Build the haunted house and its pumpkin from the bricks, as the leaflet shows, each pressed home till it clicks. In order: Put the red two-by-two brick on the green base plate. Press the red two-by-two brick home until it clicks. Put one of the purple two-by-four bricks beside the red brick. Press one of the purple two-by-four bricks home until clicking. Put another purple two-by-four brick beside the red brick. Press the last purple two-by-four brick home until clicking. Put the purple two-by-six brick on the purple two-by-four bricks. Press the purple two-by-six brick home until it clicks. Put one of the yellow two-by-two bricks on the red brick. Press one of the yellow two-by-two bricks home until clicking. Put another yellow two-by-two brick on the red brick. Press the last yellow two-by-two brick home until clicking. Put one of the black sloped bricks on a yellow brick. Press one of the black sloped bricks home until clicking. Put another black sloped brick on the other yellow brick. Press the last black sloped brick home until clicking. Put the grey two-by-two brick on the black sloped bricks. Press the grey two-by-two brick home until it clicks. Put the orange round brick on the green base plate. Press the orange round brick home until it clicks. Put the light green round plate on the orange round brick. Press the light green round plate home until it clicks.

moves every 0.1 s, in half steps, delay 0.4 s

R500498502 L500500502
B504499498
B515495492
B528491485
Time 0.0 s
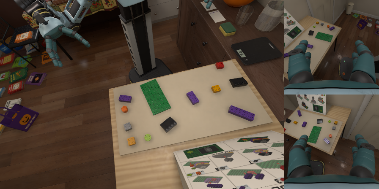C561 R420587348550564441419509442112t519434631i519566631m481566631r481434631e381608430 L539582400435555448438500578112t519566631i519434631m481434631r481566631e602588490

B539487480
L501504485 B547484476
B549483474
B546484476
B538487480
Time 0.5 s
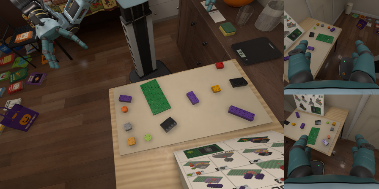C561 R417587343548564439417509445112t519434631i519566631m481566631r481434631e381608426 L539581391433554450440500580112t519566631i519434631m481434631r481566631e604588481

B526491486
B512496493
hold
hold
hold
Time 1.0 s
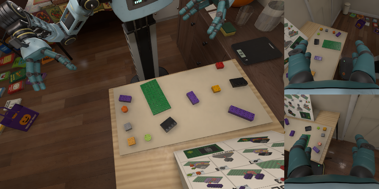C561 R410588321542564436413510452112t519434631i519566631m481566631r481434631e381608410 L535582359429555456447499585112t519566631i519434631m481434631r481566631e608588445

R501502496
hold
L500500500
hold
hold
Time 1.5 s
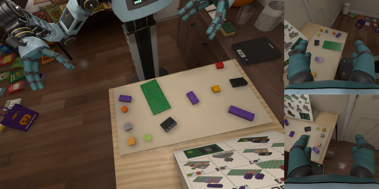C561 R409587322542564436413509452112t519434631i519566631m481566631r481434631e381608408 L534581359429555456448500585112t519566631i519434631m481434631r481566631e608588440

hold
hold
hold
hold
L512512510502492498500t500497500i500504500m500504500r500496500
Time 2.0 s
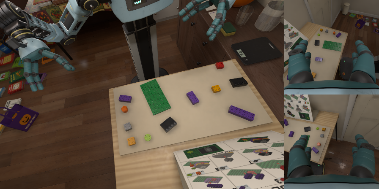C561 R409587321542564436413510452112t519434631i519566631m481566631r481434631e381608408 L534582358429555456448500585112t519566631i519434631m481434631r481566631e608588440

L528526514503484495500t500488500i500512500m500512500r500488500
L545548519505472493500t500488500i500512500m500512500r500488500
L558562522508466490500t500489500i500511500m500511500r500489500
L568574522510460488500t500489500i500511500m500511500r500489500
L574576519512458487500t500489500i500511500m500511500r500489500
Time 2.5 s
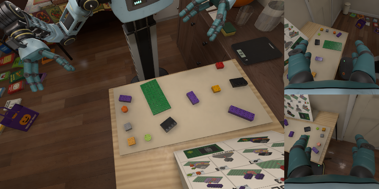C561 R409587321542564436413510452112t519434631i519566631m481566631r481434631e381608408 L535582358429555456447500585112t519566631i519434631m481434631r481566631e608588441

L578580511512458489500t500489500i500511500m500511500r500489500
L584580508512458489500t500489500i500511500m500511500r500489500
L586580508512458491500t500499500i500505500m500505500r500495500
L584580510514456491500t500492499i500512499m500512499r500488499
L579582515514456491500t500496500i500504500m500504500r500496500
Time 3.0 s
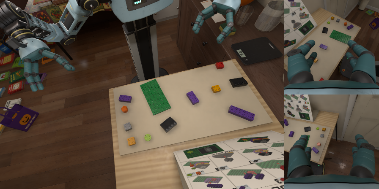C561 R409587321542564436413510452112t519434631i519566631m481566631r481434631e381608408 L549597362448563442426499567076t519545631i519453631m481453631r481547631e610579459

L574582521514456491500i500504500m500504500r500496500
L567584526515456493500t500490499i500515498m500515498r500485498
L560586532515456495500t500499500i500501500m500501500r500499500
L551588536515456495500t500501500
L543590540516458497500
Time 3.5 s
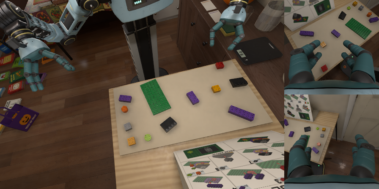C561 R409587321542564436413510452112t519434631i519566631m481566631r481434631e381608408 L567614363471571436409499541054t519535631i519465631m481465631r481535631e609566469

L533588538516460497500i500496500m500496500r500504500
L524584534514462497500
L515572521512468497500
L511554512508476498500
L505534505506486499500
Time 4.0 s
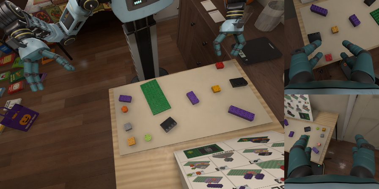C561 R409587321542564436413510452112t519434631i519566631m481566631r481434631e380608408 L579633370492579439401499511051t519534631i519467631m481467631r481533631e609563471

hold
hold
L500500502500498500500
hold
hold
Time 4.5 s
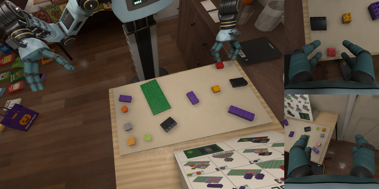C561 R409587321542564436413510452112t519434631i519566631m481566631r481434631e380608408 L582646373504583444400500493053t519534631i519465631m481465631r481535631e609572469

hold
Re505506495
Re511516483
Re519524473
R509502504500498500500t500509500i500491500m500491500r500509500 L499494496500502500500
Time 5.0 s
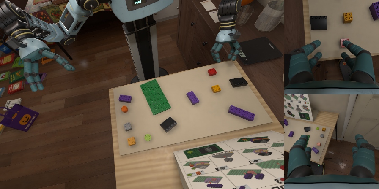C561 R409587321542564436413510452112t519434631i519566631m481566631r481434631e381608408 L582646373505583444400500492053t519534631i519465631m481465631r481535631e609573469

R531508510500494502500t500512500i500488500m500488500r500512500 L500478482500508500500
R554516511502488502500t500511500i500489500m500489500r500511500 L503466458500514500500
R572524503503480503500t500511499i500490499m500490499r500510499 L506462427498520500500
R584532492503476503500t500511500i500489500m500489500r500511500 L507468400498526500500
R592536482503472503500t500511500i500489500m500489500r500511500 L507476382498530500500
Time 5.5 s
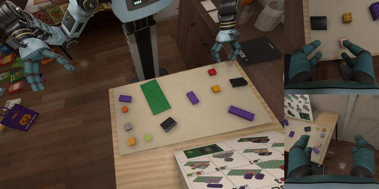C561 R410588321542564436413510452107t519439632i519562632m481562632r481438632e383611404 L582645373504583444400500492053t519534631i519465631m481465631r481535631e609573469

R600540478503472503500t500512500i500488500m500488500r500512500 L505484374498530500500
R610540478503472505500t500510500i500489500m500489500r500511500 L505490372496530501500
R613538481503474503500t500505500i500491500m500491500r500509500 L505492372496530501500
R602532490501478504500t500504500i500495500m500495500r500505500 L505494372496532499500
R587526497500480502500 L505498372496532499500
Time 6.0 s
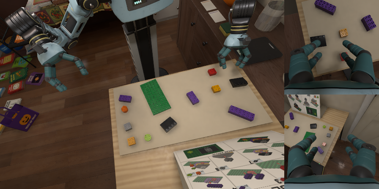C561 R427594320549567444421508440074t519456631i519546631m481546631r481454631e383611403 L584639355495583444400500509053t519534631i519465631m481465631r481535631e608586461

R578522501500484502500t500508499i500491499m500491499r500509499 L507500372496530499500
R576520502500484502500t500502500i500497500m500497500r500503500 L507504376496528499500
R577518506500486500500t500499500i500500499m500500499r500500499 L507506384496526499500
R580518509500486500500i500503500m500503500r500497500 L506510398498524498500
R581518513500486500500 L504514423498518498500
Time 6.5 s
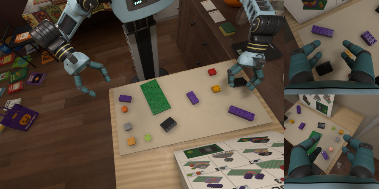C561 R448601317555570454431507427055t519465631i519536631m481536631r481464631e379606394 L585639327481582446405499531053t519534631i519465631m481465631r481535631e602599436

R581518515500484502500 L503516448498512498500
R580520521500484502500 L503512475498506498500
R582520527500486502500
R580520529500486502500
R578520530500486502500
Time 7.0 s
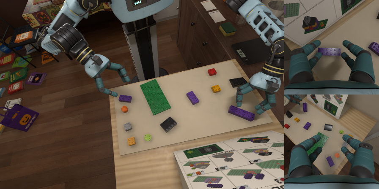C561 R465605318558571460439506421053t519465631i519535631m481535631r481465631e377598384 L585641305471581449412499548053t519534631i519465631m481465631r481535631e591597411

R575520535500486502500
R574518539500486500500 L500500502
R573518543500486500500
R569518544500484502500
R566518547500484502500
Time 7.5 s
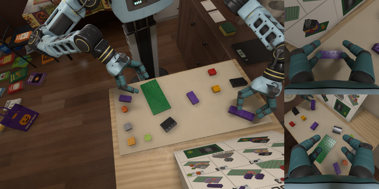C561 R480610323560573466446505416053t519465631i519535631m481535631r481465631e380591371 L586642303470581449413500550053t519534631i519465631m481465631r481535631e588596407

R560520550500486502500
R558520551500486502500
R560522557500484502500
R567528571499480504500
R577536581499476504500
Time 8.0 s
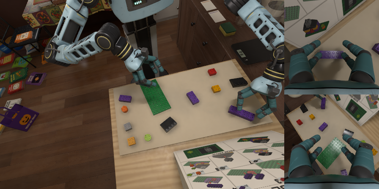C561 R496614332562574474456505410053t519465631i519535631m481535631r481465631e392601363 L586642303471581449413500550053t519534631i519465631m481465631r481535631e588596407

R594540574499472506500e596546489
R609542556501472506500e610542486
R618544544501472506500e618532486
R621544539499472504500e616522487
R623544537499472504500e615514491
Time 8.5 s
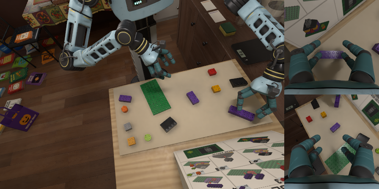C561 R511621345563575482468503405053t519465631i519535631m481535631r481465631e404609360 L586642303471581449413500550053t519534631i519465631m481465631r481535631e588596407

R620544535497472505500e614506496
R620546535497472505500e613498502
R620546535497472505500e610492507
R618548534499472504500e609488513
R616550532498472502500
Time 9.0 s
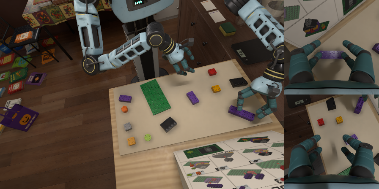C561 R533630354562578493486502401053t519465631i519535631m481535631r481465631e428616358 L586642303471581449413500550053t519534631i519465631m481465631r481535631e588596407

R607552530498474502500
R592550527498478502500
R568546520498482500500
R544534513498488498500
R520522506
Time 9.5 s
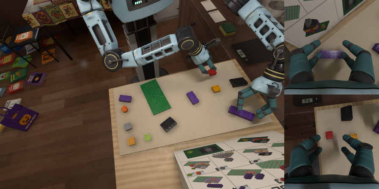C561 R561641362558581506509501400053t519465631i519535631m481535631r481465631e452614359 L586642303471581449413500550053t519534631i519465631m481465631r481535631e588596407

R506510501500498498500
R500502500
hold
hold
hold
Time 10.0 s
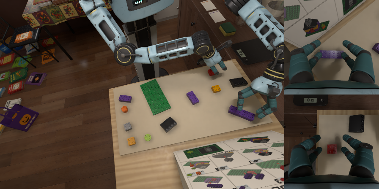C561 R573649366556582511520500402053t519465631i519535631m481535631r481465631e466611363 L586642303471581449413500550053t519534631i519465631m481465631r481535631e588596407

hold
R494498501 L495496503
R494496501
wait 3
R498516500t500504500i500496500m500496500r500504500
R496532501t500512500i500488500m500488500r500512500
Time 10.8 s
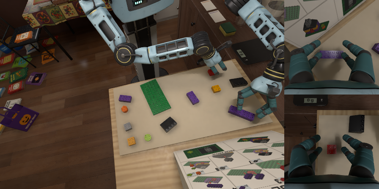C561 R573649365556582511520500402053t519465631i519535631m481535631r481465631e466611363 L586642303471581449413500550053t519534631i519465631m481465631r481535631e589596407

R496542501t500512500
R496538501t500511500i500488500m500488500r500512500
R496528501t500507498i500488497m500488497r500512497
R498514500500500500500t500503500i500496500m500496500r500504500
Rt500507498i500489497m500488497r500512497
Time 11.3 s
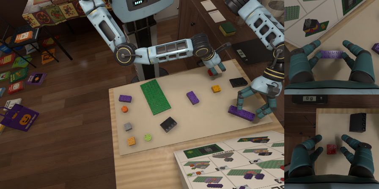C561 R573651365556582511520500402047t519469631i519532631m481532631r481468631e466611363 L586642303471581449413500550053t519534631i519465631m481465631r481535631e589596407

Rt500513495i500481492m500477491r500523491
Rt500514494i500479490m500475489r500525489
Rt500495502i500508502m500499500r500501500
Ri500515506
Rr500502500
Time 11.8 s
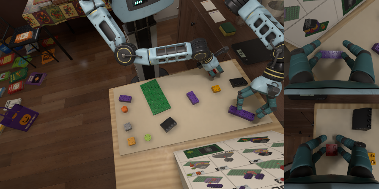C561 R573657365556582511520500402017t519483630i519516630m481522631r481478631e465612365 L586642303471581449413500550053t519534631i519465631m481465631r481535631e589596407

Ri500508503m500497500r500503500
Rr500504500
R494488499t500499500m500496500
R487468497500498500500m500496500r500505500e492500493
R466452485500496500500
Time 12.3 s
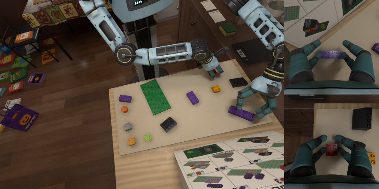C561 R573657365556582511520500402021t519481631i519518630m481522631r481477631e466612365 L586642303471581449413500550053t519534631i519465631m481465631r481535631e589596407

R434446471500494500500m500495499r500505499
R407454457500494500500r500506498
R388466449500492500500m500494498 L497498503
R381476444500492500500r500506498e399502467 L497498503
R381482442500492502500m500493498r500506498e396500476
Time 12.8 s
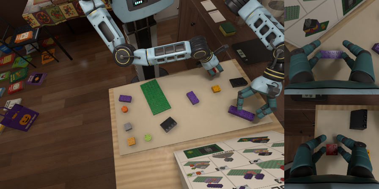C561 R571653364556582512521500402024t519480631i519520631m481522632r481478632e464612363 L586642303471581449413500550053t519534631i519465631m481465631r481535631e589596407

R379488443500492502500m500493498e398496482
R379492443500492502500r500507498e397492486
R377494443500492502500m500492498
R377496443500492502500
R379500443502490502500
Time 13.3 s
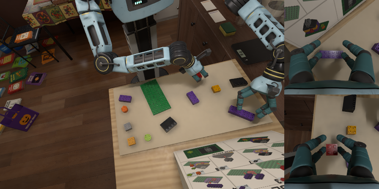C561 R550646354556582514525499403024t519480631i519520631m481522632r481478632e444613356 L586642303471581449413500550053t519534631i519465631m481465631r481535631e589596407

R378502441502490500500m500491497r500508497
R383508444500492500500
R390514446500492500500r500509497
R409522457m500491497
R432528470500496502500
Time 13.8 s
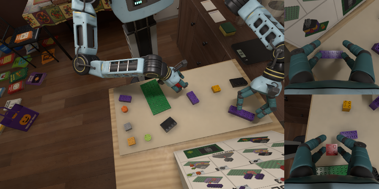C561 R522645340554582518531500405024t519480631i519520631m481522632r481478632e422610354 L586642303471581449413500550053t519534631i519465631m481465631r481535631e589596407

R459526482500496502500m500490497r500510497
R480516492
hold
Rr500511497
hold
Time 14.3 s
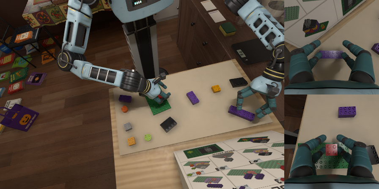C561 R504648331554582520535500406024t519480631i519520631m481521631r481478631e406605356 L585642303471581449413500550053t519534631i519465631m481465631r481535631e589596407

Rm500489497
Rr500512497
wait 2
R501500504m500488497r500512497
Rr500513497
hold
R500498502r500513496
Rm500487496
hold
Rr500513496
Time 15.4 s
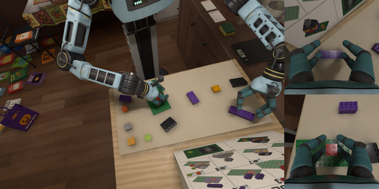C561 R502650330553582521536500407024t519480631i519520631m481522631r481479632e405605356 L586642303471581449413500550053t519534631i519465631m481465631r481535631e589596407

R500502502m500486495
R501506504
R501512506500502498500r500514495
R499516504m500486495
R499516504m500485495
R498514502
R500512502
R500510502
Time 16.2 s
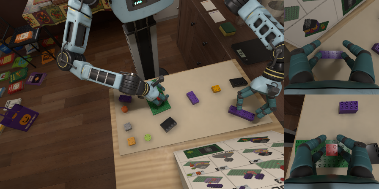C561 R502651330553582521536500407024t519480631i519520631m481522631r481479632e405606356 L586642303471581449413500550053t519534631i519465631m481465631r481535631e589596407

R500508502m500484495
Rr500515495
hold
hold
Rt500493500i500508500m500491496r500507496
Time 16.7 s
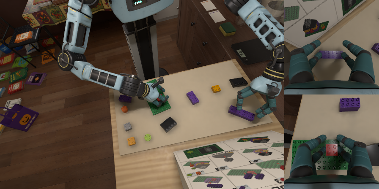C561 R502654330554582520535500407024t519480631i519520631m481522631r481479631e405607357 L586642303471581449413500550053t519534631i519465631m481465631r481535631e589596407

Rt500492500i500509500m500493496r500505496
Rm500495497r500504496
Ri500504500m500496497r500503497
Rm500497498r500502498
Rm500498499r500501499
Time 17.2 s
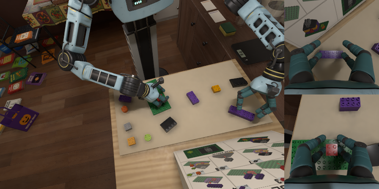C561 R502655330554582520535500406030t519477631i519523631m481522631r481478631e406607357 L586642303471581449413500550053t519534631i519465631m481465631r481535631e589596407

R498494502m500499500r500501500
R498478502m500501501r500500501
R498462502m500502501r500499501
R499456504m500503501r500498501
R496462511m500504501r500497501
R490476527m500505501r500496501e485498507
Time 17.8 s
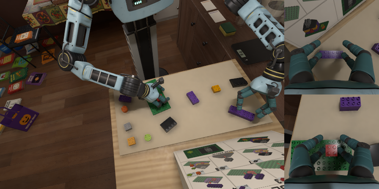C561 R502655331554582520535500406040t519472631i519528631m481522629r481476629e406607357 L586642303471581449413500550053t519534631i519465631m481465631r481535631e589596407

R484488540
R486502540
R491510526
R497516513
R497520507500500500500
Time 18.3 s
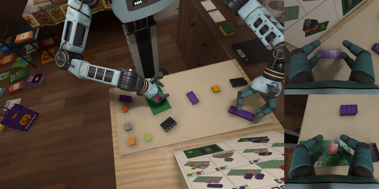C561 R501648333554582520535500406040t519472631i519528631m481527631r481473630e404605357 L586642303471581449413500550053t519534631i519465631m481465631r481535631e589596407

R501524504
R501526504
R503528503
R501532504
hold
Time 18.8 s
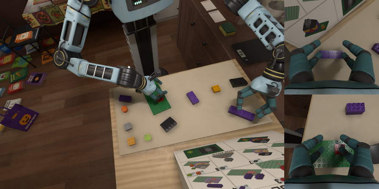C561 R500650337554582520535500406040t519472631i519528631m481528631r481472631e401605359 L586642303471581449413500550053t519534631i519465631m481465631r481535631e589596407

R501524504m500502503
R498506502m500503504
R497488503
R497470503m500504504
R498460502
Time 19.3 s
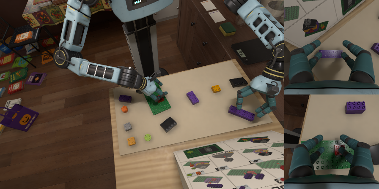C561 R500652337555582517535496406040t519472631i519528631m481527628r481472631e401606360 L585641304471581449413500550053t519534631i519465631m481465631r481535631e588596407

R499464504m500502501
Rm500499499
hold
hold
Rm500499499
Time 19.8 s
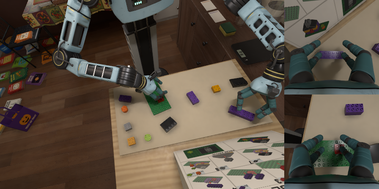C561 R500648337554582519535499406040t519472631i519528631m481530633r481472631e400605359 L586642303471581449413500550053t519534631i519465631m481465631r481535631e589596407

Rt500499500i500501500m500501499r500498500
R488490501500504500500t500493500i500507500m500506500r500493501
R473476500500512500500
R444472498500522502500m500505500
R413476497500530502500r500497500
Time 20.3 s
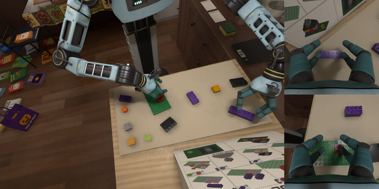C561 R500647337554582520535499406040t519472631i519528631m481529631r481472631e400604359 L586642303471581449413500550053t519534631i519465631m481465631r481535631e589596407

R390486495500534502500i500501500
R380494496500538502500
R376502494501538504500
R376508494501538504500
R380514496501536504500
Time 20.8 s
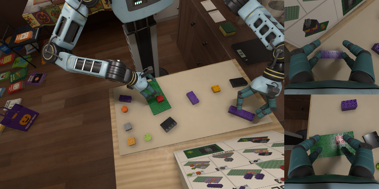C561 R492643336555582514525500403053t519465631i519535631m481534631r481466631e392599361 L586642303471581449413500550053t519534631i519465631m481465631r481535631e589596407

R389522496501536504500
R409528495501530504500
R436532496500524502500
R463526498500516502500
R482516502
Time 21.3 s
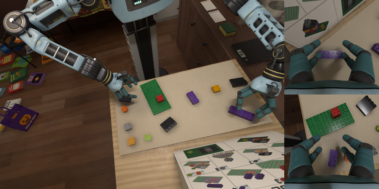C561 R464644334556583497495500400054t519465631i519535631m481535631r481465631e374571372 L585642303471581449413500550053t519534631i519465631m481465631r481535631e589596407

hold
hold
hold
R501516504498500500500t500507500i500493500m500493500r500507500
R501532504t500512500i500488500m500488500r500512500
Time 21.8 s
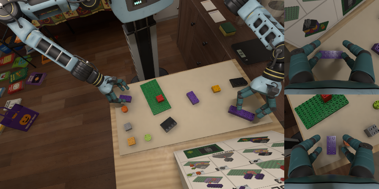C561 R453649333554584490481501402054t519465631i519535631m481535631r481465631e373558374 L585642303471581449413500550053t519534631i519465631m481465631r481535631e589596407

R501542504498500500500t500512500i500488500m500488500r500512500
R501538504t500502500i500498500m500498500r500502500
R500526502t500508498i500487497m500487497r500514497
R500514502t500504500i500496500m500496500r500505500
Rt500509498i500486496m500485496r500515496
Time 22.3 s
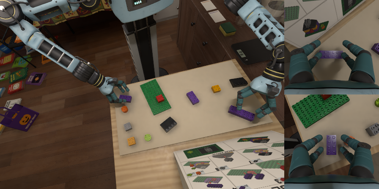C561 R453651333553584489481500402044t519470631i519530631m481530631r481469631e373560374 L585642303471581449413500550053t519534631i519465631m481465631r481535631e589596407

Rt500515494i500477490m500474489r500526489
Rt500517492i500473486m500469485r500531485
R500500502t500495502i500508503m500499500r500501500
Rm500499501
Rr500501501
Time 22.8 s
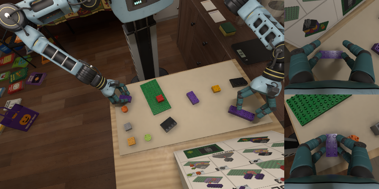C561 R453657333553584489481500402018t519482630i519516629m481522631r481479631e373565374 L585642303471581449413500550053t519534631i519465631m481465631r481535631e589596407

hold
Rm500496500r500503500
R503488503500496500500r500504499
R507468503500492500500m500496499
R525450503500484500500m500495499r500505499
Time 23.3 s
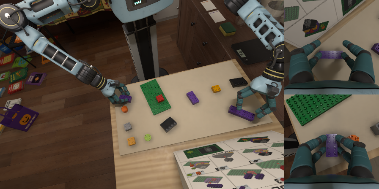C561 R453657333553584489481500402019t519481630i519517630m481523632r481478631e373565374 L585642303471581449413500550053t519534631i519465631m481465631r481535631e589596407

R554442504500474500500
R582448509500464500500m500495498r500505499
R602460508500460500500m500494498r500506499
R612472506500458500500
R618482505498458498500m500494498r500507498
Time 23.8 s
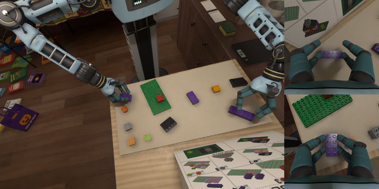C561 R456652333554584492486500401024t519480631i519520631m481522632r481478632e373563374 L585642303471581449413500550053t519534631i519465631m481465631r481535631e589596407

R614492506498458498500
R608502509498460500500m500493498
R590510507498466500500r500508498
R563520507498474500500
R536520504500484500500
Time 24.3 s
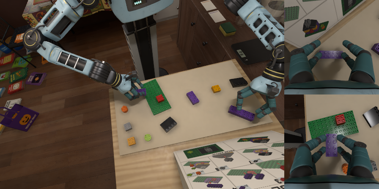C561 R475645335554584507512500401024t519480631i519520631m481522632r481478632e379587369 L585642303471581449413500550053t519534631i519465631m481465631r481535631e589596407

R515514505m500492497
Rr500508497
Rm500491497r500509497
R500500502
hold
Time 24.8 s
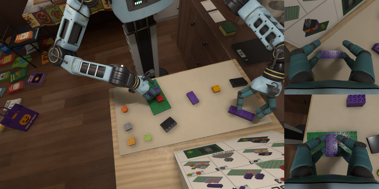C561 R492648336551584519536500407024t519480631i519520631m481522631r481478632e396603361 L586642303471581449413500550053t519534631i519465631m481465631r481535631e589596407

R500502502m500490498r500509497
R500510500498498500500r500510497
R498520500500496498500
R500524498
R500524498m500489497
R500518498r500511497
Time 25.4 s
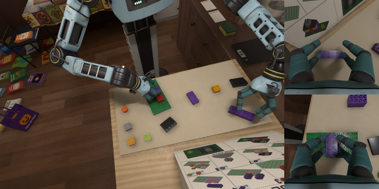C561 R493649336551584519536500407024t519480631i519520631m481522631r481478631e397604361 L586642303471581449413500550053t519534631i519465631m481465631r481535631e589596407

R500512500
R500510502m500488497
R500510502
hold
Rr500512496
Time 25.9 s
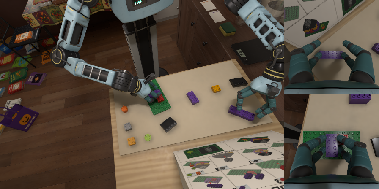C561 R492654335551584520538499407024t519480631i519520631m481522631r481479631e397605362 L586642303471581449413500550053t519534631i519465631m481465631r481535631e589596407

Rm500488496
hold
Rm500487496
Rr500513496
Rt500492500i500508500m500497497r500504498
Rm500498498r500503498
Rm500499498r500502498
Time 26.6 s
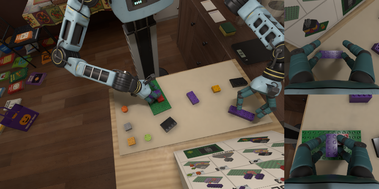C561 R493655335551584520538499407024t519480631i519520631m481521631r481478631e398605362 L586642303471581449413500550053t519534631i519465631m481465631r481535631e589596407

Rt500497500m500500499r500501499
Rm500501499r500500499
Ri500501500m500502500r500499500
R498490500m500503500r500498500
R500472500498500500500m500504501r500497501
R500458502m500504501r500496501
R502456508r500496501
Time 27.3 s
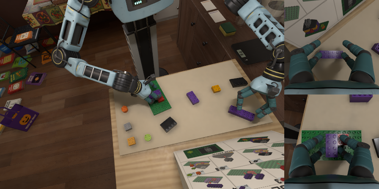C561 R493655335551584520538499407040t519472631i519528631m481523629r481477630e398606362 L586642303471581449413500550053t519534631i519465631m481465631r481535631e589596407

R501466522m500502501
R501480543
R501494549
R500508539
R501514524
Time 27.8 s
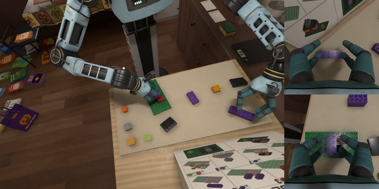C561 R493649336551584519538498407040t519472631i519528631m481527630r481473631e397604361 L586642303471581449413500550053t519534631i519465631m481465631r481535631e589596407

R500518510
R501522506
R501528504
R503532503
R503542505m500501501
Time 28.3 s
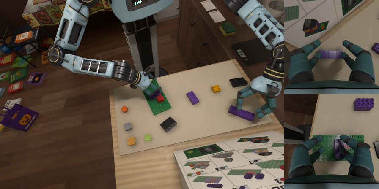C561 R493649343551584519537498407040t519472631i519528631m481528631r481472631e395603363 L586642303471581449413500550053t519534631i519465631m481465631r481535631e589596407

R503544503
hold
Rm500503504
R499502496502500500500m500504505
R499500496502500500500m500505506 L499502496
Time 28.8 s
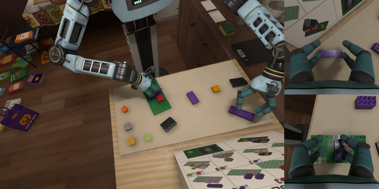C561 R494652343552584517537495407040t519472631i519528631m481527628r481472631e395604363 L585641304471581449413500550053t519534631i519465631m481465631r481535631e589596407

Rm500506506
R500504500m500509505
Rm500511504
Rm500513503
R502504502m500513503
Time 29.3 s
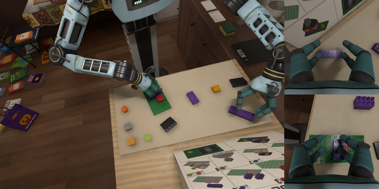C561 R494652342552584514538492408040t519472631i519528631m481523630r481472631e395604363 L586642303471581449413500550053t519534631i519465631m481465631r481535631e588596407

Rm500514502
R502502502m500514502
R500500502m500514501
Rm500513501
R498498502504500501500
R497496505511500502500m500506500
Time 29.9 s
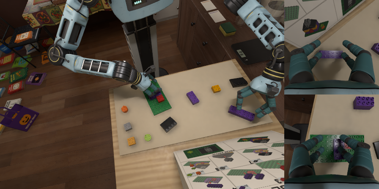C561 R493652342552584515537493407040t519472631i519528631m481525632r481472631e394604363 L585642303471581449413500550053t519534631i519465631m481465631r481535631e588596407

R495488505513500501500m500503499
R495474505m500499499
R497466503m500493498
R498472502m500492499
Rm500493499
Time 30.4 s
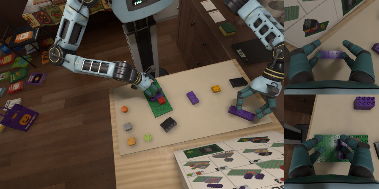C561 R493652342551584517537496407040t519472631i519528631m481537633r481472631e395604363 L586642303471581449413500550053t519534631i519465631m481465631r481535631e589596407

R500494502
hold
Rm500498500
R500498502t500496500i500504500m500502500r500496500
R514488499t500484500i500516500m500514500r500484500
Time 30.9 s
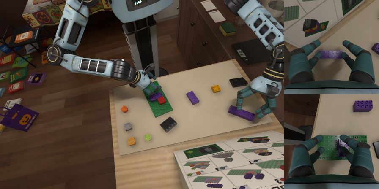C561 R493647343551583520537500407040t519472631i519528631m481533632r481472631e394602362 L586642303471581449413500550053t519534631i519465631m481465631r481535631e589596407

R531474493t500478500i500522500m500521500r500478500
R564470484500498500500r500481500
R597474477
R618486470
R630494469
R632502469500500498500
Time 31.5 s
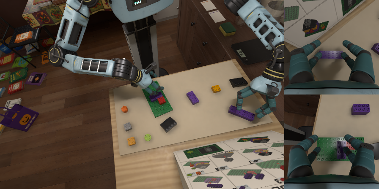C561 R496644342551583521538500407072t519455631i519543631m481543632r481457631e396603361 L585642303471581449413500550053t519534631i519465631m481465631r481535631e589596407

R632508469
R625516471
R617522472
R591530478
R563534486
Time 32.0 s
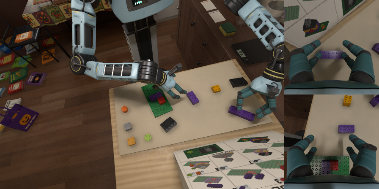C561 R521643335551583522539501408085t519449631i519550631m481550631r481450631e420608352 L586642303471581449413500550053t519534631i519465631m481465631r481535631e589596407

R531528493
R512516497
hold
hold
hold
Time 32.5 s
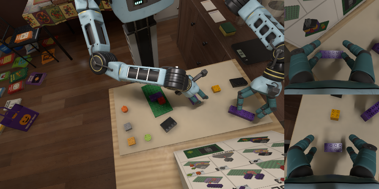C561 R541647331551583523539501408085t519449631i519550631m481550631r481449631e443607350 L586642303471581449413500550053t519534631i519465631m481465631r481535631e589596407

hold
hold
hold
R496500501
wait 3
R496514501t500510500i500490500m500491500r500510500
R496528501t500513500i500488500m500489500r500512500
R496538501t500513500i500488500m500489500r500512500
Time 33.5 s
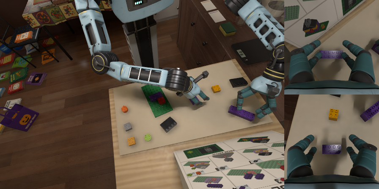C561 R542650330552583522538500408085t519449631i519550631m481550631r481449631e444607350 L586642303471581449413500550053t519534631i519465631m481465631r481535631e589596407

R496536501t500505500i500495500m500496500r500505500
R496526501t500503500i500495500m500496500r500505500
R498514502500500500500t500502500i500497500r500503500
Rt500508499i500489499m500489499r500511499
R498500502t500512498i500482497m500481497r500519497
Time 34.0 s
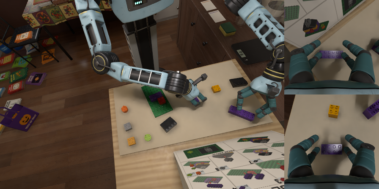C561 R542654330552583522538500408062t519462631i519540631m481541631r481460631e444608351 L586642303471581449413500550053t519534631i519465631m481465631r481535631e589596407

Rt500499500i500501500m500497500r500502500
Ri500506501m500497500
hold
hold
Ri500502500m500495500r500503500
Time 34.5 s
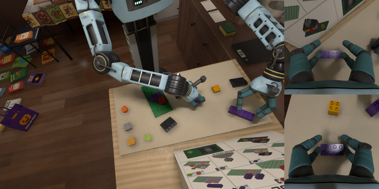C561 R542657330551583522539500408040t519471630i519527630m481538631r481463631e445609352 L586642303471581449413500550053t519534631i519465631m481465631r481535631e589596407

hold
R498492500500504500500m500494499r500504500
R498478500500508500500
R494466499500518500500m500494499r500505500e486502501
R487460497500530500500
R476462493500538500500m500494500r500506500
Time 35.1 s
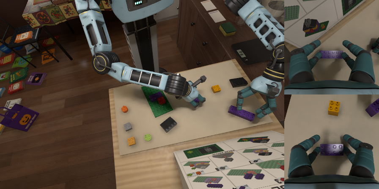C561 R542657330551583522538500408056t519464631i519536631m481538631r481462631e445609352 L586642303471581449413500550053t519534631i519465631m481465631r481535631e589596407

R469466490500544500500
R463472488500546498500m500493500r500507500
R460478486500546498500
R458482485500546500500r500508499
R456484487500546500500
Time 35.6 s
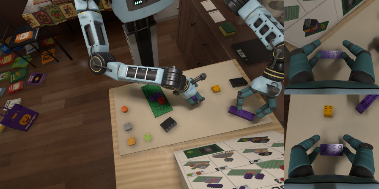C561 R540650328554583512521500402056t519464631i519536631m481538631r481461631e440609352 L586642303471581449413500550053t519534631i519465631m481465631r481535631e589596407

R454486488500546500500r500509499
R452490486500546500500m500492499e465512516
R451492484500546500500r500509499e469512517
R454494486500546500500m500491499e473512518
R454494486500546500500
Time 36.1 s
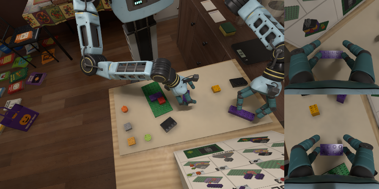C561 R531646325555583493487500401056t519464631i519536631m481538631r481462631e430611353 L586642303471581449413500550053t519534631i519465631m481465631r481535631e589596407

R454494486500546500500r500510499
R452496486500546500500m500490499
R452498486500546500500
R452498486500548500500
R452500486500548502500r500511499
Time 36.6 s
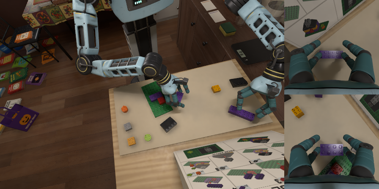C561 R522644321550583475455501411056t519464631i519536631m481538631r481462631e423613357 L586642303471581449413500550053t519534631i519465631m481465631r481535631e589596407

R452502486500546502500m500489499
R452504486500546502500
R454508488498546500500
R459514489498544500500m500488499r500512498e495502503
R468518493500536500500e497496497
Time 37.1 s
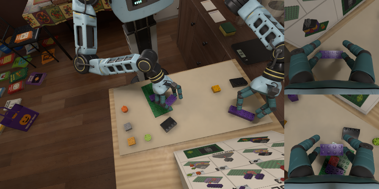C561 R512644317541583462430501428056t519464631i519536631m481538631r481462631e418615360 L586642303471581449413500550053t519534631i519465631m481465631r481535631e589596407

R478518495500528502500e500494492
R487514499500520502500m500487499e503496493
Rr500512499
hold
Rr500513499
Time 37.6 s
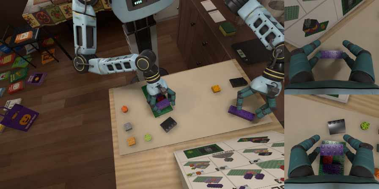C561 R503646314526583451411501454056t519464631i519536631m481538631r481463631e416616361 L586642303471581449413500550053t519534631i519465631m481465631r481535631e589596407

Rm500486499
hold
R498500500
R498510500498500498500m500486498r500514499e497494495
R497522503498502498500e493494495
R497526505e493494495
R497526507m500485498r500515498e495494497
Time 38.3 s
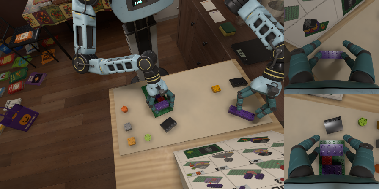C561 R502648314521583449408500462056t519464631i519536631m481537631r481463631e417615361 L586642303471581449413500550053t519534631i519465631m481465631r481535631e589596407

R497518505e497494497
R497514503e497496497
R498510502r500516498e499496496
R498510502m500485497e501496496
hold
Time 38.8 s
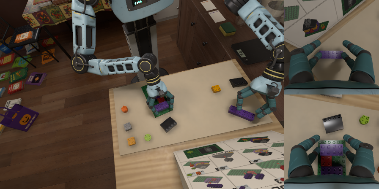C561 R501652314521583448407501463056t519464631i519536631m481537631r481462631e415614360 L586642303471581449413500550053t519534631i519465631m481465631r481535631e589596407

Rr500516498
Rr500517498
Rm500484498
hold
Rr500517497
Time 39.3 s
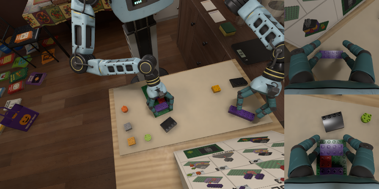C561 R501654314521583448407501463056t519464631i519536631m481537631r481463631e415613359 L586642303471581449413500550053t519534631i519465631m481465631r481535631e589596407

hold
R500500502500498500500m500483498
Rr500518497
R498500502
R499500504
R499502504m500482498r500518498
hold
R498504502
R498504500m500481498
hold
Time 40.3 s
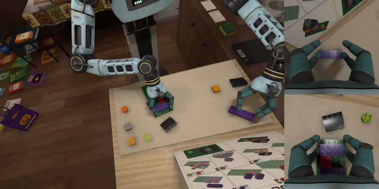C561 R501654314522583448408501462056t519464631i519536631m481537631r481463631e414613359 L586642303471581449413500550053t519534631i519465631m481465631r481535631e589596407

hold
Rt500494500i500506500m500487499r500513499
Rt500492501i500508500m500490500r500509500
Rt500493500m500492500r500508500
Rt500496500m500493500r500507500
Rm500494500r500506500
Rm500496500r500505500
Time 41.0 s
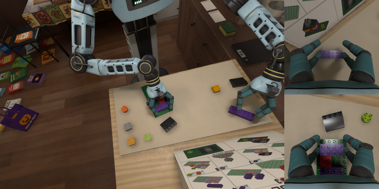C561 R501655315522583448408501462058t519463631i519537631m481537631r481463631e414613359 L586642303471581449413500550053t519534631i519465631m481465631r481535631e588596407

Rm500497500r500503500
Rm500498500r500502500
Rm500499500r500501500
Rm500501500r500500499
Rr500499500
Rm500502500r500498500
R500496502m500503500r500498500
R500482502m500505500r500497500
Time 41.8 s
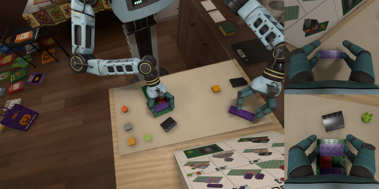C561 R501655314522583448408501462072t519456631i519544631m481538631r481461631e414613359 L586642303471581449413500550053t519534631i519465631m481465631r481535631e589596407

R498464502r500496500
R494458499
R485460495
R460474484
R438488477
R440502478
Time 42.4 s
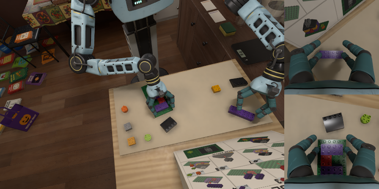C561 R501652315522583448408501462072t519456631i519544631m481543631r481457631e414613359 L586642303471581449413500550053t519534631i519465631m481465631r481535631e589596407

R458512485
R480516494
R491518498
R498524500
R500532498
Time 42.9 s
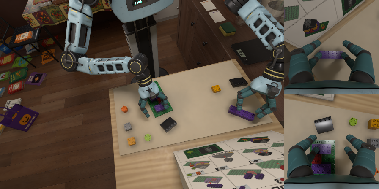C561 R492648311522583448408501462072t519456631i519544631m481544631r481456631e407609359 L586642303471581449413500550053t519534631i519465631m481465631r481535631e589596407

R500538498
R499546496
R499544496
R499542496499500506500
hold
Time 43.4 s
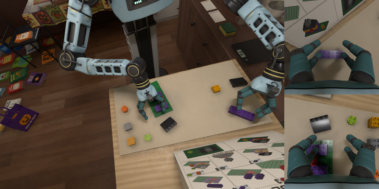C561 R491651310523582448408502462072t519456631i519544631m481544631r481456631e405608360 L586642303471581449413500550053t519534631i519465631m481465631r481535631e589595407

R498534498r500498504
R498512502
R499488504
R499470504r500498504
R501458504
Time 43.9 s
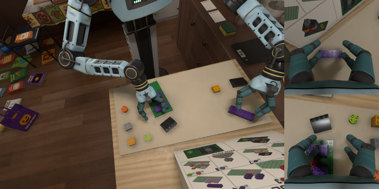C561 R491653310527582449408507462072t519456631i519544631m481544631r481457628e404608360 L585641304471581449413500550053t519534631i519465631m481465631r481535631e588595407

R499460504
Rr500501499
R499490504r500501498
hold
hold
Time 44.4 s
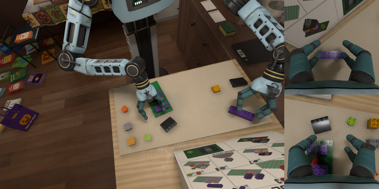C561 R491649310523583449408502462072t519456631i519544631m481544631r481454633e404608359 L586642303471581449413500550053t519534631i519465631m481465631r481535631e588596407

hold
R487484487500502500500 L501514504t500512500i500488500m500488500r500512500
R472468467500504500500 L503530505t500524500i500476500m500476500r500524500
R451464437500506500500 L503540505t500528500i500470500m500470500r500530500
R434470414500506500500 L501540504
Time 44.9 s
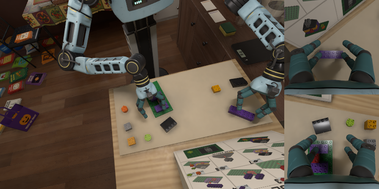C561 R491647310522583448408501462072t519456631i519544631m481544631r481455631e405607359 L586642303471581449413500550053t519534631i519465631m481465631r481535631e589596407

R422478396498508502500 L500528502t500511499
R416484389498508502500 L498514502
R417490393498508500500
R423496402500508500500
R438504422
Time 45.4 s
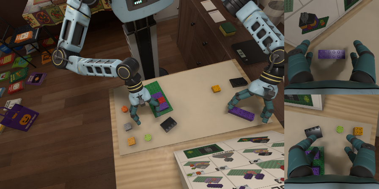C561 R483642299521583448406501465072t519456631i519544631m481544631r481455631e401603357 L586648303470581449413500550110t519563631i519436631m481436631r481563631e587597407

R455510442498504500500
R474508467498502500500
hold
hold
R498500502
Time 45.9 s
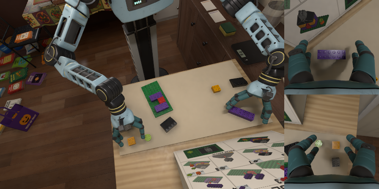C561 R467641278518583447405501469072t519456631i519544631m481544631r481455631e398597356 L586649303471581449413500550112t519566631i519434631m481434631r481566631e587597407

hold
hold
hold
hold
R503498503 L501498504
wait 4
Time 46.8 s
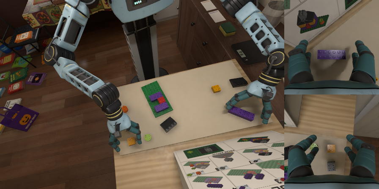C561 R465642275517583446405500470072t519456631i519544631m481544631r481455631e398597355 L586649303471581449413500550112t519566631i519434631m481434631r481566631e587597407

L498516502t500488500i500512500m500512500r500488500
L498532502
L498540502t500488500i500512500m500512500r500489500
L498538502t500497501i500505501m500505501r500495501
L498526502t500486501i500521501m500521501r500479501
Lt500496501i500506501m500506501r500493501
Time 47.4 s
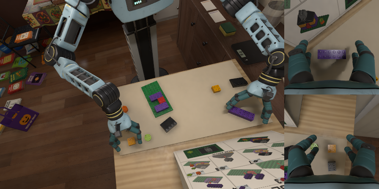C561 R465642275517583446405500470072t519456631i519544631m481544631r481455631e398597355 L586650303471581449413500550112t519564631i519435631m481435631r481564631e587598407

Lt500488500i500518500m500520501r500480501
Lt500506498i500492498m500501499r500498499
hold
Lt500508499
Lm500503500r500496500
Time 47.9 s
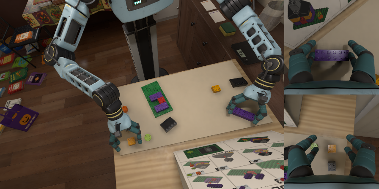C561 R465642275517583446405500470072t519456631i519544631m481544631r481455631e398597355 L586656303471581449413500550074t519546632i519456633m481447632r481554632e584599405

hold
L493488506500502500500r500495501
L483466508500506500500m500504500r500495501
L459450511500512500500m500505501r500494501
L424446517500518500500
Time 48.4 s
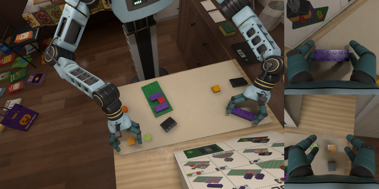C561 R465642275517583446405500470072t519456631i519544631m481544631r481455631e398597355 L586657303471581449413500550085t519551631i519450631m481446631r481555630e584599405

L393454524500522500500r500494501
L375464527500524500500m500506501r500494502
L365472530500526500500r500493502
L363478530500528502500m500507501
L363484530500528502500e477518491
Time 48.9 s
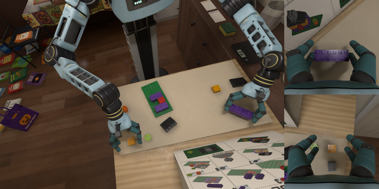C561 R465642275517583446405500470072t519456631i519544631m481544631r481455631e398597355 L580651304468581451416500554087t519552631i519448631m481446630r481554630e587599407

L363486530500528502500m500508501r500493501e470518486
L363488528500528502500m500508502r500492501
L363488530500528502500m500509502
L363490530500526502500
L363492530500526502500
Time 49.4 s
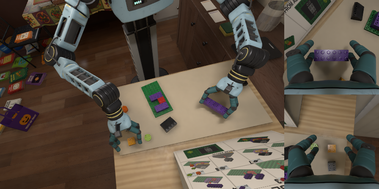C561 R465642275517583446405500470072t519456631i519544631m481544631r481455631e398597355 L553645310460581457427501568087t519552631i519448631m481446630r481554631e586602409

L363496530500526502500m500509501r500491501
L365498530500528500500m500510501
L369502529500526500500
L375508527500524500500
L395514525500522502500m500511501r500490501
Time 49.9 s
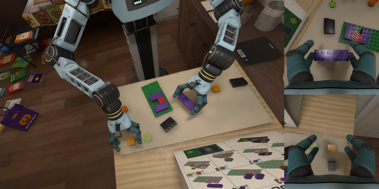C561 R465642275517583446405500470072t519456631i519544631m481544631r481455631e398597355 L527643315453581465440500580087t519552631i519448631m481446631r481554631e579604405

L422522519500518502500e450512486
L454522514500512500500
Lm500511501r500489500
L493506506498502500500
hold
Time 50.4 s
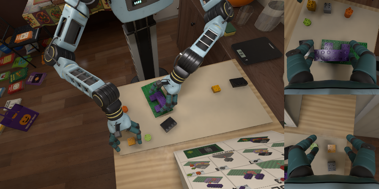C561 R465642275517583446405500470072t519456631i519544631m481544631r481455631e398597355 L497644321447581475457500590087t519552631i519448631m481446631r481554631e567605399

Lm500512501r500488501
hold
hold
Lr500487502
hold
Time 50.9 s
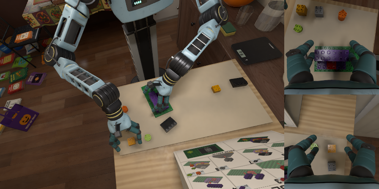C561 R465642275517583446405500470072t519456631i519544631m481544631r481455631e398597355 L491647322446581478462500593087t519552631i519448631m481447631r481554630e563607398

L502498502m500513501
Lr500486502
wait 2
L503504503r500485502
L503510505m500514501
L503512505
L501510504
L500508502r500485501
L500508502r500484501
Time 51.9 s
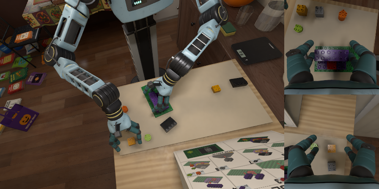C561 R465642275517583446405500470072t519456631i519544631m481544631r481455631e398597355 L491647322446581478462500593087t519552631i519448631m481447631r481554631e563607398

L501508504m500515501
hold
Lr500484501
Lm500516501
hold
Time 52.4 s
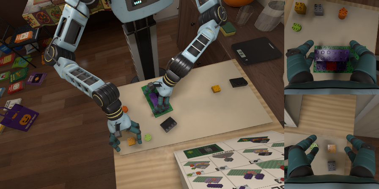C561 R465642275517583446405500470072t519456631i519544631m481544631r481455631e398597355 L491650322445581478462500593087t519552631i519448631m481447631r481553631e563607398

Lm500517501r500484501
L502504502t500508500i500491500m500508503r500493503
Lm500507503r500495503
Lt500507500m500506504r500496503
Lm500505503r500496503
Lm500503502r500497502
Lm500502501r500497501
L501490504m500501501r500498501
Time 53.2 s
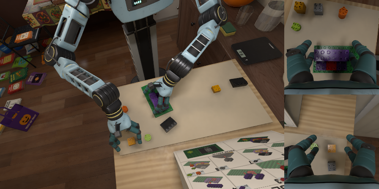C561 R465642275517583446405500470072t519456631i519544631m481544631r481455631e398597355 L491650322446581478462500593101t519559631i519441631m481446632r481554632e563607398

L501472504m500500501r500499500
L499458506m500499500r500501500
L497456513r500501499
L486466538m500497498r500504498
L473480573m500496498r500504498
L468492587m500496498r500504498
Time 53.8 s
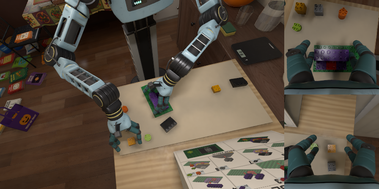C561 R465642275517583446405500470072t519456631i519544631m481544631r481455631e398597355 L491648322446581478462500593105t519561631i519439631m481444634r481555633e563607398

L475500571
L485506542
L492510520r500501500
L497514507
L501516504
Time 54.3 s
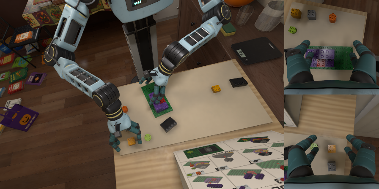C561 R465642275517583446405500470072t519456631i519544631m481544631r481455631e398597355 L487643333446581477462501592105t519561631i519439631m481441632r481559631e568608401

L501520504
L501526504
L498532502e487514507
L497538503
L498540500
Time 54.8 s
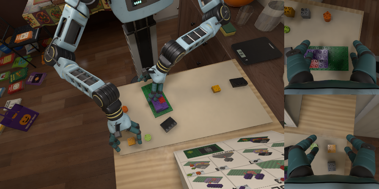C561 R465642275517583446405500470072t519456631i519544631m481544631r481455631e398597355 L485645336446581478462500592105t519561631i519439631m481440631r481561631e568610403

Lm500504502
Lm500506503
Lm500507503
L505514495513502503500m500508503
L507492494m500508504
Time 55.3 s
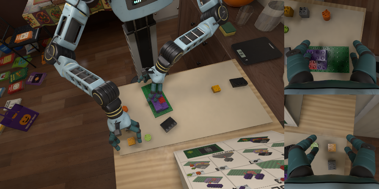C561 R465641276517582446405500470072t519456631i519544631m481544631r481455631e398597355 L484648337447580474462505592105t519561631i519439631m481435629r481561631e567612404

L507472494m500509504
L505458497
L502456502m500505502
L502468508m500498499
Lm500496498
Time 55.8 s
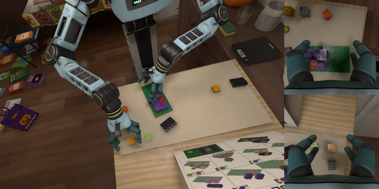C561 R465642276517583446405500470072t519456631i519544631m481544631r481455631e398597355 L485648337448581474462505592105t519561631i519439631m481437630r481561631e568612404

L501494504
Lm500497499
hold
R500502502t500505500i500496500m500496500r500505500 L502496502500498500500
R501514504r500510500 L513484503500490500500
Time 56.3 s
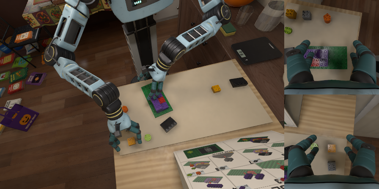C561 R465642275517583446405500470072t519456631i519544631m481544631r481455631e398597355 L485642336446581478462500593105t519561631i519439631m481442632r481561631e568609402

R501528504t500505500i500496500r500504500 L527474502500482500500
R501538504t500505500i500495500m500496500r500505500 L554470503500470500500
R501538504500502502500t500505500i500495500m500496500r500504500 L576472502500460500500
R501528504i500495500m500496500 L595480502500454500500e553506544
Rt500501500i500499500m500499500r500501500 L601486502500452500500e550508549
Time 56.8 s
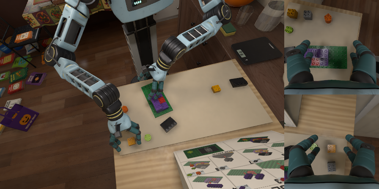C561 R465643275517583446405500470067t519459631i519542631m481542631r481459631e398597355 L486641336446581477461500592105t519561631i519439631m481439631r481561631e569609402

Rt500505499i500492499m500492499r500507499 L603494502500452500500
Rt500501500i500499500m500498500r500501500 L605496502500452500500
R498498502i500499500m500498500 L605500502502452498500
Rr500498500 L605502502502452498500
Rt500499500 L605504502502452498500
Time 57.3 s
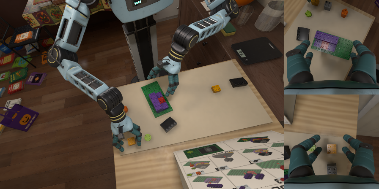C561 R465649275516583447404500471056t519465631i519536631m481537631r481464631e399600356 L503636336455581462435500576105t519561631i519439631m481439631r481561631e578609409

R500498502t500499500 L605504502500452500500
L607504501500450500500
L601504502500452500500
L570504503500466498500
L537502502
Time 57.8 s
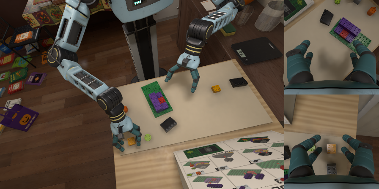C561 R465649275516583447404500471053t519466631i519534631m481535631r481466631e399600356 L523636335470582451414500552105t519561631i519439631m481439631r481561631e588609420

hold
hold
hold
hold
hold
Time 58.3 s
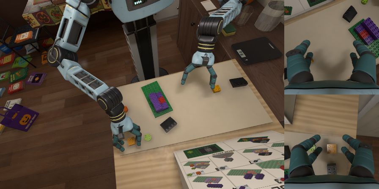C561 R465649275516583447404499471053t519465631i519534631m481535631r481465631e399600356 L542637335485581444403500525105t519561631i519439631m481439631r481561631e593608427

hold
hold
L498500502
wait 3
R500514502500500498500t500506500i500494500m500494500r500506500
R501530504t500512500i500488500m500488500r500512500
R501540504t500512500i500488500m500488500r500512500
R501538504t500502500i500498500m500498500r500502500
R498526502t500508497i500486496m500486496r500513496
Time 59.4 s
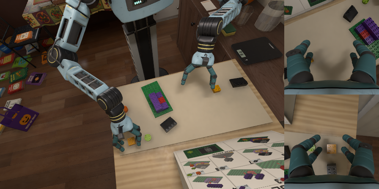C561 R465649275516583447404500471053t519465631i519534631m481535631r481465631e399600356 L541637335486582444403500525105t519561631i519439631m481439631r481561631e593608427

R498514502t500504500i500496500m500496500r500505500
Rt500510498i500486496m500485496r500514496
R501502504t500515495i500477490m500474489r500526490
Rt500519491i500471484m500466483r500533483
Rt500495502i500508503m500499500r500501500
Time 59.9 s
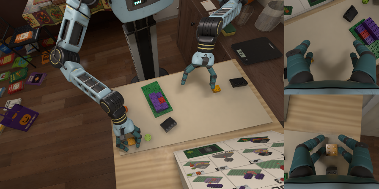C561 R465656275517583447404500471028t519478630i519521630m481522631r481477630e400602357 L541637335486582444403500525105t519561631i519439631m481439631r481561631e593608427

Rm500499501r500501501
Rt500489505
Rr500503501 L500498502
hold
R501490504500496500500m500496499 L519500502500492500500e499504506
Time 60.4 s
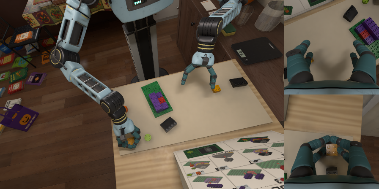C561 R465657275516583446404500471002t519488628i519506626m481522631r481478630e400602357 L541637335486582444403500525105t519561631i519439631m481439631r481561631e593608427

R503474505500490500500r500504499 L552502505500476502500e506502519
R509460514498480500500m500495499 L581504505500462502500
R516452527498468500500m500495499r500505499 L599506505500454500500
R525454542500460500500m500494499 L601510504502454500500
R532460552500454500500r500506498 L597512505502456498500
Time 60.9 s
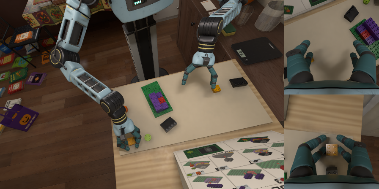C561 R465656276517583447405500470024t519480631i519520631m481523632r481478632e400602357 L543637335487582444403500523105t519561631i519439631m481439631r481561631e593608428

R537468557500452500500m500494498 L580514503500460498500
R540474561500450500500m500494498 L562518503500468498500
R540478563502450500500m500493498r500507498 L540516504500478500500
R540480563502450500500m500493498 L521510504500488500500
R541482565502450498500r500507498
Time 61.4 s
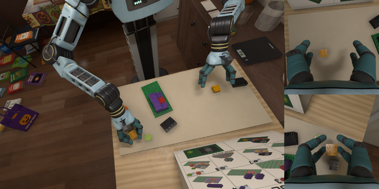C561 R470648283529583452415500447024t519480631i519520631m481522632r481478632e395597358 L563639336504582443400499492105t519561631i519439631m481439631r481561631e596607433

R539482565500450498500m500492498r500508497
R539484565500450498500
R541486567500450500500
R541488567502450500500m500491497
R541488567502450500500r500509498
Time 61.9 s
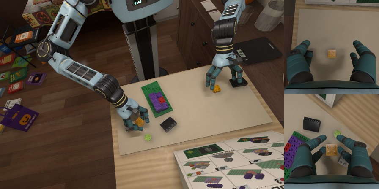C561 R478644294543583464436499423024t519480631i519520631m481522632r481478632e392594358 L570642336511582444402499479105t519561631i519439631m481439631r481561631e596608435

R539490567502450500500
R539490567500450500500m500491497
R539492567500452500500r500510497
R539494565500452500500m500490497
R539496565502452500500
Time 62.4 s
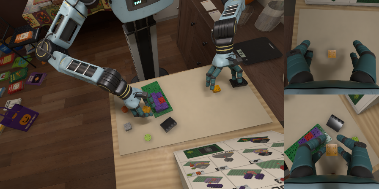C561 R486641308553583481467500406024t519480631i519520631m481522631r481478631e391593358 L570642336511582444402499479105t519561631i519439631m481439631r481561631e596608435

R537498566502450500500r500511497
R537502566502452500500
R534510562500454500500
R527514549500460500500m500489497r500512497
R518518535500468500500
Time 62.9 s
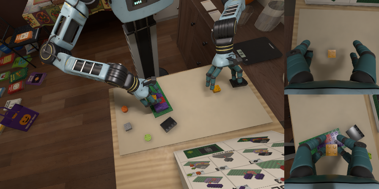C561 R495640323556583502505500400024t519480631i519520631m481521631r481478631e395595356 L570642336511582444402499479105t519561631i519439631m481439631r481561631e596608435

R509518521500478500500
hold
Rm500488497r500513496
hold
hold
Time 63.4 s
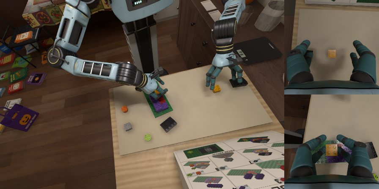C561 R501643334553583519534500406024t519480631i519520631m481521631r481478631e401598354 L570642336511582444402499479105t519561631i519439631m481439631r481561631e596608435

R500510502
R500520502m500487496r500513496
R498526502502500500500
R497524503r500514496
R496518501
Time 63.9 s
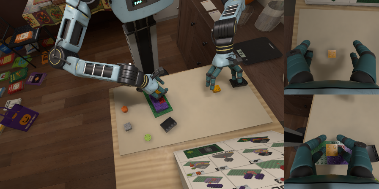C561 R501644335552583521537500407024t519480631i519520631m481522631r481479631e402599354 L570642336511582444402499479105t519561631i519439631m481439631r481561631e596608435

R496512501m500486496
R498510502r500514495
R498510502
Rm500485495
Rr500515495
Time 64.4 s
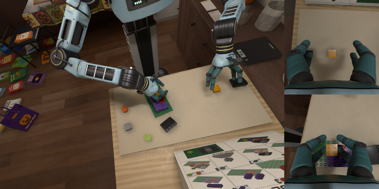C561 R501649335552583521537501407024t519480631i519520631m481522631r481479631e402600354 L570642336511582444402499479105t519561631i519439631m481439631r481561631e596608435

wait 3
R500500502m500484495
R498500500
hold
hold
R498502500m500483494r500516495
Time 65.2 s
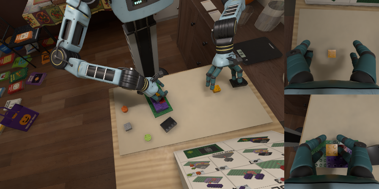C561 R501650335552583521537500407024t519480631i519520631m481521631r481479631e402601355 L570642336511582444402499479105t519561631i519439631m481439631r481561631e596608435

R498504500
R498506500
hold
Rm500483494
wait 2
R498502502m500482494
R500500502r500517494
hold
R498502500
hold
Rr500518494
R498504500m500481494
R498506500
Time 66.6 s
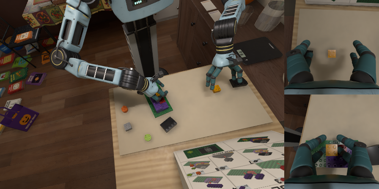C561 R501650335552583521537501407024t519480631i519520631m481521631r481479631e403601355 L570642336511582444402499479105t519561631i519439631m481439631r481561631e596608435

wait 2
R500502502
R500500502r500519494
R500500500
Rm500480493
R498502500
Rr500520493
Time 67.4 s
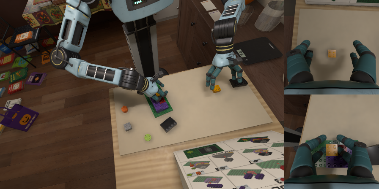C561 R501650335552583521537500407024t519480631i519520631m481521631r481479631e403601355 L570642336511582444402499479105t519561631i519439631m481439631r481561631e596608435

R498504500
R498506502
hold
Rr500521493
Rm500480493
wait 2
R500502502r500521492
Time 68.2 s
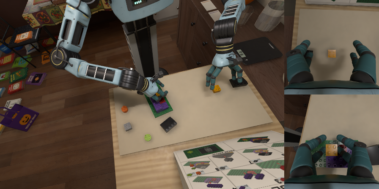C561 R501650335552583521537500407024t519480631i519520631m481521631r481479631e403601355 L570642336511582444402499479105t519561631i519439631m481439631r481561631e596608435

R500500502
hold
R498502500m500479492
Rr500522492
hold
R498504500
R500506500
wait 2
R500502502r500523491
R500500502
Rm500478492
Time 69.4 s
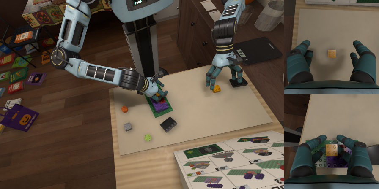C561 R501650335552583521537501407024t519480631i519520631m481521631r481479631e403601355 L570642336511582444402499479105t519561631i519439631m481439631r481561631e596608435

R498502500
hold
hold
R500504500r500524491
R500506500
Rm500478491
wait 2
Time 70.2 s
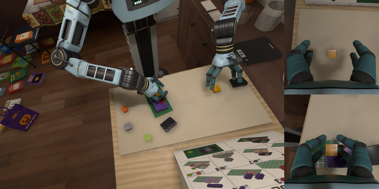C561 R501650335552583521537501407024t519480631i519520631m481521631r481479631e403601355 L570642336511582444402499479105t519561631i519439631m481439631r481561631e596608435

R500502502
R498500502r500525490
R498500500
Rm500477491
R498502500
hold
R500504500
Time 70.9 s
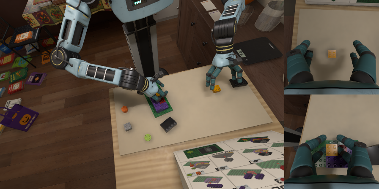C561 R501650335552583521537501407024t519480631i519520631m481521631r481479631e403601355 L570642336511582444402499479105t519561631i519439631m481439631r481561631e596608435

R500504502
Rr500526490
hold
hold
Rt500492500i500509500m500485493r500517492
Rm500487494r500516492
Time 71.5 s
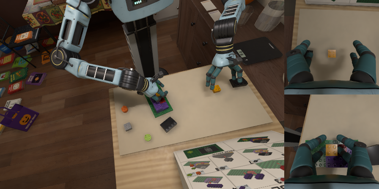C561 R501650335552583521537501407024t519480631i519520631m481521631r481479631e403601355 L570642336511582444402499479105t519561631i519439631m481439631r481561631e596608435

Rm500488494r500515493
Rm500489495r500513494
R498502500i500501500m500490496r500512495
Rm500491497r500510496
R498490500m500492498r500509497
R498472502m500494498r500508497
R499458504m500495498r500507498
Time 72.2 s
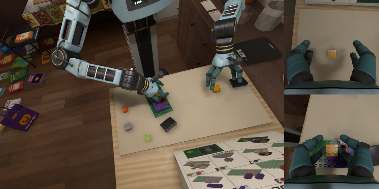C561 R501650335552583521537501407041t519472631i519529631m481522629r481479629e403601355 L570642336511582444402499479105t519561631i519439631m481439631r481561631e596608435

R498456509m500496499r500505499
R494466520m500496499r500503499
R487480536m500497500r500502500
R484494538m500498500r500501500
R487506534m500499500r500500501
R490514521m500500501r500499500
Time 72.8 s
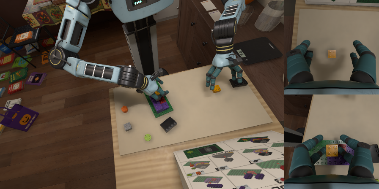C561 R501645335552583521537500407041t519472631i519529631m481523629r481479629e402599354 L570642336511582444402499479105t519561631i519439631m481439631r481561631e596608435

R496518511m500501501r500498501
R499522504m500502501r500497501
R501524504m500503500r500496501
R503526503m500504500r500496501
R503528503r500496500
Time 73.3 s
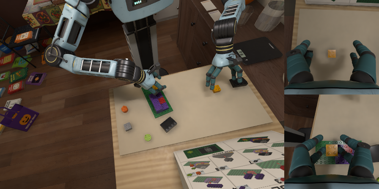C561 R498644341552583521537500407041t519472631i519529631m481524630r481477630e398598356 L570642336511582444402499479105t519561631i519439631m481439631r481561631e596608435

R503522503
R500514502
R498496502
R496474501
R494456499
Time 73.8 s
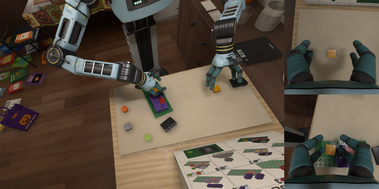C561 R499649342552583521537501407041t519472631i519529631m481527631r481474631e398600357 L570642336511582444402499479105t519561631i519439631m481439631r481561631e596608435

R496448499
R498454500
hold
hold
hold
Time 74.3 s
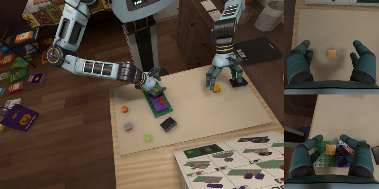C561 R498648341552583521537500407041t519472631i519529631m481528631r481471631e398599357 L570642336511582444402499479105t519561631i519439631m481439631r481561631e596608435

hold
hold
R500508500
R500518498
R500522498
R500522498
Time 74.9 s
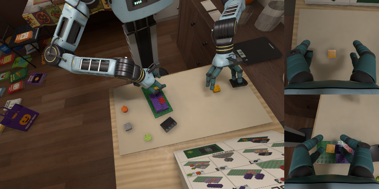C561 R498642341552583521537501407041t519472631i519529631m481528631r481471631e398597356 L570642336511582444402499479105t519561631i519439631m481439631r481561631e596608435

R500524502
R503530503
R503532505
R503532503
R503522503
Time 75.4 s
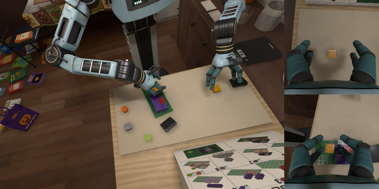C561 R498645341552583521537501407041t519472631i519529631m481528631r481471631e398598356 L570642336511582444402499479105t519561631i519439631m481439631r481561631e596608435

hold
hold
R498498502
R496480501m500501501
R494458499
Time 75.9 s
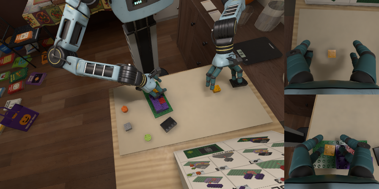C561 R499651341552583521537501407041t519472631i519529631m481528631r481471631e399601357 L570642336511582444402499479105t519561631i519439631m481439631r481561631e596608435

R494444499
R496444501
R498462502
R500480502
hold
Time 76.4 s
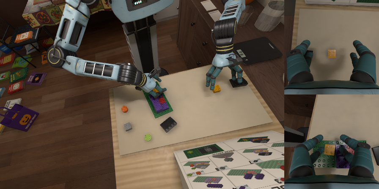C561 R499650341552583521537501407041t519472631i519529631m481529631r481471631e398600357 L570642336511582444402499479105t519561631i519439631m481439631r481561631e596608435

hold
hold
R497498503498508502500t500494500i500506500m500505500r500494500
R495498503499518504500t500493500m500506500
R491498506498530509500i500506500
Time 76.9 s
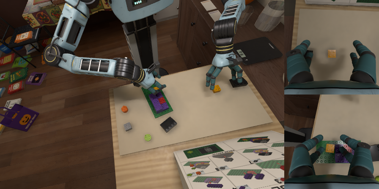C561 R498642341552583521537501407041t519472631i519529631m481529631r481471631e398597356 L570642336511582444402499479105t519561631i519439631m481439631r481561631e596608435

R490500508496538511500
R490502510497542513500
R490504510497544515500
R490504510499544515500
R492504510499544515500
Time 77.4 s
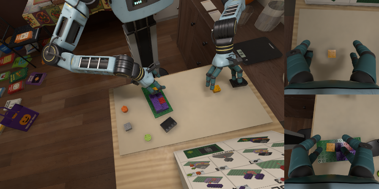C561 R497642341551585515526501404052t519466631i519534631m481534631r481466631e396597356 L570642336511582444402499479105t519561631i519439631m481439631r481561631e596608435

R492504510501546514500
R492506510501546514500
R493506508501546514500e522524499
R494506510503544514500
R493504508505546513500
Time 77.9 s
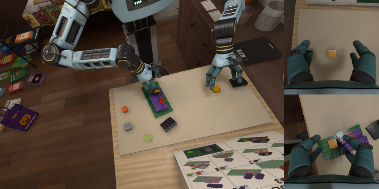C561 R495643342544590498495501400054t519465631i519535631m481535631r481466631e396597357 L570642336511582444402499479105t519561631i519439631m481439631r481561631e596608435

R496506509505546515500
R496506509505546515500
R498506509507544513500
R497506507507544513500
R499506506509544512500
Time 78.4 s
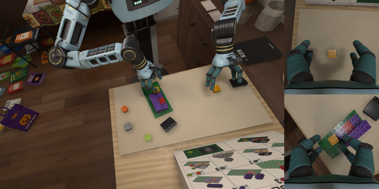C561 R494644343533594488462501408054t519465631i519535631m481535631r481466631e399601357 L570642336511582444402499479105t519561631i519439631m481439631r481561631e596608435

R499506506509546512500
R499506506508546510500
R501508504510546510500
R501508506510544510500
R503508505512544508500e531502491
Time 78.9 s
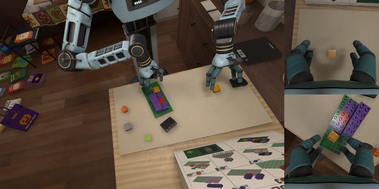C561 R493646344519597485434501425054t519465631i519535631m481535631r481466631e407605356 L570642336511582444402499479105t519561631i519439631m481439631r481561631e596608435

R503508503512544508500e526498490
R502508502511544506500e522492487
R503508503511540506500e519492486
R502506502509532504500e516494488
R502506502509524502500
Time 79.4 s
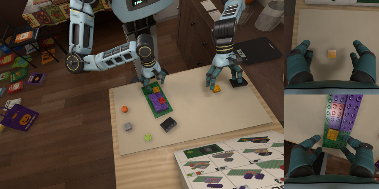C561 R493648345507599488413500450054t519465631i519535631m481535631r481466631e414609355 L570642336511582444402499479105t519561631i519439631m481439631r481561631e596608435

R500502502504516501500
hold
hold
hold
hold
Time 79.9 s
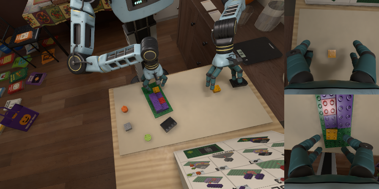C561 R494649345502600495404500473054t519465631i519535631m481535631r481466631e418608353 L570642336511582444402499479105t519561631i519439631m481439631r481561631e596607435

R500516502t500512500i500488500m500488500r500512500
R499532504
R499540504500498500500t500512500i500488500m500488500r500512500
R498538502t500504499i500494499m500494498r500506499
R498526502t500513496i500481494m500480493r500519494
R498514502t500504499i500495499m500494498r500505499
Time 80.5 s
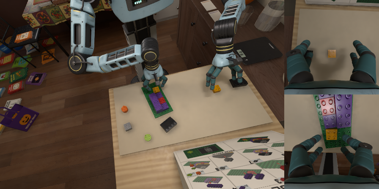C561 R494651346501600495403500476045t519470631i519531631m481531632r481470631e418608353 L570642336511582444402499479105t519561631i519439631m481439631r481561631e596607435

R498506502t500510497i500486496m500487496r500512496
Rt500515495i500478492m500486494r500514494
Rt500514495r500513494
Rt500512497i500481494m500493498r500506498
Rt500509498i500484495m500500501r500500501
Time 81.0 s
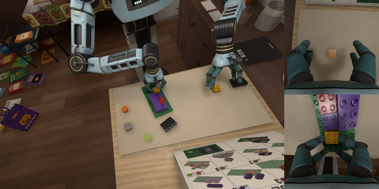C561 R494656346501600495403500475027t519479630i519522630m481513628r481486628e417609354 L570642336511582444402499479105t519561631i519439631m481439631r481561631e596607435

Rt500507498i500486496m500503501r500497501
Rt500506499i500489497m500504502r500496502
Rt500505499i500491498m500506502r500494502
R498498502t500504499i500493498m500506502r500494502
R497488503i500493499m500505502r500495502
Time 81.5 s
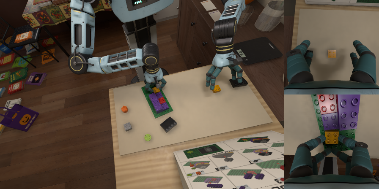C561 R494657346501600495403500475026t519480630i519522630m481506626r481492627e417609354 L570642336511582444402499479105t519561631i519439631m481439631r481561631e596607435

R497474505t500504499m500503501r500497501
R497458505t500506499i500490498m500499500r500501500
R499454504500504500500i500489497m500497499r500503499
R501462504500510500500t500508499i500488497m500496499r500504499
R504472501500520500500t500507498i500489497m500498499r500502499e509486486
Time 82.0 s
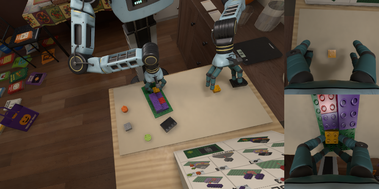C561 R494656346501600495403500475028t519479630i519523631m481513629r481486629e417609354 L570642336511582444402499479105t519561631i519439631m481439631r481561631e596608435

R506480499500532500500t500506498i500491497m500501500r500499500e512480481
R509486496500540500500t500504499i500493498m500504501r500496501e514476479
R511488494500544500500t500503500i500494499m500505502r500495502e517482482
R510490492500546500500t500502500i500495499m500505502r500495502e517486486
R510490492500546500500t500503499m500503501e517486486
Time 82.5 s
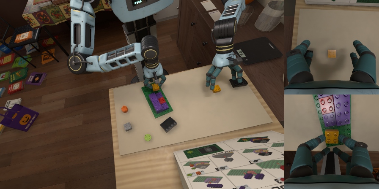C561 R494648347501600495402500482027t519479631i519522631m481511628r481488628e418607352 L570642336511582444402499479105t519561631i519439631m481439631r481561631e596607435

R512490489500546500500t500503499m500502501e517486486
R512492487500546500500i500496499m500502500r500498500e518488488
R512492487500546500500i500495499r500499500e517484486
R512492487500546500500m500499500e516486488
R511492485500544500500t500504499i500492498m500498499r500502499e516486488
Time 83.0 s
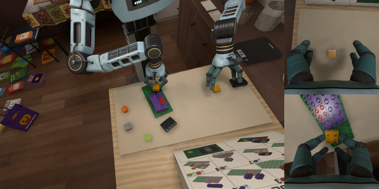C561 R496646345499600495401500514028t519479631i519523631m481516630r481483630e421604349 L570642336511582444402499479105t519561631i519439631m481439631r481561631e596607435

R511492485500544498500t500505499i500491498m500496499r500504499e516484488
R511494485500546498500e516484488
R511494485498546500500
R511496485500546500500i500493498m500500501r500501500
R511496483500546500500t500504499i500494499m500502501r500498501
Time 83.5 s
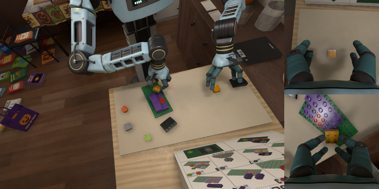C561 R499645342497600496410500543028t519479631i519523631m481516630r481482630e425601346 L570642336511582444402499479105t519561631i519439631m481439631r481561631e596607435

R511500483500546500500t500503499i500495499m500503501r500497501
R509504484498546500500i500496499m500503501r500496501
R507508486498544500500t500502500i500496499m500503501e511494495
R506510489498542498500i500497499r500497501e509490494
R504508491500536498500i500496499m500501500r500499500e505492495
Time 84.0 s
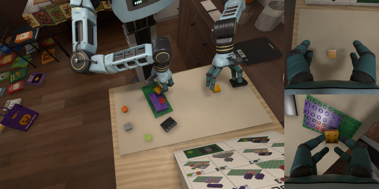C561 R502644338496600497431500573028t519479631i519522631m481514630r481485630e428599345 L570642336511582444402499479105t519561631i519439631m481439631r481561631e596607435

R501508496500528500500t500503499
R500506498500520500500t500502499m500501500r500499500
Ri500497499
hold
Rt500504499i500494498m500498499r500502499
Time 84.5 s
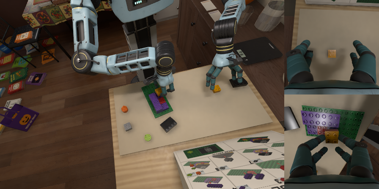C561 R503645335495600498456500590029t519478632i519523631m481517631r481481631e430599344 L570642336511582444402499479105t519561631i519439631m481439631r481561631e596607435

Rt500506499i500491498m500495499r500505499
Rt500506498i500490497m500494498r500506498
Rt500506498i500490497
Rt500505499i500492498m500499500r500502500
R498498500t500504499i500493498m500502500r500499500
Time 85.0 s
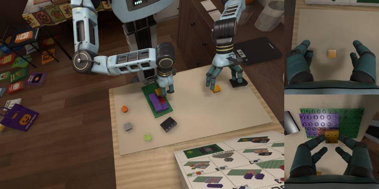C561 R504646335495600498462500593028t519478631i519523631m481518631r481481631e431599344 L570642336511582444402499479105t519561631i519439631m481439631r481561631e596608435

Ri500494499m500503501r500498501
Rt500503500i500495499m500503501r500497501
Rr500497501
Rm500502501
Rt500503499i500496499r500498500
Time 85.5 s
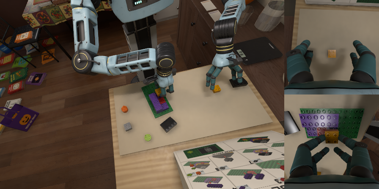C561 R503646335495600498462500593028t519479631i519522631m481514629r481486629e431599344 L570642336511582444402499479105t519561631i519439631m481439631r481561631e596608435

Rt500502499m500502500r500498500
R497500503i500497499m500502500r500498500
R495506503497500497500m500502500
R495514503497500495500t500503499i500494499m500499500r500501500
R495520503497500495500t500505499i500491498m500496499r500504499
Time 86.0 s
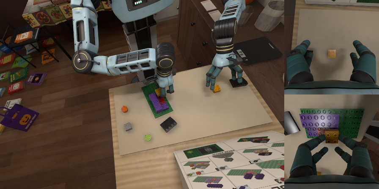C561 R503646335495600498462500593028t519479632i519523631m481516630r481482630e431599344 L570642336511582444402499479105t519561631i519439631m481439631r481561631e596608435

R494522501t500507498i500489497m500494498r500506498
R494518499
R496514501t500506498i500491497m500498499r500502499
R496512501t500504499i500493498m500501500r500499501
R498510502i500494498m500502501r500498501
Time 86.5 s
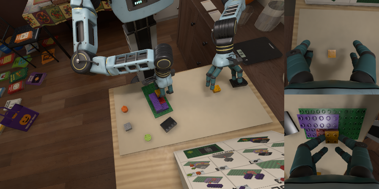C561 R503649335497600496462502593028t519479631i519522631m481516630r481483630e429600345 L570642336511582444402499479105t519561631i519439631m481439631r481561631e596608435

R498508502t500503499m500503501r500497501
hold
hold
Rt500505499i500492498m500498500r500502500
Rt500508498i501489497m500495498r500505498
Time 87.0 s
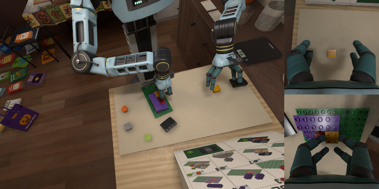C561 R502652335497600496462503593028t519479631i519523631m481514629r481485629e428601346 L570642336511582444402499479105t519561631i519439631m481439631r481561631e596608435

Ri501488497m500494498r500506498
R498502500
R498504500i501490498m500499500r500501500
R498506500t500506499i501491498m500502501r500498501
Rt500505499i501492498m500503501r500497501
Rt500504499i501493498m500504501r500496501
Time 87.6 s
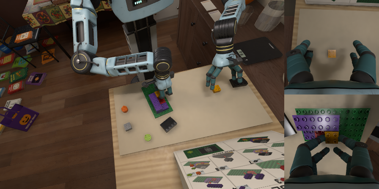C561 R502652335497600496462503593027t519479631i519522631m481511628r481488628e428601346 L570642336511582444402499479105t519561631i519439631m481439631r481561631e596608435

Rt500503499i501494499m500504501r500496501
Ri501495499
Rt500504499i501492498m500501500r500500501
Ri500493499m500498500r500502500
Rt500501500i500498500m500499500r500501500
Rt500499500i500501500m500501500r500499500
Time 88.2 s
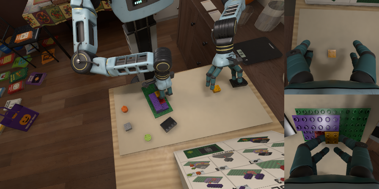C561 R502652335497600496462503593027t519479631i519522631m481514629r481485629e428601346 L570642336511582444402499479105t519561631i519439631m481439631r481561631e596608435

Rt500496500i500503500m500504500r500496500
Rt500495500i500505500m500506500r500494500
Rt500493500i500507500m500511501r500490501
R498498502t500496500i500504500m500511501r500490501
Rm500509501
Rm500505501r500495501
R498496502i500499500
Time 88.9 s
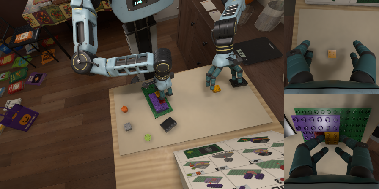C561 R502653335497600496462502593034t519476631i519525631m481517629r481482630e428601346 L570642336511582444402499479105t519561631i519439631m481439631r481561631e596608435

R498492502
R498482502m500501500
R498472500
R498466502
R498468502
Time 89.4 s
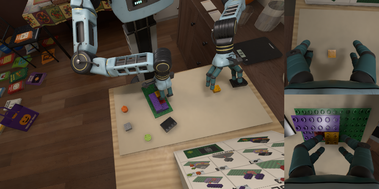C561 R502653335497600496462503593041t519472631i519529631m481527631r481473631e428601346 L570642336511582444402499479105t519561631i519439631m481439631r481561631e596608435

R498476502
hold
hold
hold
hold
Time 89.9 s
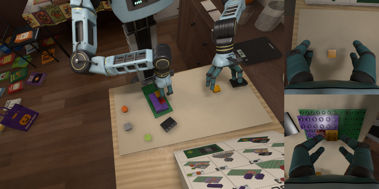C561 R502647335498600496462503593041t519472631i519528631m481528631r481472631e428599345 L570642336511582444402499479105t519561631i519439631m481439631r481561631e596608435

R498500502t500504500i500495500m500495500r500505500
hold
Rt500505500i500495500r500505500
Rt500504500i500495500m500496500r500505500
R500502502t500504500i500495500m500496500r500505500
Rt500504500i500495500m500496500r500505500
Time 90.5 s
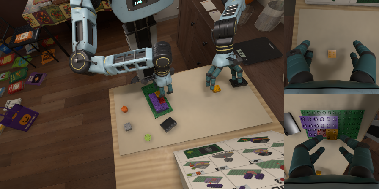C561 R502646335498600496462503593037t519473631i519527631m481527631r481474631e428599345 L570642336511582444402499479105t519561631i519439631m481439631r481561631e596608435

Rt500504500i500495500m500496500r500505500
R498500500t500504500i500495500m500496500r500505500
Rt500504500i500495500m500496500r500505500
R498502500t500504500i500495500m500496500r500505500
Rt500504500i500495500m500496500r500505500
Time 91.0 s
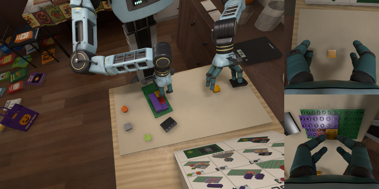C561 R502646335497600496462503593024t519480631i519519631m481521631r481481631e428599345 L570642336511582444402499479105t519561631i519439631m481439631r481561631e596608435

R498502502t500504500i500495500m500496500r500505500
R498502502t500504500i500495500m500496500r500505500
R498504502t500504500i500495500m500501500r500505500
R498506500t500504500i500495500r500505500
R498508500t500504500i500495500r500505500
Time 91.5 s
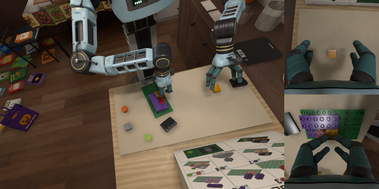C561 R502647335497600496462503593011t519486631i519513631m481515631r481488631e428599345 L570642336511582444402499479105t519561631i519439631m481439631r481561631e596608435

R498510502t500504500
R498516502t500504500
R498522500t500501500i500499500m500499500r500502499
R498528498t500511495i500484492m500483493r500517491
R498534500t500520488i500470480m500468483r500530479
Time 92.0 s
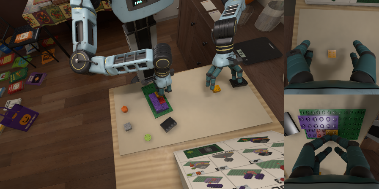C561 R502648335497600496462503593000t519491631i519506631m481515631r481494631e428599345 L570642336511582444402499479105t519561631i519439631m481439631r481561631e596608435

R498538500t500526482i500462469m500462473r500535469
R495536505t500524485m500464475r500533471
R495532507
R494512510t500522488
R496492509
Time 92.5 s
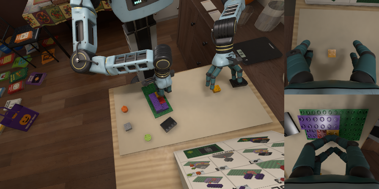C561 R503649334497600495462504593000t519495629i519505630m481511629r481500629e428600345 L570642336511582444402499479105t519561631i519439631m481439631r481561631e596608435

R495476507504502499500
R497464505t500523486
R497466505t500500503i500500501m500499502r500495503
hold
Rt500501502m500498501
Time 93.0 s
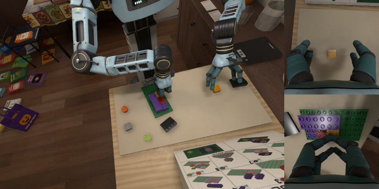C561 R503649334497600495462503592000t519495628i519504630m481510629r481501629e428600345 L570642336511582444402499479105t519561631i519439631m481439631r481561631e596608435

Rm500495500
Rm500494500
hold
Rt500504498i500493497m500496498r500505497
Ri500494497r500505497
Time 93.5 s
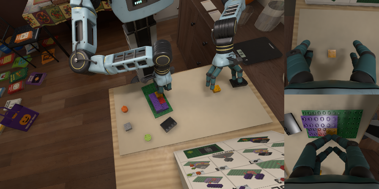C561 R502644335497600496463503593000t519494632i519507632m481511631r481496631e428599344 L570642336511582444402499479105t519561631i519439631m481439631r481561631e596608435

Rr500505498
Rt500504499i500492497m500495498r500505498
Rt500505499m500495498r500506498
R498494500500496500500t500503499i500494497m500496498r500504498 L498506502t500489500i500511500m500510500r500489500
R495486497498488502500t500493500i500504499m500505500r500493500 L498520500t500488500i500513500m500512500r500488500
R488478492497478507500t500481500i500517499m500516500r500481500 L498534500t500488500i500512500m500511500r500488500
R481474488494466510500t500481500i500521499m500519500r500477500 L498540500500500498500t500489500i500512500m500511500r500489500
R471472482492458512500t500483500e488460482 L498534500t500488500i500512500m500511500r500488500
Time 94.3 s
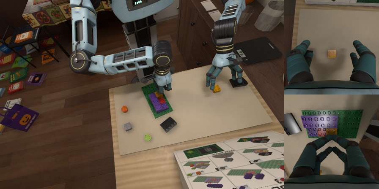C561 R502644335497600496463503593000t519495632i519507632m481508631r481496631e428598344 L570642336511582444402499479105t519561631i519439631m481439631r481561631e596608435

R467474481492456512500t500491499i500510499e482454482 Lt500488500i500512500m500511500r500488500
R462478478492454512500 L498508502t500495500i500505500m500510500r500490500
R460482478492454512500 Lt500496500i500505500m500504500r500495500
R460484478490454512500 Lm500504500r500497500
R460484478490454510500 Lt500496499i500507499m500505499r500495499
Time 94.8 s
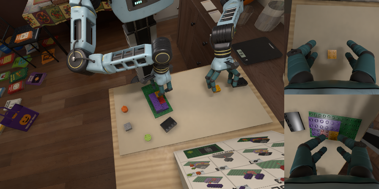C561 R500641333494600492447503585032t519476632i519524632m481524631r481477632e427595343 L570648336512582444402500479071t519543631i519456631m481455631r481545631e595609436

R460486478490454508500 Lt500499500i500502500m500503500r500499500
R460488478488454509500
R461490480488454509500
R461490480487454507500
R459490480487454507500
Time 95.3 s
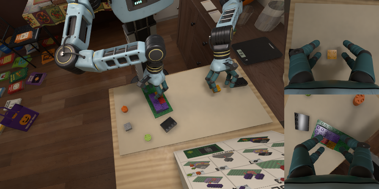C561 R492637328490598483422502562040t519472631i519528631m481528631r481472631e421588341 L570649336512582444402500479054t519535631i519464631m481464631r481535631e595609436

R459490480487454505500
R459492482487454505500
R459492482486454503500
R459494482486454503500
R457492483486454501500
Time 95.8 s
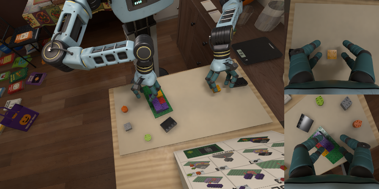C561 R485635323492596472407502536040t519472631i519528631m481528631r481472631e412584342 L570649336512582444402500479053t519535631i519465631m481465631r481535631e595609436

R457494483485454499500
R458494485485454499500
R458494485485454499500
R458494485485454497500
R458494485485454495500
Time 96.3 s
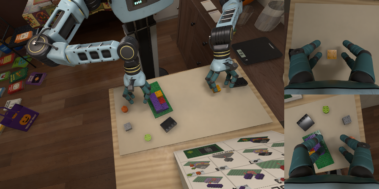C561 R476633318502592461400501499040t519472631i519528631m481528631r481472631e399580347 L570649336512582444402500479054t519535631i519465631m481465631r481535631e595609436

R456494485485454495500
R456496485487454495500
R456498485487452495500
R456500485488454492500
R458500487490456492500 L500500502
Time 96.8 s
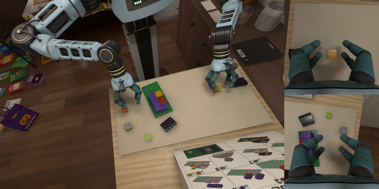C561 R467632314518587454406501466041t519472631i519528631m481528631r481472631e384574358 L570649336512582444402500479054t519535631i519465631m481465631r481535631e595609436

R463502488490462492500
R471504490492470493500
R482506494493478495500
R491504498
hold
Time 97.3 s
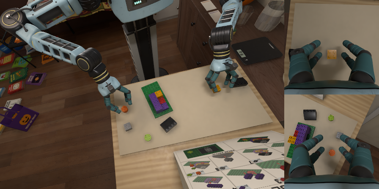C561 R459632311537582456423500436041t519472631i519528631m481528631r481472631e374568372 L570649336512582444402500479054t519535631i519465631m481465631r481535631e595609436

hold
hold
hold
hold
hold
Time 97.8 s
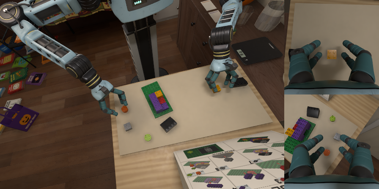C561 R455633309546579459433500425041t519472631i519528631m481528631r481472631e372566376 L570649336512582444402500479054t519535631i519465631m481465631r481535631e595609436

hold
R503498503
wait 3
L498516502t500495500i500505500m500505500r500495500
L498532502498500500500t500488500i500512500m500512500r500488500
L498540502t500488500i500512500m500512500r500488500
L500538502t500492500i500508500m500508500
L498528502t500492498i500512497m500513497r500487497
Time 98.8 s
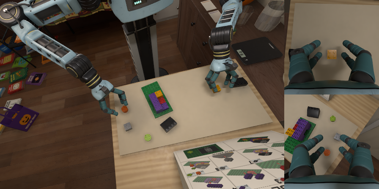C561 R455632309546579459433500425041t519472631i519528631m481528631r481472631e372566376 L570649336512582444402500479053t519535631i519465631m481465631r481535631e595609436

Lt500497500i500504500m500504500r500496500
L500506502t500492498i500512497m500513496r500488497
Lt500487495i500519492m500524490r500477491
Lt500486494i500521491m500526489r500475490
Lt500505502i500493503m500501500r500499500
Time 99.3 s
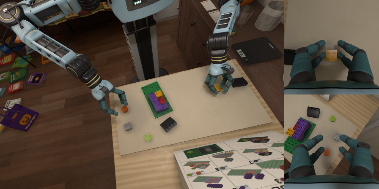C561 R455632309546579459433500425041t519472631i519528631m481528631r481472631e372566376 L570656336512582444402500479029t519522631i519477631m481477631r481523631e593611437

Lm500501500
hold
Lm500503500r500497500
L500500502m500504500
L498490502500504500500t500501500r500496500
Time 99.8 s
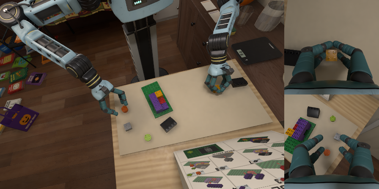C561 R455632309546579459433500425041t519472631i519528631m481528631r481472631e372566376 L570657336512582443402500479004t519513628i519492627m481478631r481522631e593611437

L494472501500510500500i500499500m500505500
L481456496500520500500m500505499r500495499
L459448491500532500500m500505499
L439450483500542500500m500506499
L426458479500548500500m500506498r500494498
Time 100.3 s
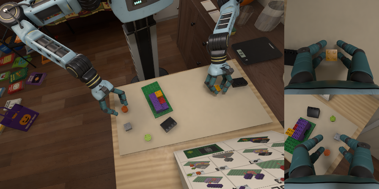C561 R455632309546579459433500425041t519472631i519528631m481528631r481472631e372566376 L569657336512582444402500480023t519520631i519480631m481477632r481522632e593611437

L419466477498550500500
L415472476498550502500m500506498r500493498
L413476476498550502500m500507498
L411478479500550502500r500493498
L413482478500550500500
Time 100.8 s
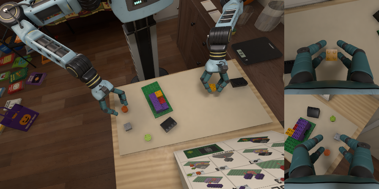C561 R455632309546579459433500425041t519472631i519528631m481528631r481472631e372566376 L560648333499582443400501502024t519520631i519480631m481478632r481522632e595608433

L413482478500550500500r500492498
L413484476498550500500m500508497
L413486476498548500500e461498443
L413488478498548502500r500491498
L413490478500550502500m500509497r500491497
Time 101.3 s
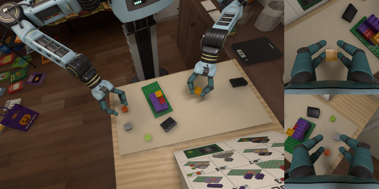C561 R455632309546579459433500425041t519472631i519528631m481528631r481472631e372566376 L542643328478582447407500538024t519520631i519480631m481478632r481522632e591607423

L411490479500550500500
L413492478500550500500r500490497
L416498480498548500500
L420504483498546500500m500510497
L435512486498538500500r500490497
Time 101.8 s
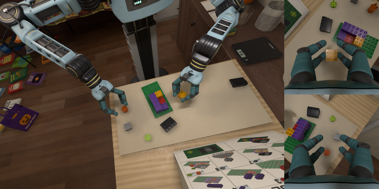C561 R455633309546579459433500425041t519472631i519528631m481528631r481472631e372566376 L521640322459582459429500571024t519520631i519480631m481478631r481522631e584606411

L453518492498530502500r500489497
L474518495498520502500
L490512500m500511497
hold
L500500502500502500500r500488497
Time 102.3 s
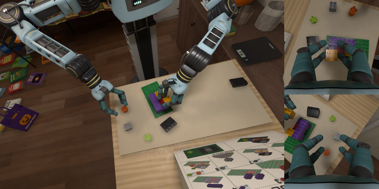C561 R455633309546579459433500425041t519472631i519528631m481528631r481472631e372566376 L504641318448582475456500590024t519520631i519480631m481478631r481522631e572603399

hold
L500498502m500512497r500488496
hold
L501502504r500487496
L501514504500502498500m500513497
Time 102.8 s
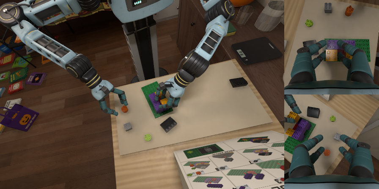C561 R455632309546579459433500425041t519472631i519528631m481528631r481472631e372566376 L501643317446581478463500593024t519520631i519480631m481478631r481521631e568603397

L501526504
L498528502
L497524503m500514496
L498518502r500487496
L500512502
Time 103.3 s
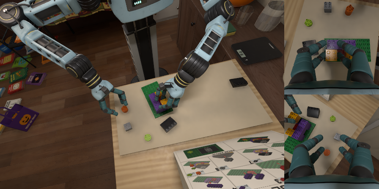C561 R455633309546579459433500425041t519472631i519528631m481528631r481472631e372566376 L501644317446581478463500593024t519520631i519480631m481478631r481521631e568603397

L500510502m500515495
L500508502
Lr500486496
Lm500515495
hold
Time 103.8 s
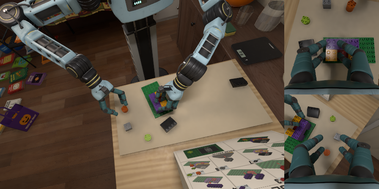C561 R455632309546579459433500425041t519472631i519528631m481528631r481472631e372566376 L501649317446582479464500593024t519520631i519480631m481478632r481521631e566604397

hold
Lt500508500i500492500m500507496r500494497
Lm500505496r500495497
Lm500504497r500497497
Lm500503498r500498498
Lm500502499r500499499
L503500503m500501499r500500499
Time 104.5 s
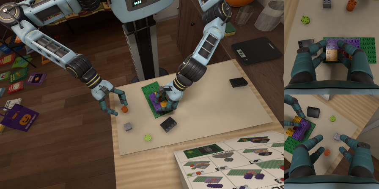C561 R455633309546579459433500425041t519472631i519528631m481528631r481472631e372566376 L501650317447582479464501593026t519522631i519479631m481479631r481521631e566604397

Lm500500499
Lm500499500r500501500
L500492502m500498501r500502501
L500476502m500497501r500503501
L500462502m500496502r500504502
L502458500m500496501
L504464491m500497501r500503501
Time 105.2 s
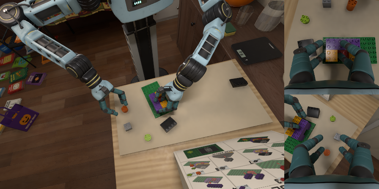C561 R455632309546579459433500425041t519472631i519528631m481528631r481472631e372566376 L501650317447582479464500593040t519528631i519472631m481477629r481524629e566604397

L513476475
L517490464
L515504468
L510510479
L505516493
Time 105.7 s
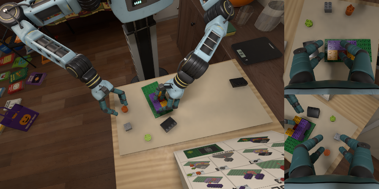C561 R455632309546579459433500425041t519472631i519528631m481528631r481472631e372566376 L501644316447582479463501593040t519528631i519472631m481473631r481528631e567602396

L502518500
L500522502
L500526502
R500500502 L498530502
L498532500500500498500
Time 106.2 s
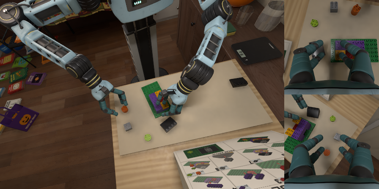C561 R455633309546579459433500425041t519472631i519528631m481528631r481472631e372566376 L503645310446582479464500593040t519528631i519472631m481472631r481528631e563599393

hold
L502524498
L504506499r500503504
L506488499r500504504e508508508
L506470501e511502506
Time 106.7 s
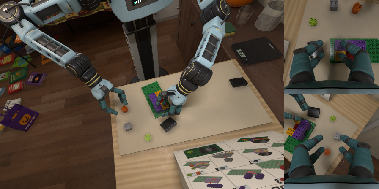C561 R455632310546579459433500425041t519472631i519528631m481528631r481472631e372566376 L503647311446582480464499593040t519528631i519472631m481472631r481526629e562599392

L503460503r500503503
L501466506r500500501
L499480506r500499499
Lr500498498
hold
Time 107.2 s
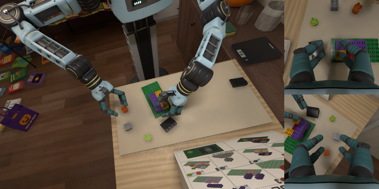C561 R455633309546579459433500425041t519472631i519528631m481528631r481472631e372566376 L504646310447582480463499593040t519528631i519472631m481472631r481529632e562600392

hold
hold
hold
hold
L503498505
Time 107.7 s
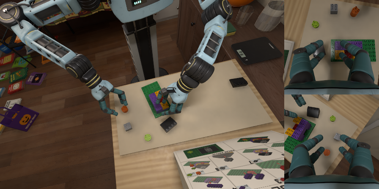C561 R455633309546579459433500425041t519472631i519528631m481528631r481472631e372566376 L503642310447582479464500593040t519528631i519472631m481472631r481528631e563599392

hold
L503498503
hold
hold
Rt500492500i500508500m500509500r500491500 L503492503500490500500
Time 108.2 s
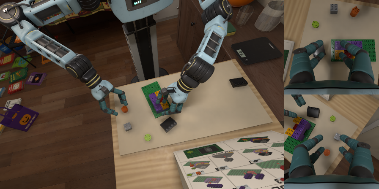C561 R455633309546579459433500425041t519472631i519528631m481528631r481472631e372566376 L503642310447582479464501593040t519528631i519472631m481472631r481528631e563599393

Rt500480500i500520500m500520500r500479500 L507486505500480500500
Rt500479500i500522500m500522500r500478500 L516482507500468498500
L524480509502460498500
Rt500493500 L531482512502454498500
L536484513502452498500
L536488513502450498500
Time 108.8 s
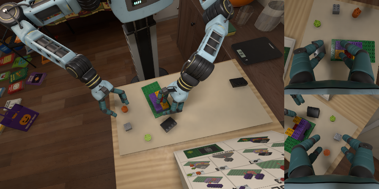C561 R455633309546579459433500425063t519460631i519538631m481539632r481461632e372566376 L504641310449582475457501590040t519528631i519472631m481472631r481528631e565599393

L537492512503450497500
L537494512504450499500
L540494514504452499500
L538494514503452497500
L540496514503452497500e507512513
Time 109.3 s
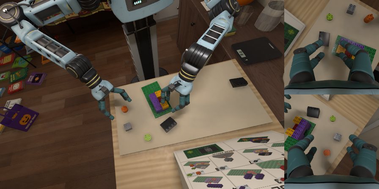C561 R455633309546579459433500425086t519449631i519551631m481551631r481450631e372566376 L511637312462584461430501571040t519528631i519472631m481472631r481528631e572601398

L538496514503450497500
R504498501 L540498514504450499500
R522500497500502500500 L540496514504450499500
R547502490500504500500 L540498514504450499500
R576508481502508502500 L540498514504452499500
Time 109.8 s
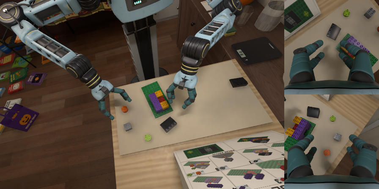C561 R455633309546579459433500425086t519449631i519551631m481551631r481450631e372566376 L520637314478585452409500542040t519528631i519472631m481472631r481528631e576602401

R599514474503510503500 L542500513504452499500
R612520469503512503500 L542500515504450499500
R620522468500512502500 L540500516504450499500
R622522469500512502500 L541498518504450499500e501494496
R622524469500512502500 L539498518504452499500e510478490
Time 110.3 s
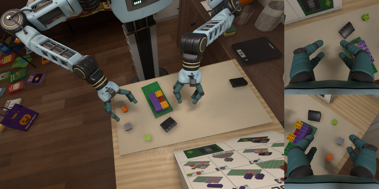C561 R463634307544580459431500427086t519449631i519551631m481551631r481449631e375569370 L528636317496587450400500507040t519528631i519472631m481472631r481528631e577604403

R620526470502512502500 L541498518504452501500e517466486
R618532470502512502500 L542500515504450501500e519462486
R609536472500512502500 L543500517504450501500e513466487
R597540477500510502500 L541500518504450501500e512468487
R572540484500508502500 L539500518504452501500e510472490
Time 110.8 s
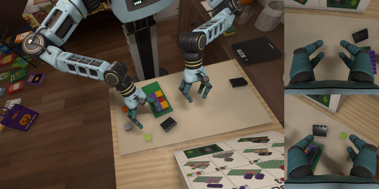C561 R485638300540581457426500432086t519449631i519551631m481551631r481449631e393581351 L536636319512588454403500475040t519528631i519472631m481472631r481528631e577603403

R545538490500506502500 L541500518502450502500e510470490
R522526497 L541500518503450503500e508472490
L537500519503454503500e508472490
R502504502 L525498513502468502500e505478493
L514498509
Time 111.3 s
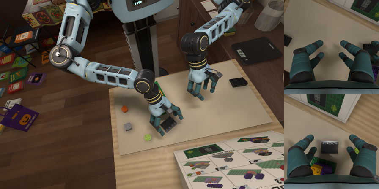C561 R508647294535583456421501439086t519449631i519551631m481551631r481449631e416589342 L546637323527589464420500440040t519528631i519472631m481472631r481528631e581596400

hold
L501500504500498500500
hold
hold
hold
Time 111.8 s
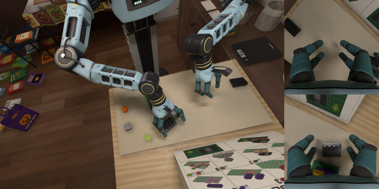C561 R510650293534583456420500440086t519449631i519551631m481551631r481449631e419590342 L552637325534590473438500422040t519528631i519472631m481472631r481528631e583591399

hold
hold
L498500500
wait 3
R499514504t500505500i500493500m500495500r500505500 L500498502
R499530504t500511500i500487500m500489500r500511500
R499540504t500511500m500489500r500511500
R499538504t500511500i500495500m500489500r500511500
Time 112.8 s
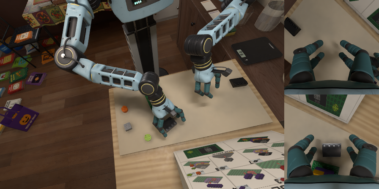C561 R510650293534583456420500440086t519449631i519551631m481551631r481449631e419590342 L552637325534590473438500421040t519528631i519472631m481472631r481528631e582591399

R499526504t500504500i500495500m500496500r500504500
R501514504t500504500m500496500r500504500
Rt500504499i500491499m500492499r500507499
R500502502t500510499i500483498m500483498r500517498
Rt500513498i500478496m500477496r500523496
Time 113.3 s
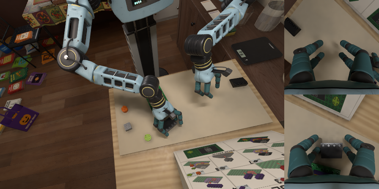C561 R509656293534583456420500440062t519461631i519540631m481539631r481461631e420593343 L552637325534590473438500422040t519528631i519472631m481472631r481528631e582591399

Rt500498501i500504501m500498500r500502500
Rt500493501m500498500
hold
Rm500496500
Ri500503500r500503500
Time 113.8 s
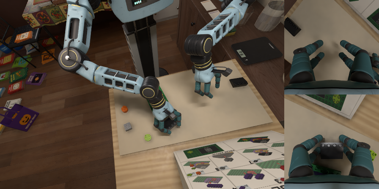C561 R509657293534583456420500440033t519473630i519522629m481538631r481463631e421593343 L552637325534590473438500422040t519528631i519472631m481472631r481528631e582591399

R498488502498502500500m500495500r500504500 L508498507500492502500
R499466504498504500500 L519498510502476502500e503488495
R497440513500508500500r500505500 L532498515503462503500e505482495
R492418528500512500500m500494500 L537498519503454503500
R481416553500516500500 L539500520503452503500e503488497
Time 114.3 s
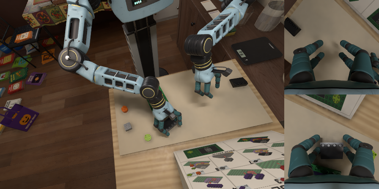C561 R509657293534583456420500440056t519464631i519536631m481539631r481462631e421594343 L552637325534590473438500421040t519528631i519472631m481472631r481528631e582591399

R472426578500520500500r500506500e467476499 L539500520502452502500e505484497
R466448596500522500500 L539500520502450502500e503488497
R462470609500522500500m500493499r500507499 L537500520501450504500e504492499
R460486609500520500500 L531500518501458504500
R463500604502518502500r500508499 L519500512
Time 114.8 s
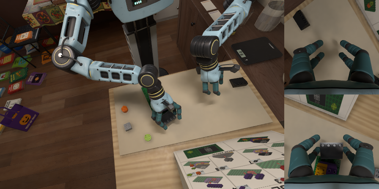C561 R507644299531583453416500446056t519464631i519536631m481538631r481462631e417590342 L559637328537592485462500407040t519528631i519472631m481472631r481528631e583589399

R470512586502516502500
R479524562502512502500m500492499
R486524540500508502500r500509499
R494516520500506500500
hold
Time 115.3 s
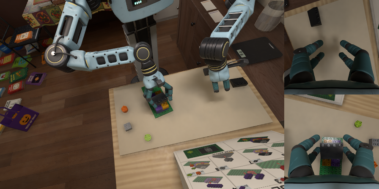C561 R499639320524582449409500458056t519464631i519536631m481538631r481462631e410589344 L565637332538592496490500401040t519528631i519472631m481472631r481528631e585588399

R499502504m500491499r500509499
Rr500510500
hold
Rm500490500
R498504502500498502500m500490499r500510499
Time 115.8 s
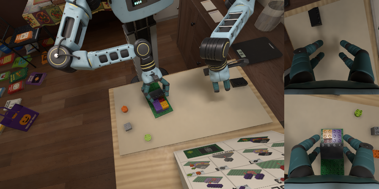C561 R497643326521583448407500463056t519464631i519536631m481538631r481462631e410592346 L565638332538592497490500400040t519528631i519472631m481472631r481528631e585588399

R496510501r500511499
R496512501m500489499
R498510502
R500508502r500511498
R500508502m500488499r500512498
R500508502
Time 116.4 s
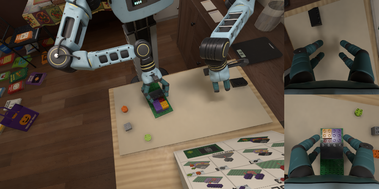C561 R497644326521583448407500463056t519464631i519536631m481538631r481462631e410592346 L565638332538592497490500400040t519528631i519472631m481472631r481528631e585588399

hold
hold
Rm500487499r500512499
hold
hold
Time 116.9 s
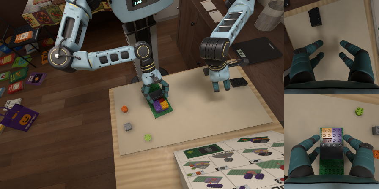C561 R497646326521583448407500463056t519464631i519536631m481538631r481463631e410593346 L565637332538592497490500400040t519528631i519472631m481472631r481528631e585588399

Rt500492500i500508500m500496500r500504500
Rm500497500r500502500
Rm500498501r500501501
Rm500499500r500500501
Rm500499500r500499501
Rm500501500r500498500
R498498502m500502500r500498500
Rm500503500r500496500
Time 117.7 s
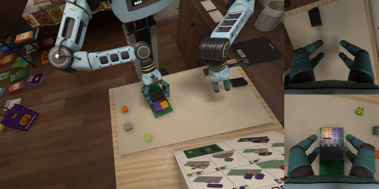C561 R497646326520583448407500463070t519457631i519543631m481539631r481462631e410593346 L565638332538592497490500400040t519528631i519472631m481472631r481528631e585588399

R500486502m500504500
R500468502m500504500r500496500
R498456502
R492454500
R467464491
R430478479
R416490473
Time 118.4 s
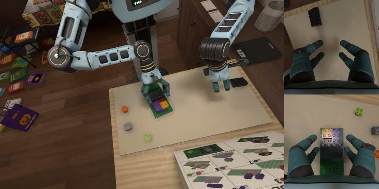C561 R497643326521583448407500463072t519456631i519544631m481543632r481457632e410592346 L565638332538592497490500400040t519528631i519472631m481472631r481528631e585588399

R430500481
R461506488
R483514496
R496520501
R500520502
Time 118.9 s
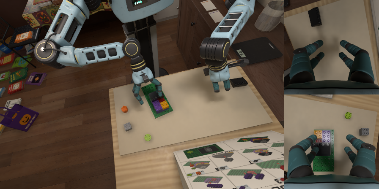C561 R488638323521583448407500463072t519456631i519544631m481544631r481456632e400587349 L565638332538592497490500400040t519528631i519472631m481472631r481528631e585588399

R500522502
R500528500
R500534500
R500546498
R499546496
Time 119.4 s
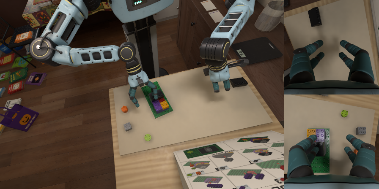C561 R483641321521583448407500463072t519456631i519544631m481544631r481456632e396586351 L565638332538592497490500400040t519528631i519472631m481472631r481528631e585588399

R499542494r500499501
hold
Rr500499503
R499522494
R500498498
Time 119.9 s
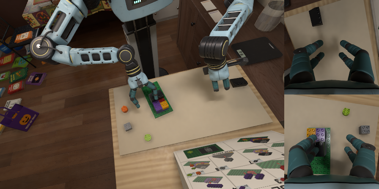C561 R483644321525582449407504462072t519456631i519544631m481544631r481456629e395586352 L565637333538592496490500400040t519528631i519472631m481472631r481528631e584588399

R500482500r500500505
R504476501r500501504
R508476510
R511484524r500502501
R510496528r500501499
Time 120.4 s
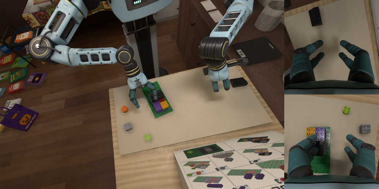C561 R483644322524583451408504462072t519456631i519544631m481544631r481454630e394586353 L565638332538592497490500400040t519528631i519472631m481472631r481528631e584588399

R508510519r500501498
R506522509r500500498
R502532500
R500536498
R498540498
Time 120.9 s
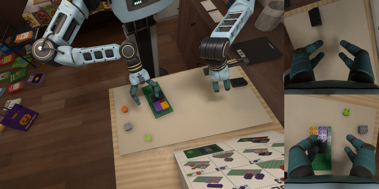C561 R484641324521583448407500463072t519456631i519544631m481544631r481456633e397587351 L565637332538592497490500400040t519528631i519472631m481472631r481528631e585588399

R497544497
hold
R498538492 L503504495
hold
R501520494r500500504e518506490
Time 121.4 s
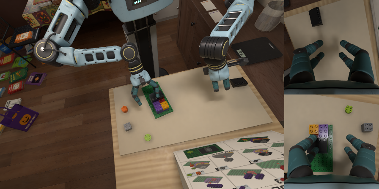C561 R485645325523582448407503462072t519456631i519544631m481544631r481456629e397589351 L565637333538592496490500400040t519528631i519472631m481472631r481528631e585587399

R503502495500500500500r500501505e502500500
Rr500502505
Rr500501504
hold
Rr500502502
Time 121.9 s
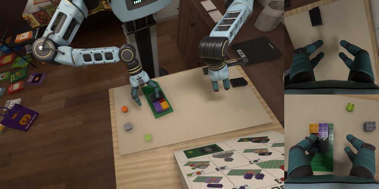C561 R485645325526583451408506462072t519456631i519544631m481544631r481455629e396588352 L565637333538592496490500400040t519528631i519472631m481472631r481528631e584588399

R500504500495502507500 L500500502
R500500500492504512500r500502501
R500492502490504519500r500503500
R500472502490504519500
R502454502r500504499
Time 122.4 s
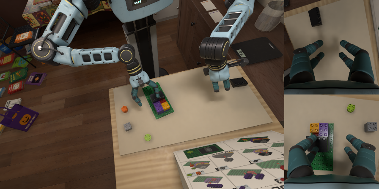C561 R485645324527583451408507461072t519456631i519544631m481544631r481455633e395588353 L565637332538592497490500400040t519528631i519472631m481472631r481528631e585588399

R500454502
Rr500499499
Rr500498499
hold
Rr500499499
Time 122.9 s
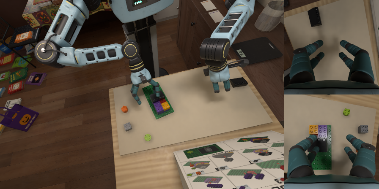C561 R485640324519583447407497463072t519456631i519544631m481544631r481457633e398588350 L565638332538592497490501400040t519528631i519472631m481472631r481528631e584588399

hold
hold
R514498499
R528500496
R528510496
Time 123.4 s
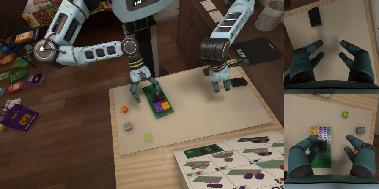C561 R485638324518582446407497463072t519456631i519544631m481544631r481456631e399587350 L565638332538592497490500400040t519528631i519472631m481472631r481528631e585588399

R516522499
R504526501
R500524502
R500526502
R500532500
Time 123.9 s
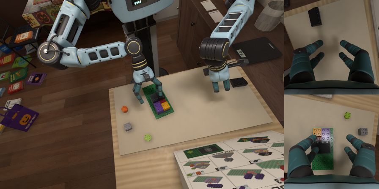C561 R488639323518583446407496463072t519456631i519544631m481544631r481456631e402588348 L565638332538592497490500400040t519528631i519472631m481472631r481528631e585588399

R500536498
R499542496
R497542495
R496540493r500497503
hold
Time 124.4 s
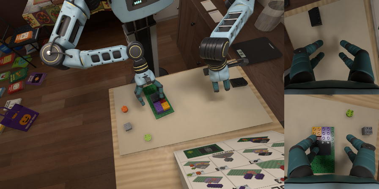C561 R489643323519582446407497463072t519456631i519544631m481544631r481457631e403590349 L565637332538592497490500400040t519528631i519472631m481472631r481528631e585588399

R499532494r500497504
R500512498
R498490500r500497505
R497480497
R494476493
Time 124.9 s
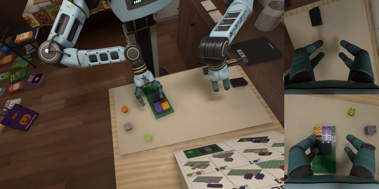C561 R489644324523582448407502463072t519456631i519544631m481544631r481457628e401590350 L565637333538592496490500400040t519528631i519472631m481472631r481528631e584588399

R481478488495502505500
R466484483r500501499
R468496485r500502498
R481508490
R495520495
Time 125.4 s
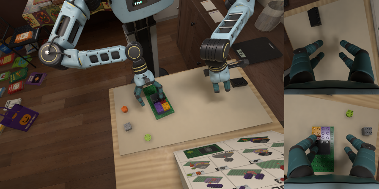C561 R488642322519583448407498463072t519456631i519544631m481544631r481454633e402590349 L565638331538592497490501400040t519528631i519472631m481472631r481528631e584588399

R499530496
R502534498
R500542498
R497542497
hold
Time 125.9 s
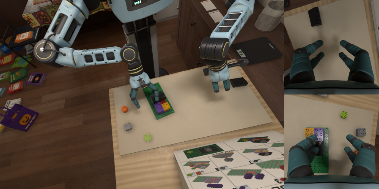C561 R484642320518583447407497463072t519456631i519544631m481544631r481456632e398588350 L565638332538592497490500400040t519528631i519472631m481472631r481528631e585588399

Rr500498503
R498530492r500498503
R499508496r500498504
R500488500
R503478503
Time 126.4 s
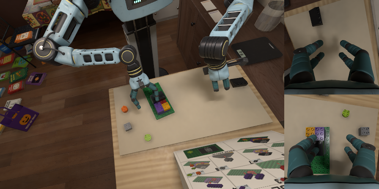C561 R484644320523582448407502463072t519456631i519544631m481544631r481456629e397588352 L565637333538592496490500400040t519528631i519472631m481472631r481528631e584588399

R506476509r500499503
R512480526r500500501
R516490537r500501499
R515504531
R510520518
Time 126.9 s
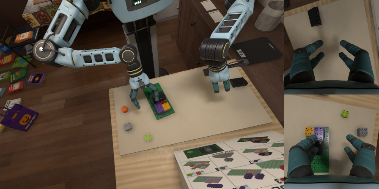C561 R484643320520583448407500463072t519456631i519544631m481544631r481454632e397588351 L565638332538592497490501400040t519528631i519472631m481472631r481528631e584588399

R503532505
R502536500
R500538498e504506501
R499542496
R497542495
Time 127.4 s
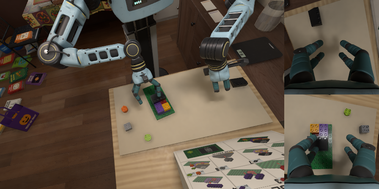C561 R486642325518582446407497464072t519456631i519544631m481544631r481455632e400590350 L565638332538592497490500400040t519528631i519472631m481472631r481528631e585588399

hold
R503502495500500502500
hold
Rr500500503
hold
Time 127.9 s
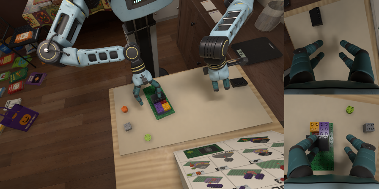C561 R487645325522582447407501463072t519456631i519544631m481544631r481456629e400590350 L565637333538592496490500400040t519528631i519472631m481472631r481528631e584587399

hold
R498500502
R498498500
hold
R496494501497500507500r500501501
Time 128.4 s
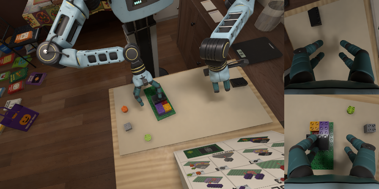C561 R487645324523583448407502463072t519456631i519544631m481544631r481455631e399590350 L565638332538592497490500400040t519528631i519472631m481472631r481528631e584588399

R495488503494502510500
R495468503494502510500r500502500
R497448505r500501499
R499450504
R500468502500500502500
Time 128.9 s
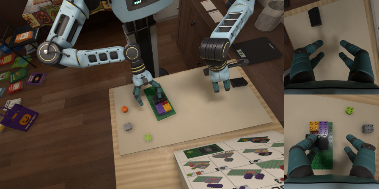C561 R487645324521582447407500463072t519456631i519544631m481544631r481454632e400590350 L565638332538592497490500400040t519528631i519472631m481472631r481528631e584587399

hold
R500496502
hold
hold
hold
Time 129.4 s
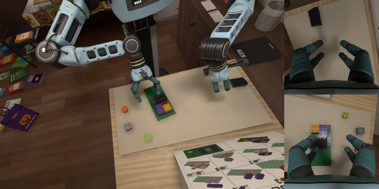C561 R486637324517582445407495464072t519456631i519544631m481544631r481456632e401588349 L565638332538592497490500400040t519528631i519472631m481472631r481528631e585587399

R487488487 L508498507500492500500t500503500i500497500m500496500r500503500
R472480467 L514498509500482502500t500515500i500485500m500484500r500515500
R450484439502500498500 L524500515500470502500t500522500i500478500m500477500r500522500e504494501
R431496417503500497500 L531504518498460502500e509488502
R417510403503500497500 L535504519498456502500e509490504
R414518398503500497500 L535506521499454504500e510496506
R417524403503498495500 L535506521499454504500
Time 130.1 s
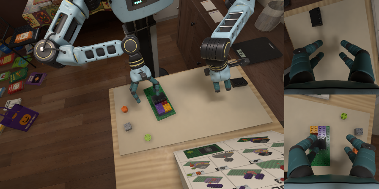C561 R484635322517582446407495464072t519456631i519544631m481544631r481456631e399586349 L566638332538592498494501400047t519532631i519469632m481468631r481531631e585587399

R425526410 L535508521499452504500e510496506
R439526429502500498500 L537508520498452502500r500501500e511488506
R456524450 L537508520498452502500e510494506
R476516473 L535508521498452502500e508500508
L534508523498452502500
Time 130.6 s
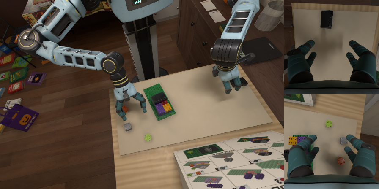C561 R469637303519584448407498463072t519456631i519544631m481544631r481456631e387579356 L572639336535593509525500403084t519550631i519450631m481449631r481550631e587586400

R496502499 L536508523498454502500
L533508521498454502500
L533508519497454503500
L533508519497452503500
L533510519497452503500
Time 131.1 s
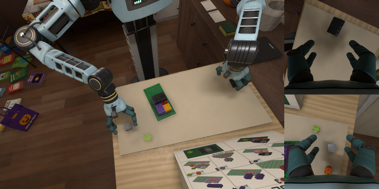C561 R460642292520584449407500463072t519456631i519544631m481544631r481456631e385578358 L580641340528594519557500418084t519551631i519450631m481449631r481551631e589586403

L533510519497454503500
L531512520498454500500
L531512520498454500500
L529512518496452501500
L531514518496452501500
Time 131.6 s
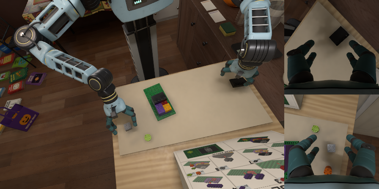C561 R460642292520584449407500463072t519456631i519544631m481544631r481456631e385578358 L586643344518595525581500442084t519551631i519450631m481449631r481551631e592587406

L529516518496452501500
L526520517496454501500
L523520513496456501500
L519522512496460501500
L512520510498466500500
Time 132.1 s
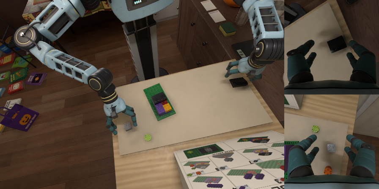C561 R460642292520584449407500463072t519456631i519544631m481544631r481456631e385578358 L592645347509596527595500469084t519551631i519450631m481449631r481551631e594588409

L508516507498474498500
L503510503
hold
L498502502500498500500
hold
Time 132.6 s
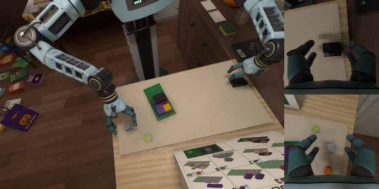C561 R460642292520584449407499463072t519456631i519544631m481544631r481456631e385578358 L597650350499596526600500503084t519551631i519450631m481449631r481551631e595590412

hold
hold
L498514502498500500500t500488500i500511500m500512500r500488500
L497530503
L497540503t500488500i500511500m500512500r500488500
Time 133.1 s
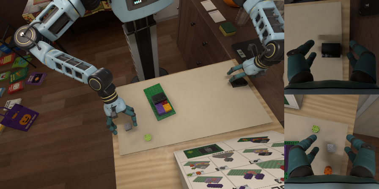C561 R460642292520584449407499463072t519456631i519544631m481544631r481456631e385578358 L597651350497596526599500510084t519551631i519450631m481449631r481551631e595591412

L498538502t500495500i500504500m500505500r500496500
L498526502t500497500i500504500m500505500r500496500
L498514502t500497500i500504500m500504500r500496500
Lt500492499i500512499m500513499r500487499
Lt500487498i500520497m500521497r500479497
Lt500501500i500500499m500502500r500498500
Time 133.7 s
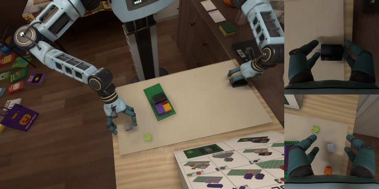C561 R460642292520584449407499463072t519456631i519544631m481544631r481456631e385578358 L597656350497597526599500510062t519538631i519460632m481460631r481540631e594593412

Li500494500r500498500
Lt500508501
Lr500496500
Lm500503500
Lr500495500
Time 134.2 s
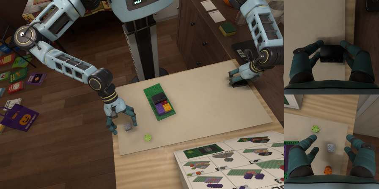C561 R460642292520584449407499463072t519456631i519544631m481544631r481456631e385578358 L597659350497597525599500510037t519528630i519474630m481463631r481538631e594593412

L500492502500502500500m500504500
L498478502500508500500r500494499
L492464500500518500500
L481458496500530500500m500505499r500494499
L467460491500540500500m500506499r500494499
L458466487500546500500r500493500
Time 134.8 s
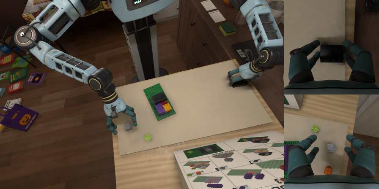C561 R460642292520584449407499463072t519456631i519544631m481544631r481456631e385578358 L597659350497597525600500510055t519536631i519464631m481462631r481539631e594593412

L454472486500548500500m500507500
L454476486500548500500
L453478484500546500500
L451480482500546500500m500508500r500493500
L449484483500548500500m500508499
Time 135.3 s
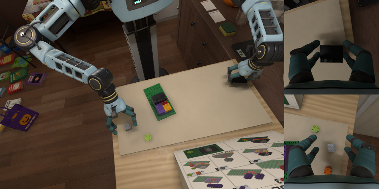C561 R460642292520584449407499463072t519456631i519544631m481544631r481456631e385578358 L592651348503597525599500488055t519536631i519464631m481462631r481538631e594591411

L449484483500548500500m500509499r500492499
L449486483500548500500
L449486481500546500500m500509499r500491499
L449486481500546500500
L449486481500546500500
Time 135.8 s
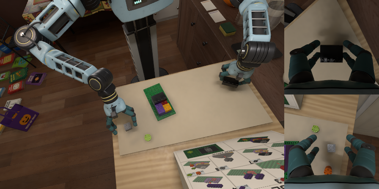C561 R460642292520584449407499463072t519456631i519544631m481544631r481456631e385578358 L584647345511597523591500458055t519536631i519464631m481462631r481538631e592589407

L447488481500548500500m500510499r500490499
L446488479500548500500
L446488479500548500500
L446488479500548502500r500489499
L446490479498546502500m500511499
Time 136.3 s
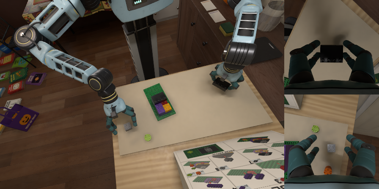C561 R460642292520584449407499463072t519456631i519544631m481544631r481456631e385578358 L572644340519597518569500428055t519536631i519464631m481462631r481538631e588588402

L446490479498546500500
L446490479498548500500r500488499
L446490479500548500500m500512499
L444490479500548500500
L444490479500546500500r500488499
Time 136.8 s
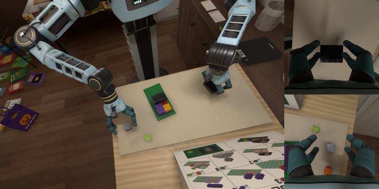C561 R460642292520584449407499463072t519456631i519544631m481544631r481456631e385578358 L561642334524597510540500408055t519536631i519464631m481462631r481538631e583587397

L444490479498546500500
L444492479498548500500m500513499r500487499
L442492478498548500500
L442492478500548500500
L442492478500548500500m500513498
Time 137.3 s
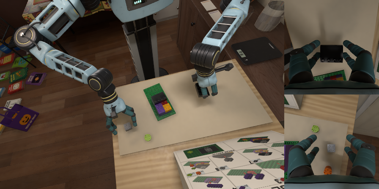C561 R460642292520584449407499463072t519456631i519544631m481544631r481456631e385578358 L550640330526597503510500400055t519536631i519464631m481462631r481538631e577585392

L442492480500548502500m500514498r500486498
L440492480498546502500
L442492480498546500500
L440494480498548500500m500514498
L440494478500548500500r500485498
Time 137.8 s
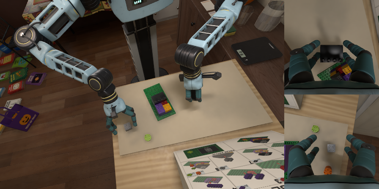C561 R460642292520584449407499463072t519456631i519544631m481544631r481456631e385578358 L537639324525597493472500404055t519536631i519464631m481463631r481537631e570583388

L438496479500548500500m500515498
L440496480498546500500
L440498480498548500500
L440500480498548502500
L441504482498546502500r500484498
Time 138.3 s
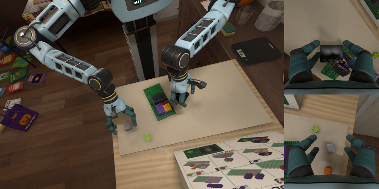C561 R460642292520584449407499463072t519456631i519544631m481544631r481456631e385578358 L525638319522597486444500417055t519536631i519464631m481463631r481537631e562581385

L443506484498544500500m500516498
L454510488498538500500r500484497
L468514493498530500500
L483514496498520500500
L492508500r500483497
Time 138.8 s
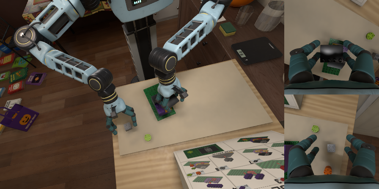C561 R460642292520584449407499463072t519456631i519544631m481544631r481456631e385578358 L512638314515597480419500442055t519536631i519464631m481463631r481537631e554579383

Lm500517497
hold
hold
L501512506500500502500
L501524506502500502500
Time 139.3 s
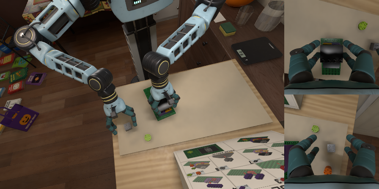C561 R460642292520584449407500463072t519456631i519544631m481544631r481456631e385578358 L504640311510597476407500462055t519536631i519464631m481463631r481537631e548580382

L502528508m500518497r500482497
L500524508
L499518506
L499512506
L501510504
L501510504m500519497
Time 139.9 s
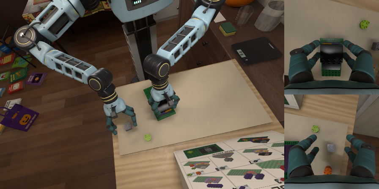C561 R460642292520584449407500463072t519456631i519544631m481544631r481456631e385578358 L504644311509597477407500463055t519536631i519464631m481463631r481537631e548582383

Lr500481497
hold
hold
Lt500506500i500494500m500513498r500487499
Lt500509500i500491500m500510499r500490500
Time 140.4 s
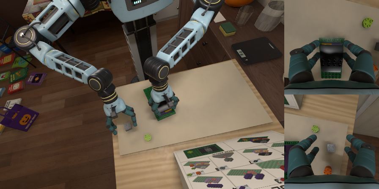C561 R460642292520584449407500463072t519456631i519544631m481544631r481456631e385578358 L504647312509597477407500463055t519536631i519464631m481463631r481537631e548583383

Li500492500m500509499r500492500
Lm500507500r500493500
Lm500506500r500494500
Lm500505500r500495500
Lm500504500r500496500
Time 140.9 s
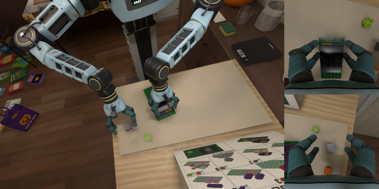C561 R460642292520584449407500463072t519456631i519544631m481544631r481456631e385578358 L503647312509597477407500463067t519542631i519459631m481462631r481537631e547583383

Lm500502500r500498500
Lm500501500r500499500
Lm500500501r500500501
Lm500499501r500501501
Lm500498500r500502500
Lm500498500r500502500
Lm500496499r500504499
L501494504r500504499
L501478504m500497500
L503462503m500498500r500502500
L505456505
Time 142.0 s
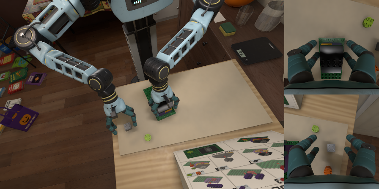C561 R460642292520584449407500463072t519456631i519544631m481544631r481456631e385578358 L503647312509597477407500463072t519544631i519456631m481460632r481540632e547583383

L511460506e514492499
L531472512
L547486516
L544504515
L531518512
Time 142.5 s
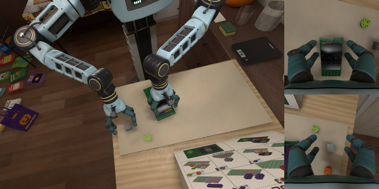C561 R460642292520584449407500463072t519456631i519544631m481544631r481456631e385578358 L504643312509597477407500463072t519545631i519456631m481456631r481544631e549581383

L514524507
L505522505
L503524503
L503530503
L505540503
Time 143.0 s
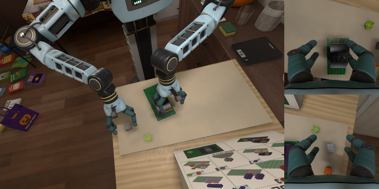C561 R460642292520584449407499463072t519456631i519544631m481544631r481456631e385578358 L510641314509597476407500463072t519545631i519456631m481456631r481544631e557582384

L505548503
L504546501
Lr500497503
L499500496502500498500r500495504
hold
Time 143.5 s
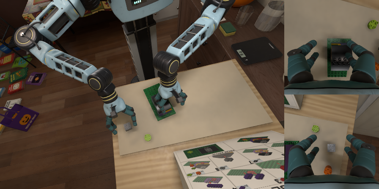C561 R460642292520584449407499463072t519456631i519544631m481544631r481456631e385578358 L511644314507597476407498463072t519545631i519456631m481456631r481546630e557584385

Lr500493504
L499498504r500493503
Lr500494502
L500500510500500492500
L501496512501502485500r500494500
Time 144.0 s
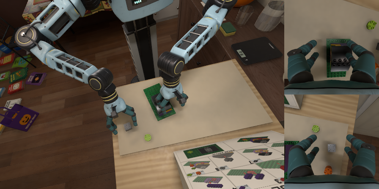C561 R460642292520584449407499463072t519456631i519544631m481544631r481456631e385578358 L511645313502597476408493462072t519545631i519456631m481456631r481547631e559585385

L501490514500502484500
L503486512501502485500
L510486506t500499500r500494499
L522488499r500497499
L526498496r500502499
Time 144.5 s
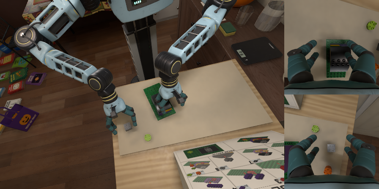C561 R460642292520584449407499463072t519456631i519544631m481544631r481456631e385578358 L511644314506597476408497462072t519545631i519456631m481456631r481545633e558584385

L520510496r500505499
L510520500
L506530501
L504534501
L505544503
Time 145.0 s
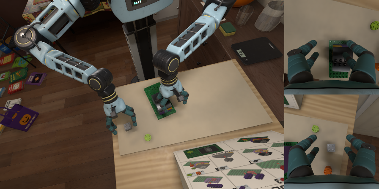C561 R460642292520584449407500463072t519456631i519544631m481544631r481456631e385578358 L513642314512596476407502463072t519544631i519456631m481456631r481539632e558582384

L504548501
Lr500502502
hold
L499502496500500500500i500501500m500501500r500502505
hold
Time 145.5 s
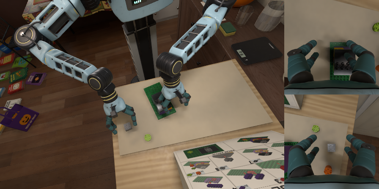C561 R460642292520584449407499463072t519456631i519544631m481544631r481456631e385578358 L515645314511596475407501463072t519544631i519456631m481456631r481543630e559583385

hold
Lr500501503
hold
L500502508501500494500
L500498510504502491500r500500501
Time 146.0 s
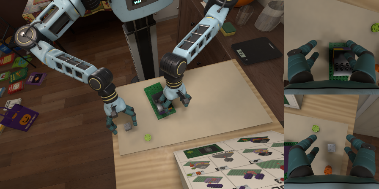C561 R460642292520584449407499463072t519456631i519544631m481544631r481456631e385578358 L515646313505597475407495462071t519544631i519456631m481456631r481544631e560584385

L499490513506502489500r500499499
L497470513504502489500
L498452509
L499454506r500499498
hold
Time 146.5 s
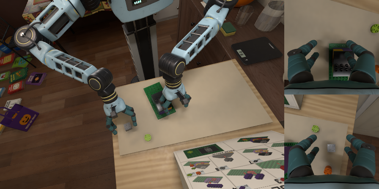C561 R460642292520584449407499463072t519456631i519544631m481544631r481456631e385578358 L515646313508597475407497462071t519544631i519456631m481457631r481545633e560584385

L501490504502500500500
hold
hold
hold
hold
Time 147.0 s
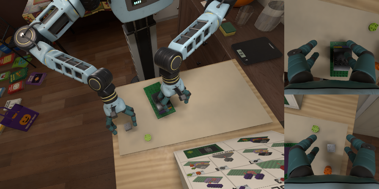C561 R460642292520584449407500463072t519456631i519544631m481544631r481456631e385578358 L514639314512596476407502463071t519544631i519456631m481457631r481543632e559580384

hold
L505500503
hold
hold
hold
hold
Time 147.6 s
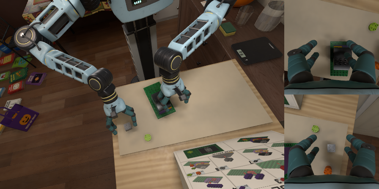C561 R460642292520584449407500463072t519456631i519544631m481544631r481456631e385578358 L514639314512597477407503463071t519544631i519456631m481457631r481543631e559580384

R501514504t500504500i500495500m500491500r500504500 L515482513496504499500
R501530504 L534468525493506497500
R501540504t500504500m500496500r500504500 L563462544489510498500
R503538503500500500500t500505500i500495500m500496500r500504500 L587466559489514496500
R503526503i500495500r500504500 L603472569487516497500
Rt500504500r500504500 L611480576487518497500
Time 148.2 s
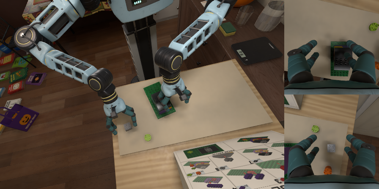C561 R460642292520584449407500463072t519456631i519544631m481544631r481456631e385578358 L515639314512597477407503463071t519544631i519456631m481457631r481543631e560580384

Ri500496499m500496499r500504499 L613486578487518497500
Rt500508499i500488498m500487498r500513498 L608490574487516497500
Rt500503499i500496499m500496499r500504499 L578494555
Rt500499500i500501500m500502500r500499500 L542498532496506499500
Ri500505501
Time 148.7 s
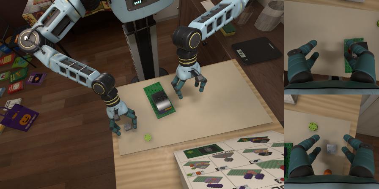C561 R460649292520584449407500463057t519463631i519537631m481536632r481462631e386580358 L532632325511594466404502473071t519544631i519456631m481457631r481543631e583577395

Rt500498501
L500498502
hold
R501506504t500512499i500488500m500488500r500512500
R501522506
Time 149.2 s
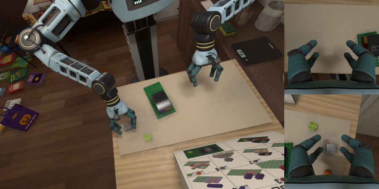C561 R460649292520584449407500463051t519465631i519533631m481532631r481467631e386580358 L546630335509591459402501480071t519544631i519456631m481457631r481543631e598576408

R501536504t500512499i500488500m500488500r500512500
R501540504t500504499i500495499m500495499r500505499
R501534504t500512497i500481494m500482494r500518495
R501520504500500498500t500503500i500494499m500494499r500506499
Rt500510497i500483494m500481494r500518494
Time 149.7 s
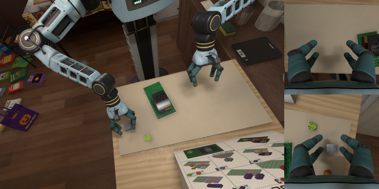C561 R460651292520584449407500463038t519473631i519527631m481527631r481472631e386581358 L546630335510591460402501480071t519544631i519456631m481457631r481543631e598576409

Rt500513494i500479489m500470486r500529487
Rt500496502i500507503m500499501r500502501
R500504502i500514505m500499501
hold
Rm500497500
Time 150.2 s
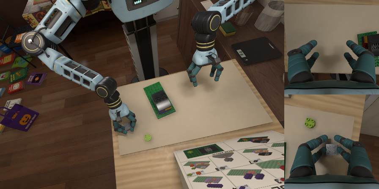C561 R460656292520584449407500463013t519483629i519513629m481521631r481478630e387583357 L546630335510591460402501480071t519544631i519456631m481457631r481543631e598576408

Rr500503500
Rm500496500r500504500
R500496502m500496499 L506498507
R503478503m500495499r500505499 L539498526496506499500
R510458508 L574496549491510498500
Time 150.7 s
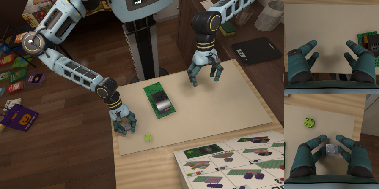C561 R460657292521584449407501463023t519480631i519519631m481523632r481478632e387583357 L546630335510591460402501480071t519544631i519456631m481457631r481543631e598576408

R532438524m500494498 L601496568487514497500
R558428541r500506498 L611496578485516499500
R579430552 L614498579485518499500
R589440560m500494498 L613498578485518499500
R596450563m500493498r500507498e551516462 L613500576485516499500
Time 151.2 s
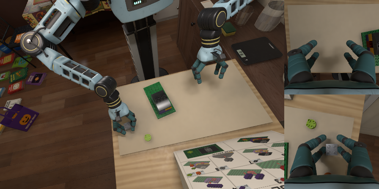C561 R460654292521584449407501463024t519480631i519520631m481522632r481478632e387582358 L551630338509590458402502483071t519544631i519456631m481457631r481543631e602576414

R598458564e562518458 L612502574486516501500
R600462566 L608504573486516501500
R599468568m500492498r500508497 L599506566486514501500
R594476565 L568504547
R585486559
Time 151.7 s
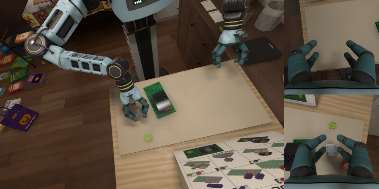C561 R478640304521584449407500463024t519480631i519520631m481522631r481478632e392583353 L577630355503584446400501496071t519544631i519456631m481457631r481543631e612572447

R565502543r500508497 L510500508
R543514529m500491497r500509497
R522514518
hold
Rm500490497
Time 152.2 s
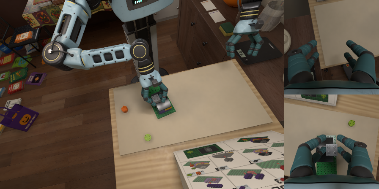C561 R496635316520584449407500463024t519480631i519520631m481522631r481478631e408588345 L592630365498580440400500503071t519544631i519456631m481457631r481543631e609567470

Rr500510497
hold
hold
Rm500489497
Rr500511498
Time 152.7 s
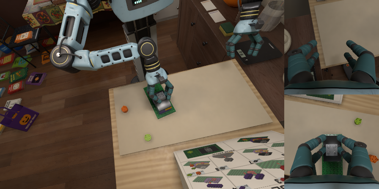C561 R502637320520584449407500463024t519480631i519520631m481522631r481478631e414591344 L593630365498580440400500503071t519544631i519456631m481457631r481543631e609567470

R496500501 L494498501
Rm500488497 L494498499500502500500
hold
Rr500512497
hold
Rr500513496
Rm500487496
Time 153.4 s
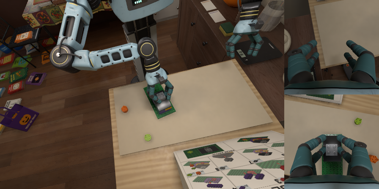C561 R502637320521584449407500463024t519480631i519520631m481522631r481478632e414591344 L592630365498580440400500503071t519544631i519456631m481457631r481543631e609567470

R496502501
R496510501500498500500 L498500502
R494514501r500513495
R497514503
R497510503500498498500m500486496r500514495
R498510502
R498508500
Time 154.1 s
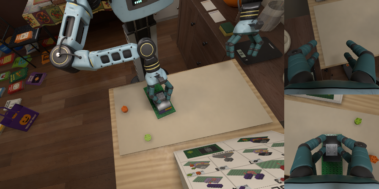C561 R501638320521584449407500463024t519480631i519520631m481521631r481479632e414591344 L592630365498580440400500504071t519544631i519456631m481457631r481543631e609567470

R498506500m500486495
Rm500485495
hold
Rr500515495
hold
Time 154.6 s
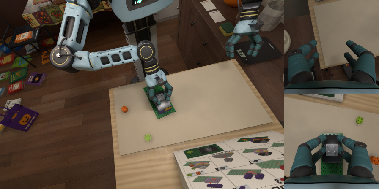C561 R501640320522584449408501462024t519480631i519520631m481521631r481479631e413592345 L592630365498580440400500504071t519544631i519456631m481457631r481543631e609567470

Rt500495500i500505500m500490496r500510496
Rt500492500i500508501m500494497r500506497
Ri500508500m500496497r500504497
Rm500497497r500503497
Rm500498498r500502498
Rm500499499r500501499
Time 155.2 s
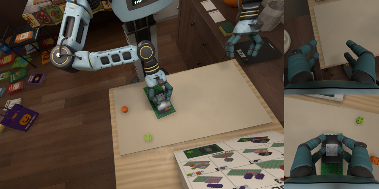C561 R501640320522584450408501462028t519477631i519522631m481521631r481478631e413592345 L592631365498580440400500504071t519544631i519456631m481457631r481543631e609567470

Rm500501500r500501500
Rr500499500
R498496502m500502501r500498501
R496482501m500503501r500498501
R496464501m500504501r500497501
R494458499m500504501r500496501
R489460498m500503501
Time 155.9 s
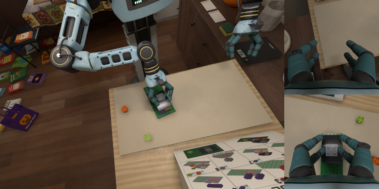C561 R501641320522584450408501462041t519472631i519529631m481523629r481477629e413592345 L592631365498580440400500504071t519544631i519456631m481457631r481543631e609567470

R476474493
R462486484
R460500484
R471510490
R483516496
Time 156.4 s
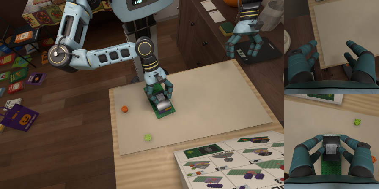C561 R501636320522584450408501462041t519472631i519529631m481527630r481474630e412590344 L592631365498580440400500504071t519544631i519456631m481457631r481543631e609567470

R494518499
R498522500
R500526500
R500528500
R498534498r500499501
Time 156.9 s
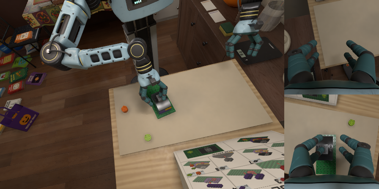C561 R495634317522584450408501462041t519472631i519529631m481528631r481472631e406588346 L592630365498580440400500504071t519544631i519456631m481457631r481543631e609567470

hold
Rr500496503
R494512499
R492494502r500495504
R494476501r500494504
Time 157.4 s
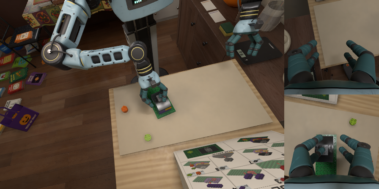C561 R495638317523583449408502462041t519472631i519529631m481528631r481474629e406589347 L592630365498580440400500504071t519544631i519456631m481457631r481543631e609567470

R497462503
R499462504r500498501
Rr500501499
Rr500502499
R498496500r500502499
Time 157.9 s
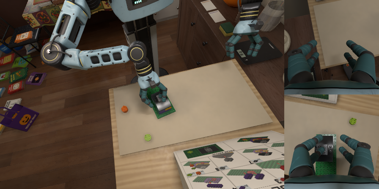C561 R495637317523584450408502462041t519472631i519529631m481528631r481472631e406589347 L592631364498580441400500504071t519544631i519456631m481457631r481543631e609567470

hold
hold
R478500501500494500500t500493499i500506500m500507500r500494499
R457504499500488500500t500493500r500494500
R428510497500480500500
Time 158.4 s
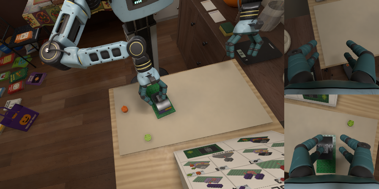C561 R495632317522584450408501462041t519472631i519529631m481528631r481470632e406587346 L592630365498580440400500504071t519544631i519456631m481457631r481543631e609567470

R407516496500476500500
R392522495500472500500r500499500
R387526496500470500500
R387532496500470500500
R391538497500470500500
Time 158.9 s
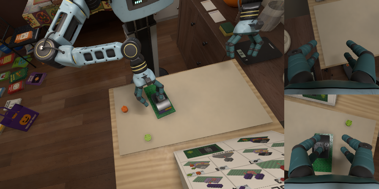C561 R489633317524584451410501456052t519465631i519533631m481534631r481466631e399585349 L592631365498580440400500504071t519544631i519456631m481457631r481543631e609567470

R405546496500472500500
R421552497500474500500
R446552497500480502500
R467544499500486502500
R484530501
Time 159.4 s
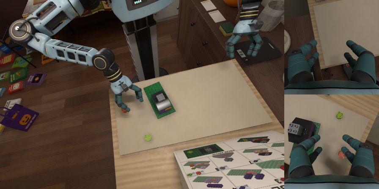C561 R467639316534584457421501438054t519465631i519534631m481535631r481465631e378574365 L592630365498580440400500504071t519544631i519456631m481457631r481543631e609567470

R493514504500496500500
R498504502
hold
hold
hold
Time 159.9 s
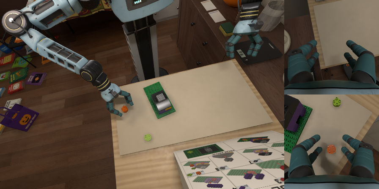C561 R456649315539584462431500428054t519465631i519534631m481535631r481465631e374570371 L592630365498580440400500504071t519544631i519456631m481457631r481543631e609567470

hold
hold
R500498502
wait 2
R501516504t500512500i500488500m500488500r500512500
R501532506498502500500
R501540506t500512500i500488500m500488500r500512500
R501538504t500504499i500494499m500494499r500506499
R500526502t500513496i500481494m500481494r500520494
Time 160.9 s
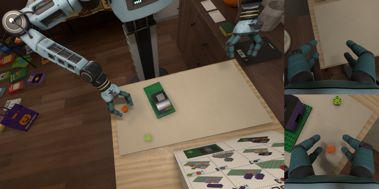C561 R456649315540584463431500427054t519465631i519534631m481535631r481465631e374570371 L592630365498580440400500504071t519544631i519456631m481457631r481543631e609567470

R498514502t500504499i500495499m500495499r500506499
Rt500511497i500486495m500484495r500517494
Rt500512495i500483492m500474489r500526488
R498504502t500496502i500506503m500498501r500501501
Rm500498501r500500501
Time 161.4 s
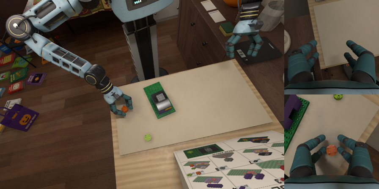C561 R456656316539584462431500428029t519477631i519522631m481523631r481477631e376573369 L592630365498580440400500504071t519544631i519456631m481457631r481543631e609567470

Ri500515506m500497501
hold
Rm500495500r500502500
Rr500503499
R501488504500502500500m500495499
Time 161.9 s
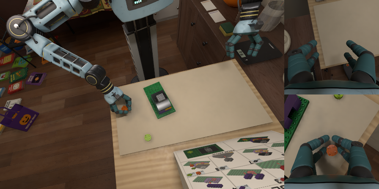C561 R456657316539584462431500428012t519484630i519512629m481523631r481479631e376574369 L592631365498580440400500504071t519544631i519456631m481457631r481543631e609567470

R505470505500508500500m500494499r500504499
R522454516500516500500m500494498
R546448533500526500500r500505499
R570456550500534500500m500494498
R585466559500540500500m500494498r500506499e548550447
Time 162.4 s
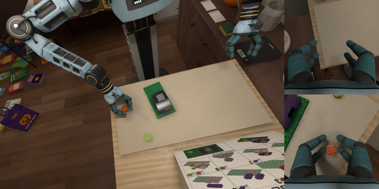C561 R456656316539584462430500429024t519480631i519520631m481522632r481477632e376574369 L592630365498580440400500504071t519544631i519456631m481457631r481543631e609567470

R592478564498542498500e569566434
R594486565498542498500m500494498r500507498e591580429
R597494567498542498500r500508498
R597500571500544500500
R593506568500542500500m500493498r500508498
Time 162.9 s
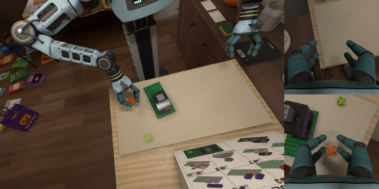C561 R468648324530584455417500445024t519480631i519520631m481521632r481477632e379577365 L592630365498580440400500504071t519544631i519456631m481457631r481543631e609567470

R586512563500538500500r500509498e642576465
R569520552498532500500r500509497e623548471
R547526537498526500500e595522477
R527526523498518500500m500492497r500510497e562508484
Re531500491
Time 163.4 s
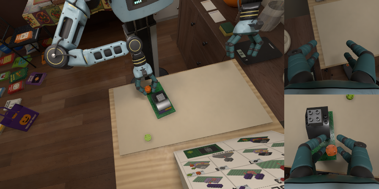C561 R488647337515584447404500473024t519480631i519520631m481521631r481478632e402595352 L592631365498580441400500504071t519544631i519456631m481457631r481543631e609567470

hold
Rm500491497r500510497 L496498501
hold
hold
Rm500490498
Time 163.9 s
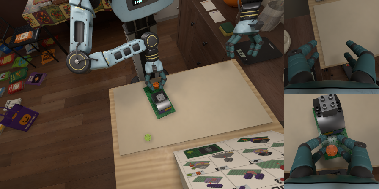C561 R496652344506583445401499488024t519480631i519520631m481522631r481479631e420602348 L592631365498580440400500504071t519544631i519456631m481457631r481543631e609567470

Rr500511497
R496500501
Rm500489497
R496500501
R496500501r500511496
Rr500512496
Rm500488496
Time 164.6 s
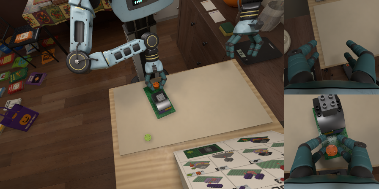C561 R496652344506583445401500488024t519480631i519520631m481522631r481479631e421601348 L592630365498580440400500504071t519544631i519456631m481457631r481543631e609567470

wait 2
R498504500502500500500m500487496
R498508498e501490494
R498510498r500512496e504486491
R498510498e506484489
R498510500m500486496r500513496e506486490
R498510500e504488491
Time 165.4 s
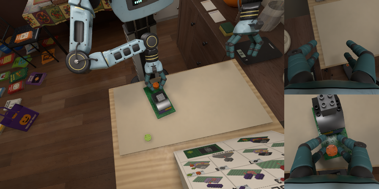C561 R496652344506583445401500488024t519480631i519520631m481522631r481479631e420601348 L592630365498580440400500504071t519544631i519456631m481457631r481543631e609567470

R498508500
hold
hold
Rm500485495
hold
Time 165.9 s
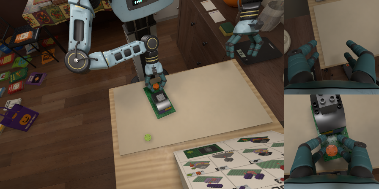C561 R496655343507584446401500488024t519480631i519520631m481522631r481479631e421599346 L592630365498580440400500504071t519544631i519456631m481457631r481543631e609567470

Rr500514496
Rt500493499i500507500m500493496r500506497
Rt500493500m500494497r500504497
Rm500495497r500503498
Rt500497500m500495498r500502498
Rm500496499r500502499
Ri500501500m500497499r500501500
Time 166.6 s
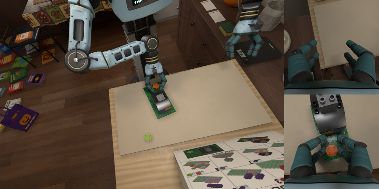C561 R496655343507584446401500488026t519479631i519521631m481522631r481479631e421598346 L592630365498580440400500504071t519544631i519456631m481457631r481543631e609567470

R498500502m500499499r500500501
R498498502m500499500r500499501e503492495
R498490502m500501500r500499500e506482489
R498478502m500501501r500498500e508468482
R498468502m500502501r500498500e509460477
R497462503m500502501r500497501e508460480
R497466503m500503501
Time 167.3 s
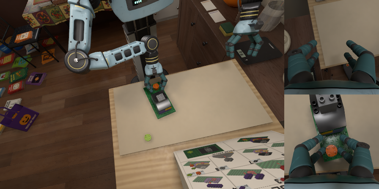C561 R495655343507584446401500488039t519472631i519527631m481523630r481476630e421598345 L592630365498580440400500504071t519544631i519456631m481457631r481543631e609567470

hold
Rm500503500
Rm500502500r500499500
hold
hold
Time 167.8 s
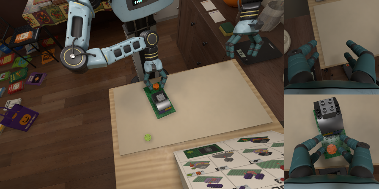C561 R495649344507584446401500487039t519472631i519527631m481525631r481474631e423591342 L592630365498580440400500504071t519544631i519456631m481457631r481543631e609567470

Rt500505500i500495500m500495500r500505500
hold
Rt500505500i500495500r500505500
Rt500505500i500495500m500495500r500505500
Rt500505500i500495500m500495500r500505500
Rt500505500i500495500r500505500
Rt500505500i500495500m500495500r500505500
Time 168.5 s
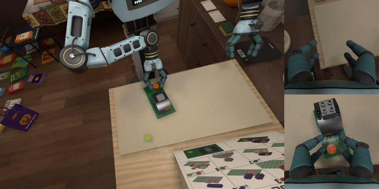C561 R495648344507584446401500488033t519476631i519525631m481525631r481476631e423591342 L592630365498580440400500504071t519544631i519456631m481457631r481543631e609567470

Rt500505500i500495500m500495500r500505500
Rt500505500i500495500r500505500
Rt500505500i500495500m500495500r500505500
Rt500505500i500495500m500495500r500505500
Rt500505500i500495500r500505500
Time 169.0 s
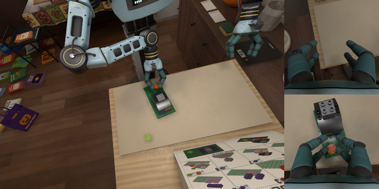C561 R495648344507584446401500488020t519482631i519519631m481519631r481482631e423591342 L592630365498580440400500504071t519544631i519456631m481457631r481543631e609567470

Rt500505500i500495500m500495500r500505500
Rt500505500i500495500m500495500r500505500
Rt500504500i500495500r500505500
Ri500496500m500495500r500504500
Rt500504498i500494497m500495498r500506497
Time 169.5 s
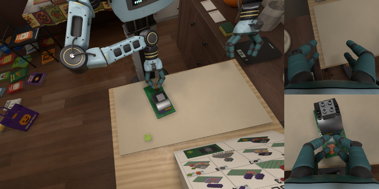C561 R495648344507584446401500488005t519490631i519511631m481512631r481489631e423591342 L592630365498580440400500504071t519544631i519456631m481457631r481543631e609567470

Rt500505498i500493497m500494498r500506497
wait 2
R498500500
Ri500494498r500505498
Rt500503499
R498502500
Rt500503498i500495497
Rm500496498
R498502502
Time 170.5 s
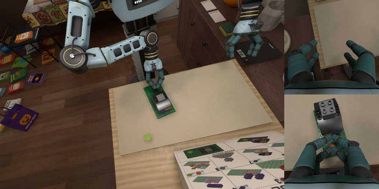C561 R495648343507584446401500488000t519495631i519507631m481507631r481494631e423591342 L592630365498580440400500504071t519544631i519456631m481457631r481543631e609567470

R498504502
R496506501i500495498
R496506501t500502499r500504498
R496508501
R498512500
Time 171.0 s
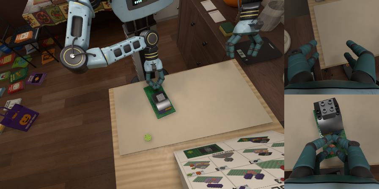C561 R495649343507584446401500488000t519495631i519507631m481507631r481494631e423591342 L592630365498580440400500504071t519544631i519456631m481457631r481543631e609567470

R498516500i500496498
R500518498m500496498
R500524498
R500526498
R499528496m500497499r500502499
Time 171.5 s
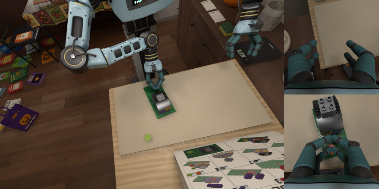C561 R495650343506584446401500488000t519494631i519507631m481507631r481495631e423591342 L592630365498580440400500504071t519544631i519456631m481457631r481543631e609567470

hold
R500516498
R498498500m500497500r500501500
R498482502m500498500
R498466502t500502499r500500499e500480492
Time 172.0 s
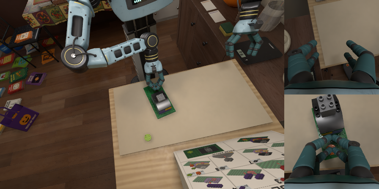C561 R495652343506584445401500488000t519494631i519507631m481507629r481496629e423592342 L592630365498580440400500504071t519544631i519456631m481457631r481543631e609567469

R499462504r500501499e502476489
R497472505e502480491
Re501490496
hold
Rm500497499
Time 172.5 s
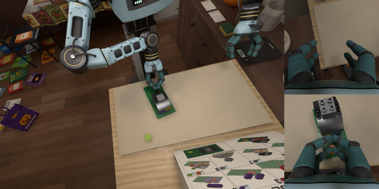C561 R496649343507584446401500488000t519494631i519507631m481508630r481494630e423591342 L592631364498580441400500504071t519544631i519456631m481457631r481543631e609567470

hold
Rt500501499i500497498
Rt500492502i500506502m500506503r500493503
Rt500472506i500526506m500527507r500472507
Rt500451504i500549504m500541506r500458506
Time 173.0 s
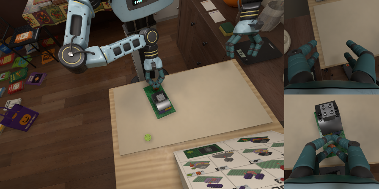C561 R495647343507584446401500488000t519494631i519507631m481508630r481494630e424588341 L592630365498580440400500504071t519544631i519456631m481457631r481543631e609567470

Rt500452500i500547501m500545501r500454501
Rt500470497i500537497m500539496r500460496
Rt500481495i500523495m500527495r500473495
Ri500513496m500515496r500485496
hold
R498496500t500504499i500497499m500496499r500504499
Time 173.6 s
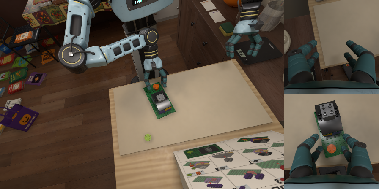C561 R495646344507584446401500488060t519460637i519536637m481534637r481467637e424588341 L592630365498580440400500504071t519544631i519456631m481457631r481543631e609567470

R498482498502500500500t500512499i500489499m500488499r500511499
R496464493504500499500i500488499r500511499
R493452479506502501500t500511499i500490499m500490499r500510499
R491448461511502502500t500512500i500489500m500490500r500511500
R487450441513502501500t500513495i500488497m500488498r500512497
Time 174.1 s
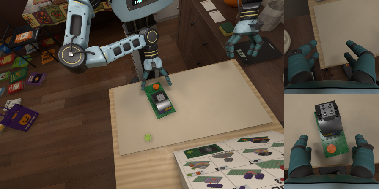C561 R495646344507584446401500488112t519434631i519566632m481566632r481435632e424588341 L592630365498580440400500504071t519544631i519456631m481457631r481543631e609567470

R484456426515502501500t500513489i500488493m500488494r500512493
R481466414515502501500t500517483i500487487m500488488r500513487
R479474406515502501500t500514485i500484483m500484483r500516483
R479484402515502501500t501511489i500486486m500486485r500514486
R479490402515504501500t501504495i500489489m500489488r500511489
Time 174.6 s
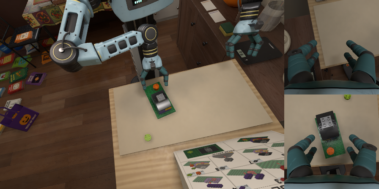C561 R495639339506586450401500488083t519452631i519551631m481551631r481449631e420583340 L592630365498580440400500504071t519544631i519456631m481457631r481543631e609567470

R478496400515504501500t500502497i500496495m500496495r500504495
R478500400516504500500t500502498i500498497m500498497r500502497
R479504402516502500500t500501500i500499500m500499500r500501500
R479508402515502501500t500503499i500495498m500495498r500505498
R479516404515502501500t499500500i500499499m500498499r500501499
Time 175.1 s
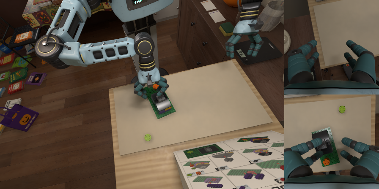C561 R491633319504592461400500490038t519473611i519528613m481528613r481472613e412577340 L592630365498580440400500504071t519544631i519456631m481457631r481543631e609567470

R479522404514502499500t500503498i500496498m500496498r500504498
R480536410514502499500t500499500i500501500m500501499r500499500
R482548418512502499500i500501500r500499500
R485562432513502501500
R488568445513502501500
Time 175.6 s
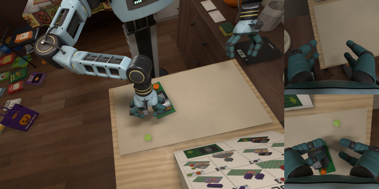C561 R487634298502596472400500492032t519476609i519524610m481524610r481476610e414576340 L592630365498580440400500504071t519544631i519456631m481457631r481543631e609567470

R491570461511502502500
R492566473508502500500
R494560483506502501500
R496548491506502501500
R498532498
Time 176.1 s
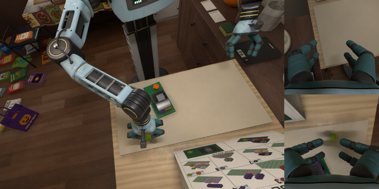C561 R484645281501599484400500494033t519475609i519524609m481525609r481476609e424580338 L592630365498580440400500504071t519544631i519456631m481457631r481543631e609567470

hold
hold
hold
hold
hold
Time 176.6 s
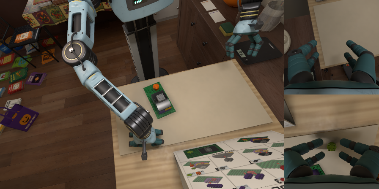C561 R483656277501600490400500495033t519475609i519525609m481525609r481475609e433584338 L592630365498580440400500504071t519544631i519456631m481457631r481543631e609567470

R498514502
R499530504498498500500
R499538504
R497536505
R497526503
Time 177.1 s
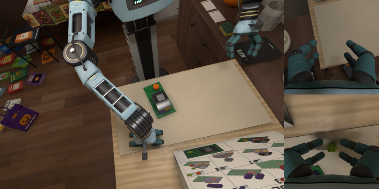C561 R483657277501600490400500495033t519475609i519525609m481525609r481475609e433585338 L592630365498580440400500504071t519544631i519456631m481457631r481543631e609567470

R498514502
hold
hold
hold
hold
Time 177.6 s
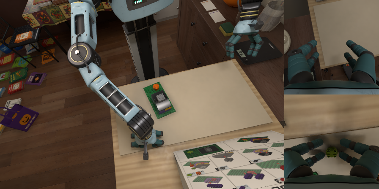C561 R483664277500599490400500494033t519475609i519525609m481525609r481475609e435587339 L592630365498580440400500504071t519544631i519456631m481457631r481543631e609567470

hold
Rt500510500i500490500m500490500r500510500
Rt500504498i500494497m500494497r500506497
Rt500503500i500496500m500496500r500504500
Rt500502499i500498499m500498499r500502499
Rt500504498i500496498m500496498r500504498
Ri500495497m500495497r500505497
Rt500504498i500495497m500494497r500506497
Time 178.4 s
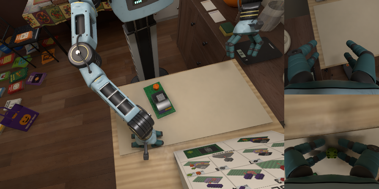C561 R483665277500599489400500494022t519481609i519519609m481520609r481481609e435588339 L592630365498580440400500504071t519544631i519456631m481457631r481543631e609567470

Ri500496498r500506497
Rt500502500i500497499m500493497r500507497
Ri500497499m500492496r500508496
Rt500502500i500497499
Rt500502499m500491495r500509495
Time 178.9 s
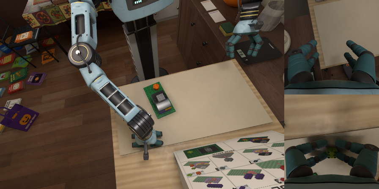C561 R483664277500599489400500494014t519484607i519515606m481518608r481482608e435588339 L592630365498580440400500504071t519544631i519456631m481457631r481543631e609567470

Ri500498499
Rt500501499i500498499m500490494r500510494
Rt500501499i500498499m500489494r500511494
Ri500499500m500490495r500509495
Rt500499500i500501501m500491495
Ri500502501m500492495r500508495
Ri500503501m500493496r500507496
Rt500499500i500502501
R498496502
R498474502500498500500t500501500i500499500m500492496r500508496
R499446506500496500500i500499499m500491495r500509495
R502414518500492500500i500498499
R506392536500490500500
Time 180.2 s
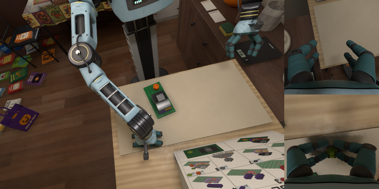C561 R483664277500599489400500494008t519487606i519511605m481518609r481482608e435588339 L592630365498580440400500504071t519544631i519456631m481457631r481543631e609567470

R512392563500488500500i500501500m500492495r500508495
R517402588500486500500t500499501i500501501m500493496r500507496
R522424610502486500500i500502501
R525446624502486500500r500506496
R525468632502486502500t500499500
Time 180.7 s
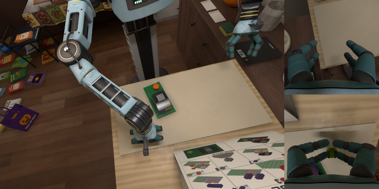C561 R484650281501599489401500490006t519488606i519510605m481518609r481482609e429583338 L592630365498580440400500504071t519544631i519456631m481457631r481543631e609567470

R526484638502486502500m500494497
R527498640504484501500m500494496
R528508639504484499500m500493496r500507496e498508502
R528522635504484499500t500501499i500499499m500492495r500508495e508512500
R526538629502486500500
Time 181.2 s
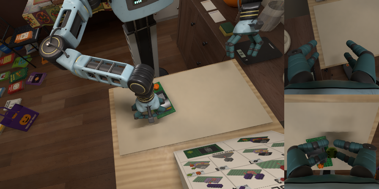C561 R489637304502599488402500480009t519487607i519511605m481518609r481482609e417578339 L592630365498580440400500504071t519544631i519456631m481457631r481543631e609567470

R523558614502486500500
R518574592502488500500
R511574561502490500500
R506564536502492500500
R501540516
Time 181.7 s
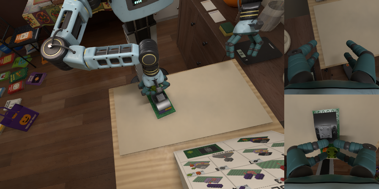C561 R495641332503599488405499469008t519487606i519511605m481518609r481482609e416580340 L592630365498580440400500504071t519544631i519456631m481457631r481543631e609567470

R497520507
hold
hold
hold
R500504502500492500500
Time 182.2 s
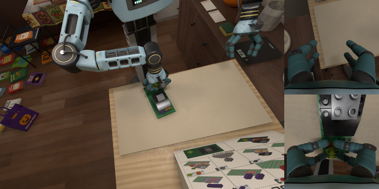C561 R497654342503599490407499464008t519487606i519511605m481518609r481482609e420586341 L592630365498580440400500504071t519544631i519456631m481457631r481543631e609567470

R502508502500486500500
R502510502
R500510500
R498510500
R498510500
hold
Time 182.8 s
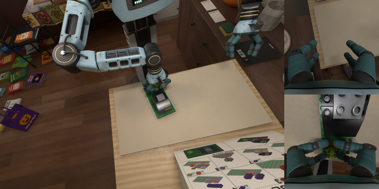C561 R497655342504599490408500460008t519487606i519511605m481518609r481482609e420587341 L592630365498580440400500504071t519544631i519456631m481457631r481543631e609567470

hold
R498502500
hold
hold
R498504500
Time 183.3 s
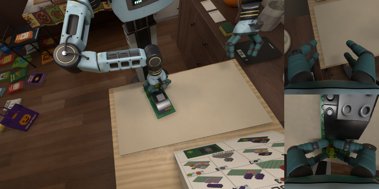C561 R498657342504599490409500458008t519487606i519511605m481518608r481482609e420588341 L592630365498580440400500504071t519544631i519456631m481457631r481543631e609567470

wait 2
R498502500
R498500500t500496502i500504503m500496498r500503498
R498498500t500489505i500512506m500504502r500495502
Rt500485506i500517507m500509504r500490504
Ri500515506m500511505r500488505
Rm500508503r500492503
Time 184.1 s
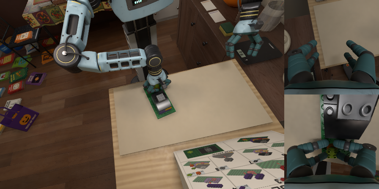C561 R498657342504599490409500458008t519487606i519511605m481519608r481482608e420588341 L592630365498580440400500504071t519544631i519456631m481457631r481543631e609567470

hold
hold
hold
R498498500
R498488502
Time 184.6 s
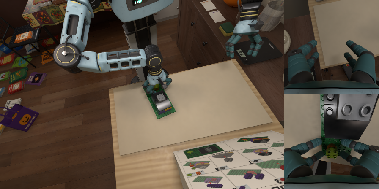C561 R498657342504599490409500458040t519472612i519528613m481528613r481472613e420588341 L592630365498580440400500504071t519544631i519456631m481457631r481543631e609567470

R498476502
R496472501
R489474496
R473484490
R460492484
R460504484
R471512490
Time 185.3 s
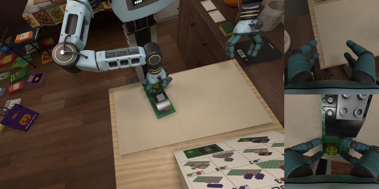C561 R497654342504599490409500458040t519472612i519529613m481528613r481472613e420587341 L592630365498580440400500504071t519544631i519456631m481457631r481543631e609567470

R485518495
R494518499
R498522500
R498524502
R498526500
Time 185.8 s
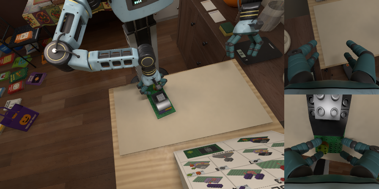C561 R492653339504599490409500458040t519472612i519529613m481528613r481472613e414585342 L592630365498580440400500504071t519544631i519456631m481457631r481543631e609567470

R496530501
R496526499r500497503
R493518497r500495505
R491502498r500493507
R489484498r500492508
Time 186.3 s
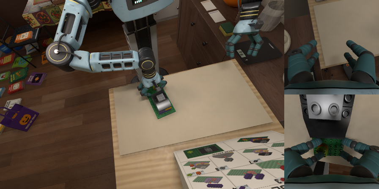C561 R491657339505599490409500458040t519472612i519529613m481528613r481474610e414586342 L592630365498580440400500504071t519544631i519456631m481457631r481543631e609567470

R492468500r500491508
R496458501
R498462502r500498501
Rr500502498
R498492502r500504497
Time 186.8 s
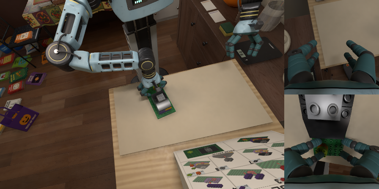C561 R491657339505600491409501458040t519472612i519529613m481528613r481472612e414586342 L592631365498580440400500504071t519544631i519456631m481457631r481543631e609567470

hold
hold
R498486500t499492506i500508506m500509506r500492506
R498470502t499484516i500516518m500517518r500484518
R498450502t499469518i500531518m500532518r500468518
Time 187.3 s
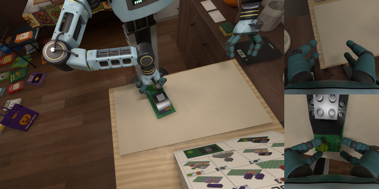C561 R491651339504599490409500458040t519472612i519529613m481528613r481470614e413584342 L592630365498580440400500504071t519544631i519456631m481457631r481543631e609567470

R498436500t501470512i500531512m500531512r500469512
R491428498498500498500t501480505m500522504
R480426492493500497500t501490500e478464501
R450432478487500495500e442462517
R416440463480500492500e404458539
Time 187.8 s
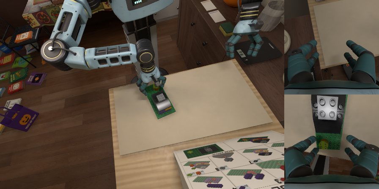C561 R491646339504599490409500458084t517449629i519549630m481550630r481450630e413583342 L592630365498580440400500504071t519544631i519456631m481457631r481543631e609567470

R391452450475500489500
R378464447473500488500
R375472443473500488500
R375476443473500488500
R381482444473500490500
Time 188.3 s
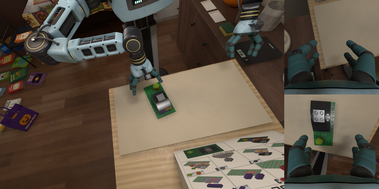C561 R482632335508598481409500458112t518434631i519566631m481566631r481434631e404575344 L592631365498580440400500504071t519544631i519456631m481457631r481543631e609567470

R388488447473502490500
R409498460478502493500
R431504474484500493500
R460506486491500496500
hold
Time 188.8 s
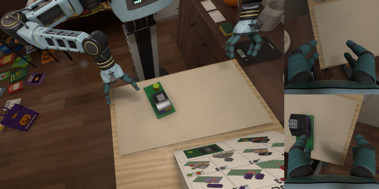C561 R457626322518591463410500457112t518434631i519566631m481566631r481434631e378568366 L592630365498580440400500504071t519544631i519456631m481457631r481543631e609567470

hold
hold
hold
hold
hold
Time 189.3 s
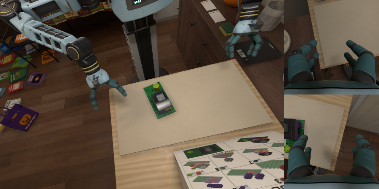C561 R446627317521587455409500458112t518434631i519566631m481566631r481434631e370564380 L592630365498580440400500504071t519544631i519456631m481457631r481543631e609567470

hold
hold
R500500502
hold
hold
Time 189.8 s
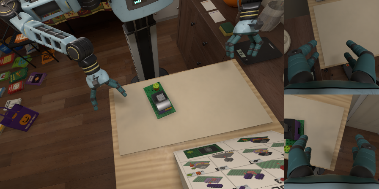C561 R446627317521587455409500458112t518434631i519566631m481566631r481434631e370564380 L592630365498580440400500504071t519544631i519456631m481457631r481543631e609567470

hold
hold
hold
hold
hold
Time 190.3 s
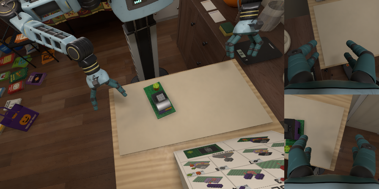C561 R446627317521587455409500458112t518434631i519566631m481566631r481434631e370564380 L592630365498580440400500504071t519544631i519456631m481457631r481543631e609567470

done
